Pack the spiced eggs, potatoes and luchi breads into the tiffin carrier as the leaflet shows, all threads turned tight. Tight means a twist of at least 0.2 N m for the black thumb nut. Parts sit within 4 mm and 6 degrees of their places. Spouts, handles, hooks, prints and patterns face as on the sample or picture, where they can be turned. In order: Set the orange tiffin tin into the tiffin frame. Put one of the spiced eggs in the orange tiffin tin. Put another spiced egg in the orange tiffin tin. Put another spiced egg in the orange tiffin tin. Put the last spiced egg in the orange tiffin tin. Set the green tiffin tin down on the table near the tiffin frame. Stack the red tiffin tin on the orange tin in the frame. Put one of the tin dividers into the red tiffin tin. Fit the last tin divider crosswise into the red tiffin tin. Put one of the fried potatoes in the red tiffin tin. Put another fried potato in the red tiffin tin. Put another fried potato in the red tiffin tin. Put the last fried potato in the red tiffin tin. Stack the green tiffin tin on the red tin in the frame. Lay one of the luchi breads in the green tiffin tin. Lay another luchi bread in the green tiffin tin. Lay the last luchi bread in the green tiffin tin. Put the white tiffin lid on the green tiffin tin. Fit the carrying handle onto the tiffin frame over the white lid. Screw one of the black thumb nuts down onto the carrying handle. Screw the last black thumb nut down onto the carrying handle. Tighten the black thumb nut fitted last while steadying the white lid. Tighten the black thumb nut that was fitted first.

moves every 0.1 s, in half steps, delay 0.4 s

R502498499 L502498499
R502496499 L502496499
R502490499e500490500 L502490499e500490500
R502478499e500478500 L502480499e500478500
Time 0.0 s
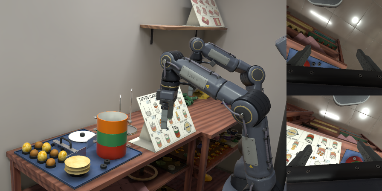C515 R565586603500600500474500403110e636560601 L528593512500600500474500403110e586560466

R501468497e500466500 L502468499e500466500
R501460497e500460500 L502460499e500460500
R502452499e498456501 L502450499e498456501
R504442498e496454500 L502442499e497454503
R502444499e497454497 L504444498e497456503
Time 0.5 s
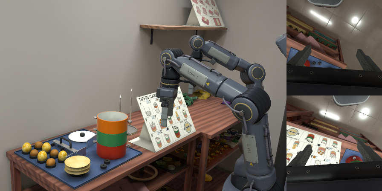C515 R565583603500600500474500403110e636558601 L528590512500600500474500403110e586558466

R502448499e498454496 L502448499e499456503
R502452499e500454500 L502452499e500454500
R504454498e501456502 L502456499e500454500
R502454499e501456502 L502454499e500454500
R502452499e500454500 L501452497e500454500
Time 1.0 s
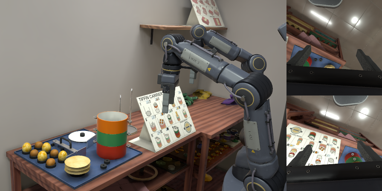C515 R565570603500600500474500403110e635547601 L528577512500600500474500403110e585547466

R502452499e500454500 L502452499e500454500
R502452499e500454500 L504452498e500454500
R502452499e500454500 L504452498e500454500
R502452499e500454500 L502452499e500454500
R504452498e500454500 L502454499e500454500
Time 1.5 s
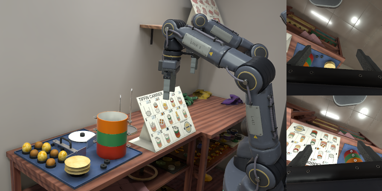C515 R565558603500600500474500403110e635535601 L528565512500600500474500403110e585535466

R504452498e500454500 L502452499e501454502
R504454498e501456502 L501454497e500454500
R502454499e499456503 L502454499e500454500
R502454499e498456501 L502454499e500456500
R502454499e497456499 L504452498e500456500
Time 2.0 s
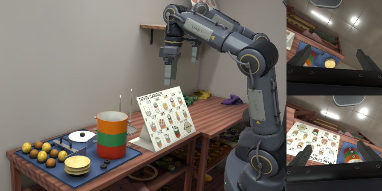C515 R565546603500600500474500403110e635523601 L528553512500600500474500403110e585523466

R501454497e500456500 L504454498e500456500
R502456499e501456502 L502458499e500456500
R502464499e503456501 L502464499e501456497
R504472498e504464500 L502472499e501464497
R503484497e503480501 L504484498e501480497
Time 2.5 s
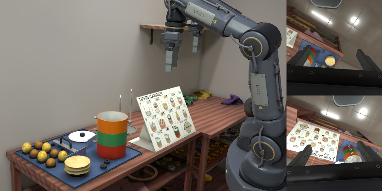C515 R565534603500600500474500403110e635511601 L528541512500600500474500403110e585511466

hold
hold
hold
hold
L503500492500492500460
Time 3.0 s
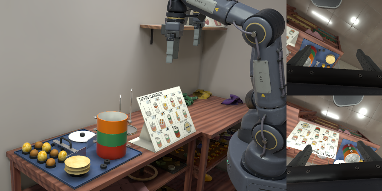C515 R565527603500600500474500403110e636502601 L528535512500600500474500403110e586501466

L503504486500482500460
L502506480500464500460
L502506480500448500500
L503506481500440500500
L505506481500434500460
L505508481500434500460
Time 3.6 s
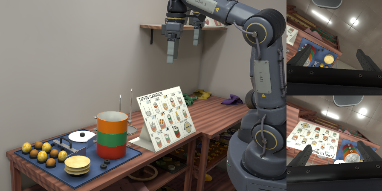C515 R565527603500600500474500403110e636502601 L528535511500600500480500402110e586501465

L503506481501436502460
L502506480501436502470
L503506481500436500500
L503508481500434500500
L503508481500434500500
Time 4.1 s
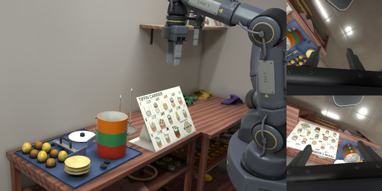C515 R565527603500600500474500403110e636502601 L529537506500600500532500405052e589501462

L504506479500432500500
L505506481500434500500
L503506481500436500500
L503506481501442502500
L503506481500456500500
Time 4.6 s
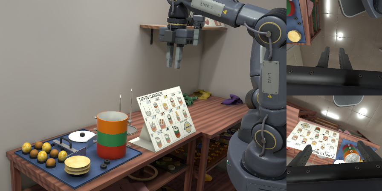C515 R565527603500600500474500403110e636502601 L529540501500600500578500438022e592500460

L503506481500472500500
L503504488500486500500
hold
hold
hold
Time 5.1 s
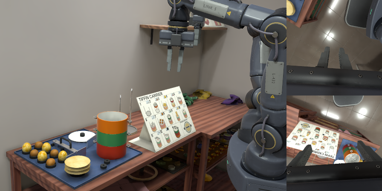C515 R565527603500600500474500403110e636502601 L529542497500600500599500485022e595500457

hold
hold
L504496498
hold
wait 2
B502500496
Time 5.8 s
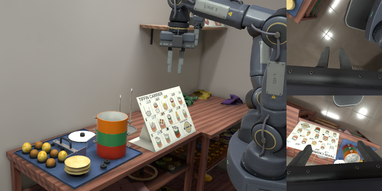C515 R565527603500600500474500403110e636502601 L529542495500600500600500492022e595500457

B507502484
B514503467
B521504451
B527505439
B530506432
B531506430
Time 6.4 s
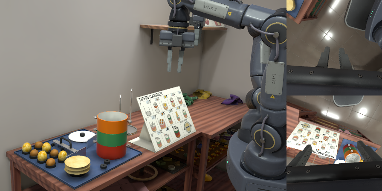C515 R566527604500600500472500404110e636502602 L528542497500600500599500490022e593500457

B529505433
B526505441
B520504453
L506498498 B513503470
B506501485
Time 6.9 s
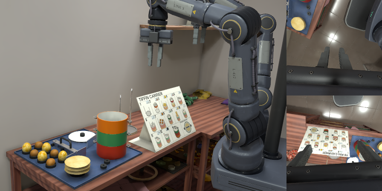C515 R571527620500600500453500412110e640502602 L512542523500600500595500469022e567500470

B505503487
B509506475
B516511457
B522514443
B526517433
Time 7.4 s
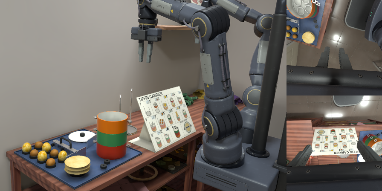C515 R577527630500600500440500420110e643502602 L504542542500600500590500456022e552500482

B526517430
B525516432
B523515438
B519512451
B512508466
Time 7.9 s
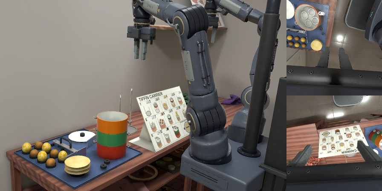C515 R584527635500600500428500430110e644502598 L498542561500600500581500442022e536500494

B506504484
B503504488
B505508479
B510515461
B515520446
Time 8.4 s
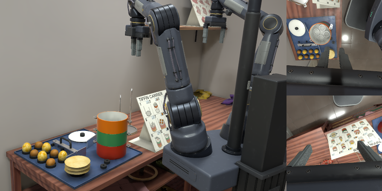C515 R593527641500600500416500446110e646502592 L495542585500600500568500427022e518500511

B518524434
B519525430
B519526429
B516523437
B514520445
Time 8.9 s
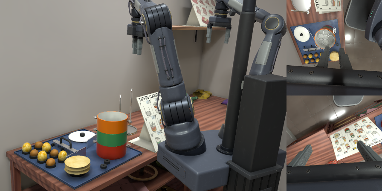C515 R599527640500600500411500455110e645502587 L495542595500600500560500420022e510500520

B510515459
B506508478
hold
hold
hold
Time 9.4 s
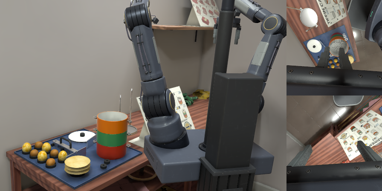C515 R609527638500600500403500477110e642502575 L498542618500600500540500408022e495500541

hold
hold
hold
hold
hold
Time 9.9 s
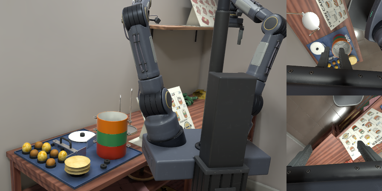C515 R611527637500600500402500481110e641502573 L499542621500600500537500407022e493500545

E508502
E531509
E565520
E599530
E623538
E630540
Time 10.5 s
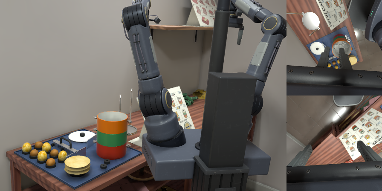C515 R611527637500600500402500481110e641502573 L499542622500600500537500407022e493500545

E622537
E595529
E558517
hold
hold
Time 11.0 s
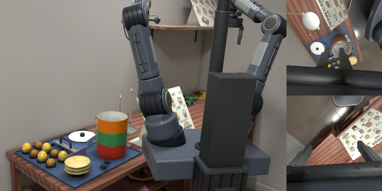C515 R611527637500600500402500481110e641502573 L499542622500600500537500407022e493500545

hold
hold
hold
hold
L493490501
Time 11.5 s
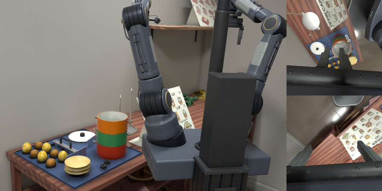C515 R611527637500600500402500481110e641502573 L499542622500600500537500407022e493500545

L481490505
L459520514
L440560519500502500500
L429590518500504500500
L425604513500504500500
L431612498500504500500
L435616482501506502500
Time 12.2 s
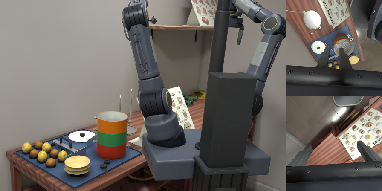C515 R611527637500600500402500481110e641502573 L493544624500600500537500407022e493500547

L442616462
L449614446501504502500
L458612441500504500500
L465614440500504500500
L473612449
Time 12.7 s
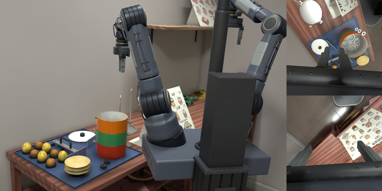C515 R611527638500600500402500481110e641502573 L475572624500600500532500405022e491501549

L482604463500502500500
L490578479
L495550491
L499522496
L500506497
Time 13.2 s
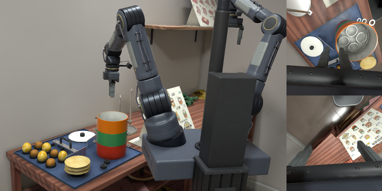C515 R611527637500600500402500481110e641502573 L466601611500600500530500405022e489502547

hold
hold
L502506499
L502518499
L502532499
L499544498
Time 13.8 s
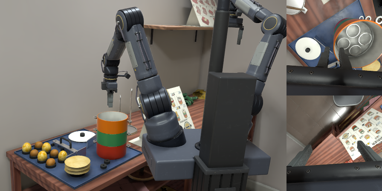C515 R611527637500600500402500481110e641502573 L465611609500600499529499404022e488503552

L499548498503498500500
L502548499
L503538497
L502526499
L502512499
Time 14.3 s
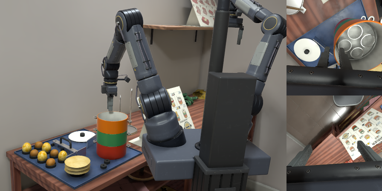C515 R611527637500600500402500481110e641502573 L465617609500600499529499404022e487504557

hold
hold
L500498497500500500478
hold
hold
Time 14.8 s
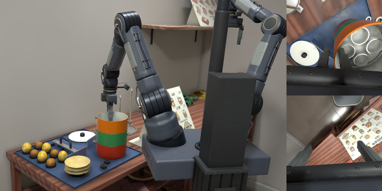C515 R611527638500600500402500481110e641502573 L465626609500600501530500405022e485507563

hold
hold
hold
hold
hold
L500484500
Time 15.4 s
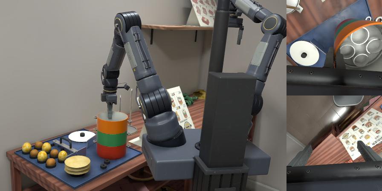C515 R611527637500600500402500481110e641502573 L465626609500600500530500405002e485507563

L503466503500502500500
L504436520500506500500
L506416545500516500500
L507414567500536500500
L512424579500558500500
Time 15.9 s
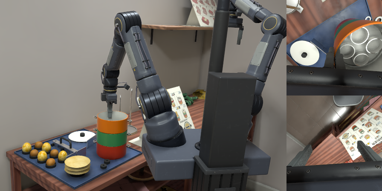C515 R611527638500600500402500481110e641502573 L465624609500600501530500405002e485507563

L513436583500568500500
L514442585500572500500
L517448585500572500500
L524450587500572500500
L532456585500572500500
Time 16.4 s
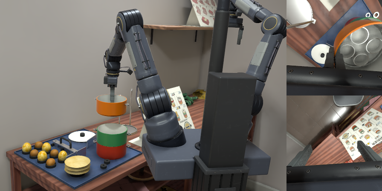C515 R611527638500600500402500481110e641502573 L467605624500600501499501400002e487505560

L544462583500572500500
L554470580500572500500
L563478578501572502500
L570488571501572502500
L577498566500570500500
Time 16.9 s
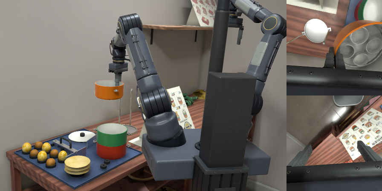C515 R611527638500600500402500481110e641502573 L473593646501600500440500420002e488509572

L581516565500560500500
L578534562500544500500
L560556546501524502500
L536570527501510502500
L512562508
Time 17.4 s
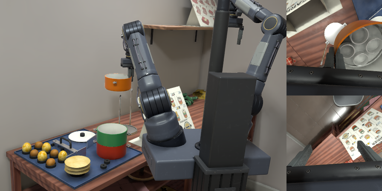C515 R611527637500600500402500481110e641502573 L490590666501600500404501471002e491517587

L503544500
L499522498
hold
hold
hold
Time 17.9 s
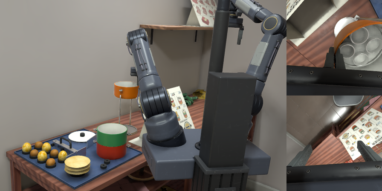C515 R611527638500600500402500481110e641502573 L501605675501600500401501487002e496525599

L499502496500500503500
L498510494500502503500
L499518496
L497526497
L500546497
L500566497
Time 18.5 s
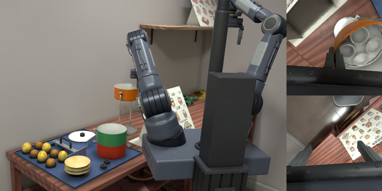C515 R611527637500600500402500481110e641502573 L501608675500600500401500487002e496526599

L499582498
L499590498
L499594498
L500592497
L499592496
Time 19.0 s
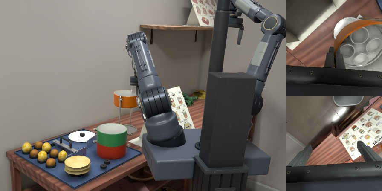C515 R611527638500600500402500481110e641502573 L501620675500600500401500488002e496529602

L500590497
L500580500
L500562500
L500542497
L499524496
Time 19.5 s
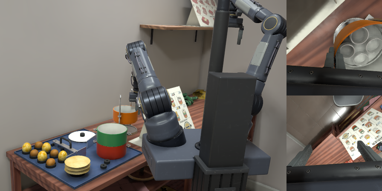C515 R611527637500600500402500481110e641502573 L500645675500600500401500488002e495540609

L499508498
hold
hold
hold
L500500497500500500514
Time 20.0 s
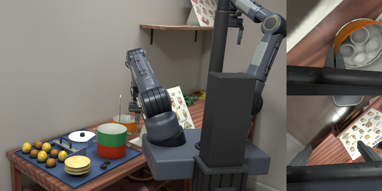C515 R611527637500600500402500481110e641502573 L500658675500600500401500488002e495549614

hold
hold
hold
hold
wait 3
L500484500
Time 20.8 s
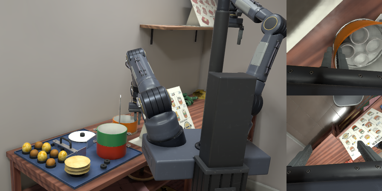C515 R611527638500600500402500481110e641502573 L500658675500600500401500488016e496549614

L500466500
L499434498
L497406497
L493384495
L487374490
L474374485
L462378480
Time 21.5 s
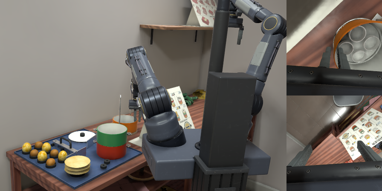C515 R611527638500600500402500481110e641502573 L500651675500600500401500488016e496545612

L443386472
L428400464500500500537
L409424457500498500500
L395442450
L387470446501496502500
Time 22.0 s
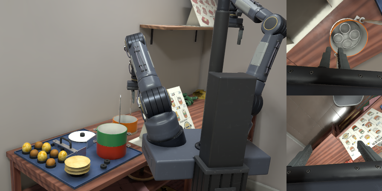C515 R611527638500600500402500481110e641502573 L495621672500600500401500488016e493529601

L383486444504496502500
L384502443504494502500
L383510442504494502500
L389516439501494502500
L389518437504494502500e456508466
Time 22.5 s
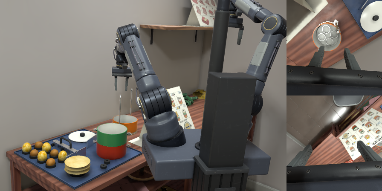C515 R611527637500600500402500481110e641502573 L472603661500600501401500486053e484520587

L392522434504494502500
L394524430504494502500
L397526427504494502500
L401530426504494502500
L402534421504494502500
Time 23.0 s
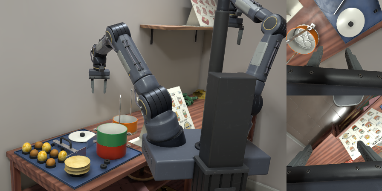C515 R611527638500600500402500481110e641502573 L442606647499600504402499481053e474520577

L407536421503494503500
L408538418503494503500
L411540416504494502500
L412542414504494502500
L415546412504494502500
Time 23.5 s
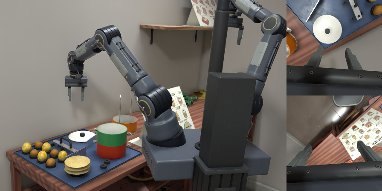C515 R611527637500600500402500481110e641502573 L416613628497600507403499476053e464523569

L418550415504494502500
L421552415503494503500
L422558417503496503500
L426564421503496503500
L438570432
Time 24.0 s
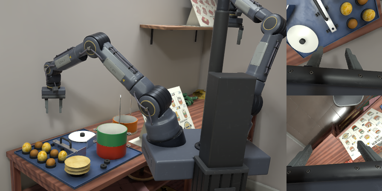C515 R611527637500600500402500481110e641502573 L392625607496599510404499471053e453531562

L451572445
L471556469
L488538486
L497516497
hold
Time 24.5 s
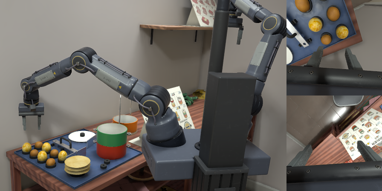C515 R611527637500600500402500481110e641502573 L372641586494599512405498467053e442547555

L502498499
hold
hold
hold
L504496499
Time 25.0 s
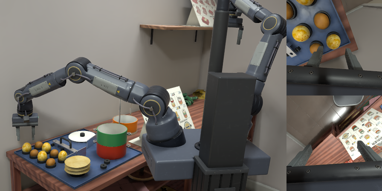C515 R611527637500600500402500481110e641502573 L368650582494599512406498467053e438556554

hold
L503496500
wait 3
L503510497
L503524497
L505542496
L503550497
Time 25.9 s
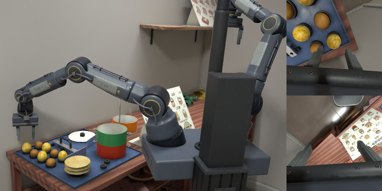C515 R611527637500600500402500481110e641502573 L368650582494599512406498467053e439555554

L503546497
L502532499
L502514499
hold
L502498499
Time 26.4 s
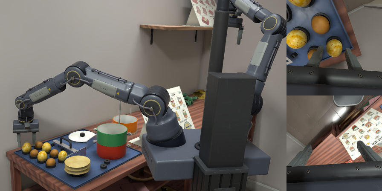C515 R611527637500600500402500481110e641502573 L369659582494599512405498467053e437560554

L502498499500500500486
hold
hold
hold
hold
hold
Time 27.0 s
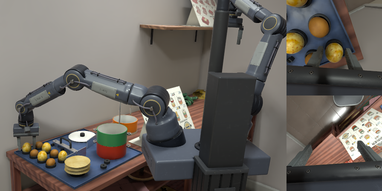C515 R611527637500600500402500481110e641502573 L369663582494599512405498467053e436564555

hold
hold
hold
hold
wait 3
L504482499
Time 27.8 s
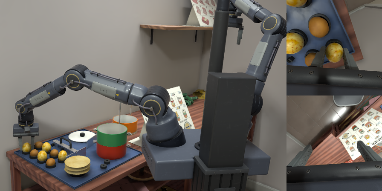C515 R611527637500600500402500481110e641502573 L369663582494599512405498467041e436564555

L504464502
L515438518
L531424537
L551422567
L566436585
L575454599
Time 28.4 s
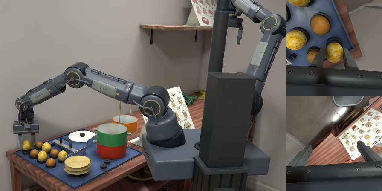C515 R611527637500600500402500481110e641502573 L369658582494599512406498467041e437561555

L577462600
L579470603
L579474601
L583476602502502499500
L585474598
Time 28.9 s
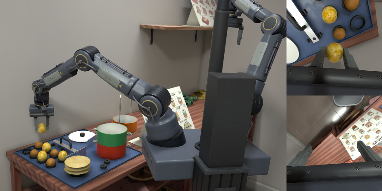C515 R611527637500600500402500481110e641502573 L384643602494599512406498467041e445544562

L591474596
L593476592500502500500
L599476589
L601476585
L601476580
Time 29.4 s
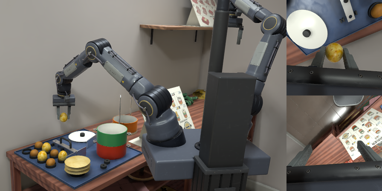C515 R611527637500600500402500481110e641502573 L404637628494599513405498468041e455537574

L604476577
L609476573
L612476571500502500500
L611480566
L612488565
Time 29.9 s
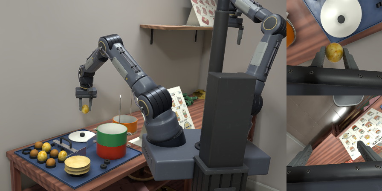C515 R611527637500600500402500481110e641502573 L429631651494599512405498469041e467532585

L613502567
L611522564
L600552557
L580578545
L550598528
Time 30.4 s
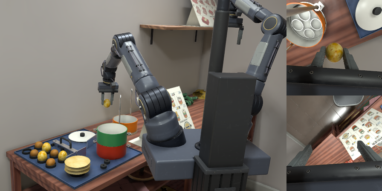C515 R611527637500600500402500481110e641502573 L457627669494599512405498469041e480530595

L524598513
L507578502
L502550499
L500520497
hold
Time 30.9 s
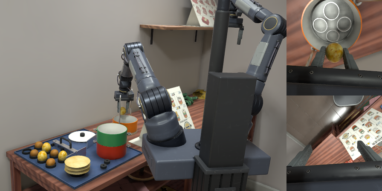C515 R611527638500600500402500481110e641502573 L478645681494599512405498470041e491541609

hold
hold
hold
hold
L499498498
L497498497
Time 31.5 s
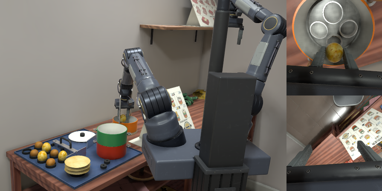C515 R611527637500600500402500481110e641502573 L478654681494599512405498470041e492548612

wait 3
L502506499
L502516499
L500524497
L500528497
L499526498
L500520500
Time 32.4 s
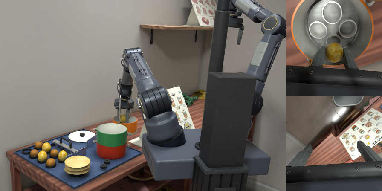C515 R611527637500600500402500481110e641502573 L478654681494599512405498470041e491548612

L502510499
hold
L500498497
hold
L500498497500500500505
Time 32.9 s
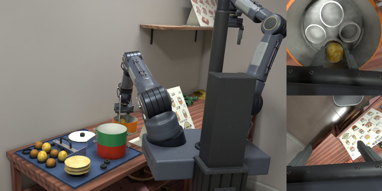C515 R611527638500600500402500481110e641502573 L478661681494599512405498470041e491553614

hold
hold
hold
hold
hold
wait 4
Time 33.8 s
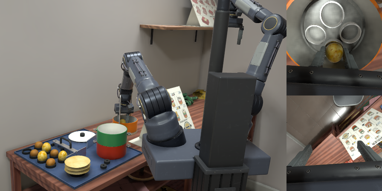C515 R611527637500600500402500481110e641502573 L478662681494599512405498470041e491553614

L499484498
L499464498
L502428499
L499402496
L490380488
L477376472500500500508
L459386451
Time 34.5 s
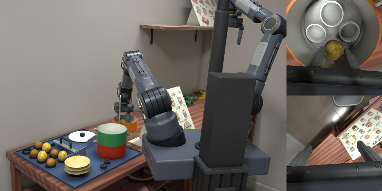C515 R611527638500600500402500481110e641502573 L478658681494599512405498470046e491551613

L442410431
L424434413496500498500
L416456403493500498500
L415478399492498496500
L414490395491498495500
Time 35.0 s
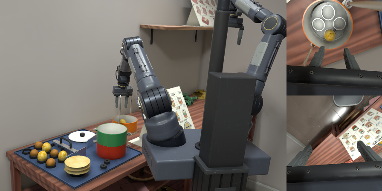C515 R611527637500600500402500481110e641502573 L474631676494599513405498470046e490533602

L420500392491498495500
L422504388492498496500
L428510386492498496500
L433516384489498496500
L441522380489498496500
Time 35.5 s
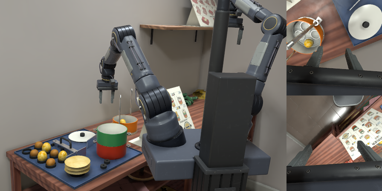C515 R611527637500600500402500481110e641502573 L453621652497600508405499469054e479521585

L447524378492498496500
L453530375492498496500
L457534374492498496500
L462540378491498495500
L465542375491498495500
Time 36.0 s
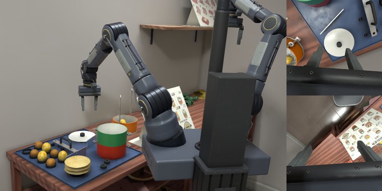C515 R611527637500600500402500481110e641502573 L435624623500600500405500468054e471519572

L469546377492498496500
L469550380492498496500
L473556390
L475558406496500498500
L485550439
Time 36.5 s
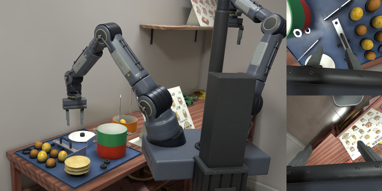C515 R611527637500600500402500481110e641502573 L424634591505600492406502466054e465519563

L493536470
L499518490
hold
hold
hold
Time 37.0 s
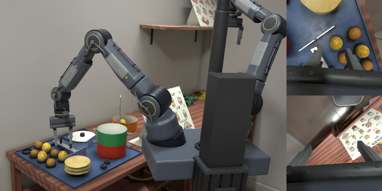C515 R611527637500600500402500481110e641502573 L417648566507599488406503465054e456526558

hold
hold
hold
L503498500
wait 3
L502510499
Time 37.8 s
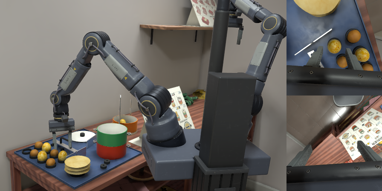C515 R611527637500600500402500481110e641502573 L417650565507599488406502465054e455528558

L500524500
L499542498
L499550498
L502548499
L502532499
L502516499
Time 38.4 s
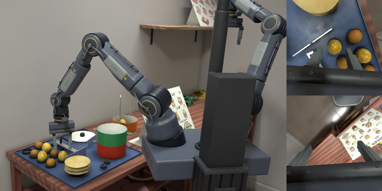C515 R611527637500600500402500481110e641502573 L417654566507599488406502465054e454529559

hold
hold
L502496499500500500485
hold
L502498499
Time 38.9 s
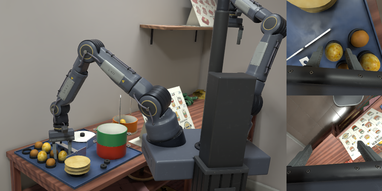C515 R611527637500600500402500481110e641502573 L417663565507599488406502465054e449536561

hold
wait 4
L502482499
L504464502
L512434514
L524412529
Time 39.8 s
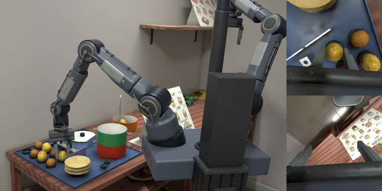C515 R611527637500600500402500481110e641502573 L417663565507599488406502465041e449536561

L541402552
L554406570
L561414585500502500500
L566422588
L569428591500502500500
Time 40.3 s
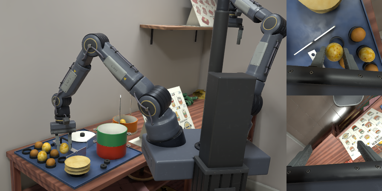C515 R611527637500600500402500481110e641502573 L419651568507599488406502465041e456528560

L570432593
L569434594500502500500
L569434594
L569434594500502500500
L570432595
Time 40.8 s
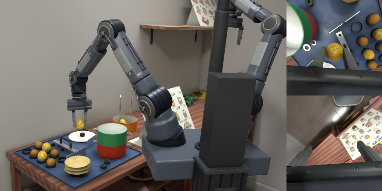C515 R611527637500600500402500481110e641502573 L434630590506599488406502466041e470514561

L570434595502502499500
L569436591502502499500
L570434595
L570434595500502500500
L571438597
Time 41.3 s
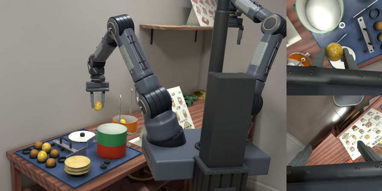C515 R611527637500600500402500481110e641502573 L451613614505599487405501467041e479510565

L570454595500502500500
L570492595
L569536591
L552582571
L538610552e501558567
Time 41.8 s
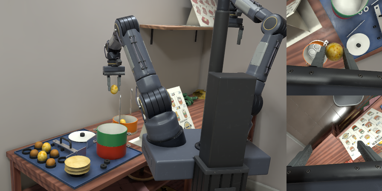C515 R611527638500600500402500481110e641502573 L469596639505599487405501469041e485512575

L524624532502500499500e494558558
L514632520
L507634512
L505632506
L504626502
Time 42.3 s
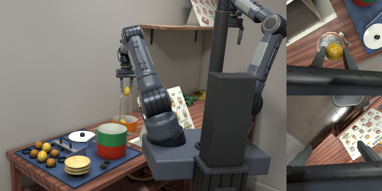C515 R611527638500600500402500481110e641502573 L484608660505599487405501469041e490523594

L501608502
L500582500
L499552498
L500522497
hold
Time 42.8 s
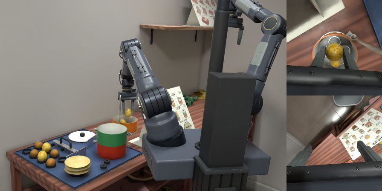C515 R611527638500600500402500481110e641502573 L487641664506599487405502470041e489539606

hold
hold
hold
hold
L499498498
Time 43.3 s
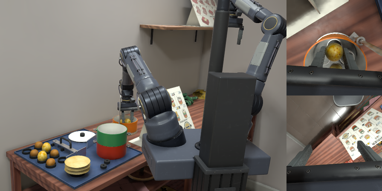C515 R611527637500600500402500481110e641502573 L487654664506599487405502470041e488546610

L497498497
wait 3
L502506499
L502514499
L500524497
L499528498
L499526498
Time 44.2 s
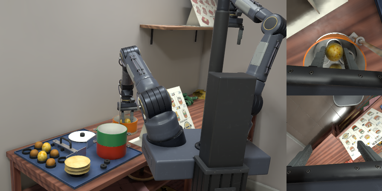C515 R611527637500600500402500481110e641502573 L486654664506599488405502470041e488546610

L502520499
L500510497
hold
hold
hold
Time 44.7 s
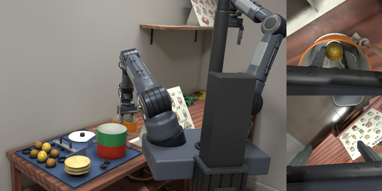C515 R611527638500600500402500481110e641502573 L486660664506599487405502470041e488550612

L502498499500500500505
hold
hold
hold
hold
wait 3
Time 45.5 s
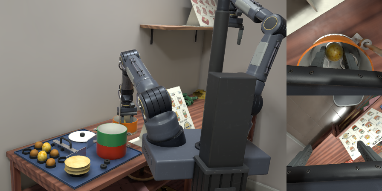C515 R611527637500600500402500481110e641502573 L486661664506599487405502470041e488551612

L499484498
L499466498
L500436497
L497410497
L476392494
L450396487500500500508
L417414479501494502500
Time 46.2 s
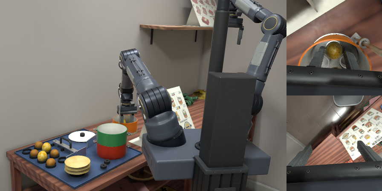C515 R611527638500600500402500481110e641502573 L486658664506599487405502470046e488549611

L393442475503486500500
L380472473504476502500
L377488472507468502500
L372498469509464505500
L377504465508464506500
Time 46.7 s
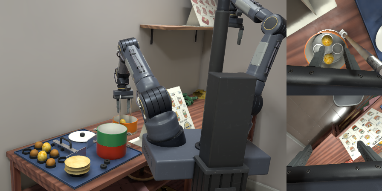C515 R611527637500600500402500481110e641502573 L477635662506599488405502468046e485536602

L379508458508462506500
L384508449508462506500
L389508434508464506500
L399506423506464508500
L407506411506462508500
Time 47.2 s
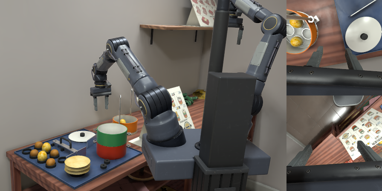C515 R611527637500600500402500481110e641502573 L445632654505600496417502444054e473536595

L416506403506464508500
L428508393504464507500
L437508388504464507500
L445508382503462510500
L448510379503462510500
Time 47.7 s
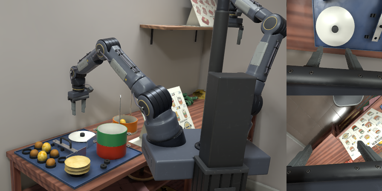C515 R611527637500600500402500481110e641502573 L417634637500600503440502420054e463536585

L452518378502466509500
L453528382501472507500
L462542402501482504500
L469552419
L483548452
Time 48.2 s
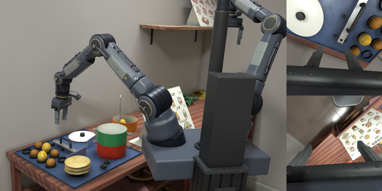C515 R611527637500600500402500481110e641502573 L401637609491599505469502405054e459530572

L492538475
L500518494
hold
L503498500
hold
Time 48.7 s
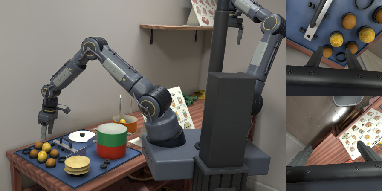C515 R611527637500600500402500481110e641502573 L391648586487599504483502402054e452534564

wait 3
L503496500
hold
hold
L503498497
hold
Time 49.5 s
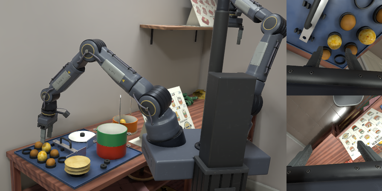C515 R611527637500600500402500481110e641502573 L391650585487599504482502402054e451536565

L502504499
L502516499
L503532497500498500500
L504548499
L502550499
L502542499
L500524497
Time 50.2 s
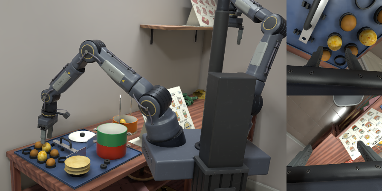C515 R611527637500600500402500481110e641502573 L391652585487599504482502402054e450537565

hold
L503500497
hold
L502498499501500502485
hold
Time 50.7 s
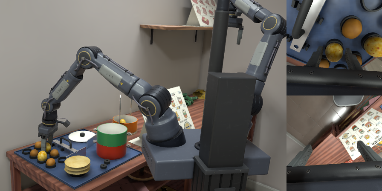C515 R611527637500600500402500481110e641502573 L391663585487599504483502401054e447544567

hold
hold
hold
hold
hold
hold
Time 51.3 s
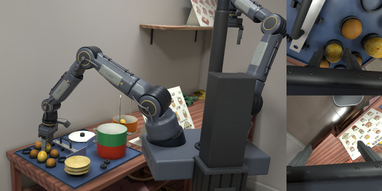C515 R611527637500600500402500481110e641502573 L392663585487599505483502401043e447544567

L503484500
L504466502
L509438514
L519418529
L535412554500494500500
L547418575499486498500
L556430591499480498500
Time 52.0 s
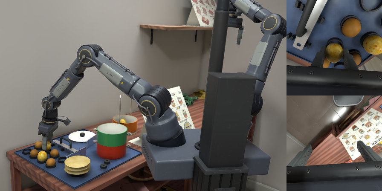C515 R611527637500600500402500481110e641502573 L392659585486599505483502401040e448542566

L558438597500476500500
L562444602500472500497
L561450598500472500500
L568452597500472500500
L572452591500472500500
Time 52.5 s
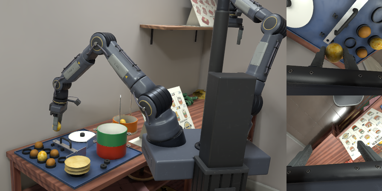C515 R611527637500600500402500481110e641502573 L402639603486599503494502400042e460529572

L576450587500472500500
L582450588500472500500
L585452580500472500500
L593450579502472499500
L596450571500472500500
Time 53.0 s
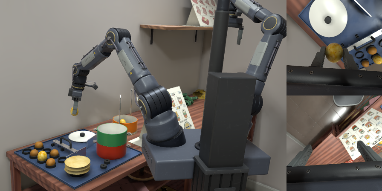C515 R611527637500600500402500481110e641502573 L419626628486599499519502402040e475524585

L597454565500472500500
L602458566500474500500
L604474561500476500500
L600506560500484500500
L594542556
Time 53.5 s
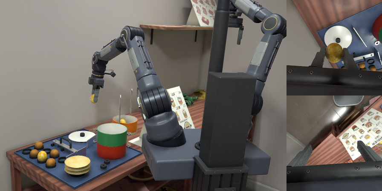C515 R611527637500600500402500481110e641502573 L442614649487599496542502409040e490522593

L576580543500498500500
L553604529
L533620517
L519622510502500499500
L509616505
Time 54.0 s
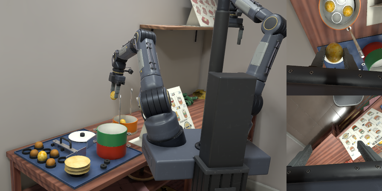C515 R611527638500600500402500481110e641502573 L467615664487599493555502416040e504526601

L506604500
L502572499
L500544497
L500520497
hold
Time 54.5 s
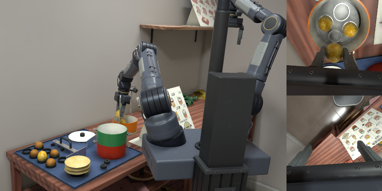C515 R611527638500600500402500481110e641502573 L474646668487599493555502417040e507541612

hold
hold
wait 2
L499498498
hold
hold
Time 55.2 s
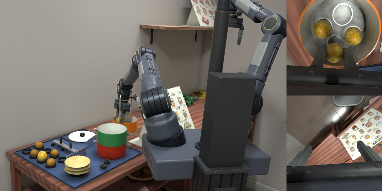C515 R611527638500600500402500481110e641502573 L473654668487599494555502417040e506547616

hold
L500506497
L502514496
L502524496
L500528497
L499524498
L499518498
L499510498
hold
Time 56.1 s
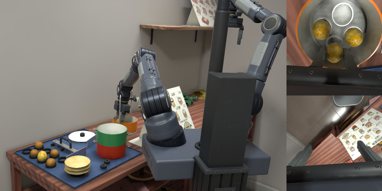C515 R611527637500600500402500481110e641502573 L474657668487599494555502417040e506549616

hold
hold
L502498499500500500505
hold
hold
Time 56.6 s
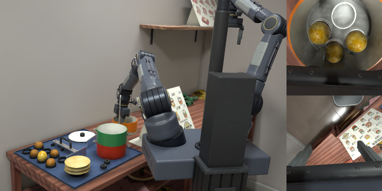C515 R611527637500600500402500481110e641502573 L473662668487599494555502417040e506552617

L499498498
hold
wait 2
L500498497
hold
hold
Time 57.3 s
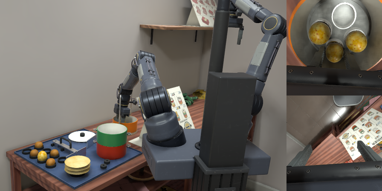C515 R611527637500600500402500481110e641502573 L473662668487599494555502416045e506552617

hold
L500482497
L500462497
L500428500e497456481
L499400498
L495374497
L489368491
L478364487
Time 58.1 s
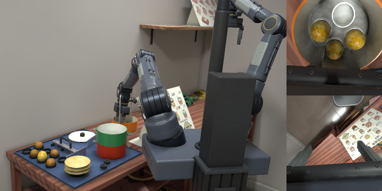C515 R611527638500600500402500481110e641502573 L473658668487599494555502417045e506550617

L464368478
L442382468
L424402459500500500508
L401432450502502499500
L386460442502506496500
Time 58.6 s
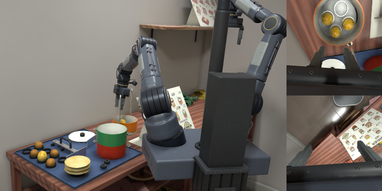C515 R611527637500600500402500481110e641502573 L471628667487599494555502416045e505532607

L382494437502508493500
L383512436504510492500
L390524431504512492500
L393528423504512492500
L402528415504510492500
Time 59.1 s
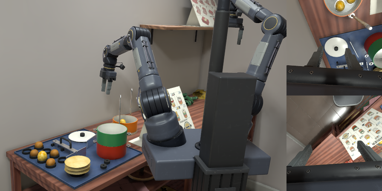C515 R611527637500600500402500481110e641502573 L450606656489599495553502415053e495523596

L406530404504510492500
L418530396504512492500
L427530389504512492500
L442528381502512490500
L454528377502512490500
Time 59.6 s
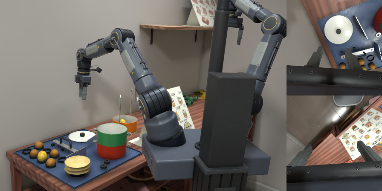C515 R611527638500600500402500481110e641502573 L422612638496600499545501411053e477525588

L462526370502512490500
L471528373501510492500
L476532369501510492500
L477542370501510492500
L479554376502510493500
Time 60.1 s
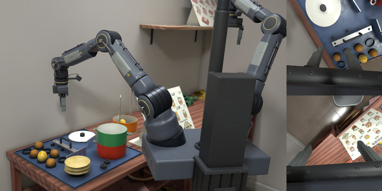C515 R611527637500600500402500481110e641502573 L404620609505600501536500407053e464527576

L481566390500508494500
L487582409
L490588435
L495574463
L499548483
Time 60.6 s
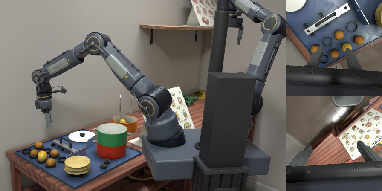C515 R611527637500600500402500481110e641502573 L397630577512599502527499404053e455530563

L502522496
hold
L502498499
hold
hold
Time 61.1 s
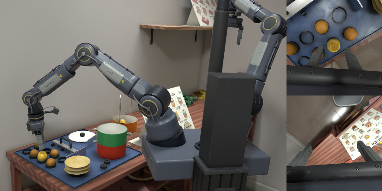C515 R611527637500600500402500481110e641502573 L394649562514599501525498403053e446541560

hold
hold
L503496500
hold
L504498499
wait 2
L502508499
L502522499
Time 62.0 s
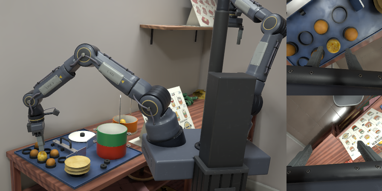C515 R611527637500600500402500481110e641502573 L394650562514599501525498403053e446541560

L502542499
L502552499
L504548499
L503534500
L502516499
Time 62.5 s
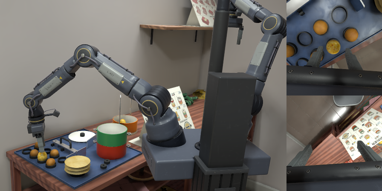C515 R611527637500600500402500481110e641502573 L395652562514599501525498403053e445543560

hold
hold
L502496499501500502486
hold
hold
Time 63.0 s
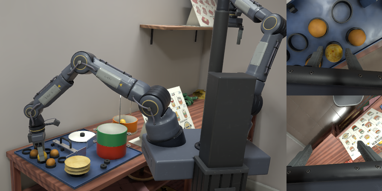C515 R611527637500600500402500481110e641502573 L395663562514599501525498403053e442550561

hold
hold
hold
L502484499
L503466503
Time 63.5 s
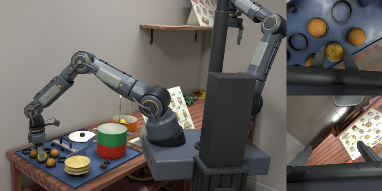C515 R611527637500600500402500481110e641502573 L395663562513599502525498403041e442549560

L508438522
L516420544
L525416573500498500500
L533428595499496498500
L536440611499494498500
L538446617500492500500
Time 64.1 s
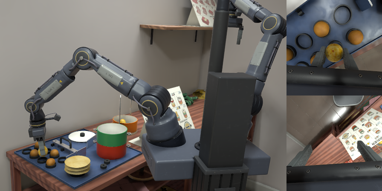C515 R611527637500600500402500481110e641502573 L395654565513599502525499403041e444545561

L539452618500490500500
L539454621500490500500
L544458620502490499500
L547460615502490499500
L554460611500490500500
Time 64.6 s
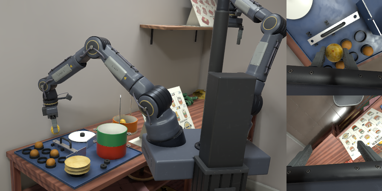C515 R611527638500600500402500481110e641502573 L403638591513599502530498405041e455534570

L563460609500490500500
L570458605501490502500
L578458599501492502500
L584458591500492500500
L592458587502490499500
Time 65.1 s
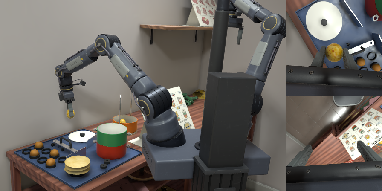C515 R611527637500600500402500481110e641502573 L415628622513599503538498408041e464532581

L599458581502490499500
L603460573502490499500
L609462565500490500500
L614464561500490500500
L616472557500492500500
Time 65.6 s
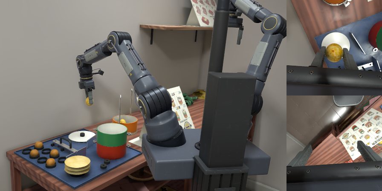C515 R611527637500600500402500481110e641502573 L436617647513599505546498411041e476528590

L614486555502494499500
L613514554502496499500
L608542550500496500500
L593574542500498500500
L570596533
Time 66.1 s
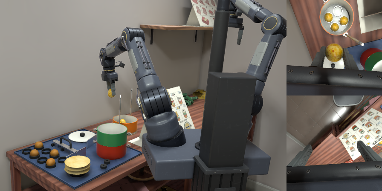C515 R611527637500600500402500481110e641502573 L465609664512599505553498415041e490524595

L546614521
L532624513
L515620506
L507610502
L500576500
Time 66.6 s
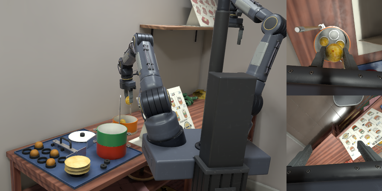C515 R611527638500600500402500481110e641502573 L488626675512599506555498417041e502530604

L500548497
L500520497
L500506497
hold
hold
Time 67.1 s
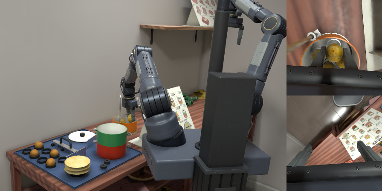C515 R611527638500600500402500481110e641502573 L491652677512599506555498417041e502545614

hold
hold
L499498498
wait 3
L499506498
L499514498
L500522497
L502526499
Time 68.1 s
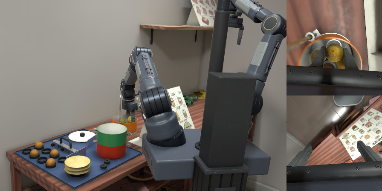C515 R611527638500600500402500481110e641502573 L491654677512599506555498416041e502547614

L499526498
L499520498
L499510498
hold
hold
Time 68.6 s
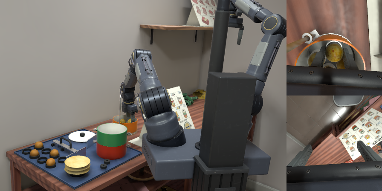C515 R611527638500600500402500481110e641502573 L491659677512599506555498416041e501549616

L500498497
L500498497500500500505
hold
hold
hold
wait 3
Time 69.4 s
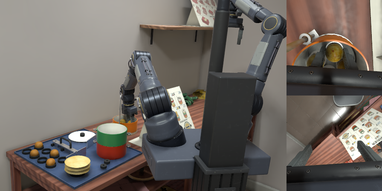C515 R611527637500600500402500481110e641502573 L491661677512599506555498416041e501552616

L502484499
L502464499
L500430497
L499400496
L498376491
L499372480
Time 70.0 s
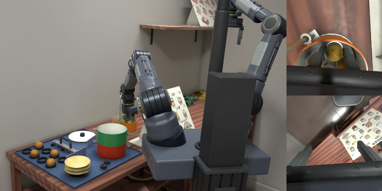C515 R611527638500600500402500481110e641502573 L491660677512599506555498416046e501551616

L496372461
L495386439500502500477
L491410411498518501500
L491436390497536503500
L489470381498554504500
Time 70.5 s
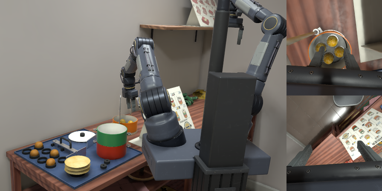C515 R611527638500600500402500481110e641502573 L491632674512599506555498417046e503535608

L486492384498564504500
L480504386500572506500
L475506390498572507500
L468506391500572506500
L461504394500572506500
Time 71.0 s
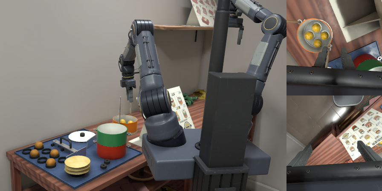C515 R611527637500600500402500481110e641502573 L489615650511599503530499405025e500514588

L453504398502572506500
L446506399502574506500
L439506402502574506500
L435506411503570503500
L432508413503572503500
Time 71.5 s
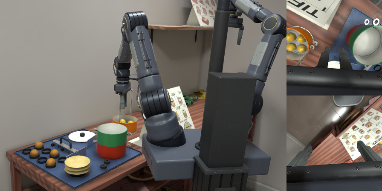C515 R611527637500600500402500481110e641502573 L481617622506600497467499406023e493506569

L431512415504568505500
L433520418503556503500
L438530424501538502500
L459534448501520502500
L478532471
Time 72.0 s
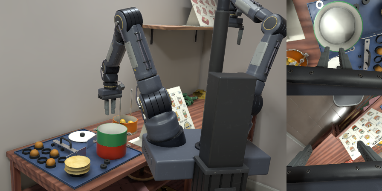C515 R611527637500600500402500481110e641502573 L464619599501600499417500444023e486503552

L494518490
L499506496500500500500
hold
hold
hold
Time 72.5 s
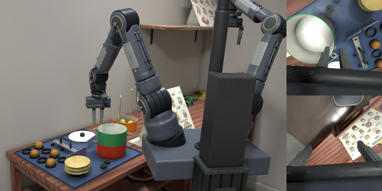C515 R611527638500600500402500481110e641502573 L453626585500600500406500465023e483504549

hold
L502500499
L503500500
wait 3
L500506497
L500516497
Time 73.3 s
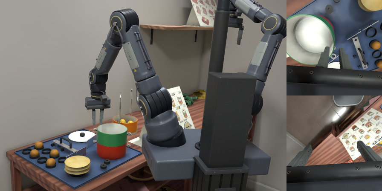C515 R611527637500600500402500481110e641502573 L453627585500600500406500465023e483505550

L500532497
L502544499
L502552499
L500550497
L500538497
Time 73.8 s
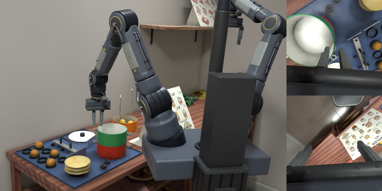C515 R611527637500600500402500481110e641502573 L453629585500600500406500465023e482505551

L500524497
L502510499
hold
hold
L502498499500500500478
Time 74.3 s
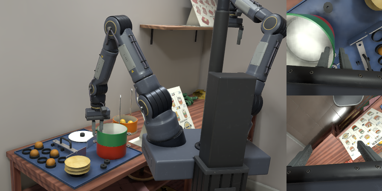C515 R611527638500600500402500481110e641502573 L453641585500600500406500465023e476511561

hold
hold
hold
hold
hold
hold
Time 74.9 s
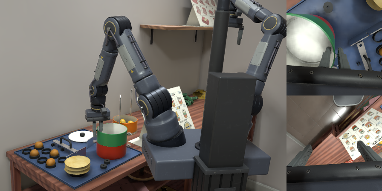C515 R611527637500600500402500481110e641502573 L453642585500600500406500465009e475512562

hold
L502484499
L497470503500498500500
L488452523500494500500
L475444547502486499500
L464456572502466499500
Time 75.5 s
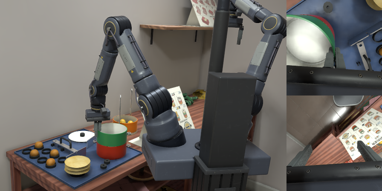C515 R611527637500600500402500481110e641502573 L453642585500600500406500465003e475512562

L457478583502446499500
L458490590500434500500
L464494591500432500500
L474496590502432499500
L482496591503432500500
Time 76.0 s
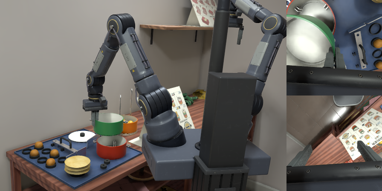C515 R611527637500600500402500481110e641502573 L448632596500600500413500450003e479509560

L492498590503434500500
L503498591503434500500
L514500588503434500500
L522498589503434500500
L531500586503434500500
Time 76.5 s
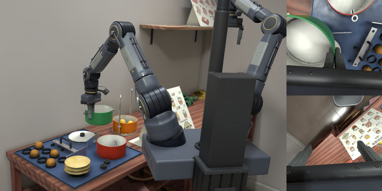C515 R611527637500600500402500481110e641502573 L440631620499600499458499409003e479517578

L535502583503438500500
L541506580503448500500
L537510568503464500500
L524516548503480500500
L512518527
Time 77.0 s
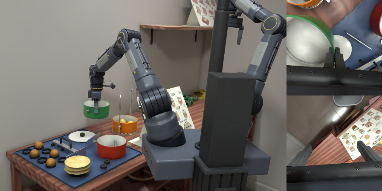C515 R611527637500600500402500481110e641502573 L444632643499600499516499401003e486526595

L505512509
hold
hold
hold
hold
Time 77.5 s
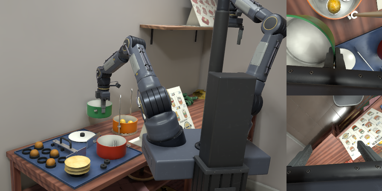C515 R611527638500600500402500481110e641502573 L451636656500600499538500407003e492534605

hold
hold
hold
L499496498
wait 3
L500506500
L498520501
L497540500e495530519
L499552498
L500562497
L500564497
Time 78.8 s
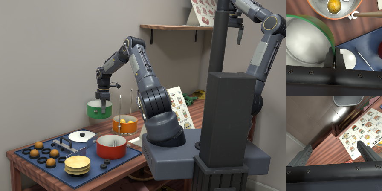C515 R611527637500600500402500481110e641502573 L451637656500600500538500407003e492535605

L500554500
L502540499
L502528499
L502518499
L500508500
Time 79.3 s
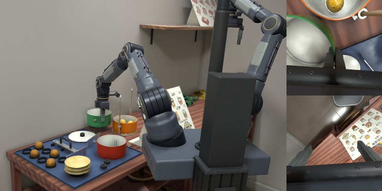C515 R611527638500600500402500481110e641502573 L450651657499600499538500407003e490544610

hold
hold
L500498497500500500515
hold
hold
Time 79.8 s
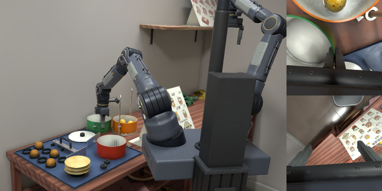C515 R611527637500600500402500481110e641502573 L450659657500600500538500407003e489549612

hold
hold
hold
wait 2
L502486499
L502470499
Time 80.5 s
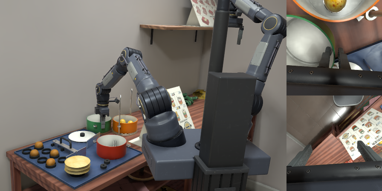C515 R611527637500600500402500481110e641502573 L450659657500600500538500407018e489549612

L500442497
L501422492
L510408471
L518412443500502500504
L527434414500504500500
L532462395500506500500
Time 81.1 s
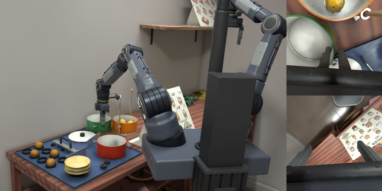C515 R611527638500600500402500481110e641502573 L450651656500600500538500407018e490545610

L535478387499508498500
L536480384499508498500
L535486387499506498500
L535496389500506500500
L528524409
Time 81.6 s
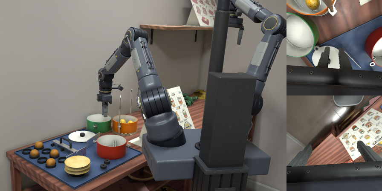C515 R611527637500600500402500481110e641502573 L456635638499600501535501406022e494524597

L518550435
L509554467497500500500
L504536486
L502516496
hold
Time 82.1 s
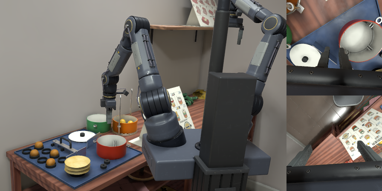C515 R611527637500600500402500481110e641502573 L464636612500600501530501405022e495511580

L500500500
hold
hold
L502506499
L502516499
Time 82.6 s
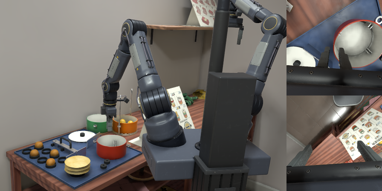C515 R611527637500600500402500481110e641502573 L465643609500600500530500405022e492515584

L502532499
L499544498
L500550500
L499548498
L500538497
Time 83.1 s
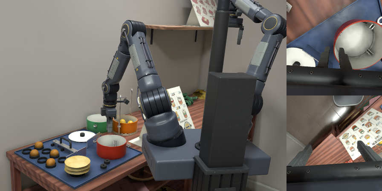C515 R611527637500600500402500481110e641502573 L465645609500600500530500405022e491516585

L500526497
L502512499
hold
hold
L502498499500500500478
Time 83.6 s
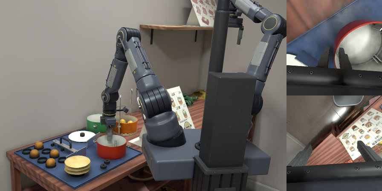C515 R611527638500600500402500481110e641502573 L465657609500600500530500405022e486524592

hold
hold
hold
hold
hold
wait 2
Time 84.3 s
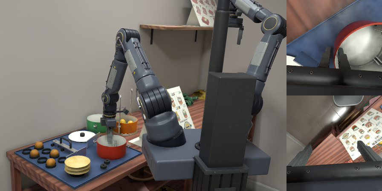C515 R611527637500600500402500481110e641502573 L465658609500600500530500405010e485525593

L499484498
L499464498
L503432500
L507402505
L512382514
L514374522500502500500
L518376534500514500500
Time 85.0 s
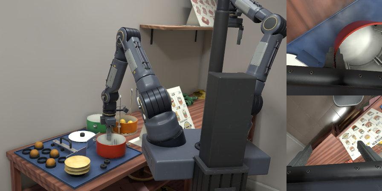C515 R611527638500600500402500481110e641502573 L465655609500600500530500405002e486523591

L523382543500530500500
L527392551500548500500
L530408551498562501500
L532418554498568501500
L535422560500570500500
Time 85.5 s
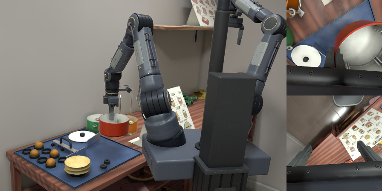C515 R611527637500600500402500481110e641502573 L468627614500600500527500404002e499507575

L536428564500570500500
L537434566499570498500
L541442570499570498500
L543448576500570500500
L547462581501568502500
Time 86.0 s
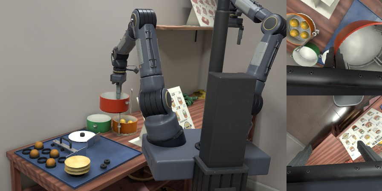C515 R611527638500600500402500481110e641502573 L475603628499600500473500404002e501503566

L548474585501570502500
L548492585500570500500
L548506588500568500500
L546528586500552500500
L545546582501538502500
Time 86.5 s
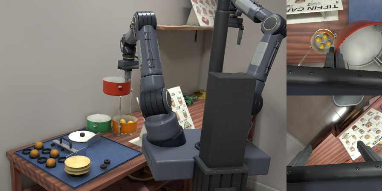C515 R611527637500600500402500481110e641502573 L486589648500600500422500438002e503506575

L533566558501520502500
L519574531501506502500
L506562510
L501544502
L500520497
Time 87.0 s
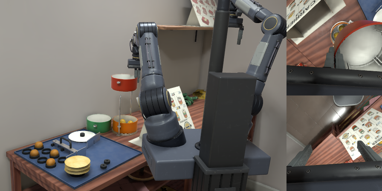C515 R611527638500600500402500481110e641502573 L498593670500600500401500485002e506518594

hold
hold
hold
L497504497e507504505
L499512496500502500500e505506506
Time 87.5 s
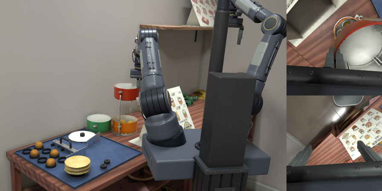C515 R611527637500600500402500481110e641502573 L500607675500600500401500488002e507524600

L499524496e503510510
L500534497
L500556497
L500576497
L500592497
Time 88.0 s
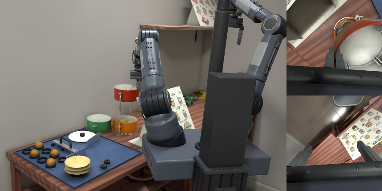C515 R611527638500600500402500481110e641502573 L500609675501600500401501488002e508524600

L499594498
L500586497
L499570496
L500546497
L499526498
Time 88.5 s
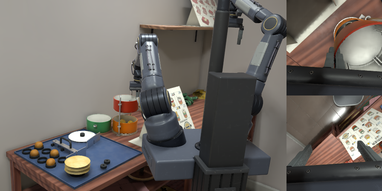C515 R611527638500600500402500481110e641502573 L501627675501600500401501488002e508530605

L499510498
hold
hold
hold
hold
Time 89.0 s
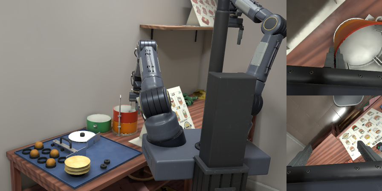C515 R611527638500600500402500481110e641502573 L500642675501600500401501488002e507537610

L500498497500500500514
hold
hold
hold
hold
hold
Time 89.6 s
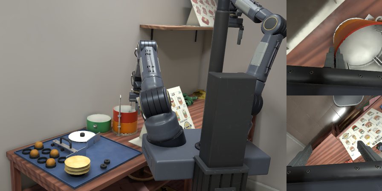C515 R611527638500600500402500481110e641502573 L500642674500600500401500488002e508538611

L499484498
L499462498
L498428494
L494402484
L485394455
L474404423499502498500
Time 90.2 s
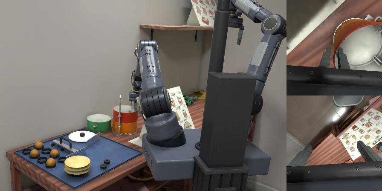C515 R611527638500600500402500481110e641502573 L500640674500600500401500488016e508537610

L464430395496508498500
L458456379494514500500
L456480373493520501500
L453492370493522501500
L445502366490524501500
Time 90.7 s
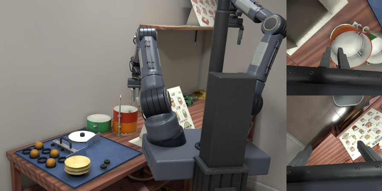C515 R611527637500600500402500481110e641502573 L497617663501600500401501489016e505522598

L440508367490524501500
L436516374491524502500e473478434
L431520378491524502500e477484441
L428526386491524502500
L421530391491524502500
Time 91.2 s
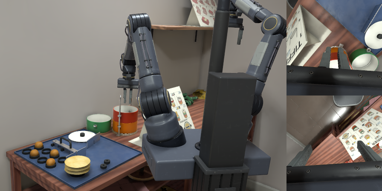C515 R611527637500600500402500481110e641502573 L484613631500600494400500507016e497508575

L413538393491524502500
L411542400493524504500
L409546404493524504500
L411548410493524504500
L407558411494522505500
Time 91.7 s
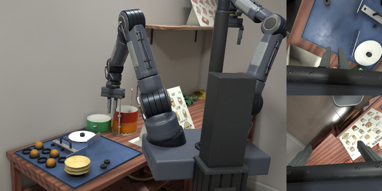C515 R611527637500600500402500481110e641502573 L466620602497599488404500529016e489504560

L412566417495520504500
L428574430497512503500
L442576444498506501500
L465564464
L483546483500502503500
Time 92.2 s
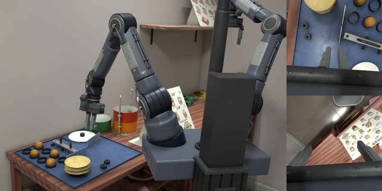C515 R611527637500600500402500481110e641502573 L442634578491598483412500547016e480508561

L496524495
hold
hold
hold
hold
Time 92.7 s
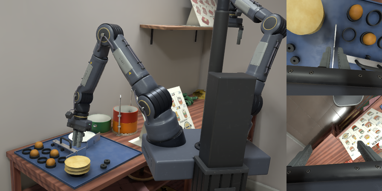C515 R611527637500600500402500481110e641502573 L432650568490598482414500552016e467520568

L503506500
L503514500
L500522500
L500526500
L502528499
L502528499
L502524499
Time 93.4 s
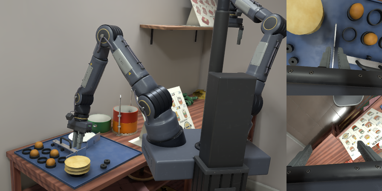C515 R611527637500600500402500481110e641502573 L432651568489598482414500552016e466521570

L502518499
L502510499
L502502499
hold
L502498499500498500484
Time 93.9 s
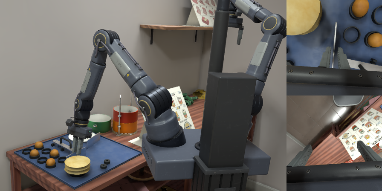C515 R611527637500600500402500481110e641502573 L432658568489598482414500552016e463527574

hold
hold
hold
hold
hold
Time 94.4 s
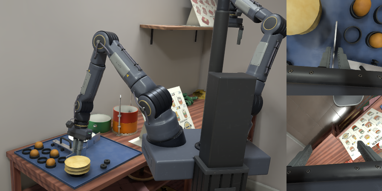C515 R611527637500600500402500481110e641502573 L432660568489598482414500551016e462528574

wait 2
L502482499
L501464502
L500434518
L499416540
L496416574
L494428602500498500500
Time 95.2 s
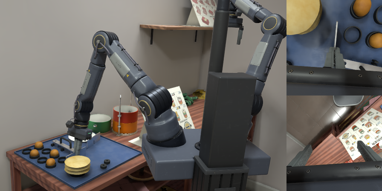C515 R611527637500600500402500481110e641502573 L432659568489598482414500551002e463527574

L492444621500494500500
L493454629500494500500
L498464628500494500500e515522555
L503468628502492499500e516526560
L512468629500492500500
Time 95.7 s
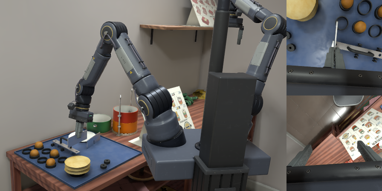C515 R611527637500600500402500481110e641502573 L431641582489598482414500550002e472517570

L524466628501494502500
L541464623501494502500
L555464615500492500500
L569464607500492500500
L584466599502494499500
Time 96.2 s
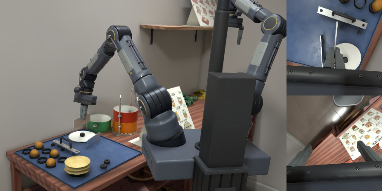C515 R611527637500600500402500481110e641502573 L430631616491598481410501545002e476522583

L593466589503494500500
L602468581500494500500
L610472578500494500500
L610482575500494500500
L605498571500494500500
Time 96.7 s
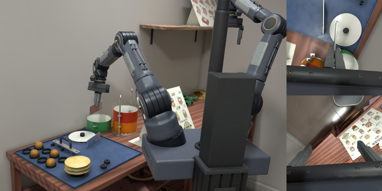C515 R611527638500600500402500481110e641502573 L445622645492598480408500539002e484528596

L597518565
L569546544
L536568522
L511566507
L503548500
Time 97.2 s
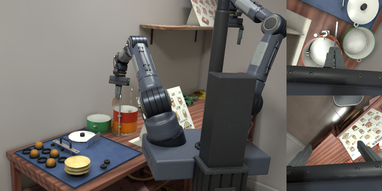C515 R611527637500600500402500481110e641502573 L472617666492598480406500534002e497534606

L499522498
hold
hold
hold
L502502499
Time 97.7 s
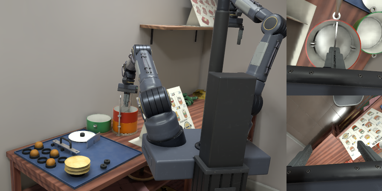C515 R611527638500600500402500481110e641502573 L482631672493598480406500534002e501544613

L503508497500502500500
L503514497
L500518497
L500522497
L500524497
L500526497
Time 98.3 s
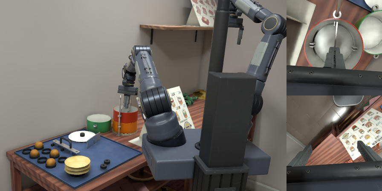C515 R611527638500600500402500481110e641502573 L482633672493598480406500534002e501545613

L499526498
L499524498
L499518498
L502510499
hold
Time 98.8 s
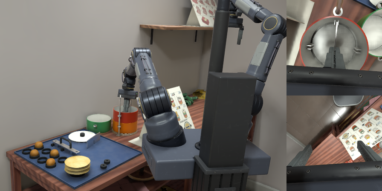C515 R611527638500600500402500481110e641502573 L482639672493598480406500534002e501547615

hold
hold
hold
L500498497500500500511
hold
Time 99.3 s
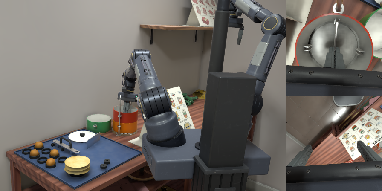C515 R611527637500600500402500481110e641502573 L482643673493598480406500534002e501550616

hold
hold
hold
hold
hold
hold
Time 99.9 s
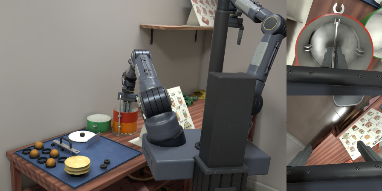C515 R611527638500600500402500481110e641502573 L482643672493598480406500534013e501550616

hold
hold
hold
hold
hold
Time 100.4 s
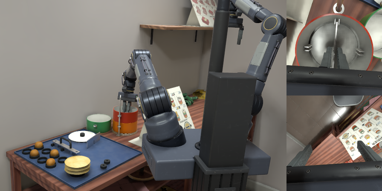C515 R611527638500600500402500481110e641502573 L482643672493598480406500534013e501550616

hold
L499484498
L497466497
L493436495
L484414487500500500503
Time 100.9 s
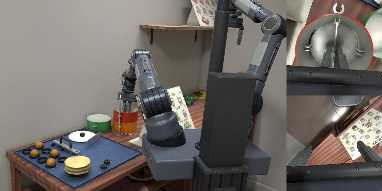C515 R611527638500600500402500481110e641502573 L482643672493598480406500534013e501550616

L453416469502500499500
L421434449504502499500e467442457
L398458434504502499500
L399476426506502498500
L405496412506500498500
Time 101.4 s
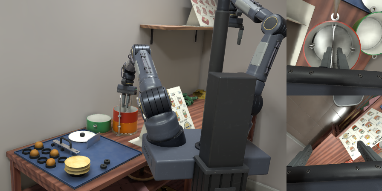C515 R611527638500600500402500481110e641502573 L480629671493598480406500535013e500543613

L420514402506500498500
L442530394506502498500
L460544387506502498500
L477558392506500498500
L482570398504500499500
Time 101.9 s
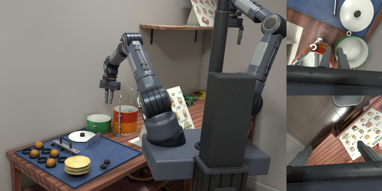C515 R611527637500600500402500481110e641502573 L456622653494599485407500536016e489529599

L487580417
L491584437
L496566467
L500546484
L502520496
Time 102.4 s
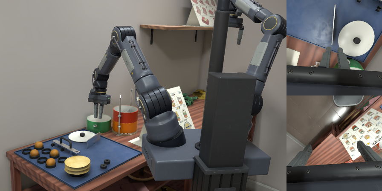C515 R611527637500600500402500481110e641502573 L447637626496599490407500536016e480522586

hold
hold
L500506500
L498514501
L500522500
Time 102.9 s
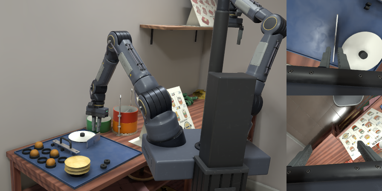C515 R611527638500600500402500481110e641502573 L446650620496599490407500536016e476528589

L499526498
L500528497
L500528497
L502524499
L500518500
L502510499
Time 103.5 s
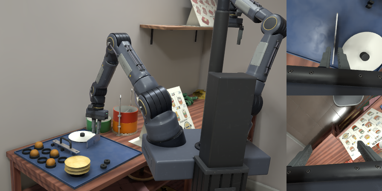C515 R611527637500600500402500481110e641502573 L446654620496599490407500536016e475530591

hold
L502498499
L500498500502500499484
hold
hold
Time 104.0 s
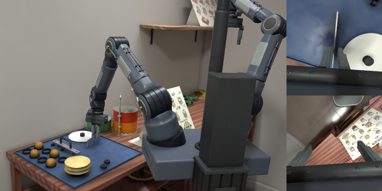C515 R611527637500600500402500481110e641502573 L446660620496599490407500536016e473534594

hold
hold
hold
hold
hold
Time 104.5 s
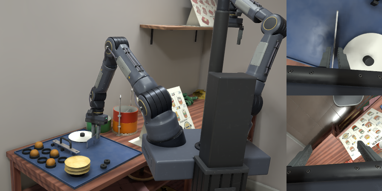C515 R611527637500600500402500481110e641502573 L446660620497599490407501536012e473534593

L502484499
L502466499
L503434500
L507410505e532444470
L511386517501498502500e540436464
L518380524498490501500
L520386533498470501500
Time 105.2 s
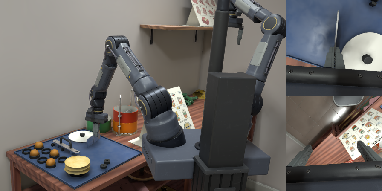C515 R611527638500600500402500481110e641502573 L446657620497599490407500536002e473532592

L524396538500450500500
L526406541500436500500
L529412544500432500500
L531418547499430498500
L533422551500430500500
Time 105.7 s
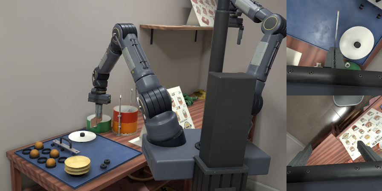C515 R611527637500600500402500481110e641502573 L449630625497599490404500528002e482518583

L535426554500430500500
L536432558500432500500
L540442563500432500500
L544450570500430500500
L546466576502430499500
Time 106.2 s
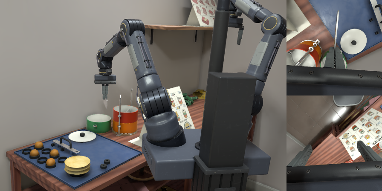C515 R611527637500600500402500481110e641502573 L456608637503599490405500469002e490514583

L547482581502434499500
L548510582500446500500
L546538576500464500500
L537564560500482500500
L525578542
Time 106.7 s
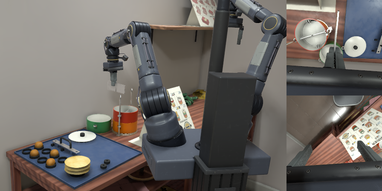C515 R611527638500600500402500481110e641502573 L467594654508599494440500420002e497517591

L512584521
L507588512
L504590505
L501584502e504536523
L502566499
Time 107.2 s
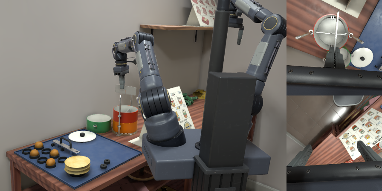C515 R611527638500600500402500481110e641502573 L477604672509599496465499406002e502530604

L500544497
L500520497
hold
hold
hold
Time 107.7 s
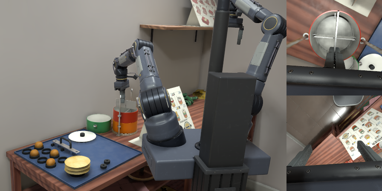C515 R611527638500600500402500481110e641502573 L478626674510599496465499406002e502538610

L500502497
L500508497
L500516497
L500520497
L500524497
L500524497
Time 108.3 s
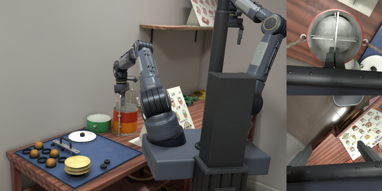C515 R611527637500600500402500481110e641502573 L478629674509599496465500406002e502539611

L499524498
L500526497
L502526499
L502524499
L500522500
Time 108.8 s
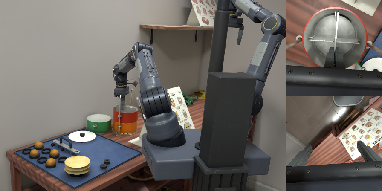C515 R611527638500600500402500481110e641502573 L478635674509599496465500406002e502542612

L500518497
L500510497
hold
hold
hold
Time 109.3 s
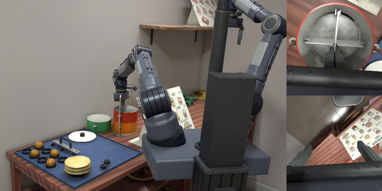C515 R611527637500600500402500481110e641502573 L478642674510599496465499406002e501545614

L499498498500498500512
hold
hold
hold
hold
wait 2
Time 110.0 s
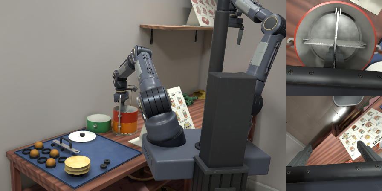C515 R611527638500600500402500481110e641502573 L478643674509599496465499406011e501546614

L502486499
L500468497
L498436494
L493416485500500500538
L471418459
L445440426501498502500
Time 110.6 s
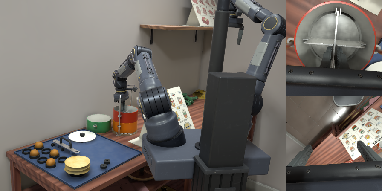C515 R611527638500600500402500481110e641502573 L478642674510599496466499406014e501546614

L427470404501494502500
L424492397501492502500
L424508397500490503500e471466459
L421514397500490503500e471472462
L423516400501490504500
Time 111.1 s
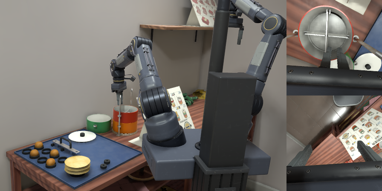C515 R611527638500600500402500481110e641502573 L472625667509600497466500406014e499532606

L422518398501488504500
L422518395501488504500
L422518395500488503500
L425516398500490503500
L426516400501490504500
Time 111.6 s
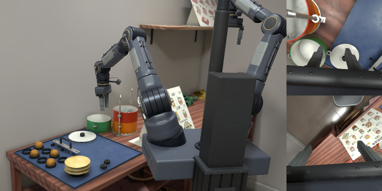C515 R611527638500600500402500481110e641501573 L453627641507600499474500403052e491523594

L423516400500490506500
L422518395498488504500
L422520395500488503500
L425522398501490504500
L423530400501490504500
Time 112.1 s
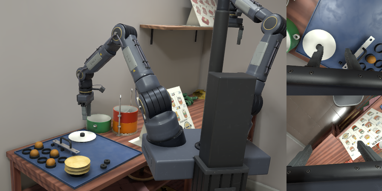C515 R611527637500600500402500481110e641501573 L433631615504600500483501401052e480520584

L429538406501492504500
L442552421500494503500
L454558436
L475552461
L490536482
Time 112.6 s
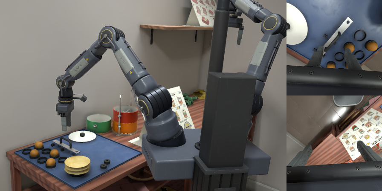C515 R611527637500600500402500481110e641501573 L413638589501600500493500400052e467524576

L499520496
hold
hold
hold
hold
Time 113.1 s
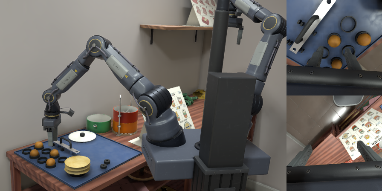C515 R611527637500600500402500481110e641501573 L403651575500600500496500400052e456534573

hold
L503496500
hold
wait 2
L503510497
L503524497
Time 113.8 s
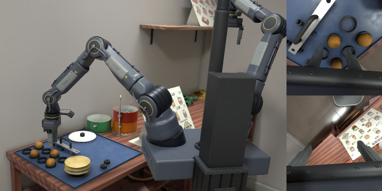C515 R611527637500600500402500481110e641501573 L403651575500600500496500400052e456535573

L502542499
L500552500
L502548499
L503534497
L502516499
hold
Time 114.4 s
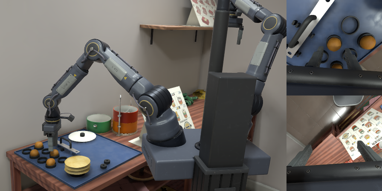C515 R611527637500600500402500481110e641501573 L403658575500600500496500400052e454538574

hold
L502496499500500500484
hold
hold
hold
hold
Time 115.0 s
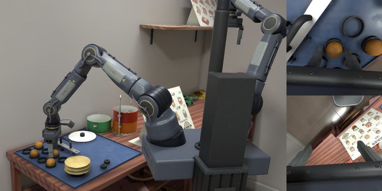C515 R611527637500600500402500481110e641501573 L403664575500600500496500400052e451543575

hold
L502484499
L503466500
L503468500
hold
hold
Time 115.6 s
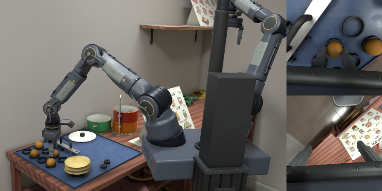C515 R611527637500600500402500481110e641501573 L403664575500600500496500400036e451543575

L502484499
L503466500
L513440512
L526424531
L545420559500496500500
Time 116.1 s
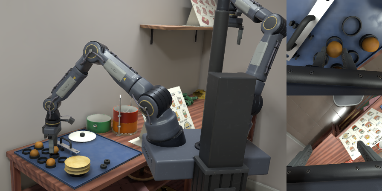C515 R611527637500600500402500481110e641501573 L403659575500600500496500400036e453540574

L561436579500492500500
L572452591499488498500
L575462596497484500500
L577468600498482501500
L578474599500482500500
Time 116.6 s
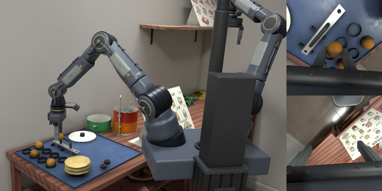C515 R611527637500600500402500481110e641501573 L409644584500600500497500400036e461529575

L579476601499482498500
L578474602499482498500
L577474600499482498500
L578474599500482500500
L577476597500482500500
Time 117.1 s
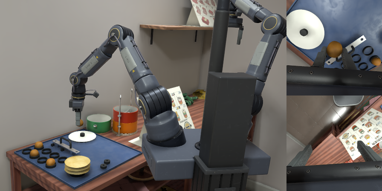C515 R611527637500600500402500481110e641501573 L428635609500600499512499401036e478522584

L575474599500482500500
L578476602499482498500e560524544
L577478600499482498500
L575484599500484500500
L573492596500486500500
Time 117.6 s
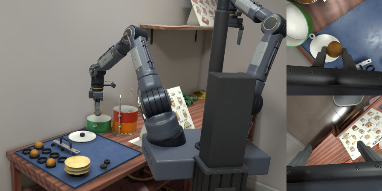C515 R611527637500600500402500481110e641501573 L447629635500600498527498404036e493522595

L565516584
L547538559500496500500
L523544530
L508536509
L499520498
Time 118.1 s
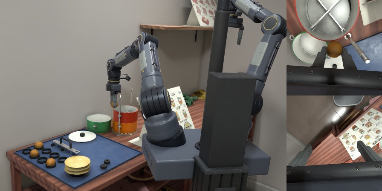C515 R611527637500600500402500481110e641502573 L467625661501600497541497409036e507530605

hold
hold
hold
hold
hold
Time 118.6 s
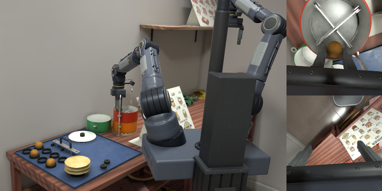C515 R611527637500600500402500481110e641502573 L471634667501600496542496409036e509538611

L497498497
hold
hold
L500500497
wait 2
L502508499
L502518499
L500528497
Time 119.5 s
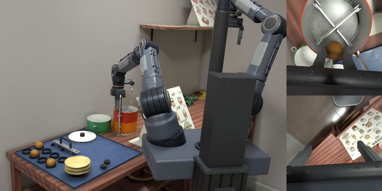C515 R611527638500600500402500481110e641502573 L471634667501600497542497409036e509538611

L500532497
L500536497
L502536499
L500530497
L499524498
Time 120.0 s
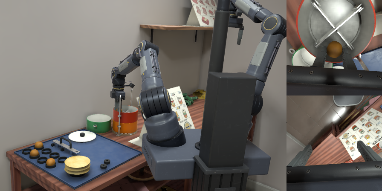C515 R611527638500600500402500481110e641502573 L471638667501600497542496409036e508540612

L499512498
hold
hold
L500498497502500499504
hold
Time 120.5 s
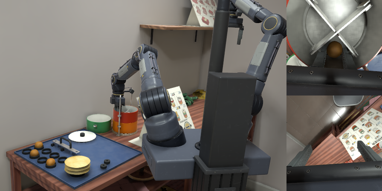C515 R611527638500600500402500481110e641502573 L471647667501600496542496409036e507544614

L500500497500500500500
hold
hold
hold
hold
hold
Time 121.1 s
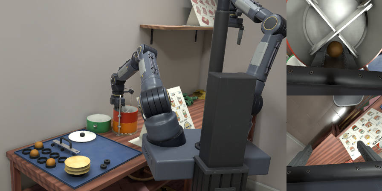C515 R611527637500600500402500481110e641502573 L471647667502600497542497409040e507545614

L499484498
L499464498
L499434498
L498410494
L480394483
L459398467500502500511
L431426446500506500500e472458466
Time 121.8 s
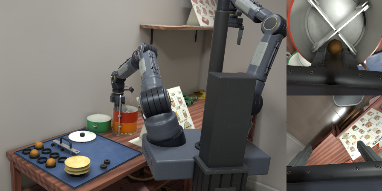C515 R611527638500600500402500481110e641502573 L471642667501600497541497409040e507543614

L412462430500512500500e459470469
L400492422500520500500e446482473
L396510420500528500500e438490473
L398522419500530500500e435500476
L396526420501532502500e433504476
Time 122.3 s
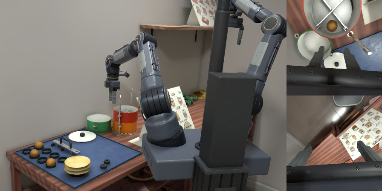C515 R611527637500600500402500481110e641502573 L461620659501600497539497408051e505530605

L400526422503532500500e433510476
L399524420503530500500
L400524422501530502500
L402524423501530502500
L402524423500530500500
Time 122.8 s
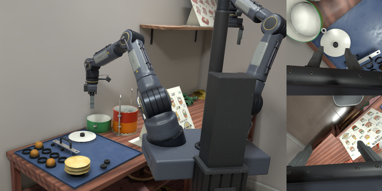C515 R611527637500600500402500481110e641502573 L435624639500600498515498401051e490527598

L399524420500530500500
L402526421503532500500
L403528422503530500500
L402536421501528502500
L408546428501524502500
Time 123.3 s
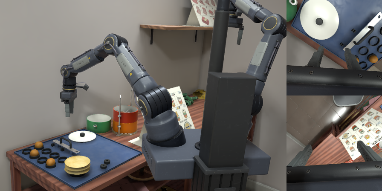C515 R611527637500600500402500481110e641502573 L409631619500600498488498401051e471532591

L423558439500516500500
L442564452500508500500
L468556472
L486540486501500502500
L499516498
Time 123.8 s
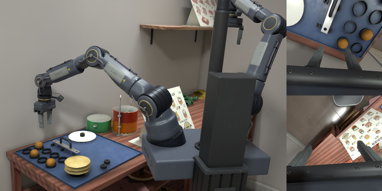C515 R611527637500600500402500481110e641502573 L384641600500600500465500406051e453546581

hold
hold
hold
L502498499
hold
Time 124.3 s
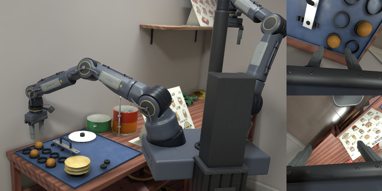C515 R611527637500600500402500481110e641502573 L377652595500600500463500407051e446559577

L502504499
L502514499
L503532500
L503548500
L502550499
L502540499
L502522499
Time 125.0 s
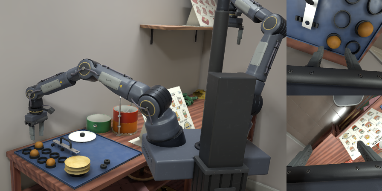C515 R611527637500600500402500481110e641502573 L377654595500600500463500407051e445560577

L502508499
hold
hold
L503498500500500500485
hold
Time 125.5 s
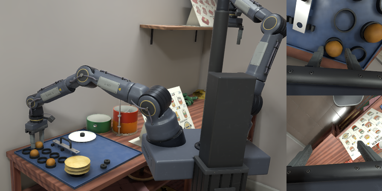C515 R611527637500600500402500481110e641502573 L377664595500600500463500407051e444568578

hold
hold
hold
hold
hold
hold
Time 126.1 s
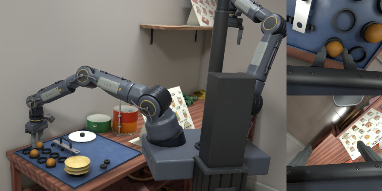C515 R611527637500600500402500481110e641502573 L377664595500600500463500407036e444568578

hold
hold
L502482499
L506464500
L515442511
L517456511
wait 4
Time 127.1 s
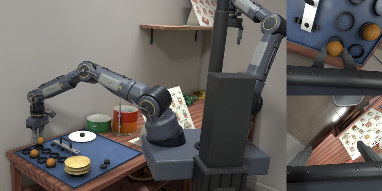C515 R611527637500600500402500481110e641502573 L379656597500600500463500407036e445563578

hold
L503482500
L506464500
L519438513
L537422529500502500500
L562422552500506500500
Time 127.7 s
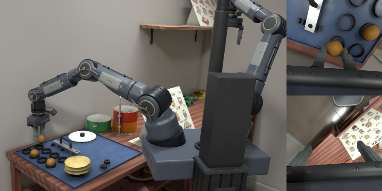C515 R611527637500600500402500481110e641502573 L379656597501600500463500407036e446561579

L581436568500512500500
L594452580500520500500
L599460584502524499500
L599470584502526499500
L598474582502526499500
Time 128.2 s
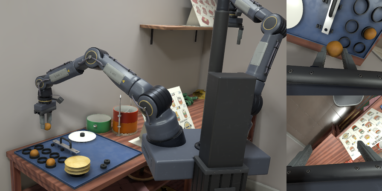C515 R611527637500600500402500481110e641502573 L388640605500600500460500408036e452547581

L599476584502526499500
L599474584502526499500
L599474584502526499500
L601474585502526499500
L598476582500526500500e551496533
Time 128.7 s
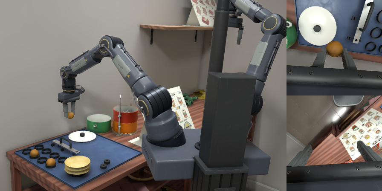C515 R611527637500600500402500481110e641502573 L413632627501600501442501419036e467534587

L599476584502526499500e551500536
L599476584502526499500
L599476584502526499500
L598478582502526499500
L599482584502524499500
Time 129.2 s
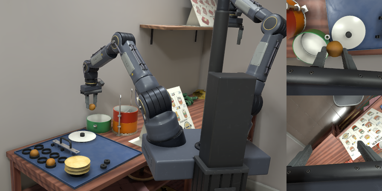C515 R611527637500600500402500481110e641502573 L438626649501600501424502435036e480529594

L599494584500520500500
L598508582500516500500
L577538566502510499500
L553562544502504499500
L524562519
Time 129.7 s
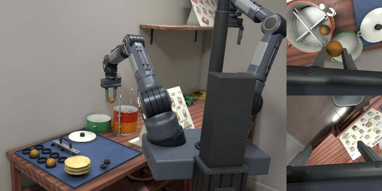C515 R611527637500600500402500481110e641501573 L463621671503600502412503453036e491532602

L509544505
L499522498
hold
hold
hold
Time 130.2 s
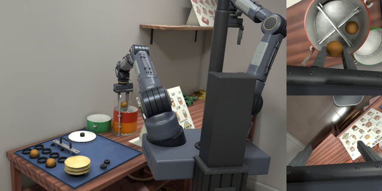C515 R611527638500600500402500481110e641502573 L478632684503600501409503458036e498544613

hold
hold
hold
L497498497
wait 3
L500508497
L500518497
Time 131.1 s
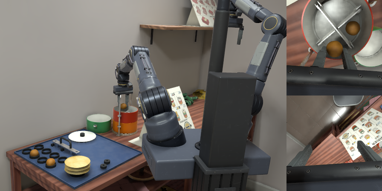C515 R611527637500600500402500481110e641501573 L477634683503600502409503458036e498545613

L500528497
L502532499
L500536500
L499536498
L500530497
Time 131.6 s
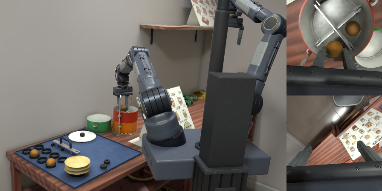C515 R611527637500600500402500481110e641501573 L477637683503600502409503458036e498546613

L500522497
L500512497
hold
L499498498
hold
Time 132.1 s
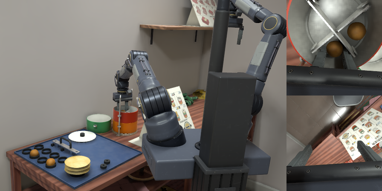C515 R611527638500600500402500481110e641501573 L477645683503600502409503458036e497551615

hold
L500498497500500500504
hold
hold
hold
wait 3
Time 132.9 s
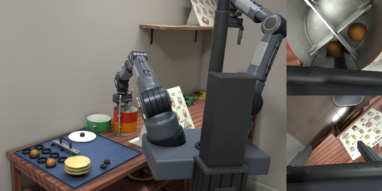C515 R611527637500600500402500481110e641501573 L477647683503600502409503458036e497552616

hold
L502484499
L502466499
L499434498
L495414491500500500511
L473412465
L450428435500496500500
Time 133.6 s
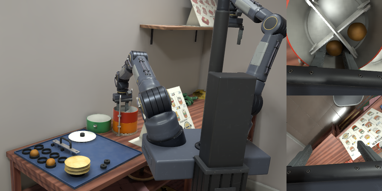C515 R611527638500600500402500481110e641502573 L477645684503600502409503458040e497552616

L429456413500490500500
L422478404499484498500
L418498399497478500500e470458455
L418506399498474501500e472466458
L422510398498472501500
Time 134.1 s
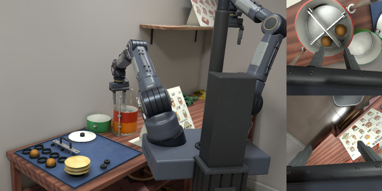C515 R611527637500600500402500481110e641501573 L470626675503600502410503457051e495538608

L424512397498472501500
L425512396498474501500
L427514392498474501500
L433512389500472500500
L437512388500472500500
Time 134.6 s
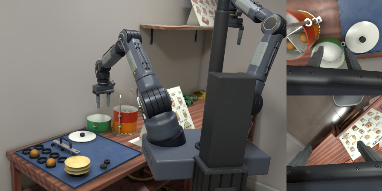C515 R611527637500600500402500481110e641502573 L450627650502600502421503439051e487526595

L439512384498472501500
L446514386498474501500
L451514382498474501500
L454512380498472501500
L458512379498472501500
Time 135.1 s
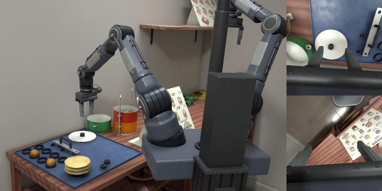C515 R611527637500600500402500481110e641502573 L432630622502600502438502421051e478521584

L461514379498472501500
L464516376498474501500
L465520375498474501500
L467526376500476500500
L466536382500480500500
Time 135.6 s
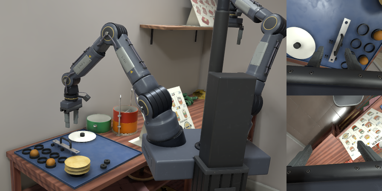C515 R611527637500600500402500481110e641502573 L419634591501600501459501409051e471519573

L472548398500488500500e454536479
L478554421498494501500
L487550451
L495538475
L501518492
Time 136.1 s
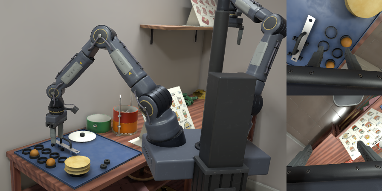C515 R611527637500600500402500481110e641502573 L410642561500600501478501402051e462522563

L502504499
hold
hold
hold
hold
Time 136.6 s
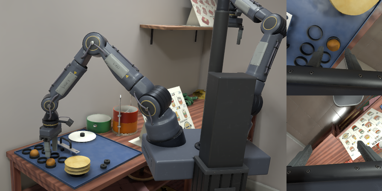C515 R611527637500600500402500481110e641502573 L408651552500600500480500402051e454530561

L504498499
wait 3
L502510499
L502524499
L502542499
L502552499
L502546499
L502532499
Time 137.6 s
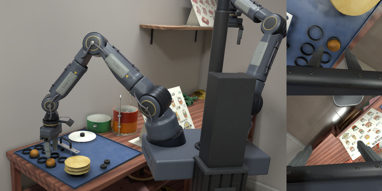C515 R611527637500600500402500481110e641502573 L408652552500600500480500402051e454530561

L502516499
hold
hold
L503496497500500500485
hold
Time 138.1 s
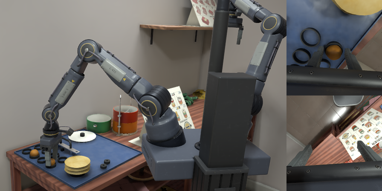C515 R611527637500600500402500481110e641502573 L408663552500600500480500402051e449538562

hold
L502498499
hold
hold
hold
hold
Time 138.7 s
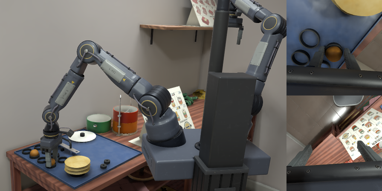C515 R611527637500600500402500481110e641502573 L408664552500600500480500402039e448539562

L502498499500500500504
hold
hold
hold
hold
hold
L502498499500500500495
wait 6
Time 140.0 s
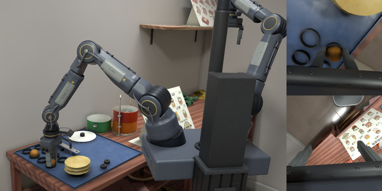C515 R611527637500600500402500481110e641502573 L408664552500600499480499402040e448539562

hold
L502484499
L504466499
L518438509
L539418522
L563410538501496502500
L582418551502492499500
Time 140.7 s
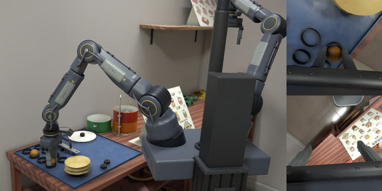C515 R611527637500600500402500481110e641502573 L408662552500600499480499402036e449538562

L593428558502488499500
L598434561502486499500
L601440561500484500500
L605442563500484500500
L602448566502484499500
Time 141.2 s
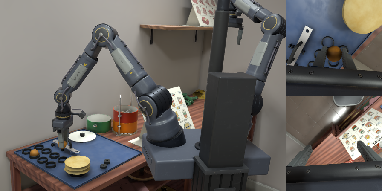C515 R611527637500600500402500481110e641502573 L422643561500600500483500401036e463521563

L602448571502482499500
L598452577502482499500e569470479
L595454582502484499500
L590458592502484499500
L585460598502482499500
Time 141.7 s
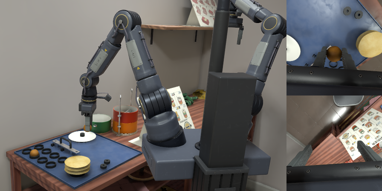C515 R611527637500600500402500481110e641502573 L447628577500600501498501400036e485506559

L575464602502482499500
L570468605503484500500
L563474612503484500500
L555476618502484499500
L544482620502484499500
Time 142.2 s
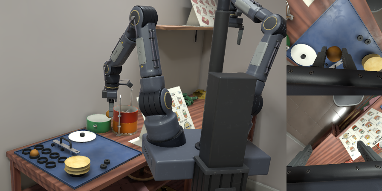C515 R611527638500600500402500481110e641502573 L470617600500600501513501401036e501500558

L536486624503482500500
L530492629503482500500
L527496629503484500500
L524506628502486499500
L522516623502488499500
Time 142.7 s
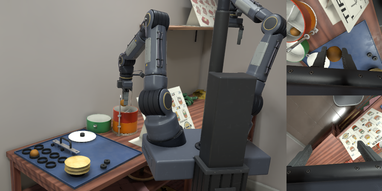C515 R611527638500600500402500481110e641502573 L484611630499600502528502404036e515504573

L521536618503490500500
L519556607
L513578575
L506588542
L500574516
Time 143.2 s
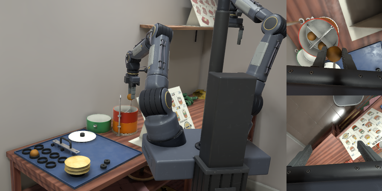C515 R611527638500600500402500481110e641502573 L491613663499600502540503408036e522519596

L497548503
L499520498
hold
hold
L497498497
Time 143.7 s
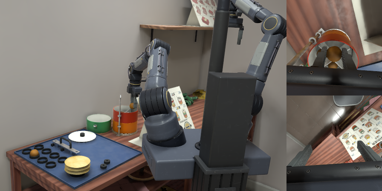C515 R611527638500600500402500481110e641502573 L493632678498600503541503409036e522537611

hold
hold
L497498497
L497500497
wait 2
L499498498
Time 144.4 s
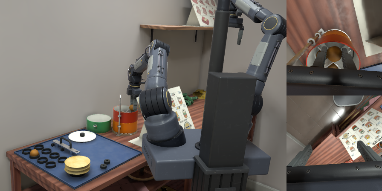C515 R611527638500600500402500481110e641502573 L493634678498600504541504409036e522538612

hold
L499502498
L500512497
L500524497
L500532497
L499534498
L500536497
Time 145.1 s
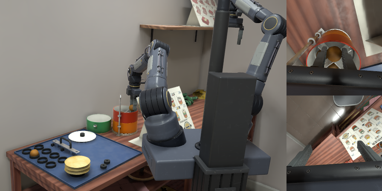C515 R611527638500600500402500481110e641502573 L493634678498600503541504409036e521538612

L502532499
L499528498e505522512
L499520498
hold
hold
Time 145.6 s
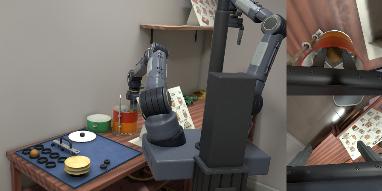C515 R611527638500600500402500481110e641502573 L493642677498600503541504409036e521542614

hold
L499498498500498500504
hold
L500498497500500500500
L500498497
hold
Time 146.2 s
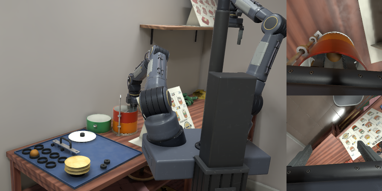C515 R611527638500600500402500481110e641501573 L493647678498600503541504409036e522545615

hold
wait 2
L499484498
L499466498
L500434497
L495408494
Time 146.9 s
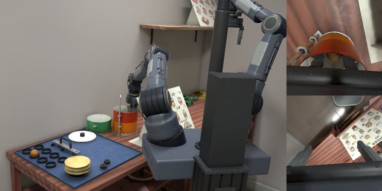C515 R611527638500600500402500481110e641501573 L493647678498600503542504409040e522545616

L471396488
L442400478500500500512
L411428465499504498500
L392458455499508498500
L381484451500512500500
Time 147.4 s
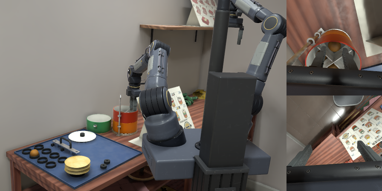C515 R611527638500600500402500481110e641501573 L492632677498600504542504409040e522539612

L379496453500514500500
L379508453498516501500
L377514450498518501500
L381518446500520500500e430522494
L387518441499518498500
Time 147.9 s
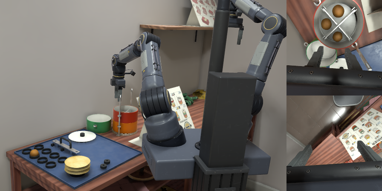C515 R611527638500600500402500481110e641501573 L467619668499600504536504407052e509529605

L392518434498518501500
L394518427498518501500
L401518419500518500500
L404520411500518500500
L413520406500518500500
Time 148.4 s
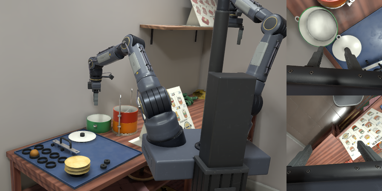C515 R611527637500600500402500481110e641502573 L437623654500600502521502402052e491533603

L418520396498518501500
L427518392498518501500
L435516392498518501500
L443518386500518500500
L445518382500518500500
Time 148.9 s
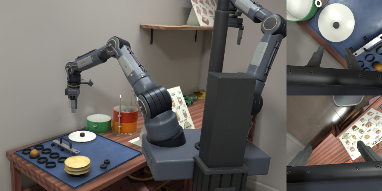C515 R611527637500600500402500481110e641502573 L412629632500600502504502400052e474536596

L448522379498518501500
L452524384498518501500
L455532384498516501500
L454538387500512500500e457528461
L459550401500508500500
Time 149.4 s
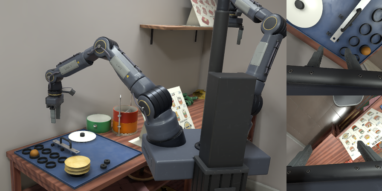C515 R611527637500600500402500481110e641502573 L396634604500600501488501401052e462536583

L468556422
L482552450
L492538475
L500518494
hold
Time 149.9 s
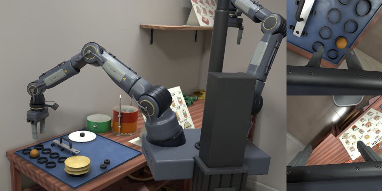C515 R611527637500600500402500481110e641501573 L384645576501600500477500403052e451542572

hold
L502498499
hold
hold
L503498500
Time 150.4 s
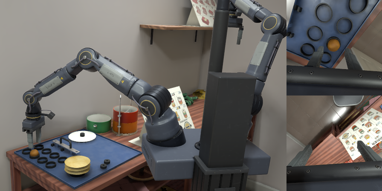C515 R611527637500600500402500481110e641501573 L383651571500600500477500403052e446547570

L506498500
hold
L503496500
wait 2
L502510499
L502522499
L502540499
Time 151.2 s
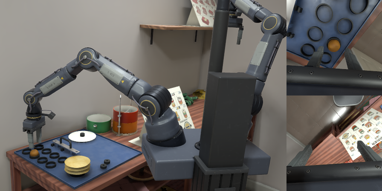C515 R611527637500600500402500481110e641501573 L383652572500600500477500403052e447547570

L502550499
L502548499
L502532499
L503516500
hold
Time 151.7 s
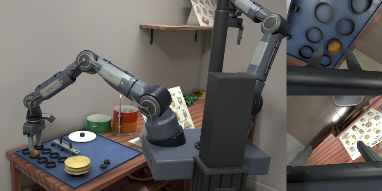C515 R611527637500600500402500481110e641501573 L383658572500600500477500403052e445550570

L502498499
L503498497500500500485
hold
hold
hold
hold
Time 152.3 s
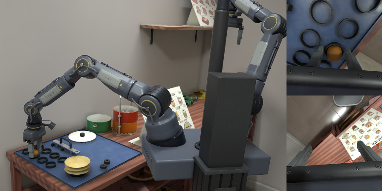C515 R611527637500600500402500481110e641501573 L383664572500600500477500403052e443556571

hold
L502484499
L503466500
L512438514
L524416529500502500500
L542410553500508500500
L556414570498512501500
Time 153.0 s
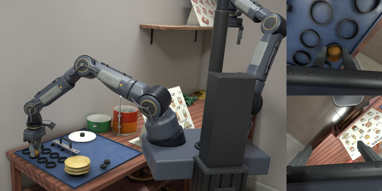C515 R611527637500600500402500481110e641501573 L383663572500600500477500403037e444555571

L568426584498518501500
L571432587498524501500
L572438591499528498500
L572444589499528498500
L576446590500528500500
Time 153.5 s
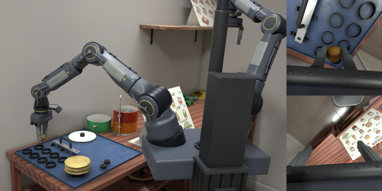C515 R611527637500600500402500481110e641501573 L390645582500600500472500404037e453539574

L577446589500528500500e558466522
L581446586500528500500
L585446583498528501500
L588446580498528501500
L591444577500528500500
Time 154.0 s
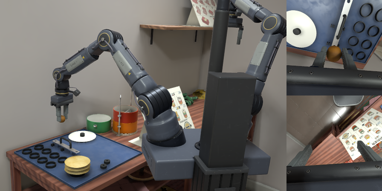C515 R611527637500600500402500481110e641501573 L408629605499600499451499413037e468526580

L593446573500528500500
L596446568500528500500
L599446565500528500500
L601446564498528501500
L603450560498528501500
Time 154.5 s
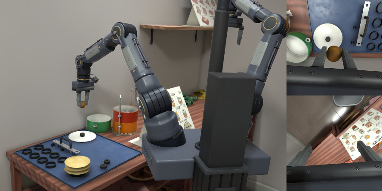C515 R611527637500600500402500481110e641501573 L430616627498600499431498428037e482518583

L607456556500526500500
L610468556500522500500
L610488556500516500500
L602528553499510498500
L587564544
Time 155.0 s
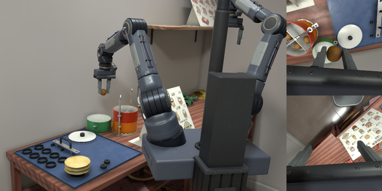C515 R611527637500600500402500481110e641501573 L455602644497600498415496447037e494513583

L564598532e534538555
L542614519
L521614509
L507602502
L502578499
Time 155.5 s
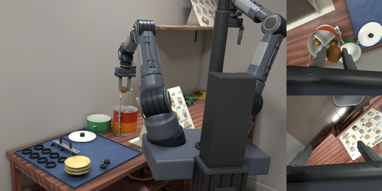C515 R611527638500600500402500481110e641501573 L481604658497600498409496458037e504515590

L500548497
L500520497
hold
hold
hold
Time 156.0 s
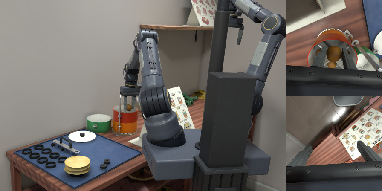C515 R611527638500600500402500481110e641502573 L487631661497600498409496458037e507526602

hold
hold
L499498498
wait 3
L499508496
L499518496
L500528497
L499534498
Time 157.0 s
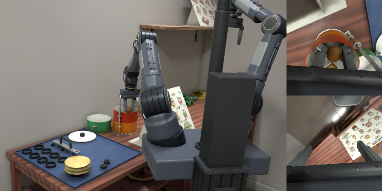C515 R611527638500600500402500481110e641502573 L487634661497600498409497458037e506527603

L499536498
L500536497
L502530499
L500524497
L499512498
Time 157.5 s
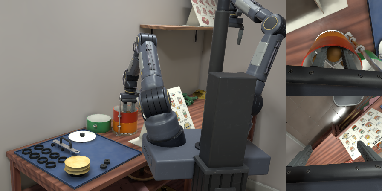C515 R611527638500600500402500481110e641502573 L487640661497600498409497458037e506529605

hold
hold
hold
L500498497501500502504
hold
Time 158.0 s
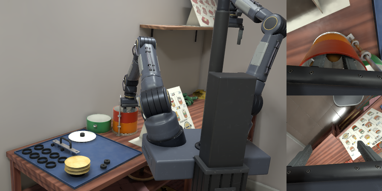C515 R611527638500600500402500481110e641502573 L487647661497600498409497458037e505533608

hold
hold
hold
hold
hold
L499486498
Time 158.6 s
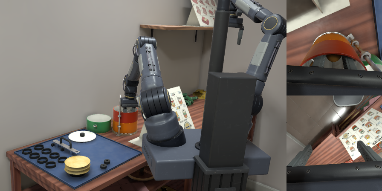C515 R611527637500600500402500481110e641502573 L487647661496600499409496458040e506533608

L499470498
L499440498
L500416497
L500392500
L496382501
L481392511500498497500
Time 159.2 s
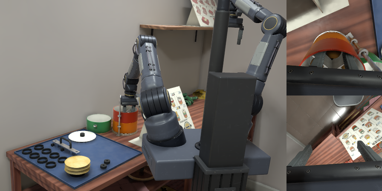C515 R611527638500600500402500481110e641502573 L487643661496600499409496458041e506532607

L466418516500496494500
L464452517500496494500
L470474514502496496500
L485492507
hold
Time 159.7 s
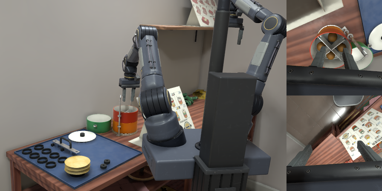C515 R611527637500600500402500481110e641502573 L485617663498600499410497458041e506521597

hold
hold
hold
hold
L496486498
L486478496500498500482
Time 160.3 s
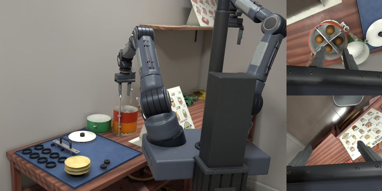C515 R611527637500600500402500481110e641502573 L480612665500600500410500456041e502521597

L457488492500494500500
L426512489500490500500
L403540487500482500500
L395558487500474500500
L396564485501472502500
L393566485501470502500
L396568485501470502500
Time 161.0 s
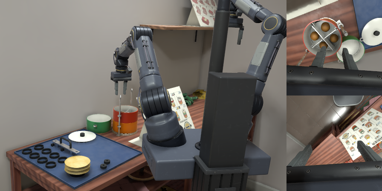C515 R611527637500600500402500481110e641502573 L472611664500600500412500452032e498522597

L400572487500472500500
L416574487500478500500
L437572490500486500500
L464556494501494502500
L485538497e493532511
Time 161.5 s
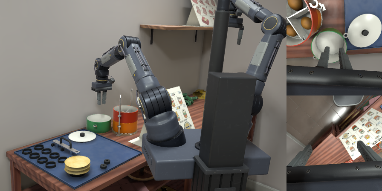C515 R611527637500600500402500481110e641502573 L445627661500600500426500432023e485535602

L496516498
hold
hold
hold
hold
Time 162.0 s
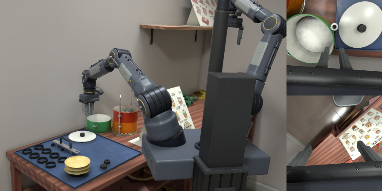C515 R611527637500600500402500481110e641502573 L430643659500600500435500424023e476550606

hold
L503498500
hold
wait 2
L503506497
L503516497
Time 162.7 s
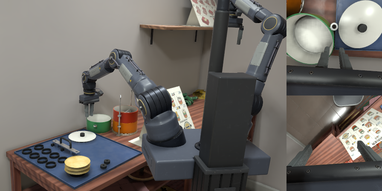C515 R611527637500600500402500481110e641502573 L430644660500600500434500424023e476550606

L503532497
L502544499
L502552499
L500550497
L500538497
L502524499
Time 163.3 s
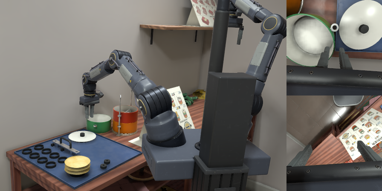C515 R611527637500600500402500481110e641502573 L431647660500600500434500424023e476552607

L502510499
hold
L500498497
L500498497500500500478
hold
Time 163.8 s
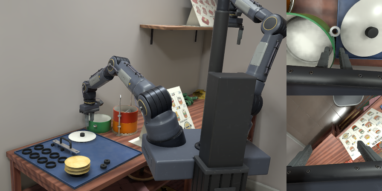C515 R611527637500600500402500481110e641502573 L431658660500600500434500425023e475559608

hold
hold
hold
hold
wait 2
L502484499
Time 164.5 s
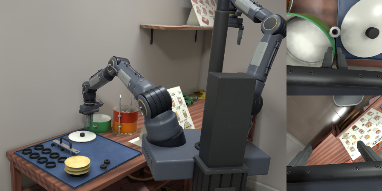C515 R611527637500600500402500481110e641502573 L431659660500600500434500424004e475560609

L502466499
L502438499
L502416499
L503404500
L502404499
L502404499502500499500
L502404499
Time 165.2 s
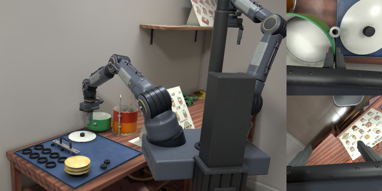C515 R611527638500600500402500481110e641502573 L431653659499600499434499425004e476556608

L502402499
L503396500
L510384499
L520378499
L544376502502502499500
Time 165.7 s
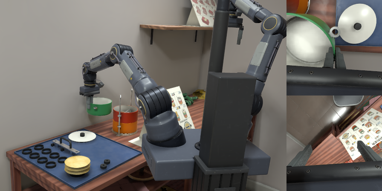C515 R611527637500600500402500481110e641502573 L431629659500600499434499425004e478543603

L568392503502506499500
L596422505502518499500e557442481
L616454504502528499500e563444478
L617484506500530500500
L606504505502526499500
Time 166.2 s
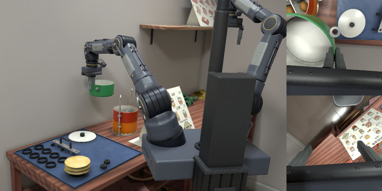C515 R611527637500600500402500481110e641502573 L435601660500600500434500425004e482532598

L579526504502516499500
L545544501502506499500
L518556500
L504558499
L500550497
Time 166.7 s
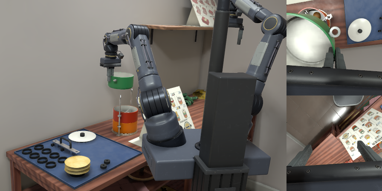C515 R611527637500600500402500481110e641502573 L461591662499600500420499440004e496519592

L500536497
L500518497
hold
hold
hold
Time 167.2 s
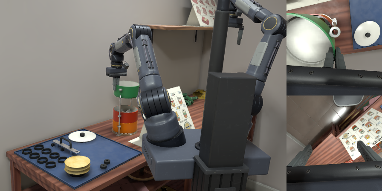C515 R611527638500600500402500481110e641502573 L467604662499600500418499442004e498520594

L502502499
L503510497
L503520497
L502526496
L500544497
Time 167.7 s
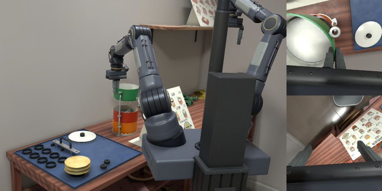C515 R611527637500600500402500481110e641502573 L467607662499600500418499442004e498521595

L500558497
L502558499
L502546499
L502532499
L500520497
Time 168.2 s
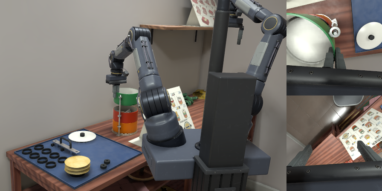C515 R611527637500600500402500481110e641502573 L467616662499600500418499442004e497523596

hold
L502500499
L500498500502500499500
hold
hold
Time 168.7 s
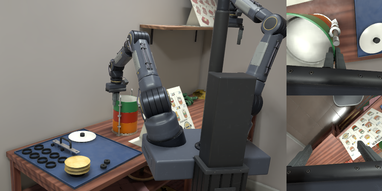C515 R611527637500600500402500481110e641502573 L468626662500600500418500442004e497527600

L500500497501500502512
hold
hold
hold
hold
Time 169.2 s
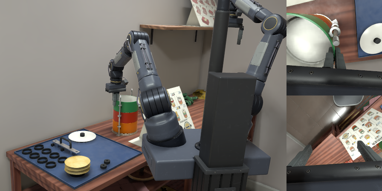C515 R611527637500600500402500481110e641502573 L467626662500600500418500442004e496527600

L502496499500500500500
hold
hold
L500500497
hold
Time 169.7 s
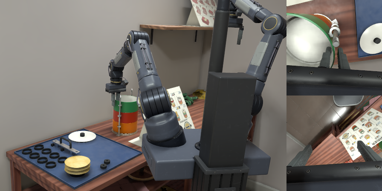C515 R611527637500600500402500481110e641502573 L467626662500600501418500442016e496527600

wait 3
L500484497
L499466498
L497436497
L494414490500500500540
L473408465500500500540
L450426437500500500540
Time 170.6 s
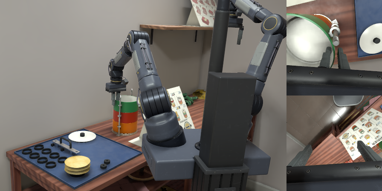C515 R611527638500600500402500481110e641502573 L467624662500600500418500442016e496527600

L428458414500500500540
L420490405500500500540
L418514399500500500540
L420526402500502500540e469490463
L423534400500502500540
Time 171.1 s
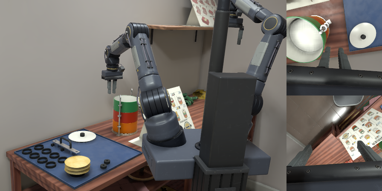C515 R611527637500600500402500481110e641502573 L460605654500600501418500442026e495518590

L429538397498502501532
L440538394
L449538389
L460540384
L469540382
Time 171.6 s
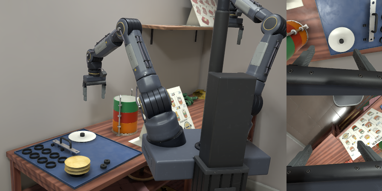C515 R611527637500600500402500481110e641502573 L440611629500600501418501443100e486513578

L481540378500500500500
L495538379
L506538377500502500500
L515538381
L523538379
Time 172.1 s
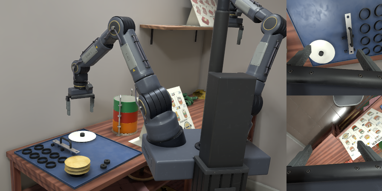C515 R611527637500600500402500481110e641502573 L429621600500600500418500443110e479512567

L529538379
L531538382
L532540379497502500500
L529538392
L525536406
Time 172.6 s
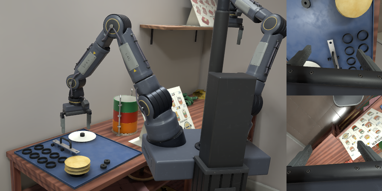C515 R611527637500600500402500481110e641502573 L432632569500600501417500444110e476510556

L517532431
L512524458
L504512483500500500500
hold
hold
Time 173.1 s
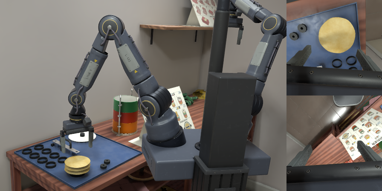C515 R611527637500600500402500481110e641502573 L439642542500600500417500445110e471511547

hold
L503510500
L503524500
L503534500
L500534500
L502530499
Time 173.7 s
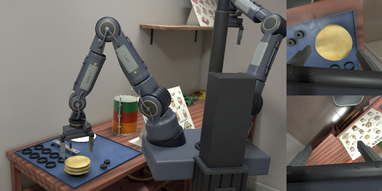C515 R611527637500600500402500481110e641502573 L439644539500600500417500445110e468513545

L502524499
L502514499
hold
hold
L500498500500500500486
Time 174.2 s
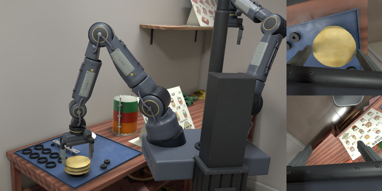C515 R611527637500600500402500481110e641502573 L440652539500600500417500445110e462518546

hold
hold
hold
hold
hold
hold
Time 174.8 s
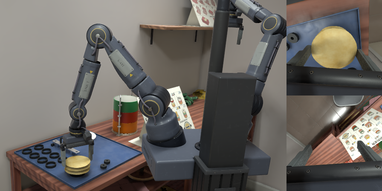C515 R611527637500600500402500481110e641502573 L439654539500600500417500445105e460520546

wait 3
L502484499
L501466504
L499444527
L495432556
L490430587
L488436604
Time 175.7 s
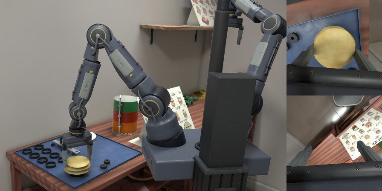C515 R611527637500600500402500481110e641502573 L439653539500600500417500445096e461519546

L486442617
L487446621
L488450620
L490450621
L494452620
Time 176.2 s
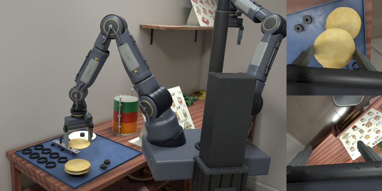C515 R611527637500600500402500481110e641502573 L437637555500600500417500445096e474510551

L500452621
L511450622
L519448622
L530450616
L537450613
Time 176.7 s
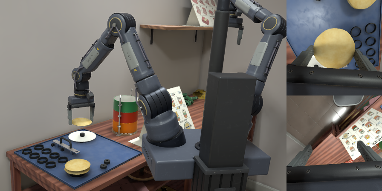C515 R611527638500600500402500481110e641502573 L434624586500600499417500445096e480508559

L549448611
L556450607
L565450602
L572452599e537508544
L579454593e540510545
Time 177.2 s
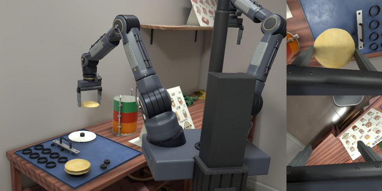C515 R611527637500600500402500481110e641502573 L439612617500600499417500445096e484510570

L583458592e540514545
L586466590e538520549
L587480591
L585508588
L578536583
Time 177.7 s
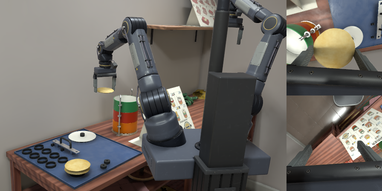C515 R611527637500600500402500481110e641502573 L456599644500600499417500445096e493512581

L559568560
L534584537
L513572512
L504548502
L500522497
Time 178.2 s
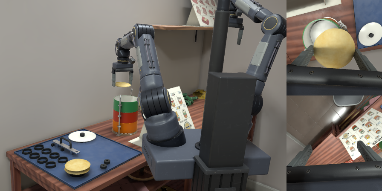C515 R611527638500600500402500481110e641502573 L478598667500600499417499445096e502520596

hold
hold
hold
hold
hold
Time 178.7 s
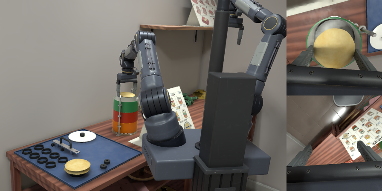C515 R611527637500600500402500481110e641502573 L483613672500600499417500445096e504527602

L497498497
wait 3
L499506498
L500514497
L500530497
L502542499
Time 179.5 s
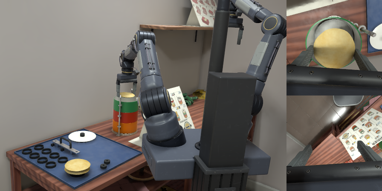C515 R611527638500600500402500481110e641502573 L482614672500600500417500445096e504527602

L500552497
L500550497
L500550497
L502548499
L500538497
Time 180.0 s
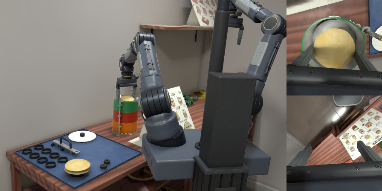C515 R611527637500600500402500481110e641502573 L482621672500600500417500445096e503529604

L500526497
L499512498
hold
hold
hold
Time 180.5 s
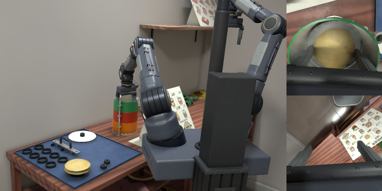C515 R611527638500600500402500481110e641502573 L482633672500600499417500445096e503534608

L500496497500500500514
hold
hold
hold
hold
hold
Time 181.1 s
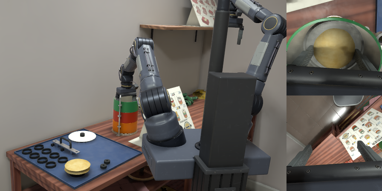C515 R611527637500600500402500481110e641502573 L482634672500600500417500445096e503535608

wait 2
L500486500
L500466500
L500434497
L499406496
L495386491
L486382483
L465394459
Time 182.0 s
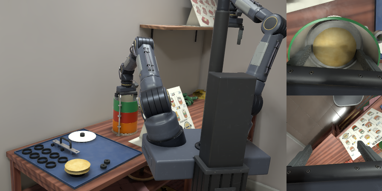C515 R611527638500600500402500481110e641502573 L482631673500600500417500445110e503534607

L442420434500500500500
L424456415e474456438
L414486407
L415514405
L415526405
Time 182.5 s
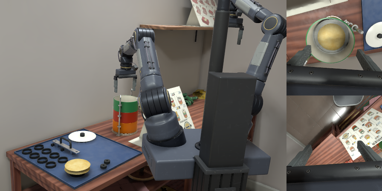C515 R611527638500600500402500481110e641502573 L479604669500600500417500445110e502522597

L419534404
L422538401
L429542397
L434544394
L444542390
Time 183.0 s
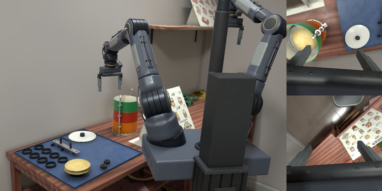C515 R611527637500600500402500481110e641502573 L458601646500600500417500445110e493513582

L454542387
L465542381
L473542381
L484542378
L492542376
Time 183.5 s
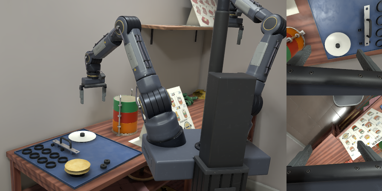C515 R611527637500600500402500481110e641502573 L440612620500600500417500445110e485511572

L502540375
L509540374
L514542376
L515542381
L515546381
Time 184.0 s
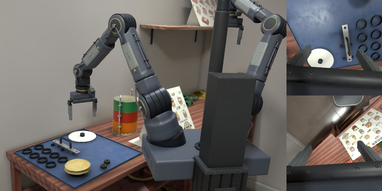C515 R611527637500600500402500481110e641502573 L434624590500600500417500445110e480509560

L516550382
L515554391
L511554407
L507546440
L506536466
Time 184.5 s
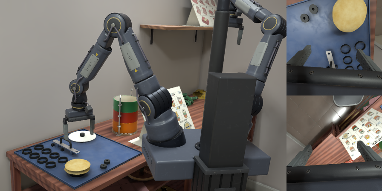C515 R611527637500600500402500481110e641502573 L437635559500600500417500445110e476509550

L504518489
hold
hold
hold
hold
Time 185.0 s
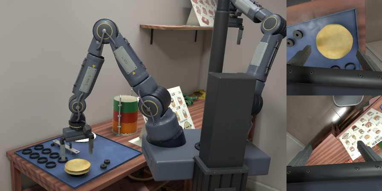C515 R611527637500600500402500481110e641502573 L439648539500600500417500445110e465515546

hold
hold
L503500500
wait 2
L502498499
L502500499
L502510499
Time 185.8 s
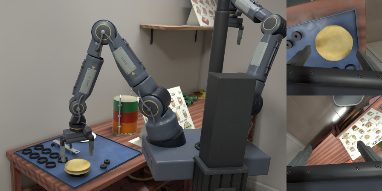C515 R611527637500600500402500481110e641502573 L439648539500600500417500445110e464516546

L502522499
L499530498
L499532498
L502530499
L503526500
L502514499
hold
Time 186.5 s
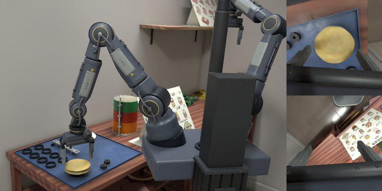C515 R611527637500600500402500481110e641502573 L439652539500600500417500445110e461519546

hold
L502498499501500502486
hold
L502498499500500500500
hold
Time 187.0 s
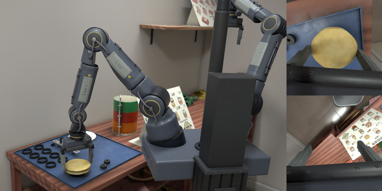C515 R611527637500600500402500481110e641502573 L439658539500600500417500445110e457523545

hold
L502500499
hold
hold
hold
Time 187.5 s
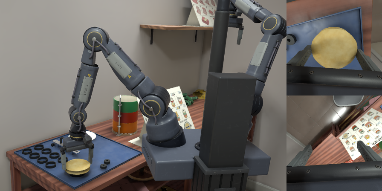C515 R611527637500600500402500481110e641502573 L439658539500600500417500445105e457523545

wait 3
L502484499
L503468503
L504446523
L506432550
L510426580
L514430601
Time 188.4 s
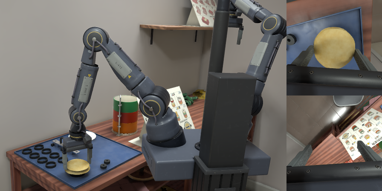C515 R611527637500600500402500481110e641502573 L439657539500600500417500445096e457522545

L513436612
L513442615
L514446616
L514446619
L517446616
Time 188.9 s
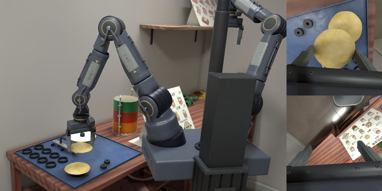C515 R611527637500600500402500481110e641502573 L441641554500600500417500445096e473511552

L521448615
L526448614
L530448616
L533448611
L539446611
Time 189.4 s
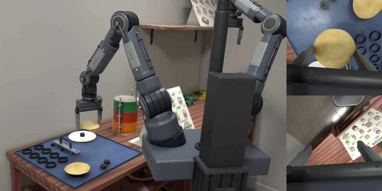C515 R611527638500600500402500481110e641502573 L444627584500600500417500445096e484506557

L542446609
L545448609
L549450605e531512552
L553450604
L558448606
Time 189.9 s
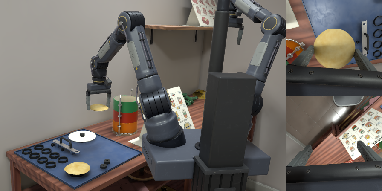C515 R611527637500600500402500481110e641502573 L452614613500600500417500445096e490506565

L559452604
L559462602
L563474606
L561506600
L556536594
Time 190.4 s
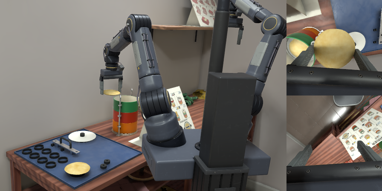C515 R611527637500600500402500481110e641502573 L464601641500600500417500445096e497509578

L537568566
L521582537
L509572514
L501544502
L497522497
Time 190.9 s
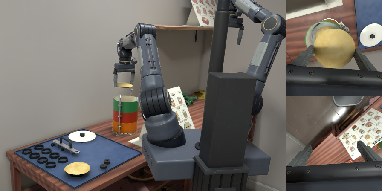C515 R611527638500600500402500481110e641502573 L480599667500600499417499445096e504520596

hold
hold
hold
hold
hold
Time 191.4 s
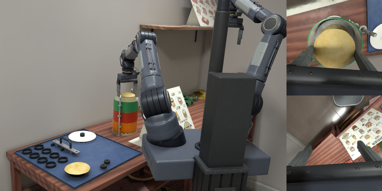C515 R611527637500600500402500481110e641502573 L483614673500600500417500445096e505527603

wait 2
L497506497
L496516495
L497532497
L500544497
L500554497
L500554497
L500542497
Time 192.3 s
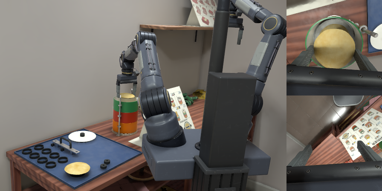C515 R611527637500600500402500481110e641502573 L482615672500600500417500445096e505528603

L500528497
L500512497
hold
hold
L499498498
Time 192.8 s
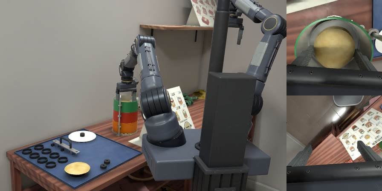C515 R611527638500600500402500481110e641502573 L482628672500600500417500445096e504532606

L499498498500500500514
hold
hold
hold
hold
hold
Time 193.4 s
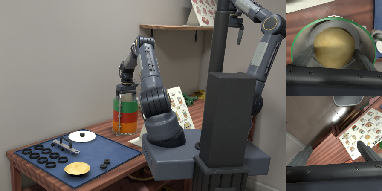C515 R611527637500600500402500481110e641502573 L482630672500600500417500445096e504533607

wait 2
L500482497
L500462497
L499430498e509476482
L498404491e509464474
L490398464
L479408431
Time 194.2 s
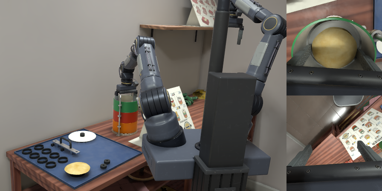C515 R611527638500600500402500481110e641502573 L482629672500600500417500445110e504533607

L469450398
L463488382
L460520374
L458534373
L461542376
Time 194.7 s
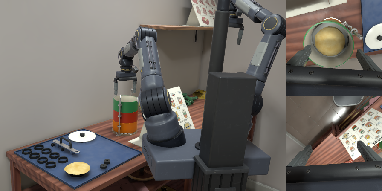C515 R611527638500600500402500481110e641502573 L480607666500600500417500445110e504520596

L461544376
L464544379
L464546379
L461546379
L461546379
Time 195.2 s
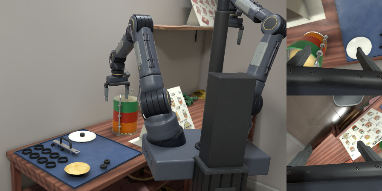C515 R611527637500600500402500481110e641502573 L470611635500600500417500445110e498508576

L461546376
L464544379
L462544380
L461546379
L462548378
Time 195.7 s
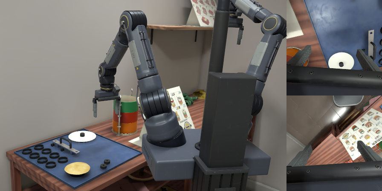C515 R611527637500600500402500481110e641502573 L460624604500600500417500445110e490505563

L462548378
L464546379
L461548376
L463548385
L468548396
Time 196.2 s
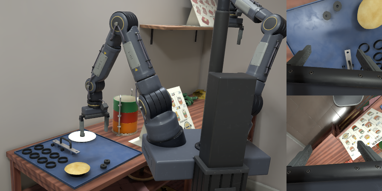C515 R611527637500600500402500481110e641502573 L450636573500600500417500445110e481507555

L479540426
L487528453
L496514480
hold
L502498499
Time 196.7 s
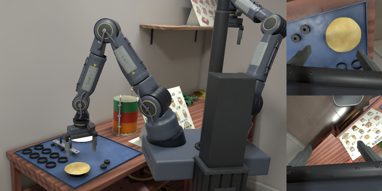C515 R611527637500600500402500481110e641502573 L441648544500600500417500445110e465515547

hold
hold
hold
hold
hold
hold
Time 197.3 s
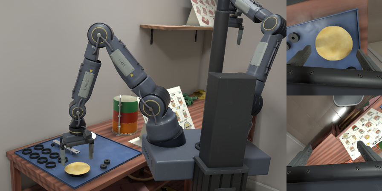C515 R611527637500600500402500481110e641502573 L439652539500600500417500445110e461519544

L503512500
L503524500
L503532500
L500534500
L502530499
L502524499
L502514499
hold
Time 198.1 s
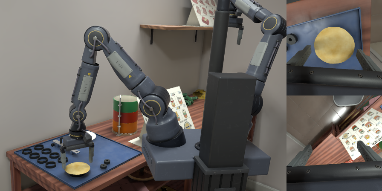C515 R611527637500600500402500481110e641502573 L439657539500600500417500445110e458522544

hold
L502498499500500500486
hold
hold
hold
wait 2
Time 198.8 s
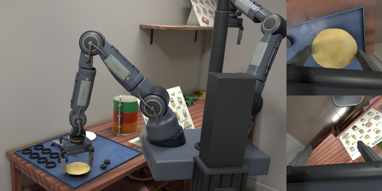C515 R611527637500600500402500481110e641502573 L439662539500600500417500445110e454526543

hold
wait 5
L502482499
L503464503
L510440528
L522426557
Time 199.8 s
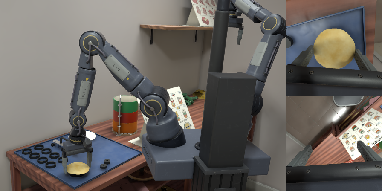C515 R611527637500600500402500481110e641502573 L439662539500600500417500445096e454526543

L530420585e581438534
L537424603e581444521
L539432611e571454513
L538436614
L538438617
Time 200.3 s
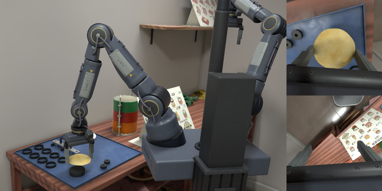C515 R611527637500600500402500481110e641502573 L441651544500600500417500445096e463517548

L539440618
L539442618
L541440620
L541440620
L540442616
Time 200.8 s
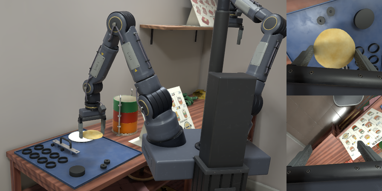C515 R611527637500600500402500481110e641502573 L450634573500600499417500445096e481506551

L541440620
L538442614
L540442616
L538442614
L539440618
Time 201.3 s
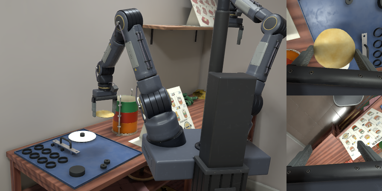C515 R611527637500600500402500481110e641502573 L460619603500600499417499445096e487504556

L538442617
L541448620
L542460621
L539490621
L537520615
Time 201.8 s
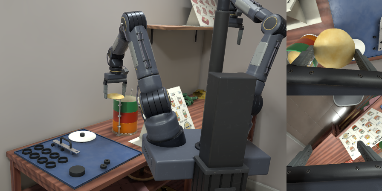C515 R611527638500600500402500481110e641502573 L470604634500600499417500445096e492507569

L527560587503500500500
L517584554
L505578522
L500550506
L499522498
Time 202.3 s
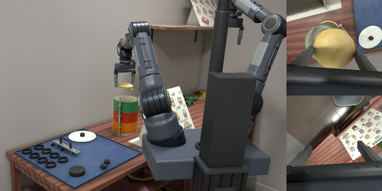C515 R611527638500600500402500481110e641502573 L480598665500600499417499445096e498518592

hold
hold
hold
hold
L497500497
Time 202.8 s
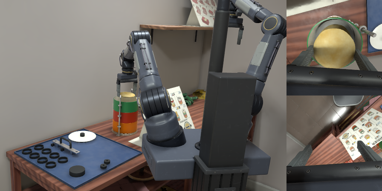C515 R611527637500600500402500481110e641502573 L483613672500600500417500445096e499527601

hold
hold
L500498497
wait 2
L500504497
L500512497
L499526496
L500536497
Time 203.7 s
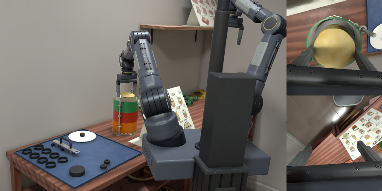C515 R611527638500600500402500481110e641502573 L482614672500600500417500445096e498526600

L500540497
L502538499
L499530498
L500522497
L500510497
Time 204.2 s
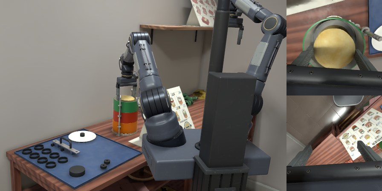C515 R611527637500600500402500481110e641502573 L482620672500600500417500445096e498528602

hold
hold
L499498498500500500514
hold
hold
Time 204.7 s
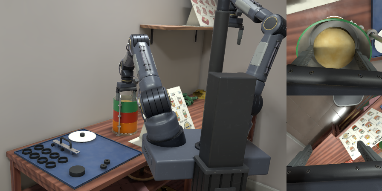C515 R611527637500600500402500481110e641502573 L482626672500600500417500445096e498531604

hold
hold
hold
hold
hold
L502484499
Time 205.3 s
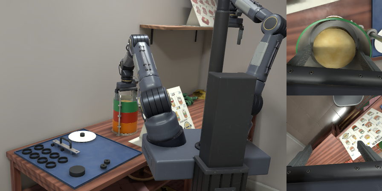C515 R611527637500600500402500481110e641502573 L482626672500600500417500445110e498531604

L500466497
L494438492
L480422485500500500460
L449428464500500500460
L417450445500500500460
L395478429500500500460
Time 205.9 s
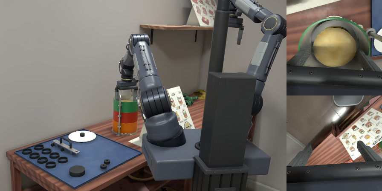C515 R611527638500600500402500481110e641502573 L482623672500600500417500445110e498530603

L393498428500500500460
L394516430500500500463
L395528431
L399540433
L406552435
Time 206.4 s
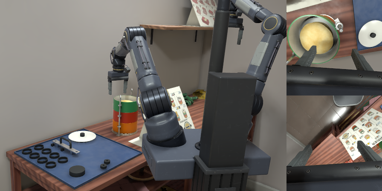C515 R611527637500600500402500481110e641502573 L467609662500600501417500445078e491522593

L413568440
L425584448e459540511
L444600461
L457610471
L473608481500498500500
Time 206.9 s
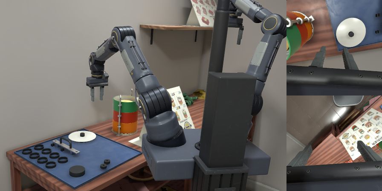C515 R611527637500600500402500481110e641502573 L441617645500600501417500445041e479523586

L485598489
L495572494
L499548496
L502520499
hold
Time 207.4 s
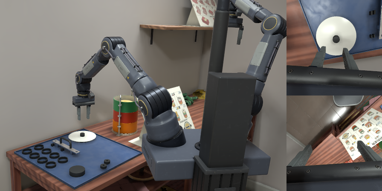C515 R611527637500600500402500481110e641502573 L426643636501600500417500445041e468536590

hold
hold
hold
hold
hold
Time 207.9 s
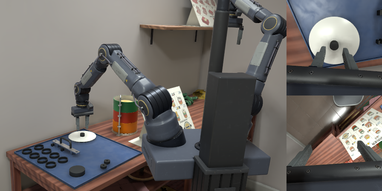C515 R611527637500600500402500481110e641502573 L426654635500600500417500444041e465543593

L503496500
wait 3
L500510497
L500522497
L500534497
L500536500
L502536499
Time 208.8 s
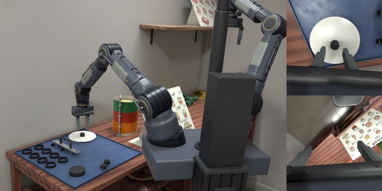C515 R611527637500600500402500481110e641502573 L426654635500600500417500444041e466542593

L502528499
L500514497
L500504497
hold
L502498499500500500495
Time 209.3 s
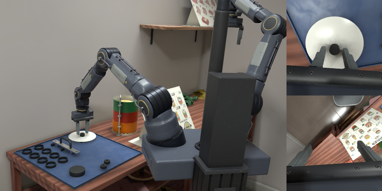C515 R611527637500600500402500481110e641502573 L426662635500600500417500444041e464548595

hold
hold
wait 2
L502498499500500500495
hold
L502498499500500500495
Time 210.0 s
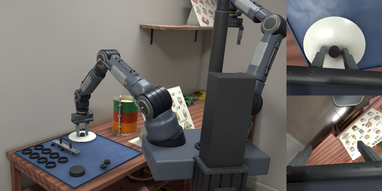C515 R611527637500600500402500481110e641502573 L425664635500600500417500444041e464549596

hold
L500498497500500500495
hold
L502498499500500500495
hold
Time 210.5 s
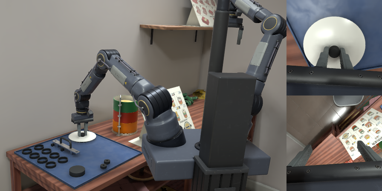C515 R611527637500600500402500481110e641502573 L426664635500600500417500444026e464550596

hold
hold
L500484497
L502468499
L504436502
L506410508
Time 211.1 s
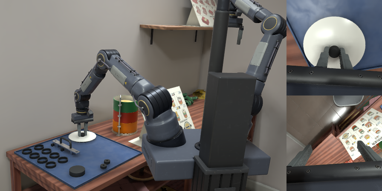C515 R611527637500600500402500481110e641502573 L426664635501600500417500444025e464550596

L514390520
L524386532500502500500
L531386547500506500500
L538390554500508500500
L543400560500508500500
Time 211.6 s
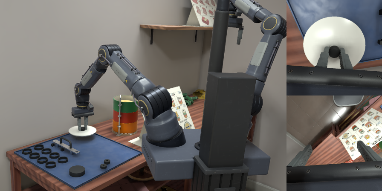C515 R611527637500600500402500481110e641502573 L426653636500600500417500444025e466542593

L549402568500510500500
L556408570500512500500
L564416567500512500500
L576420562500510500500
L588424554500510500500
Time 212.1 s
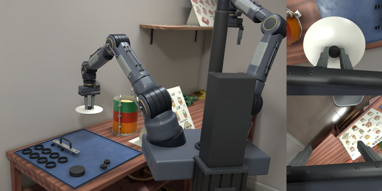C515 R611527637500600500402500481110e641502573 L434625648500600500414500448025e475531591

L599434543500510500500
L606446533500512500500
L613462525500510500500
L612480518500508500500
L588508512
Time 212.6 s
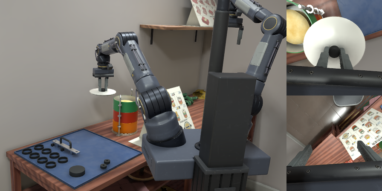C515 R611527638500600500402500481110e641502573 L451604665500600500410500457025e485528596

L562532508
L532554504
L513560500
L503554497
L500536497502500499500
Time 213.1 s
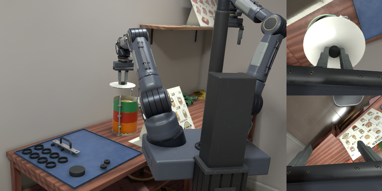C515 R611527637500600500402500481110e641502573 L478597672500600500407500464025e496523597

L500516497
L500504497
hold
hold
L499504498
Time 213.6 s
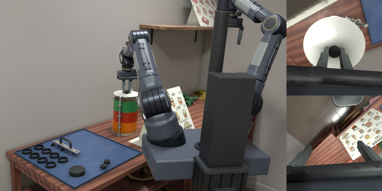C515 R611527638500600500402500481110e641502573 L482610673500600500407500463025e497526600

L499512498
L500518497
L500518497
L500516497
L499516498
L500510497
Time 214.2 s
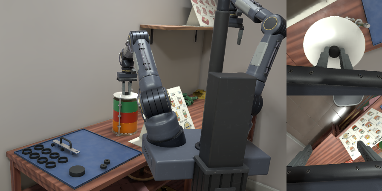C515 R611527637500600500402500481110e641502573 L482612673500600500407500464025e497527600

hold
hold
hold
hold
L499500498
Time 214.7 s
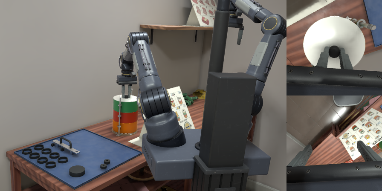C515 R611527638500600500402500481110e641502573 L482617673500600500407500463025e497528601

hold
hold
L499500496
hold
L500500497500500500512
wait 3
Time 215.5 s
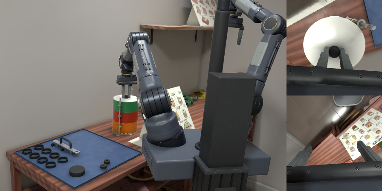C515 R611527637500600500402500481110e641502573 L482617672500600500407500464025e497528601

hold
hold
hold
hold
L499484498
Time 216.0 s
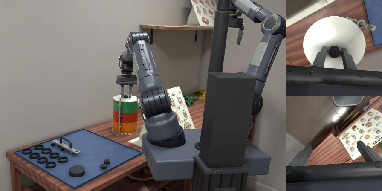C515 R611527637500600500402500481110e641502573 L482617672500600500407500464037e497528601

L496468495502500499496
L475456479
L448456460500498500500
L417478442497490500500
L401502429496486498500
L393524420496482498500
L396528420496480498500
L399532415496478498500
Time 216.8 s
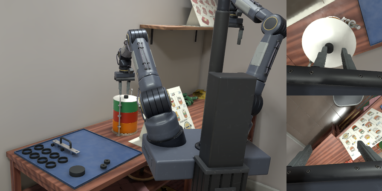C515 R611527638500600500402500481110e641502573 L477610669501600500407501463033e494524597

L404532411496478498500e464504478
L410534403496480498500
L421532399495480497500
L430532395496480498500
L435532392496480498500
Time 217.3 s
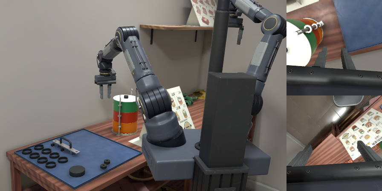C515 R611527637500600500402500481110e641502573 L452614650503600497414501449033e483522588

L441534383496478498500
L447534385496480498500
L453540385496482498500
L456550388497482497500
L463562406497488497500
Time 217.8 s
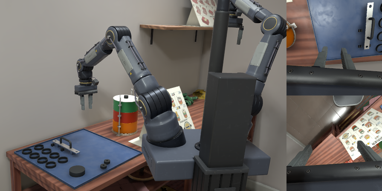C515 R611527637500600500402500481110e641502573 L431623624506600494425501434033e474522580

L471570425
L484560456
L493542480
L499518496
L502506499
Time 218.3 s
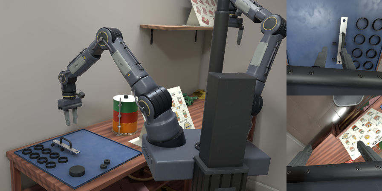C515 R611527637500600500402500481110e641502573 L419635596510599493436500423033e465525573

hold
hold
hold
hold
hold
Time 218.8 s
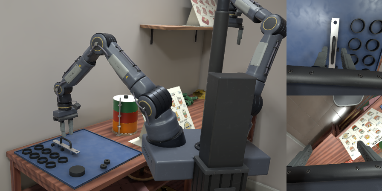C515 R611527637500600500402500481110e641502573 L416645590510599492436500423033e460530573

L503496500
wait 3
L502510499500498500500
L502522499
L500532497
L500536497
L502534499
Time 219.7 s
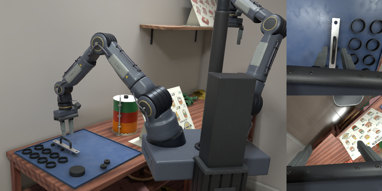C515 R611527637500600500402500481110e641502573 L417645590510599492436500423033e460530574

L502526499
L502514499
hold
hold
L502498499501500502468
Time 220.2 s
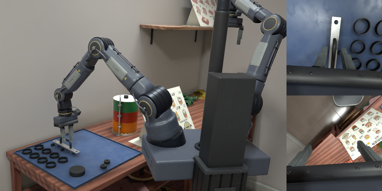C515 R611527637500600500402500481110e641502573 L416654590510599492437500423033e458535576

hold
hold
hold
hold
hold
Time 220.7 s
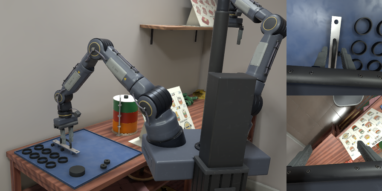C515 R611527637500600500402500481110e641502573 L416655590509599492437500423033e457536576

hold
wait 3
L502484499
L503466500
L506434510
L513412525500502500500
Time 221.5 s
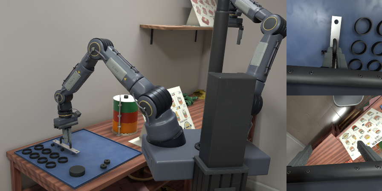C515 R611527637500600500402500481110e641502573 L416655590509599492437500423009e457536576

L524404550500510500500
L535408575500520500500
L540418591500532500500
L544428596500540500500
L548436601500546500500
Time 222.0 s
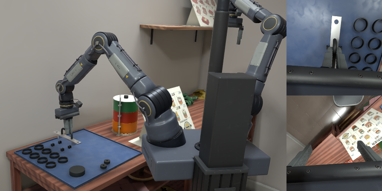C515 R611527637500600500402500481110e641502573 L418641594509599493436500423009e461529574

L552440602500548500500
L557442599500546500500
L563440596500546500500
L570438593500548500500
L575438586500548500500
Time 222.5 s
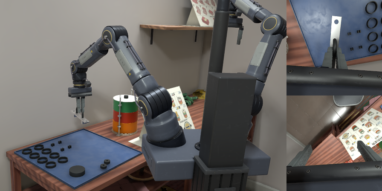C515 R611527637500600500402500481110e641502573 L429622618506599490415500448009e472522577

L582438582502548499500
L587438576502546499500
L593440571502546499500
L595444566500546500500
L599448565500542500500
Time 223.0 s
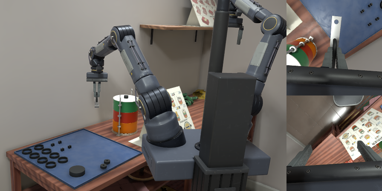C515 R611527638500600500402500481110e641502573 L446607642501599488401500488009e479521584

L596458561500534500500
L583480553502522499500
L562508539500510500500
L535526523
L511530507
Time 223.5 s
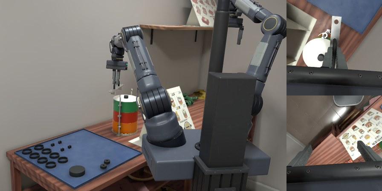C515 R611527637500600500402500481110e641502573 L470593661497599488404500527009e489522592

L500520497
L499506496
hold
hold
hold
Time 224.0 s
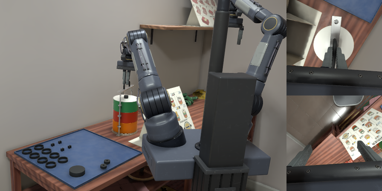C515 R611527638500600500402500481110e641502573 L481596668496599488406500534009e495526598

hold
hold
L497498497
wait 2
L500498497
hold
L500502497
L503506497
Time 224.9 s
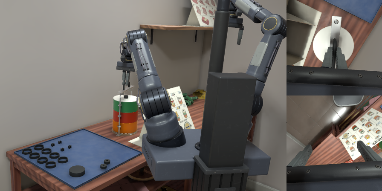C515 R611527637500600500402500481110e641502573 L480597668496599488406500534009e495526598

L503512497502500499500
L500516497
L499518496
L500522497
L502522499
L500522497
L500514497
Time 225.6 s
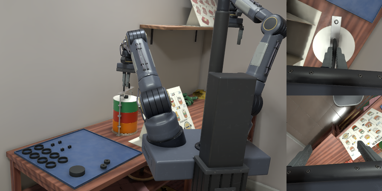C515 R611527638500600500402500481110e641502573 L481599668497599489406501534009e494526598

hold
hold
hold
L499498498500500500522
hold
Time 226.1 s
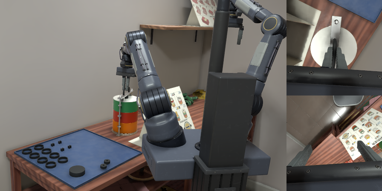C515 R611527638500600500402500481110e641502573 L481605668497599488406501534009e494527599

hold
hold
hold
L502500499
hold
hold
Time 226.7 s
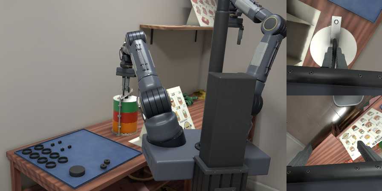C515 R611527637500600500402500481110e641502573 L480605668497599488406501534012e494527599

L500498497
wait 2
L500484497
L500466494
L496444480503494500500
L491434461507486499510
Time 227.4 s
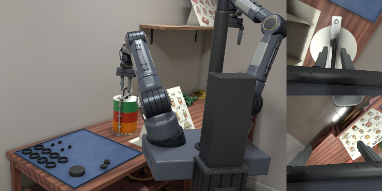C515 R611527637500600500402500481110e641502573 L480605668497599488406501534031e494527599

L487446441514472498500
L486468431517464496500
L488486442513470497500
L489492459507480499500
L496498480503492500500
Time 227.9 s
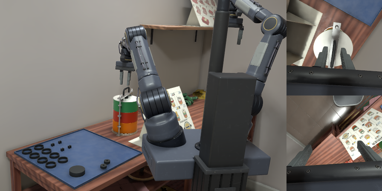C515 R611527638500600500402500481110e641502573 L479594663498600492404500527031e494522594

hold
hold
hold
hold
hold
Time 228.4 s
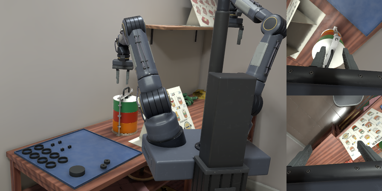C515 R611527638500600500402500481110e641502573 L477591652500600500400500508041e491511578

B503496504
B510486513
B520474525
B526466533
B527465534
B521473527
B511486515
B507490511
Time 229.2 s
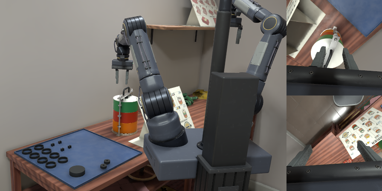C515 R611527643500600500403500477110e644502581 L476591653500600500400500505041e494511580

B511481517
B519468530
B524461536
B521464532
B514475521
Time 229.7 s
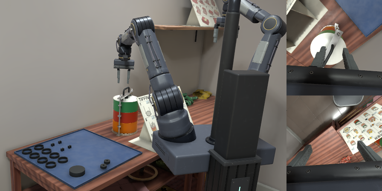C515 R612527658500600500405500469110e650502597 L477591657500600500400500497041e500511585

B507487512
B506488512
B511476522
B517463532
B519458535
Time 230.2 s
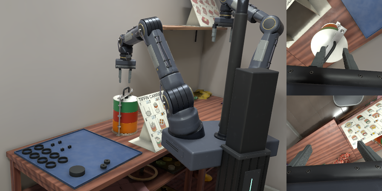C515 R614528676500600499409500460110e657502619 L480591661499600499401499487041e509511591

B515465528
B509480517
hold
hold
hold
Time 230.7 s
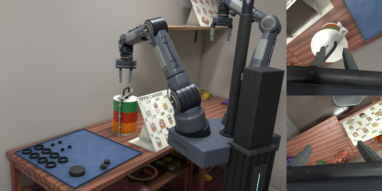C515 R614527688500600500412500452110e662502635 L482591662500600500402500478041e517511595

hold
L505498502500500500500
hold
L501498497
hold
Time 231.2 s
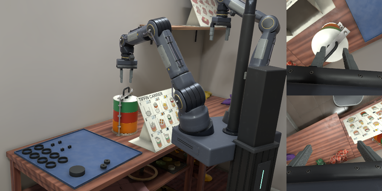C515 R613527691500600500414500449110e663502641 L481591661500600500403500475041e520511596

hold
L501498497
L498488488
L490484474500498500500
L475498445500488500500
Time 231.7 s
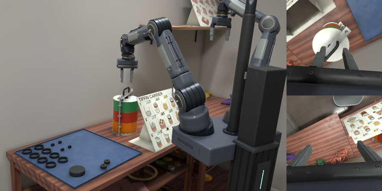C515 R614527692500600500414500450110e663502641 L482591662500600500403500475041e520511596

L462522416500474500500
L452544398500452500500
L453556394500434500500
L455564393500424500500
L459566392500420500500
L467566393500422500500
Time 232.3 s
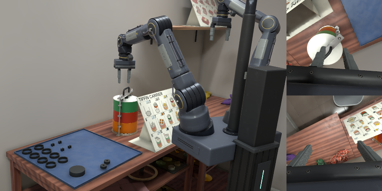C515 R614527692500600500414500450110e663502641 L477591652500600500406500467041e520509590

L473566390500420500500
L482566391500422500500
L489566388500422500500
L497568386500422500500
L504566387500424500500
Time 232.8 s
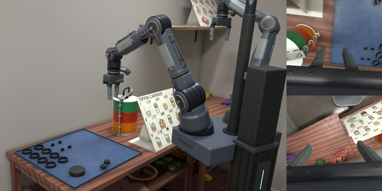C515 R614527692500600500414500450110e663502641 L466608625500600500445500416041e518508582

L511566389500422500500
L517568387498420501500
L518572395498428501500
L518578401500438500500
L516586413500458500500
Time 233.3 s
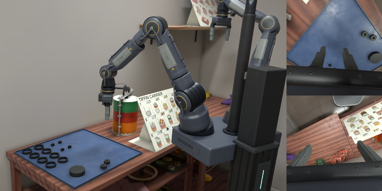C515 R614527692500600500414500450110e663502641 L464625597501600501511500401041e514510579

L511588429500478500500
L508572459500492500500
L504548481
L502524495
hold
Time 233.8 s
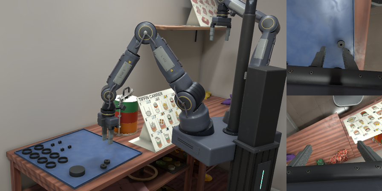C515 R614527692500600500414500450110e663502641 L467645570500600500565500424041e503517576

hold
hold
hold
hold
L504498500
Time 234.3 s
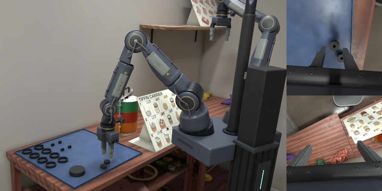C515 R614527692500600500414500450110e663502641 L468657565500600500568500426041e495525574

L505498502
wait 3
L499508498501494502500
L500520496501486502500
L500532496500474500500
L501536497500468500500
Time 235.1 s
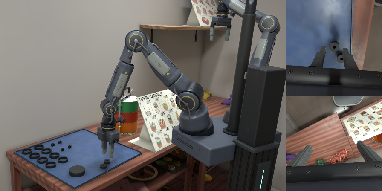C515 R614527692500600500414500450110e663502641 L469657565501600500568500426041e495525574

L502536499500472500500
L502528499498480501500
hold
L502502499501496502500
hold
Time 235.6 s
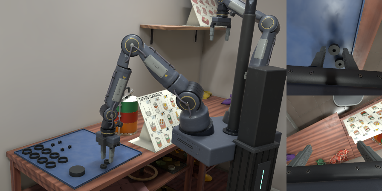C515 R614527692500600500414500450110e663502641 L468664565500600500580500440041e491530574

L502498499500500500484
hold
hold
hold
hold
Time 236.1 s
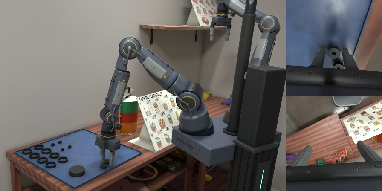C515 R614527692500600500414500450110e663502641 L468667565500600500584500445041e489533574

hold
hold
L502498499500500500494
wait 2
L502482499
L501460502
L503426518501498502500
L506402538500494500500
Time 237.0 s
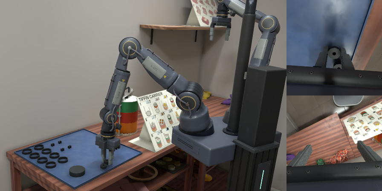C515 R614527692500600500414500450110e663502641 L468666565500600500584500445029e489533575

L510394565500480500500
L511402586500462500500
L512410605500446500500
L512416611499438498500
L512422611500436500500
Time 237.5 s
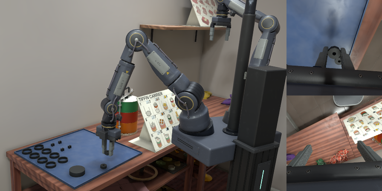C515 R613527692500600500414500450110e663502641 L469653569499600500585501447029e498523579

L511422613500434500500
L511424613500434500500
L513422617500434500500
L513426613500436500500
L511424613502436499500
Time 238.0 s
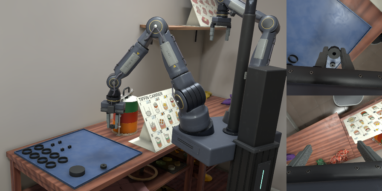C515 R614527692500600500414500450110e663502641 L471631594500600500599500489029e520511595

L512424615502434499500
L511430613500440500500
L512442611500452500500
L511460603500468500500
L507492568502484499500
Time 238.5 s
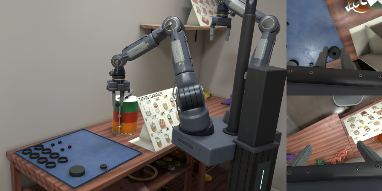C515 R614527692500600500414500450110e663502641 L474611623500600500589500545029e539511610

L503516535
L500520506
hold
hold
hold
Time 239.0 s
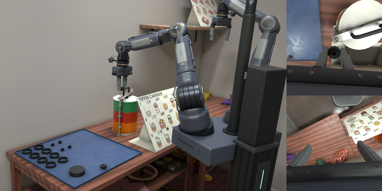C515 R614527692500600500414500450110e663502641 L477599650500600499568500574029e547518622

L499500498
hold
L498502501
L496506501
L493512505
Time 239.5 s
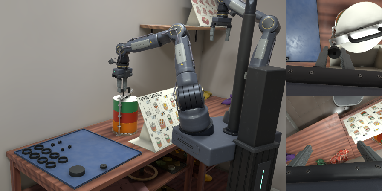C515 R614527692500600500414500450110e663502641 L477602651500600500567500574029e546519624

L493516505
L495514504
L498512501
L499512498
L499514498
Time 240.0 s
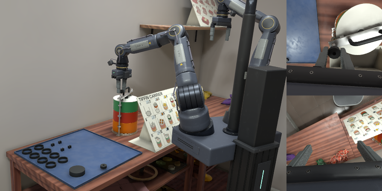C515 R614527692500600500414500450110e663502641 L476604652500600500567500574029e545520625

L499512498
L501512497
L501508497
hold
hold
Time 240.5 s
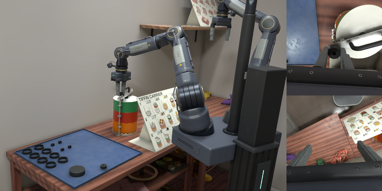C515 R614527692500600500414500450110e663502641 L475608652500600500567500574029e544521626

hold
hold
L502500499500508500500
L502500499500548500500
L502500499500596500500
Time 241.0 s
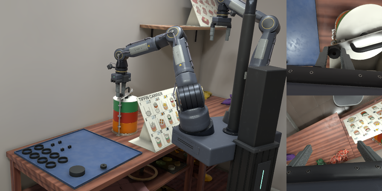C515 R614527692500600500414500450110e663502641 L475609652500600500567500574029e543522627

L502500499500622500500
L502500499500628500500
L504500499500628500500
L504500499500628500500e474484467
L504500499500628500500
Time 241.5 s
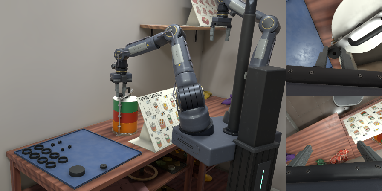C515 R614527692500600500414500449110e663502641 L475609652500600500592500539029e541520624

L504500499500626500500
L504500499500628500500
L504500499500626500500
L504500499500628500500
L503500497500626500500
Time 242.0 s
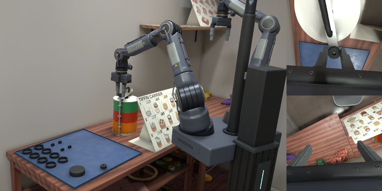C515 R614527692500600500414500450110e663502641 L475609652500600500574500433029e534515615

L503500497500628500500
L503500497500628500500
L501500497500628500500e475502480
L501500497500628500500
L501500497500626500500
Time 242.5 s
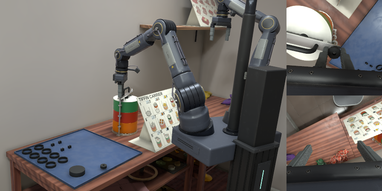C515 R614527692500600500414500450110e663502641 L475609652500600500473500404029e526513606

L501500497500626500500
L499500498500630500500
L499500498500628500500
L499500498500626500500
L499500498500626500500
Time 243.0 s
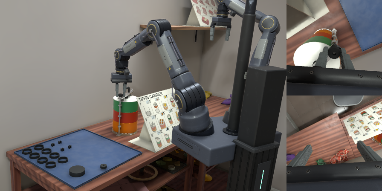C515 R614527692500600500414500450110e663502641 L475609652500600500402500483029e520513599

L499500498500626500500
L499500498501628502500
L500500500501628502500e484508491
L500500500500626500500
L500500500501628502500
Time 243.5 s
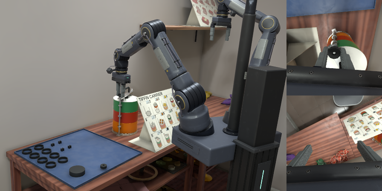C515 R614527692500600500414500450110e663502641 L475609652500600500442500581029e513514594

L500500500501620502510
L500500500500576500509
L500500500500532500500
hold
hold
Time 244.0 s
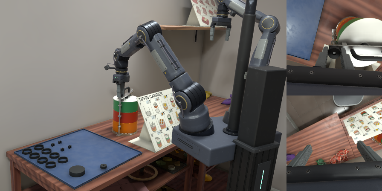C515 R614527692500600500414500450110e663502641 L475609652500600500548500588029e509516590

hold
L503498497500490500500
L503498497500450500500
L503498497500404500500
L504498499500380500500
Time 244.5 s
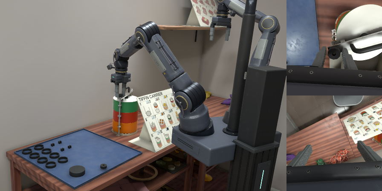C515 R614527692500600500414500450110e663502641 L475610652500600500567500574038e507517589

L504498499501374502500
L501498497501372502500
L501498497500372500500
L499498498500370500500
L500500500500372500500e525494525
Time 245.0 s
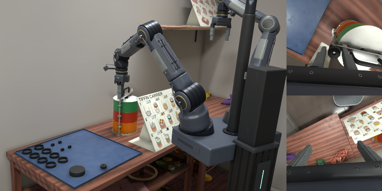C515 R614527692500600500414500450110e663502641 L475610652500600500508500600038e509516591

L502500499500374500500
L502498499500374500500
L501498497500374500500
L501498497500372500500
L501498497500372500500
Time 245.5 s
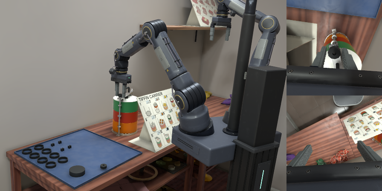C515 R614527692500600500414500450110e663502641 L475610652500600500413500549038e515514595

L502498499500374500500
L502498499500374500500
L502500499500374500500e531500531
L501500497501374502500
L501498497501372502500
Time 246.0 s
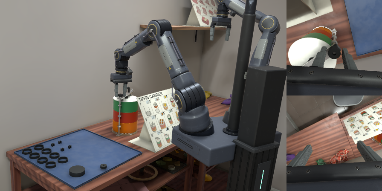C515 R614527692500600500414500450110e663502641 L475609652500600500418500443038e520513601

L501498497500374500500
L501498497502374499500
L502500499502372499500
L501500497500372500500
L501500497500374500500e534518543
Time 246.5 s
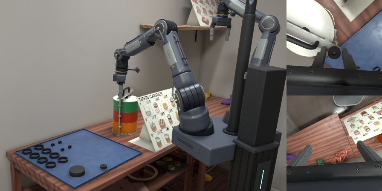C515 R614527692500600500414500450110e663502641 L475609652500600500515500401038e528513608

L501498497500372500500
L502498499500374500500
L500498500500376500500
L501500497500374500500
L501500497500380500500
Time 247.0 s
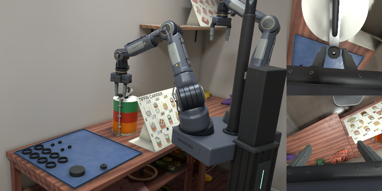C515 R614527692500600500414500450110e663502641 L475610652500600500596500472038e535515616

L501500497500424500500
L499498498500470500500
hold
hold
hold
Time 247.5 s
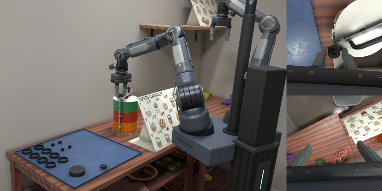C515 R614527692500600500414500450110e663502641 L475610652500600500571500571038e543521626

hold
L501500497
hold
hold
hold
L501498497501500502488
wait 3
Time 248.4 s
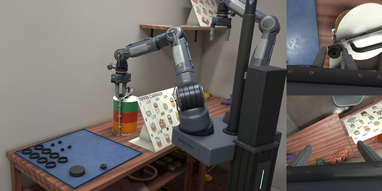C515 R614527692500600500414500450110e663502641 L475610652500600500567500574038e543522627

hold
hold
L499500498500526500500
L499500498500574500495
L502500499500610500500
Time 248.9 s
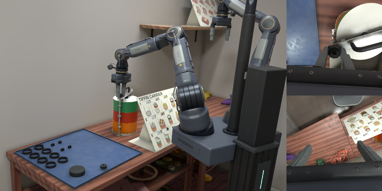C515 R614527692500600500414500450110e663502641 L475610652500600500567500574029e544522626

L502500499500626500500
L502500499500628500500
L502500499500628500500
L504500499500628500500e473488470
L504500499500628500500
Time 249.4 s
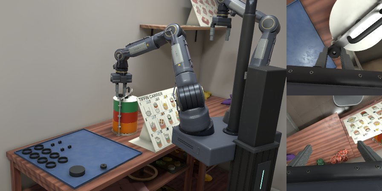C515 R614527692500600500414500450110e663502641 L475610652500600500596500529029e541519623

L506500498498626501500
L504500499500626500500
L504500499500626500500
L503500497500626500500
L503500497500626500500
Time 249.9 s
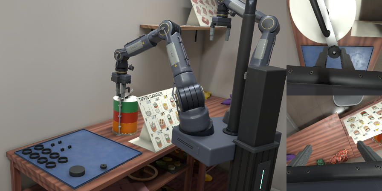C515 R614527692500600500414500450110e663502641 L475610652500600500567500425029e533514613

L502500495500624500500
L502500495500624500500
L502500495498624501500
L500500496498628501500
L498500494500626500500
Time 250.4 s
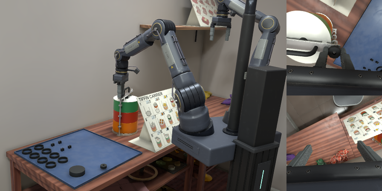C515 R614527692500600500414500450110e663502641 L475610652500600500461500408029e525513605

L498500494500626500500e479504484
L498500494500628500500
L499500496501624502500
L497500497501626502500
L497500497500628500500
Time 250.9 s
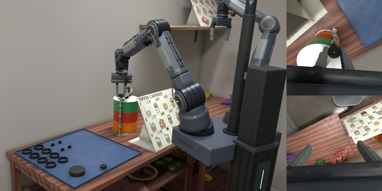C515 R614527692500600500414500450110e663502641 L476610652500600500400500495029e518513598

L497500497501624502500
L499500498501626502500
L500500500500628500500
L500500500500628500500
L501498502500626500500
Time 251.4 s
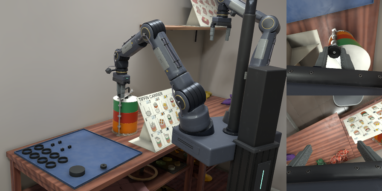C515 R614527692500600500414500450110e663502641 L475610652500600500451500587029e513514594

L503498501500602500510
L503498501502552499509
hold
hold
hold
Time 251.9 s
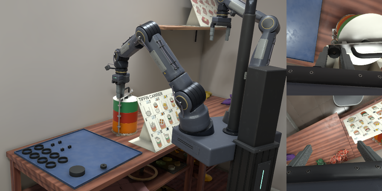C515 R614527692500600500414500449110e663502641 L475610652500600499556501583029e507517589

hold
L501500497500474500500
L503500497500426500500
L504498499500388500500e522488519
L502498499500376500500
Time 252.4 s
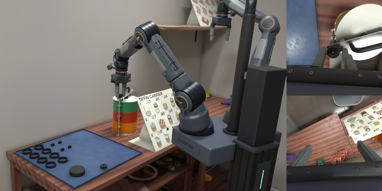C515 R614527692500600500414500450110e663502641 L475610652500600500567500574038e506517588

L502498499500374500500
L501500497500372500500
L501498497500374500500
L501498497500374500500
L502498499500372500500
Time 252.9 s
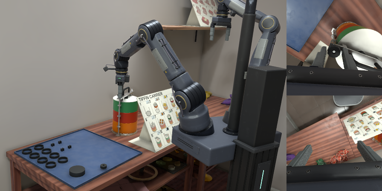C515 R614527692500600500414500450110e663502641 L475610652500600500495500600038e510515591

L502500499500374500500
L501498497500376500500
L501498497500372500500
L502498499500372500500e528498528
L502500499500372500500
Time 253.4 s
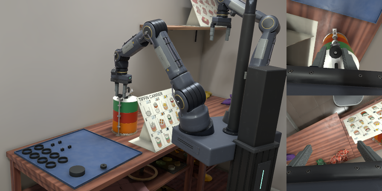C515 R614527692500600500414500450110e663502641 L475610652500600500408500540038e515514595

L502498499500372500500
L501498497500372500500
L501498497500372500500
L501500497500374500500
L499498498500374500500
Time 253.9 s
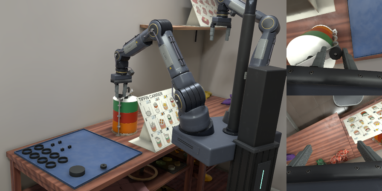C515 R614527692500600500414500450110e663502641 L475610652500600500425500434038e521513601

L501500497500374500500e531508535
L502498499501372502500
L502500499501374502500
L501498497502376499500
L501500497502372499500
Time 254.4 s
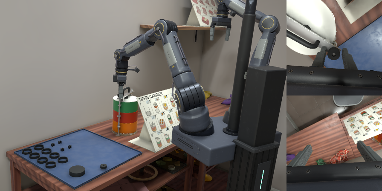C515 R614527692500600500414500450110e663502641 L475610652500600500526500404038e528513608

L501498497500374500500
L501500497500374500500
L500498500500372500500e532528545
L501500497500374500500
L499498498500398500500
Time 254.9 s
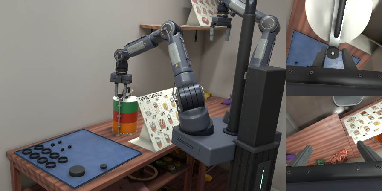C515 R614527692500600500414500450110e663502641 L475610652500600500598500482038e536516616

L501498497500450500500
hold
L501500497
hold
hold
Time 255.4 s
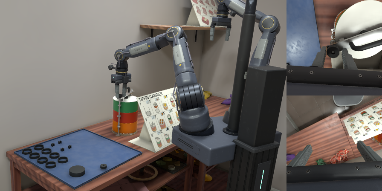C515 R614527692500600500414500450110e663502641 L475610652500600500568500573038e543522626

L501498497500500500488
hold
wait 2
L500500500500508500500
L499500498500550500495
L499500496500596500500
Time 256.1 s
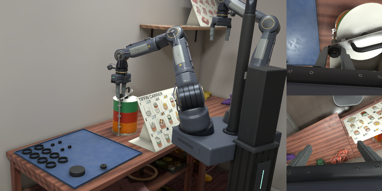C515 R614527692500600500414500450110e663502641 L475610651500600500567500574029e544522627

L497500497500622500500
L499500496500624500500
L499500498500626500500
L499500498500626500500
L499500498500628500500
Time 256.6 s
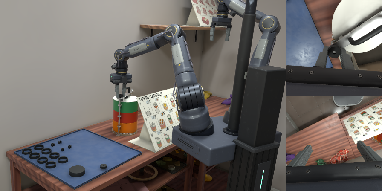C515 R614527692500600500414500450110e663502641 L475610651500600500592500538029e541520624

L502500499500630500500
L502500499500628500500e472492472
L502500499500626500500
L504500499500626500500
L503500497499626498500
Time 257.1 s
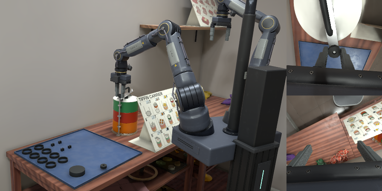C515 R614527692500600500414500450110e663502641 L474610651499600500575500434029e533515614

L503500497499626498500
L503500497500628500500
L503500497498628501500
L503500497498626501500
L500500496498628501500
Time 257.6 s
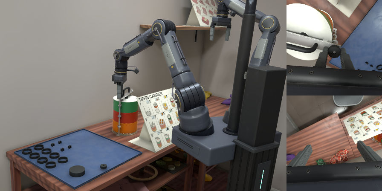C515 R614527692500600500414500450110e663502641 L474610652500600500473500404029e526513606

L500500496498628501500
L500500496498628501500e482506486
L500498496498626501500
L500498494499628503500
L498498494501628502500
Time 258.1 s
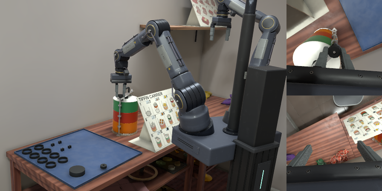C515 R614527692500600500414500450110e663502641 L475610652500600500401500483029e518513599

L498498494501626502500
L499498496501626502500
L499498498501628502500
L499498498501626502500
L499498498500626500500
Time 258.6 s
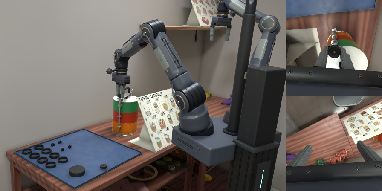C515 R614527692500600500414500450110e663502641 L475610652500600500442500581029e513514594

L499498498500616500510
L502498499500578500509
L502498499500532500500
hold
hold
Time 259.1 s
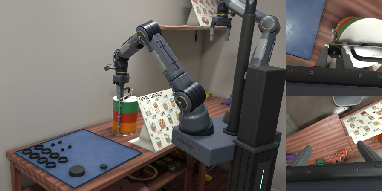C515 R614527692500600500414500449110e663502641 L475610651500600500548500588029e508517589

hold
L502500499500490500500
L502500499500450500500
L500498500500404500500
L500498500501378502500e522488519
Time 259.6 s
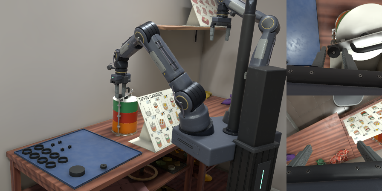C515 R614527692500600500414500450110e663502641 L475610651500600500567500574038e506517588

L502498499501376502500
L504498499500372500500
L501498497502374499500
L499500498500374500500
L501500497500372500500
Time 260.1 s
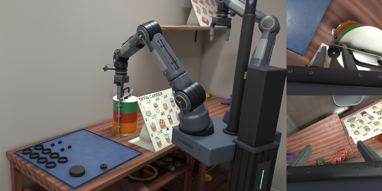C515 R614527692500600500414500449110e663502641 L474610652500600500507500600038e509516590

L502498499500374500500
L502498499500374500500
L501498497500372500500e527496526
L501498497500374500500
L502498499500372500500
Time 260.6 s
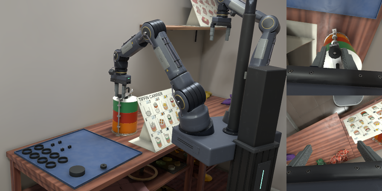C515 R614527692500600500414500450110e663502641 L475610652500600500413500550038e514514595

L502498499500374500500
L501500497500374500500
L501500497500374500500
L501500497500372500500
L501498497500374500500
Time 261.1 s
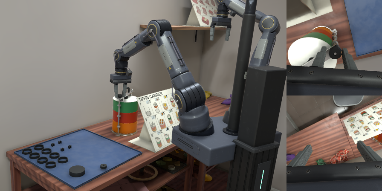C515 R614527692500600500414500450110e663502641 L475610652500600500418500443038e520513601

L501498497500372500500e533506537
L502498499500372500500
L502498499501372502500
L501500497501372502500
L501500497500374500500
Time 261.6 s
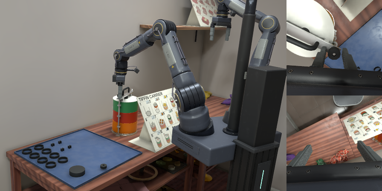C515 R614527692500600500414500450110e663502641 L475610651500600500515500401038e526513607

L499500498500374500500
L500498500500372500500
L501498497500372500500
L501498497500376500500
L501500497500382500500
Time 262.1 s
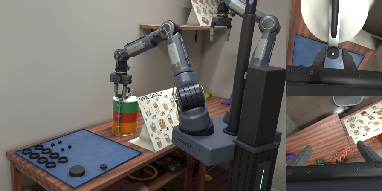C515 R614527692500600500414500450110e663502641 L475610652500600500596500471038e535515616

L502500499501422502500
L501500497501466502500
hold
hold
L499498498500502500488
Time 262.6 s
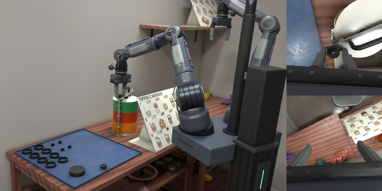C515 R614527692500600500414500450110e663502641 L475610652500600500571500570038e542521625

hold
hold
hold
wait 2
L502498499500508500500
L501498497500550500495e490494491
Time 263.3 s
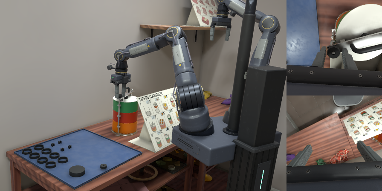C515 R614527692500600500414500450110e663502641 L475610652499600500567500574033e543522626

L499498496500596500500
L499498496499620498500
L499498496499626498500
L500498496500626500500
L501498497500628500500
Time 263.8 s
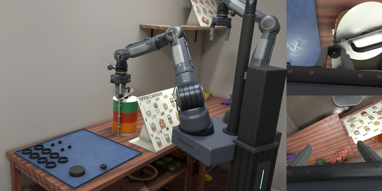C515 R614527692500600500414500450110e663502641 L474610651499600500576501565029e542521625

L501498497499628498500
L501498497499628498500
L501498497500626500500
L503498497499626498500
L503498497499626498500e474496476
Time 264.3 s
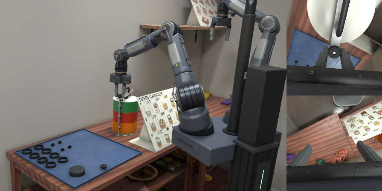C515 R614527692500600500414500450110e663502641 L474610651499600500593501462029e535515616

L502498495500628500500
L502498495498628501500
L500498496498626501500
L500498496498626501500
L500498496498626501500
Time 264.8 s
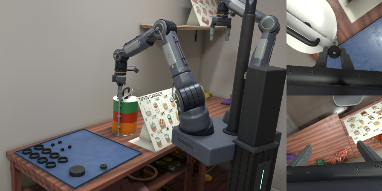C515 R614527692500600500414500450110e663502641 L474610651500600500506500400029e527513607

L500498496498628501500
L500498496498626501500
L499498496499624503500
L498498494499626503500
L498498494501626502500
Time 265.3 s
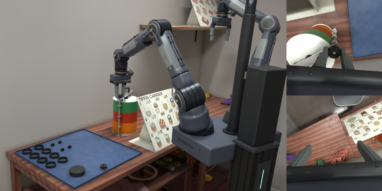C515 R614527692500600500414500450110e663502641 L474610651500600501412500452029e520513600

L498498494501626502500
L499498496501626502500e485506489
L499498498501628502500
L499498498501626502500
L499498498501628502500
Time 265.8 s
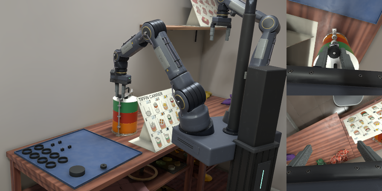C515 R614527692500600500414500450110e663502641 L475611651501600500419500558029e513514594

L498498501501628502500
L500498500503616501510
L500498500502576499509
L502498499500532500500
hold
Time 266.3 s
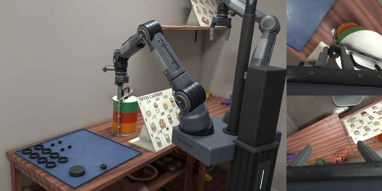C515 R614527692500600500414500449110e663502641 L474611651500600499517501598029e509516590

hold
L502498499502498499500
hold
hold
hold
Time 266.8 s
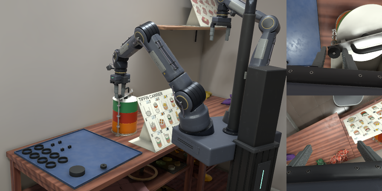C515 R614527692500600500414500450110e663502641 L474611651500600499568501574038e506517588

R495506498500500500460 L501482497
R484514498501500502460 L499466492500498500503
R466528494500498504460 L488462462500490500500
R450540493501498508460 L474474426500476500500
R431554492501496515460 L463500403500442500500
R417564491500496523460 L459524398500412500500
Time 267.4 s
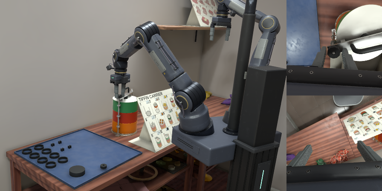C515 R613528692500600500414500450110e663502641 L474610651500600500567500574038e506517588

R407570491500494528460 L461540399500392500500
R407572491500494528460 L465542404500390500500
R404574490499494530466 L470544404500386500500
R407572491499494530500 L475544407500390500500
R405572492499494530500 L482544402500388500500
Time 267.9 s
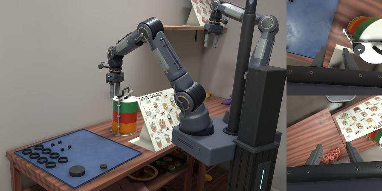C515 R599539691490600500415492447049e662502642 L467607634500600500535500594041e510512578

R405570492499494530500 L486542402500388500500
R404570490497494531500 L494544401498388501500
R407570491497492531500 L499544402498390501500
R409568492496494529500 L506544404500390500500
R411568491496494527500 L511544400500386500500e494506500
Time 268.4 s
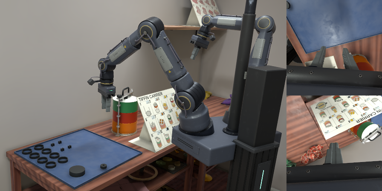C515 R574558689466594498423471443000e659502646 L459618609500600500441500580041e510512573

R424558493497496520500 L517544404500388500500e491508504
R440548495499498513500 L520544402500388500500
R457532495501498508500 L522552402500390500500
R475518497 L521560404500400500500
R491508499 L521574410500426500500
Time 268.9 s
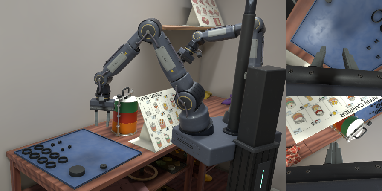C515 R549576686444583492436451441000e650506657 L459630584500600500400500493041e509512571

R500502500 L518580424500458500500
L513572450
L507548478500496500500
L502522495
L502506499
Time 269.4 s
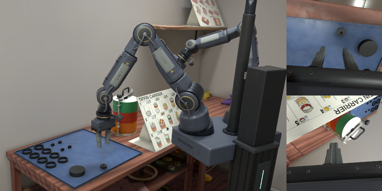C515 R539584686439579491440447440000e643509663 L464645560500600500443500418041e501518569

hold
hold
hold
L503498501
R504496499
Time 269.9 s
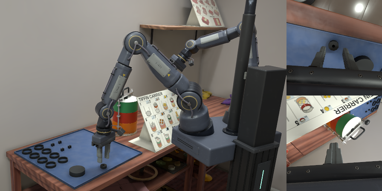C515 R539585686439579491440447440000e643509663 L465657553500600500449500414041e494526566

R506496498 L503498501
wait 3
L504508500500496500500
L504520500500492500500
L504532499500484500500
L502538499501478502500
L502534499501480502500
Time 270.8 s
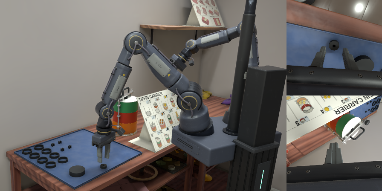C515 R539584685439579491440447440000e643509663 L465657554500600500449500414041e494526566

L502526499498486501500
L502514499
L502504499500498500500
hold
L503498501501500502484
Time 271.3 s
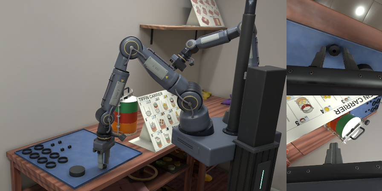C515 R539584685439579491440447440000e643509663 L466664553500600500461500408041e489532566

hold
L502498499500500500500
hold
hold
hold
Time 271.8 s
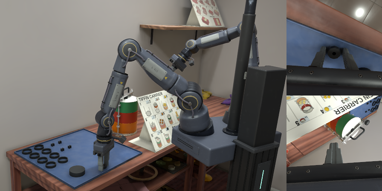C515 R539584685439579491440447440000e643509663 L466667554500600500464500407041e488534566

L502482499500500500496
L503460503
L506430521500498500500
L511408541500494500500
L515398567500484500500
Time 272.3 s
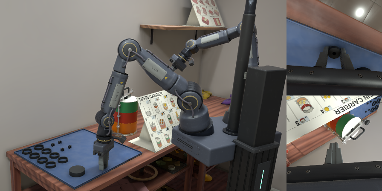C515 R539584685439579491440447440000e643509663 L466667554500600500464500407028e488534566

L519404583500470500500
L519412595500456500500
L522418601500444500500e580452557
L522420607500438500500e580460557
L522424607500436500500e575470551
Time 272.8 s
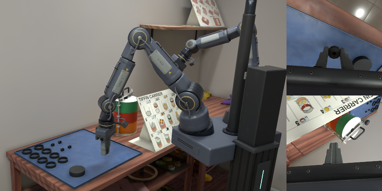C515 R540584685439579491440447440000e643509663 L467649562500600500469500405027e500520573

L520426608500436500500e574476549
L523430609502436499500e571484552
L524432613502436499500e569492557
L522434614500436500500e566500560
L520434614500436500500e563508564
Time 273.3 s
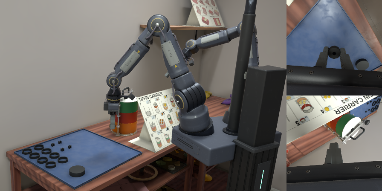C515 R540584685439579491440447440000e643509663 L472628588500600500517500401027e521507586

L522438614500438500500
R502498499 L524440619502436499500
L524444617502436499500
L524446617500436500500
L524450617500436500500
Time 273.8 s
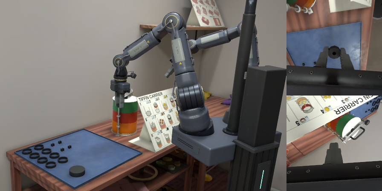C515 R540584685439579491440447440000e643509663 L477611616500600499567500426027e539506601

L523452622502436499500
L523456622502438499500
L524466624500444500500
L523478622500452500500
L521498610503468501500
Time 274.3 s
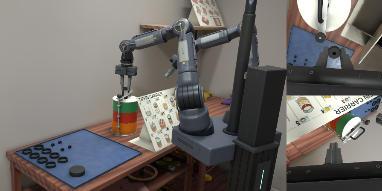C515 R540584686439579491440447440000e643509663 L483596647500600499596500473027e551513618

L518520592503484501500
L512540566
L507554540502498499500e492544531
L503552518
L501542504
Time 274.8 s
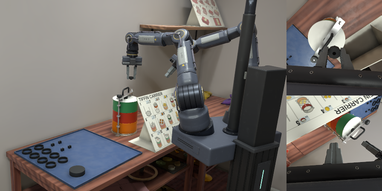C515 R540584686439579491440447440000e643509663 L488589679500600499598500518027e552526632

L502522499
L501508497
hold
hold
hold
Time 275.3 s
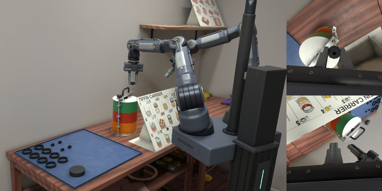C515 R540584686439579491440447440000e643509663 L490601689500600500598500520027e550535639

hold
L499498496
hold
L499498496
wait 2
Le492496497
Le482482486
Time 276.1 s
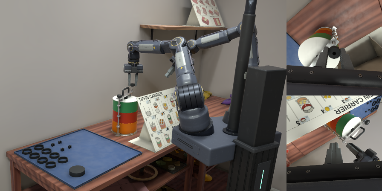C515 R540584686439579491440447440000e643509663 L490602689500600500598500520027e550535639

Le472472478
Le467472474
Le465476475
Le465480475
L501498497e463482476
Le460484475
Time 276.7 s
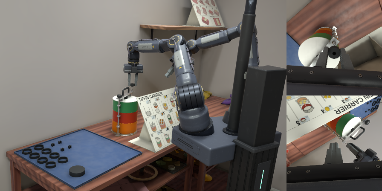C515 R540584686439579491440447440000e643509663 L490602689500600500598500520027e547532636

Le461488476
hold
Le487500494
hold
hold
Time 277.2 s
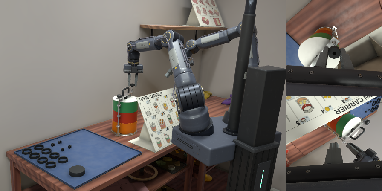C515 R540584686439579491440447440000e643509663 L490602689500600500598500520027e539526629

hold
L501502502500492500500
L500504504500484500500
L500508506500476500500
L500510506500472500500
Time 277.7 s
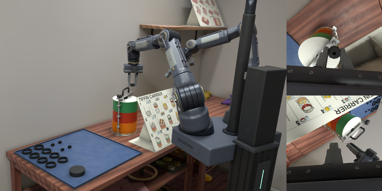C515 R540584686439579491440447440000e643509663 L490602689500600500598500520027e535525627

L500512504500478500500
L499512503501488502500
L500510500
L502510499
L501512497
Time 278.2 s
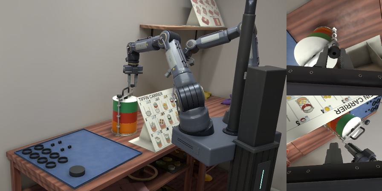C515 R540584686439579491440447440000e643509663 L490604690500600500593500537027e536527629

L501512497
L501512497
L501508497
L501506497
hold
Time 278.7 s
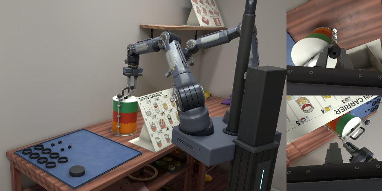C515 R540584686439579491440447440000e643509663 L490607691500600500592500540027e536528630

hold
hold
hold
L502498499500548500500
L502500499500598500500
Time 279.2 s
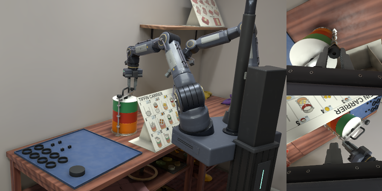C515 R540584686439579491440447440000e643509663 L490609691500600500592500540027e536529630

L502500499500624500500
L503500497500628500500
L503500497500630500500
L503500497500628500500
L503500497500630500500
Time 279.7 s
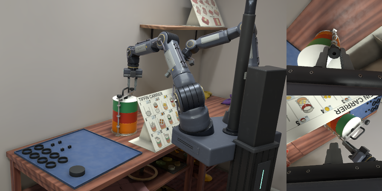C515 R540584686439579491440447440000e643509663 L490609691500600500600500498027e534528629

L503500497500626500500
L501498497500626500500
L501498497500626500500
L501498497500630500500
L500498496500628500500
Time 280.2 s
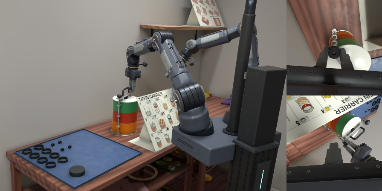C515 R540584686439579491440447440000e643509663 L490609691500600500540500408027e527527625

L500498496500626500500
L500498496500628500500
L500498496500626500500
L500498496500626500500
L499498496500626500500
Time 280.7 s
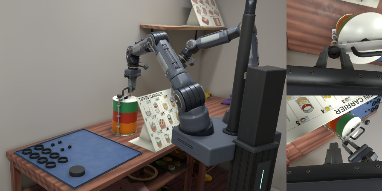C515 R540584686439579491440447440000e643509663 L490609691500600500435500424027e521528622

L499498496500626500500
L499498496500628500500
L499498496500626500500
L499498498500628500500
L499498498500628500500
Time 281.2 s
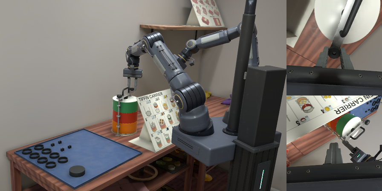C515 R540584686439579491440447440000e643509663 L490609691500600500403500525027e515529619

L499498498500628500500
L501498497500628500500
L501498497500626500500
L501498497500626500500
L502498499500628500500
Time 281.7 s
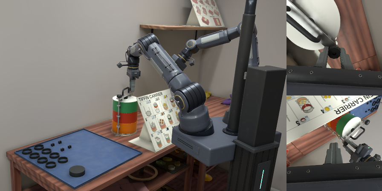C515 R540584686439579491440447440000e643509663 L490609691500600500481500598027e510532617

L502498499500618500510
L502498499500578500500
L502498499500532500500
hold
hold
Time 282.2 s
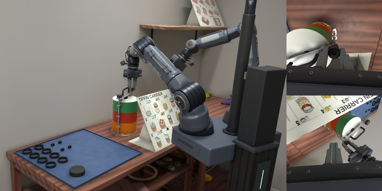C515 R540584686439579491440447440000e643509663 L490610691500600500580500560027e505535615

hold
L501500497500492500500
L501498497500450500500
L503498497500404500500
L503498497500376500500
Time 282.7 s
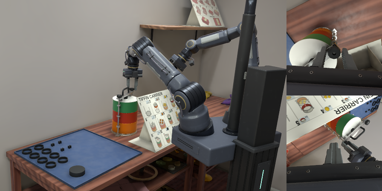C515 R540584686439579491440447440000e643509663 L490609691500600500592500540037e503536615

L503498497500374500500
L501498497500372500500
L502498499500376500500
L502498499500374500500
L502498499500370500500
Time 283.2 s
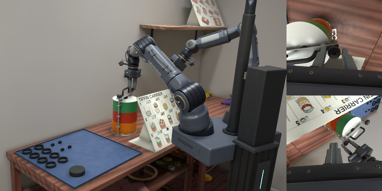C515 R540584686439579491440447440000e643509663 L490610690500600500547500588037e506534615

L501498497500372500500
L501498497500374500500
L501498497500376500500
L501500497500372500500
L502498499500374500500
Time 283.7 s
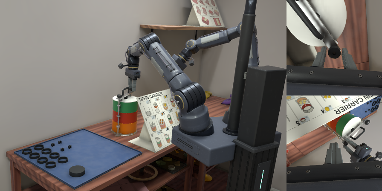C515 R540584686439579491440447440000e643509663 L490610691500600500440500580037e511531617

L502498499500374500500
L501498497500376500500
L501500497500372500500
L501500497500372500500
L502498499500374500500
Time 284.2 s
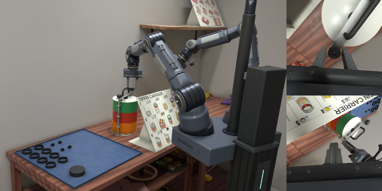C515 R540584686439579491440447440000e643509663 L490609691500600500402500482037e516529620

L502498499500372500500
L501498497500372500500
L501498497500372500500
L501498497500372500500
L502498499500374500500
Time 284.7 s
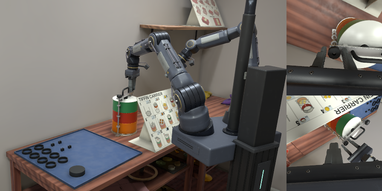C515 R540584686439579491440447440000e643509663 L490610691500600500473500404037e522528623

L502498499500376500500
L501498497500372500500
L501500497500372500500
L501500497500372500500
L501498497500382500500
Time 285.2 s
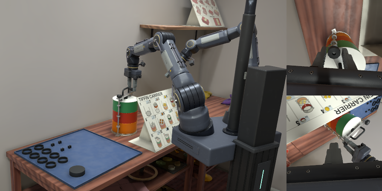C515 R540584686439579491440447440000e643509663 L490609691500600500575500434037e529528626

L501498497500422500500
hold
hold
L501498497499500503500
hold
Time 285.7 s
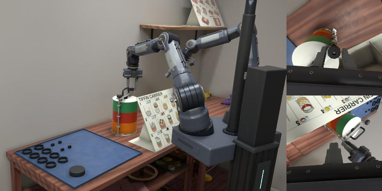C515 R540584686439579491440447440000e643509663 L490609691500600500594500535037e535529630

L501498497500500500500
L499498498500500500488
hold
hold
hold
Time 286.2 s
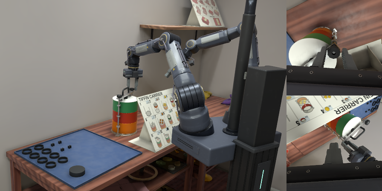C515 R540584686439579491440447440000e643509663 L490609691499600500592501540037e536529631

hold
hold
L501498497500508500500
L501498497500550500500
L501500497500596500500
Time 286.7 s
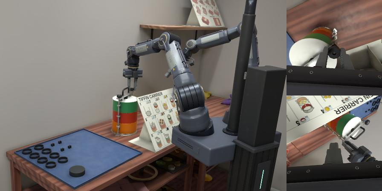C515 R540584686439579491440447440000e643509663 L490609691500600500591501540027e536529631

L503500497500622500500
L503500497500628500500
L503498497499626498500
L503498497499628498500
L503500497500628500500
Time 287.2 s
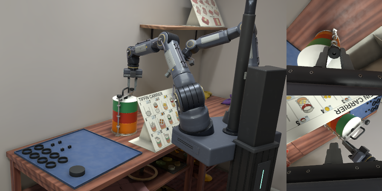C515 R540584686439579491440447440000e643509663 L490609691499600500600501497027e534528630

L503500497500628500500
L503498497500626500500
L501498497500624500500
L501498497500626500500
L501498497500626500500
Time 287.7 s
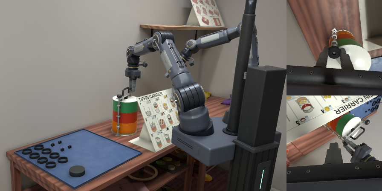C515 R540584686439579491440447440000e643509663 L490610691499600500540500408027e528527625

L500498496500626500500
L500498496500624500500
L500498496500626500500
L500498496500628500500
L499498496500626500500
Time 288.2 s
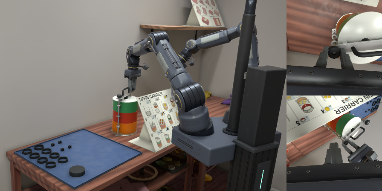C515 R540584686439579491440447440000e643509663 L490610691500600500435500424027e521527622

L499498496498628501500
L499498496500626500500
L499498498500628500500
L499498498500628500500
L499498498500626500500
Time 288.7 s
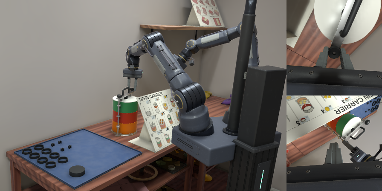C515 R540584686439579491440447440000e643509663 L490610691500600500403500525027e515529619

L499498498500628500500
L501498497500628500500
L501498497500628500500
L501498497500630500500
L501498497500628500500
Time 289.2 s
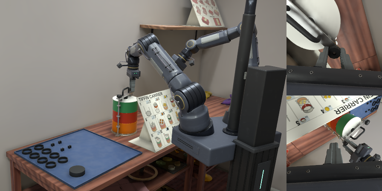C515 R540584686439579491440447440000e643509663 L490610691500600500480500598027e509532617

L501498497500618500510
L501498497500578500500
L501498497500530500500
hold
L501498497500500500500
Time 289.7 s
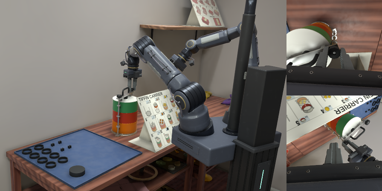C515 R540584686439579491440447440000e643509663 L490610690500600500580500560027e505535615

L502498499
L502498499500492500500
L504500499500450500500
L504500499500404500500
L501498497500378500500
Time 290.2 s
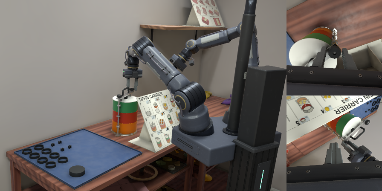C515 R540584686439579491440447440000e643509663 L490610690500600500592500540037e503536615

L501496497501374502500
L501498497501372502500
L504498499500374500500
L502498499500374500500
L502498499500370500500
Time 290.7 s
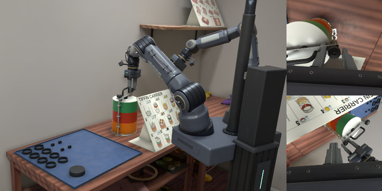C515 R540584686439579491440447440000e643509663 L490610690500600500547500588037e506534615

L501498497500370500500
L501498497500374500500
L502498499500374500500
L502498499500374500500
L501500497500372500500
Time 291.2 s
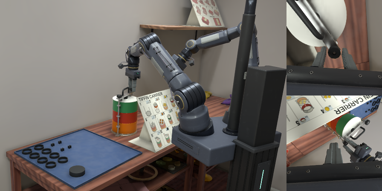C515 R540584686439579491440447440000e643509663 L490610690500600500441500581037e511531617

L501500497500370500500
L501498497500374500500e515498511
L502498499500374500500
L501498497500372500500
L501500497500372500500
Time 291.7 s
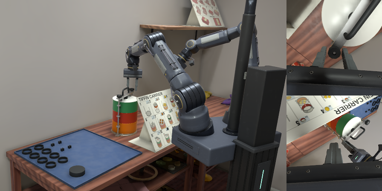C515 R540584686439579491440447440000e643509663 L490610690500600500402500482037e517529620

L501498497500372500500
L502498499500374500500
L502498499500374500500
L501498497500374500500
L501498497500374500500
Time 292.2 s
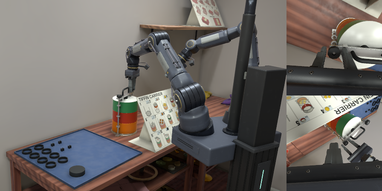C515 R540584686439579491440447440000e643509663 L490610690500600500474500403037e522527623

L501498497500372500500
L501500497500374500500
L501498497500372500500
L501498497498372501500
L501498497498380501500
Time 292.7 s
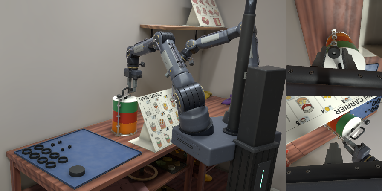C515 R540584686439579491440447440000e643509663 L490610690500600500575500434037e528527626

L502500499501424502500
L501500497501468502500
hold
hold
L502498499500500500488
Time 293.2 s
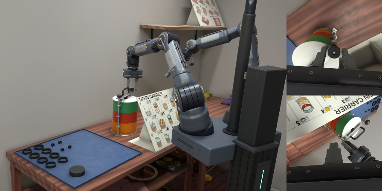C515 R540584686439579491440447440000e643509663 L490610690500600500594500535037e535529630

hold
hold
hold
hold
L501498497
L501498497500510500500
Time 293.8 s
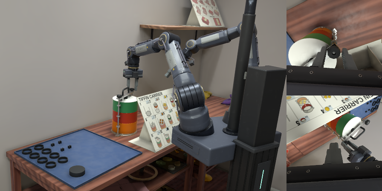C515 R540584686439579491440447440000e643509663 L490610691500600500591501540037e536529631

L501498497500550500500
L501498497500596500500
L501498497500622500500
L501498497500628500500
L501498497500628500500
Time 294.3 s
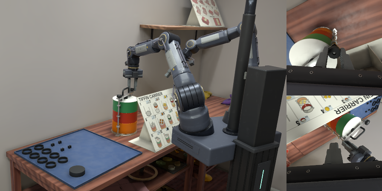C515 R540584686439579491440447440000e643509663 L490610690500600500593501535027e536529630

L501498497500628500500
L503498497500628500500
L503498497500630500500
L503498497500628500500
L501498497500626500500
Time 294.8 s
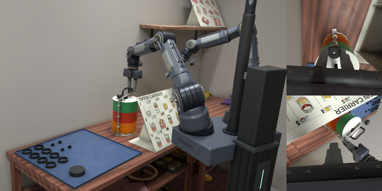C515 R540584686439579491440447440000e643509663 L490610690500600500577500436027e530527627

L500498496500626500500
L500498496500626500500
L500498496500628500500
L500498496500626500500
L500498496500628500500
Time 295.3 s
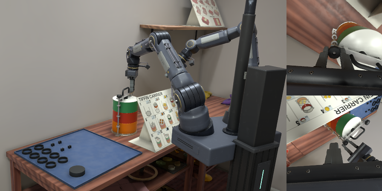C515 R540584686439579491440447440000e643509663 L490610690500600500475500403027e523527623

L499498496500626500500
L499498496500628500500
L499498496500626500500
L499498496500628500500
L499498496500624500500
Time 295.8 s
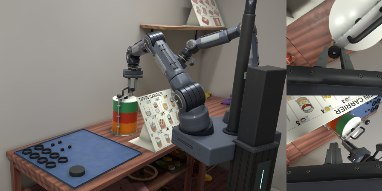C515 R540584686439579491440447440000e643509663 L490610690500600500402500481027e517528620

L499498496501626502500
L499498498501628502500
L499498498500628500500
L499498498500626500500
L499498498500624500500
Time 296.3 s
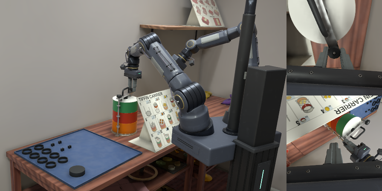C515 R540584686439579491440447440000e643509663 L490610690500600500439500580027e511531617

L499498498500626500500
L499498498500626500500
L502498499500618500510
L502498499500578500500
L502498499500530500500
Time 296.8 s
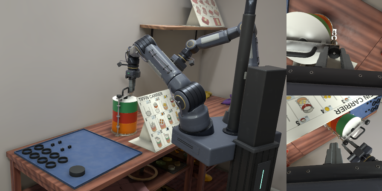C515 R540584686439579491440447440000e643509663 L490610690500600500546500589027e506534615

hold
L501498497500492500500
L503498497500450500500
L503498497500404500500
L504498499500378500500
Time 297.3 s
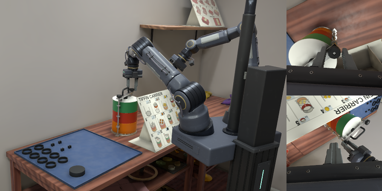C515 R540584686439579491440447440000e643509663 L490610690500600500592500540037e503537615

L502498499501374502500
L502498499501372502500
L501498497500372500500
L501498497500374500500
L501498497500374500500
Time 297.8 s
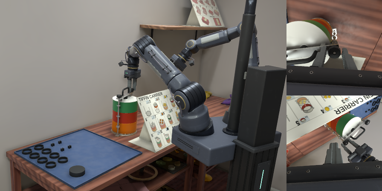C515 R540584686439579491440447440000e643509663 L490610690500600499548500588037e505535615

L501498497500372500500
L502498499500372500500
L502498499500374500500
L501500497500374500500
L501500497500376500500
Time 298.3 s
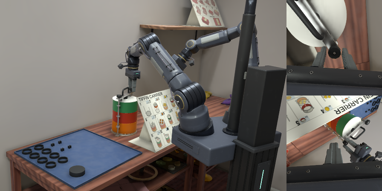C515 R540584686439579491440447440000e643509663 L490610690500600500441500581037e510531617

L501498497500374500500
L502498499500374500500
L504498499500374500500
L501500497500374500500
L501498497500372500500
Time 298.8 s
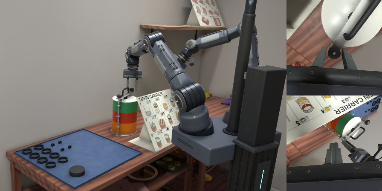C515 R540584686439579491440447440000e643509663 L490610690500600500402500482037e516529620

L501498497500374500500
L502498499500372500500
L502498499500372500500
L501498497500372500500
L501498497500372500500
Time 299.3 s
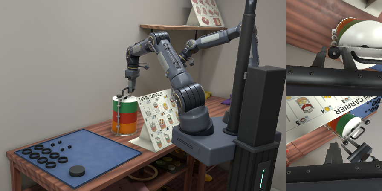C515 R540584686439579491440447440000e643509663 L490610690500600500473500404037e522527623

L501500497500372500500
L501498497500372500500
L501498497500374500500
L502498499500374500500
L501500497500382500500
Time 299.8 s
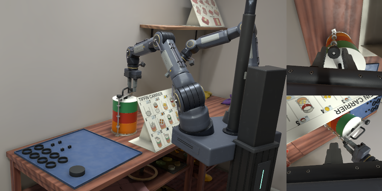C515 R540584686439579491440447440000e643509663 L490610690500600500575500434037e529527626

L501498497501424502500
L501500497498468501500
L502498499500494500500
hold
hold
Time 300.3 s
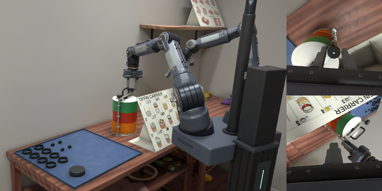C515 R540584686439579491440447440000e643509663 L490610690500600500594500534037e535528630

L501498497500502500488
hold
hold
hold
L501498497500508500500
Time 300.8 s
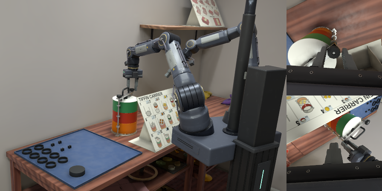C515 R540584686439579491440447440000e643509663 L490610690500600500592500540037e536529631

L501498497500548500500
L501498497500594500500
L501498497500622500500
L501498497500626500500
L501498497500626500500
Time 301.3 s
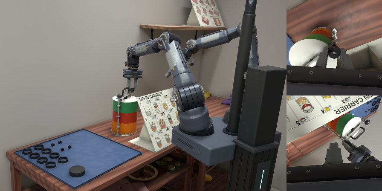C515 R540584686439579491440447440000e643509663 L490610690500600500594500535027e536529631

L503498497500624500500
L503498497500624500500
L503498497500628500500
L502498495500626500500
L502498495500628500500
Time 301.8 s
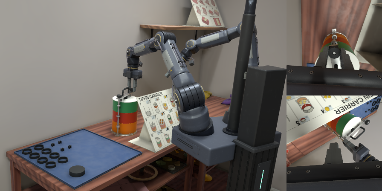C515 R540584686439579491440447440000e643509663 L490610690500600500577500436027e530527627

L500498496500626500500
L499498496500628500500
L499498496500626500500
L499498496500624500500
L499498496500626500500
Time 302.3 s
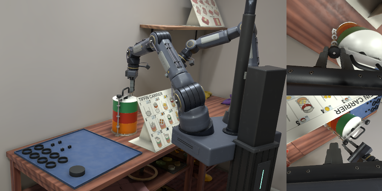C515 R540584686439579491440447440000e643509663 L490610690500600500475500403027e524527623

L498498494500626500500
L498498494500626500500
L499498496500628500500
L499498496500628500500
L497498497500626500500
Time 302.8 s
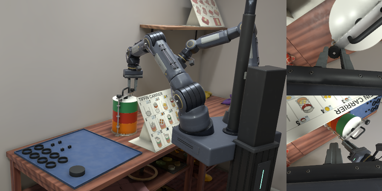C515 R540584686439579491440447440000e643509663 L490610690500600500402500479027e517528620

L497498497500626500500
L499498498500626500500
L499498498500624500500
L501498497500628500500
L502498499500626500500
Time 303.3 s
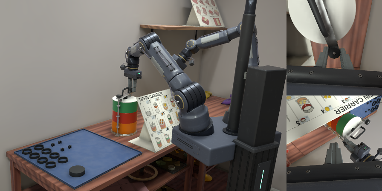C515 R540584686439579491440447440000e643509663 L490610690500600500440500580027e511531617

L502498499500618500510
L502498499500576500500
hold
hold
hold
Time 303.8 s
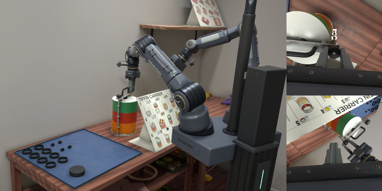C515 R540584686439579491440447440000e643509663 L489610690500600500544500590027e506534615

hold
L501498497500492500500
L501498497500452500500
L504498499501408502500
L504498499501384502500
L503498497500380500500
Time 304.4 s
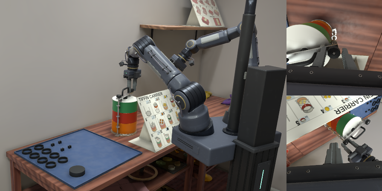C515 R540584686439579491440447440000e643509663 L489610690500600499564500577037e505535615

L501500497502380499500
L502500499500378500500
L501498497500378500500
L502498499500378500500
L501498497500380500500
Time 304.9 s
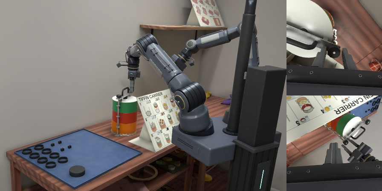C515 R540584686439579491440447440000e643509663 L490610690500600500495500600037e508532616

L501498497500378500500
L501498497500380500500
L501498497500380500500
L502498499500378500500e515498511
L502498499500380500500
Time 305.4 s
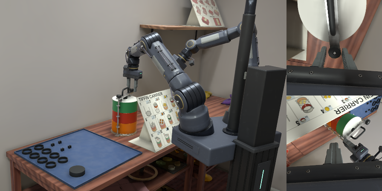C515 R540584686439579491440447440000e643509663 L490610690500600500410500543037e513530618

L501500497500378500500
L501500497500378500500
L501498497500378500500
L502498499500380500500
L501498497500380500500
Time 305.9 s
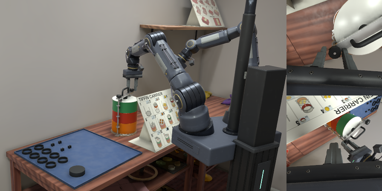C515 R540584686439579491440447440000e643509663 L490610690500600500419500441037e518528621

L501498497500380500500
L501498497500380500500
L502500499500378500500
L502500499500378500500
L501498497500388500500
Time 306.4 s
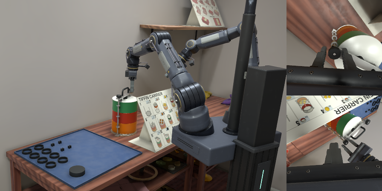C515 R540584686439579491440447440000e643509663 L490610690500600500514500401037e524527624

L501496497501426502500
L501498497501470502500
hold
hold
R491504493
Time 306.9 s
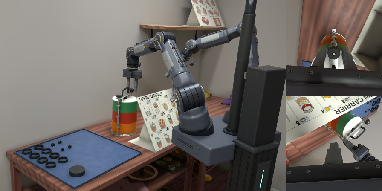C515 R540584686439579491440447440000e643509663 L490610690500600500593500463037e530527627

R479510484
R460520473
R445526463500502500500
R435530459
R430532456
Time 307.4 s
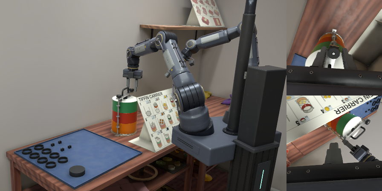C515 R539585685439579491440447440000e642509663 L490610690500600500597500475037e532527628

R429534454500502500500
R430534456
R429536454
R430534456501502502500
R436534460
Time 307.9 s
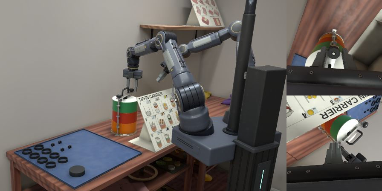C515 R525592677439579491439447441000e629511664 L490610690500600500597500475037e532527628

R444532466
R458528480
R469524486
R476522492
R478522493
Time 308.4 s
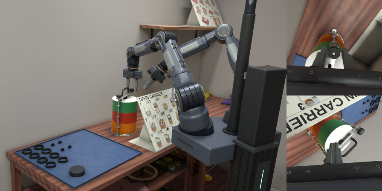C515 R507601666439579492439447442000e610516661 L490610690500600500597500475037e532527628

R479524495
R479526495
R480524497
R483524496
R490518497
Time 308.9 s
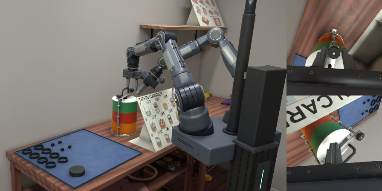C515 R498608663439579492439447442000e601521659 L489610690500600500597500475037e532527628

R497512497
hold
hold
hold
R504504499
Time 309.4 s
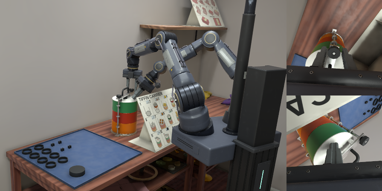C515 R493614662439579492439447442000e595526660 L489610690500600500597500475037e532527628

R504508499
R504512499
R504514499
R502516499
hold
hold
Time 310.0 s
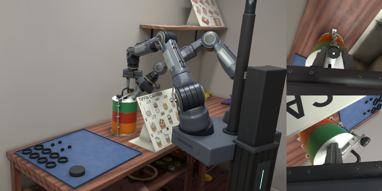C515 R492615662438578492439446442000e594527660 L490610690500600500597500475037e532527628

L501500497500500500486
R504516499
R504518499 L502498499
hold
L502496499499508498500
R504520499500500496500 L500498500499544498491
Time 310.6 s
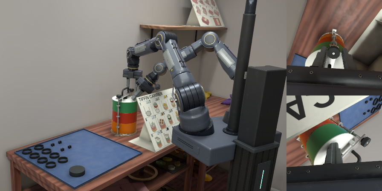C515 R492616662438578492439446442000e594527660 L490610690500600500597500475037e531527628

L500498500500582500500
L500498500500606500500
L500498500500612500500
L500498500500610500500
L499498498500610500500
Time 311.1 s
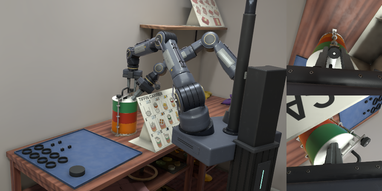C515 R492616662438578493439446442000e594527660 L490611690500600500593500464029e531527627

L499498498500612500500
L499498498500612500500
L499498498500610500500
L499498498500612500500
L499498498500612500500
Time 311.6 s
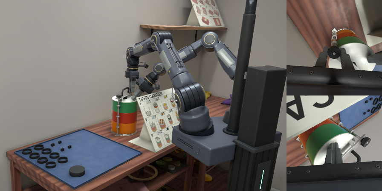C515 R492616662438578493439446442000e594527660 L489611690500600500525500403029e525527624

L499498498500610500500
L499496496500608500500
L499496496500612500500
L499496496501612502500
L499496496501612502500
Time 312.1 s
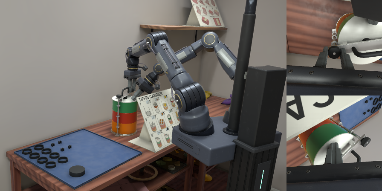C515 R492616662438578493439446442000e594527660 L489611690500600500433500426029e519528621

L499496496500610500500
L499496496500610500500
L497496497501596502500
L497496497500580500500
L497496497500558500500
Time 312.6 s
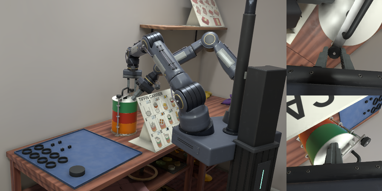C515 R492616662438578492439446442000e594527660 L490611690500600500401500513029e514530619

L499496498500542500500
L499496498500528500500
L499496498500516500500
L499496498500512500500
L499496498500512500500
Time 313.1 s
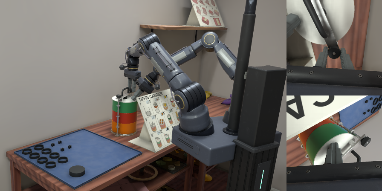C515 R492616662438578493439446442000e594527660 L489611690500600499438501579029e510531617

L499496498500512500500
L499496498500512500500
L499496498500520500500
L499496498502528499500
L499496498502532499500
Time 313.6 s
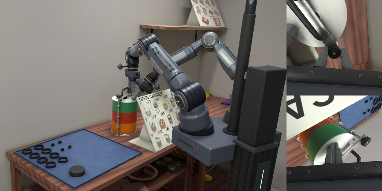C515 R492616662438578493439446442000e594527660 L489611690500600499453501588029e509532617

L499496498500534500500
L499496498502534499500
L499496498502534499500
L499496498500534500500
L499496498502534499500
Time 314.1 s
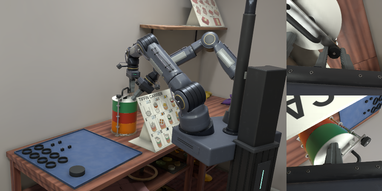C515 R492616662438578493439446442000e594527660 L489611690500600499470501595029e509532617

L499496498502526499500
L499496498502518499500
L499496498502512499500
L499496498502512499500
L499496498502512499500
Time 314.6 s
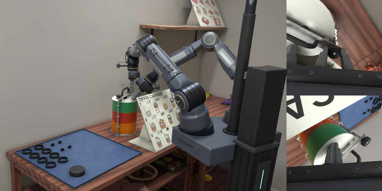C515 R492616662438578493439446442000e594527660 L489611690500600499500501600029e507533616

L499496498502512499500
L500496500502520499500
L500496500502528499500
L500496500502534499500
L500496500502536499500
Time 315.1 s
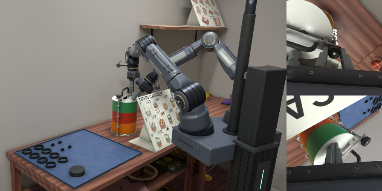C515 R492616662438578493439446442000e594527660 L489611690500600499512501599029e507533616

L500496500502536499500
L500496500502532499500
L500496500502526499500
L500496500502518499500
L500496500502514499500
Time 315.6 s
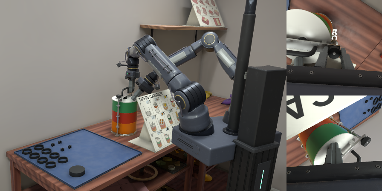C515 R492616662438578493439446442000e594527660 L489611690500600499535501594029e506534616

L500496500502512499500
L500496500502512499500
L500496500502512499500
L500496500502512499500
L500496500502512499500
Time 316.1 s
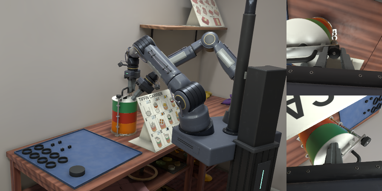C515 R492616662438578493439446442000e594527660 L489611690500600499553501585029e505535615

L500496500502514499500
L500496500502514499500
L502498499500500500500
hold
hold
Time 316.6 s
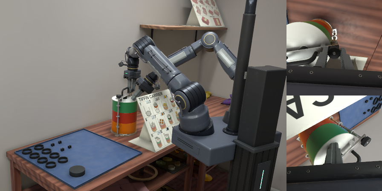C515 R492616662438578493439446442000e594527660 L489611690500600499561501579029e505535615

hold
hold
L501498497500506500500
L501498497500512500500
L501498497500512500500
hold
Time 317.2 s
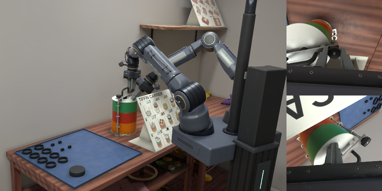C515 R492616662438578493439446442000e594527660 L489611690500600500562500578029e504535615

hold
L499498498500506500510
hold
hold
hold
L502500499500504500500
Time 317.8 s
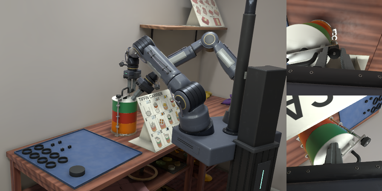C515 R492616662437578493439446442000e594527660 L489611690500600499565500576029e504535615

R506522500
hold
hold
hold
hold
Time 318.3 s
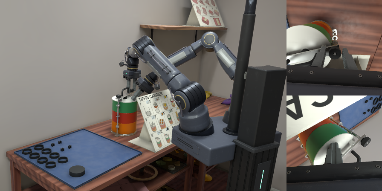C515 R492616662438578493439446442000e594527660 L489611690500600499567501575039e504535615

R506520500 L503500501
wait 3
L502482499500498500500
L502464499500490500500
L501450497500460500500
L500448494500430500500
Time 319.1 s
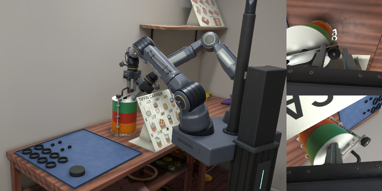C515 R492616662438578492439446442000e594527660 L489611690500600499567501574039e504536615

L498452488500406500500
L495458482500394500500
L491468478500388500500
L489474472500388500500
L487482466498386501500
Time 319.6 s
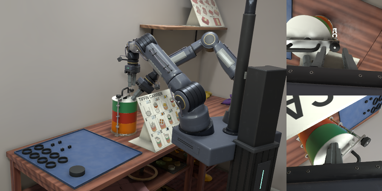C515 R492616662438578492439446442000e594527660 L489601689500600500538500593039e507532614

L488488462498388501500
L486496463500388500500
L486498463500388500500
L486498463500388500500
L487498460500386500500
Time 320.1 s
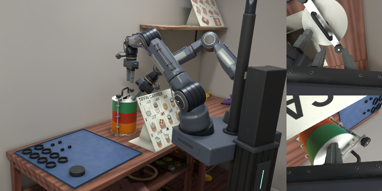C515 R492616662438578493439446442000e594527660 L486595683500600499443501582039e511525610

L487498460500386500500
L486500463500388500500
L486498463500388500500
L485500461498386501500
L485498461500388500500
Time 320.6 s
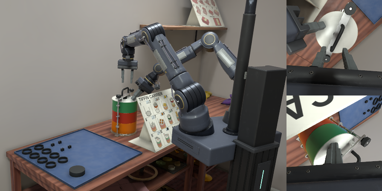C515 R492616662438578492439446442000e594527660 L482594673500600500400500497039e514518604

L486500463500388500500
L487498460500386500500
L488500462500390500500
L486504463500390500500
L486512465500390500500
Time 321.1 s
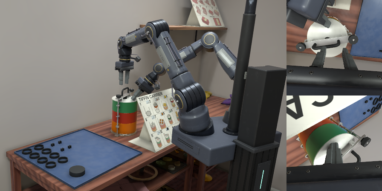C515 R492616662438578492439446442000e594527660 L478594663500600500449500414039e518514600

L488522468500396500500
L491532471500406500500
L495536482500436500500
L499532492500466500500
L500520496500486500500
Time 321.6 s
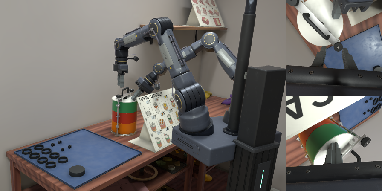C515 R492616662438578493439446442000e594527660 L474596654500600500543500410039e522511597

hold
hold
hold
L502506499
L502514499
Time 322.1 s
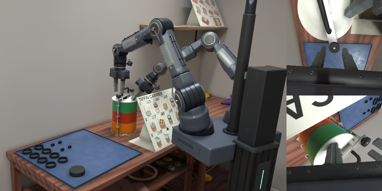C515 R492616662438578492439446442000e594527660 L473603650500600500576500435039e522511600

L504522499
L504524500
L503522501
L502516499
L502508499
hold
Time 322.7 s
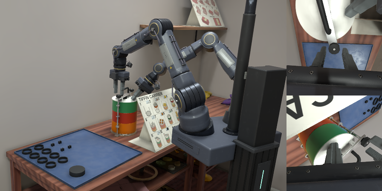C515 R492616662438578492439446442000e594527660 L473606650500600500575500434039e522512600

hold
hold
L502498499500500500485
hold
hold
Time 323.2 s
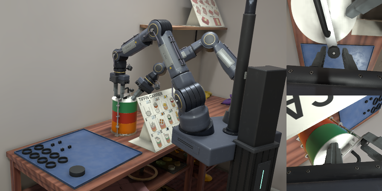C515 R492616662438578493439446442000e594527660 L473610650500600500575500434039e521513602

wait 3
L502500499500522500491
L500500500500564500500
L500500500500596500500
L500500500500610500500
L500500500500610500500
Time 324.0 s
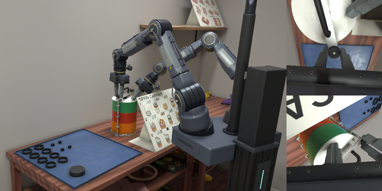C515 R492616662438578492439446442000e594527660 L473610650500600500575500434029e521513602

L500500500500610500500
L500500500500610500500
L500500500500610500500
L500500500500594500500
R508520499 L501500502500568500500
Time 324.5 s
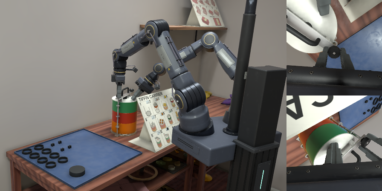C515 R492616662438578493439446442000e594528660 L473610650500600500509500400029e517513598

L501500502500548500500
L501500502500540500500
L501500502500538500500
R508522499 L501500502500536500500
L501500502500536500500
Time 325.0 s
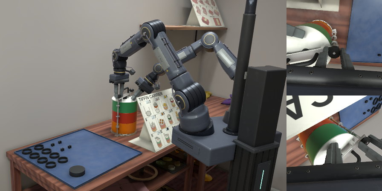C515 R492616662438578493439446442000e594528660 L473610650500600500433500426029e513514594

L501500502500538500500
L501500502500538500500
L501500502500538500500
L501500502500538500500
L501500502500536500500
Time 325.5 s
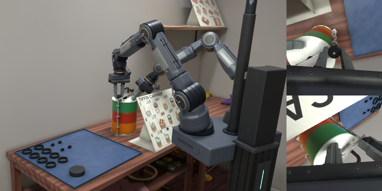C515 R492616662437578493439446442000e594527660 L473610650500600500412500452029e511515593

L503500501500536500500
L502500499500538500500
L502500499500538500500
R508520499 L502500499500538500500
L502500499500538500500
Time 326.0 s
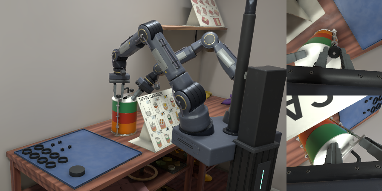C515 R492616662437578493439446442000e594528660 L473610650500600499402500482029e510516592

L503500501500538500500
R508522499 L503500501500534500500
L503500501500530500500
L503500501500526500500
L502500499500526500500
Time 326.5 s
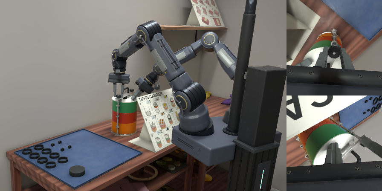C515 R492616662437578493439446442000e594527660 L472610650500600499401500514029e508516590

L502500499500526500500
L502500499500526500500
L502500499500522500500
L502500499500518500500
L502500499500514500500
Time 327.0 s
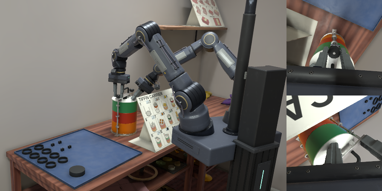C515 R492616662437578493439446442000e594527660 L472610650500600499408500538029e507517590

R508520499 L502500499500512500500
L502500499500512500500
L502500499500514500500
R508522499 L502500499500514500500
L502500499500514500500
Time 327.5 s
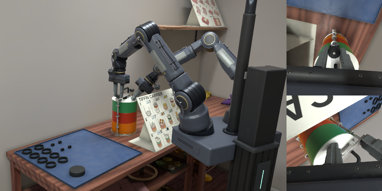C515 R492616662437578493439446442000e594527660 L472610650500600499415500553029e507517589

L502498499500498500500
hold
hold
hold
hold
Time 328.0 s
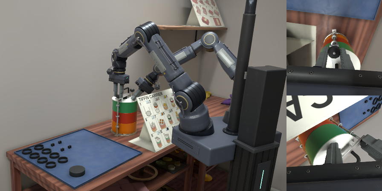C515 R492616662437578493439446442000e594527660 L472610651500600500420500560029e506517589

L504498499500506500500
L504498499500514500500
hold
R507520502
L503498497
hold
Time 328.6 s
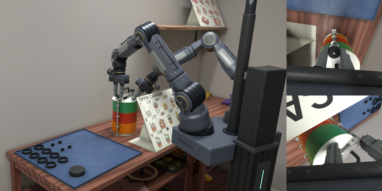C515 R492616662437578492439446442000e594527660 L472610651500600500419500559029e506517589

hold
L502498499500500500500
hold
hold
hold
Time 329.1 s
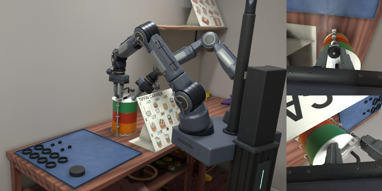C515 R492616662438578492439446442000e594527660 L472610651500600500421500561029e506517589

hold
hold
hold
hold
L502498499500500500512
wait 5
R507508502 L504484499500506500500
R509496501 L503464497500508500500
R516478502 L497430493
R529460504 L488408485
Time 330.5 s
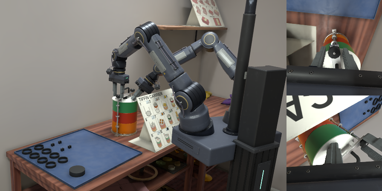C515 R492616662438578492439446442000e594527660 L472610651500600500421500561041e506518589

R548436507 L458412463
R564422512500500500534 L427438438
R580424523 L411468425
R590434534 L415484430
R600444548 L437492447
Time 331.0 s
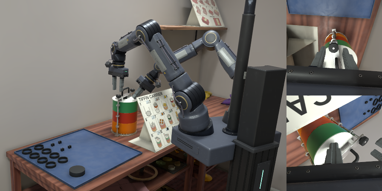C515 R494612662439579492438447442000e597524659 L471598649500600500423500564041e509515585

R604454554 L461494466
R606460560 L484496485
R601464556 L498498494
R595464552
R581470544
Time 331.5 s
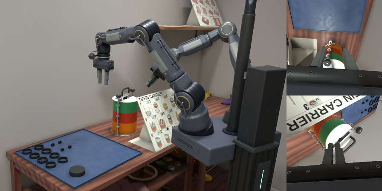C515 R514595669439579493438447442012e619512661 L451589634501600500423501564041e506515579

R562478534 L502500499
R538486522
R519494510
hold
hold
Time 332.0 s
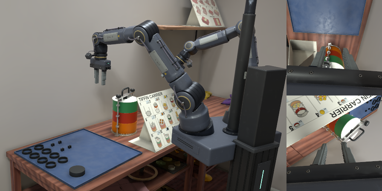C515 R538585683439579493438447442034e642508661 L449588632500600500423501564041e505516579

hold
hold
hold
L504496499
hold
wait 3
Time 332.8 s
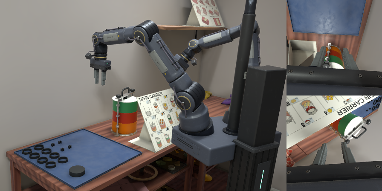C515 R543584686439579492438447442034e646508661 L449589632500600500423500564041e505516579

hold
hold
hold
hold
hold
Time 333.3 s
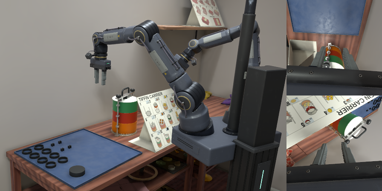C515 R543584686439579492438447442034e646508661 L449588632500600500423500564041e505516579

hold
hold
hold
hold
hold
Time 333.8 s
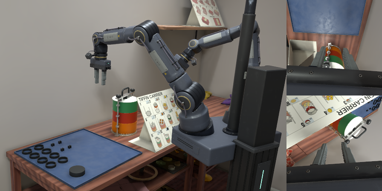C515 R543584686439579492438447442034e646508661 L449588632500600500423500564041e505516579

done
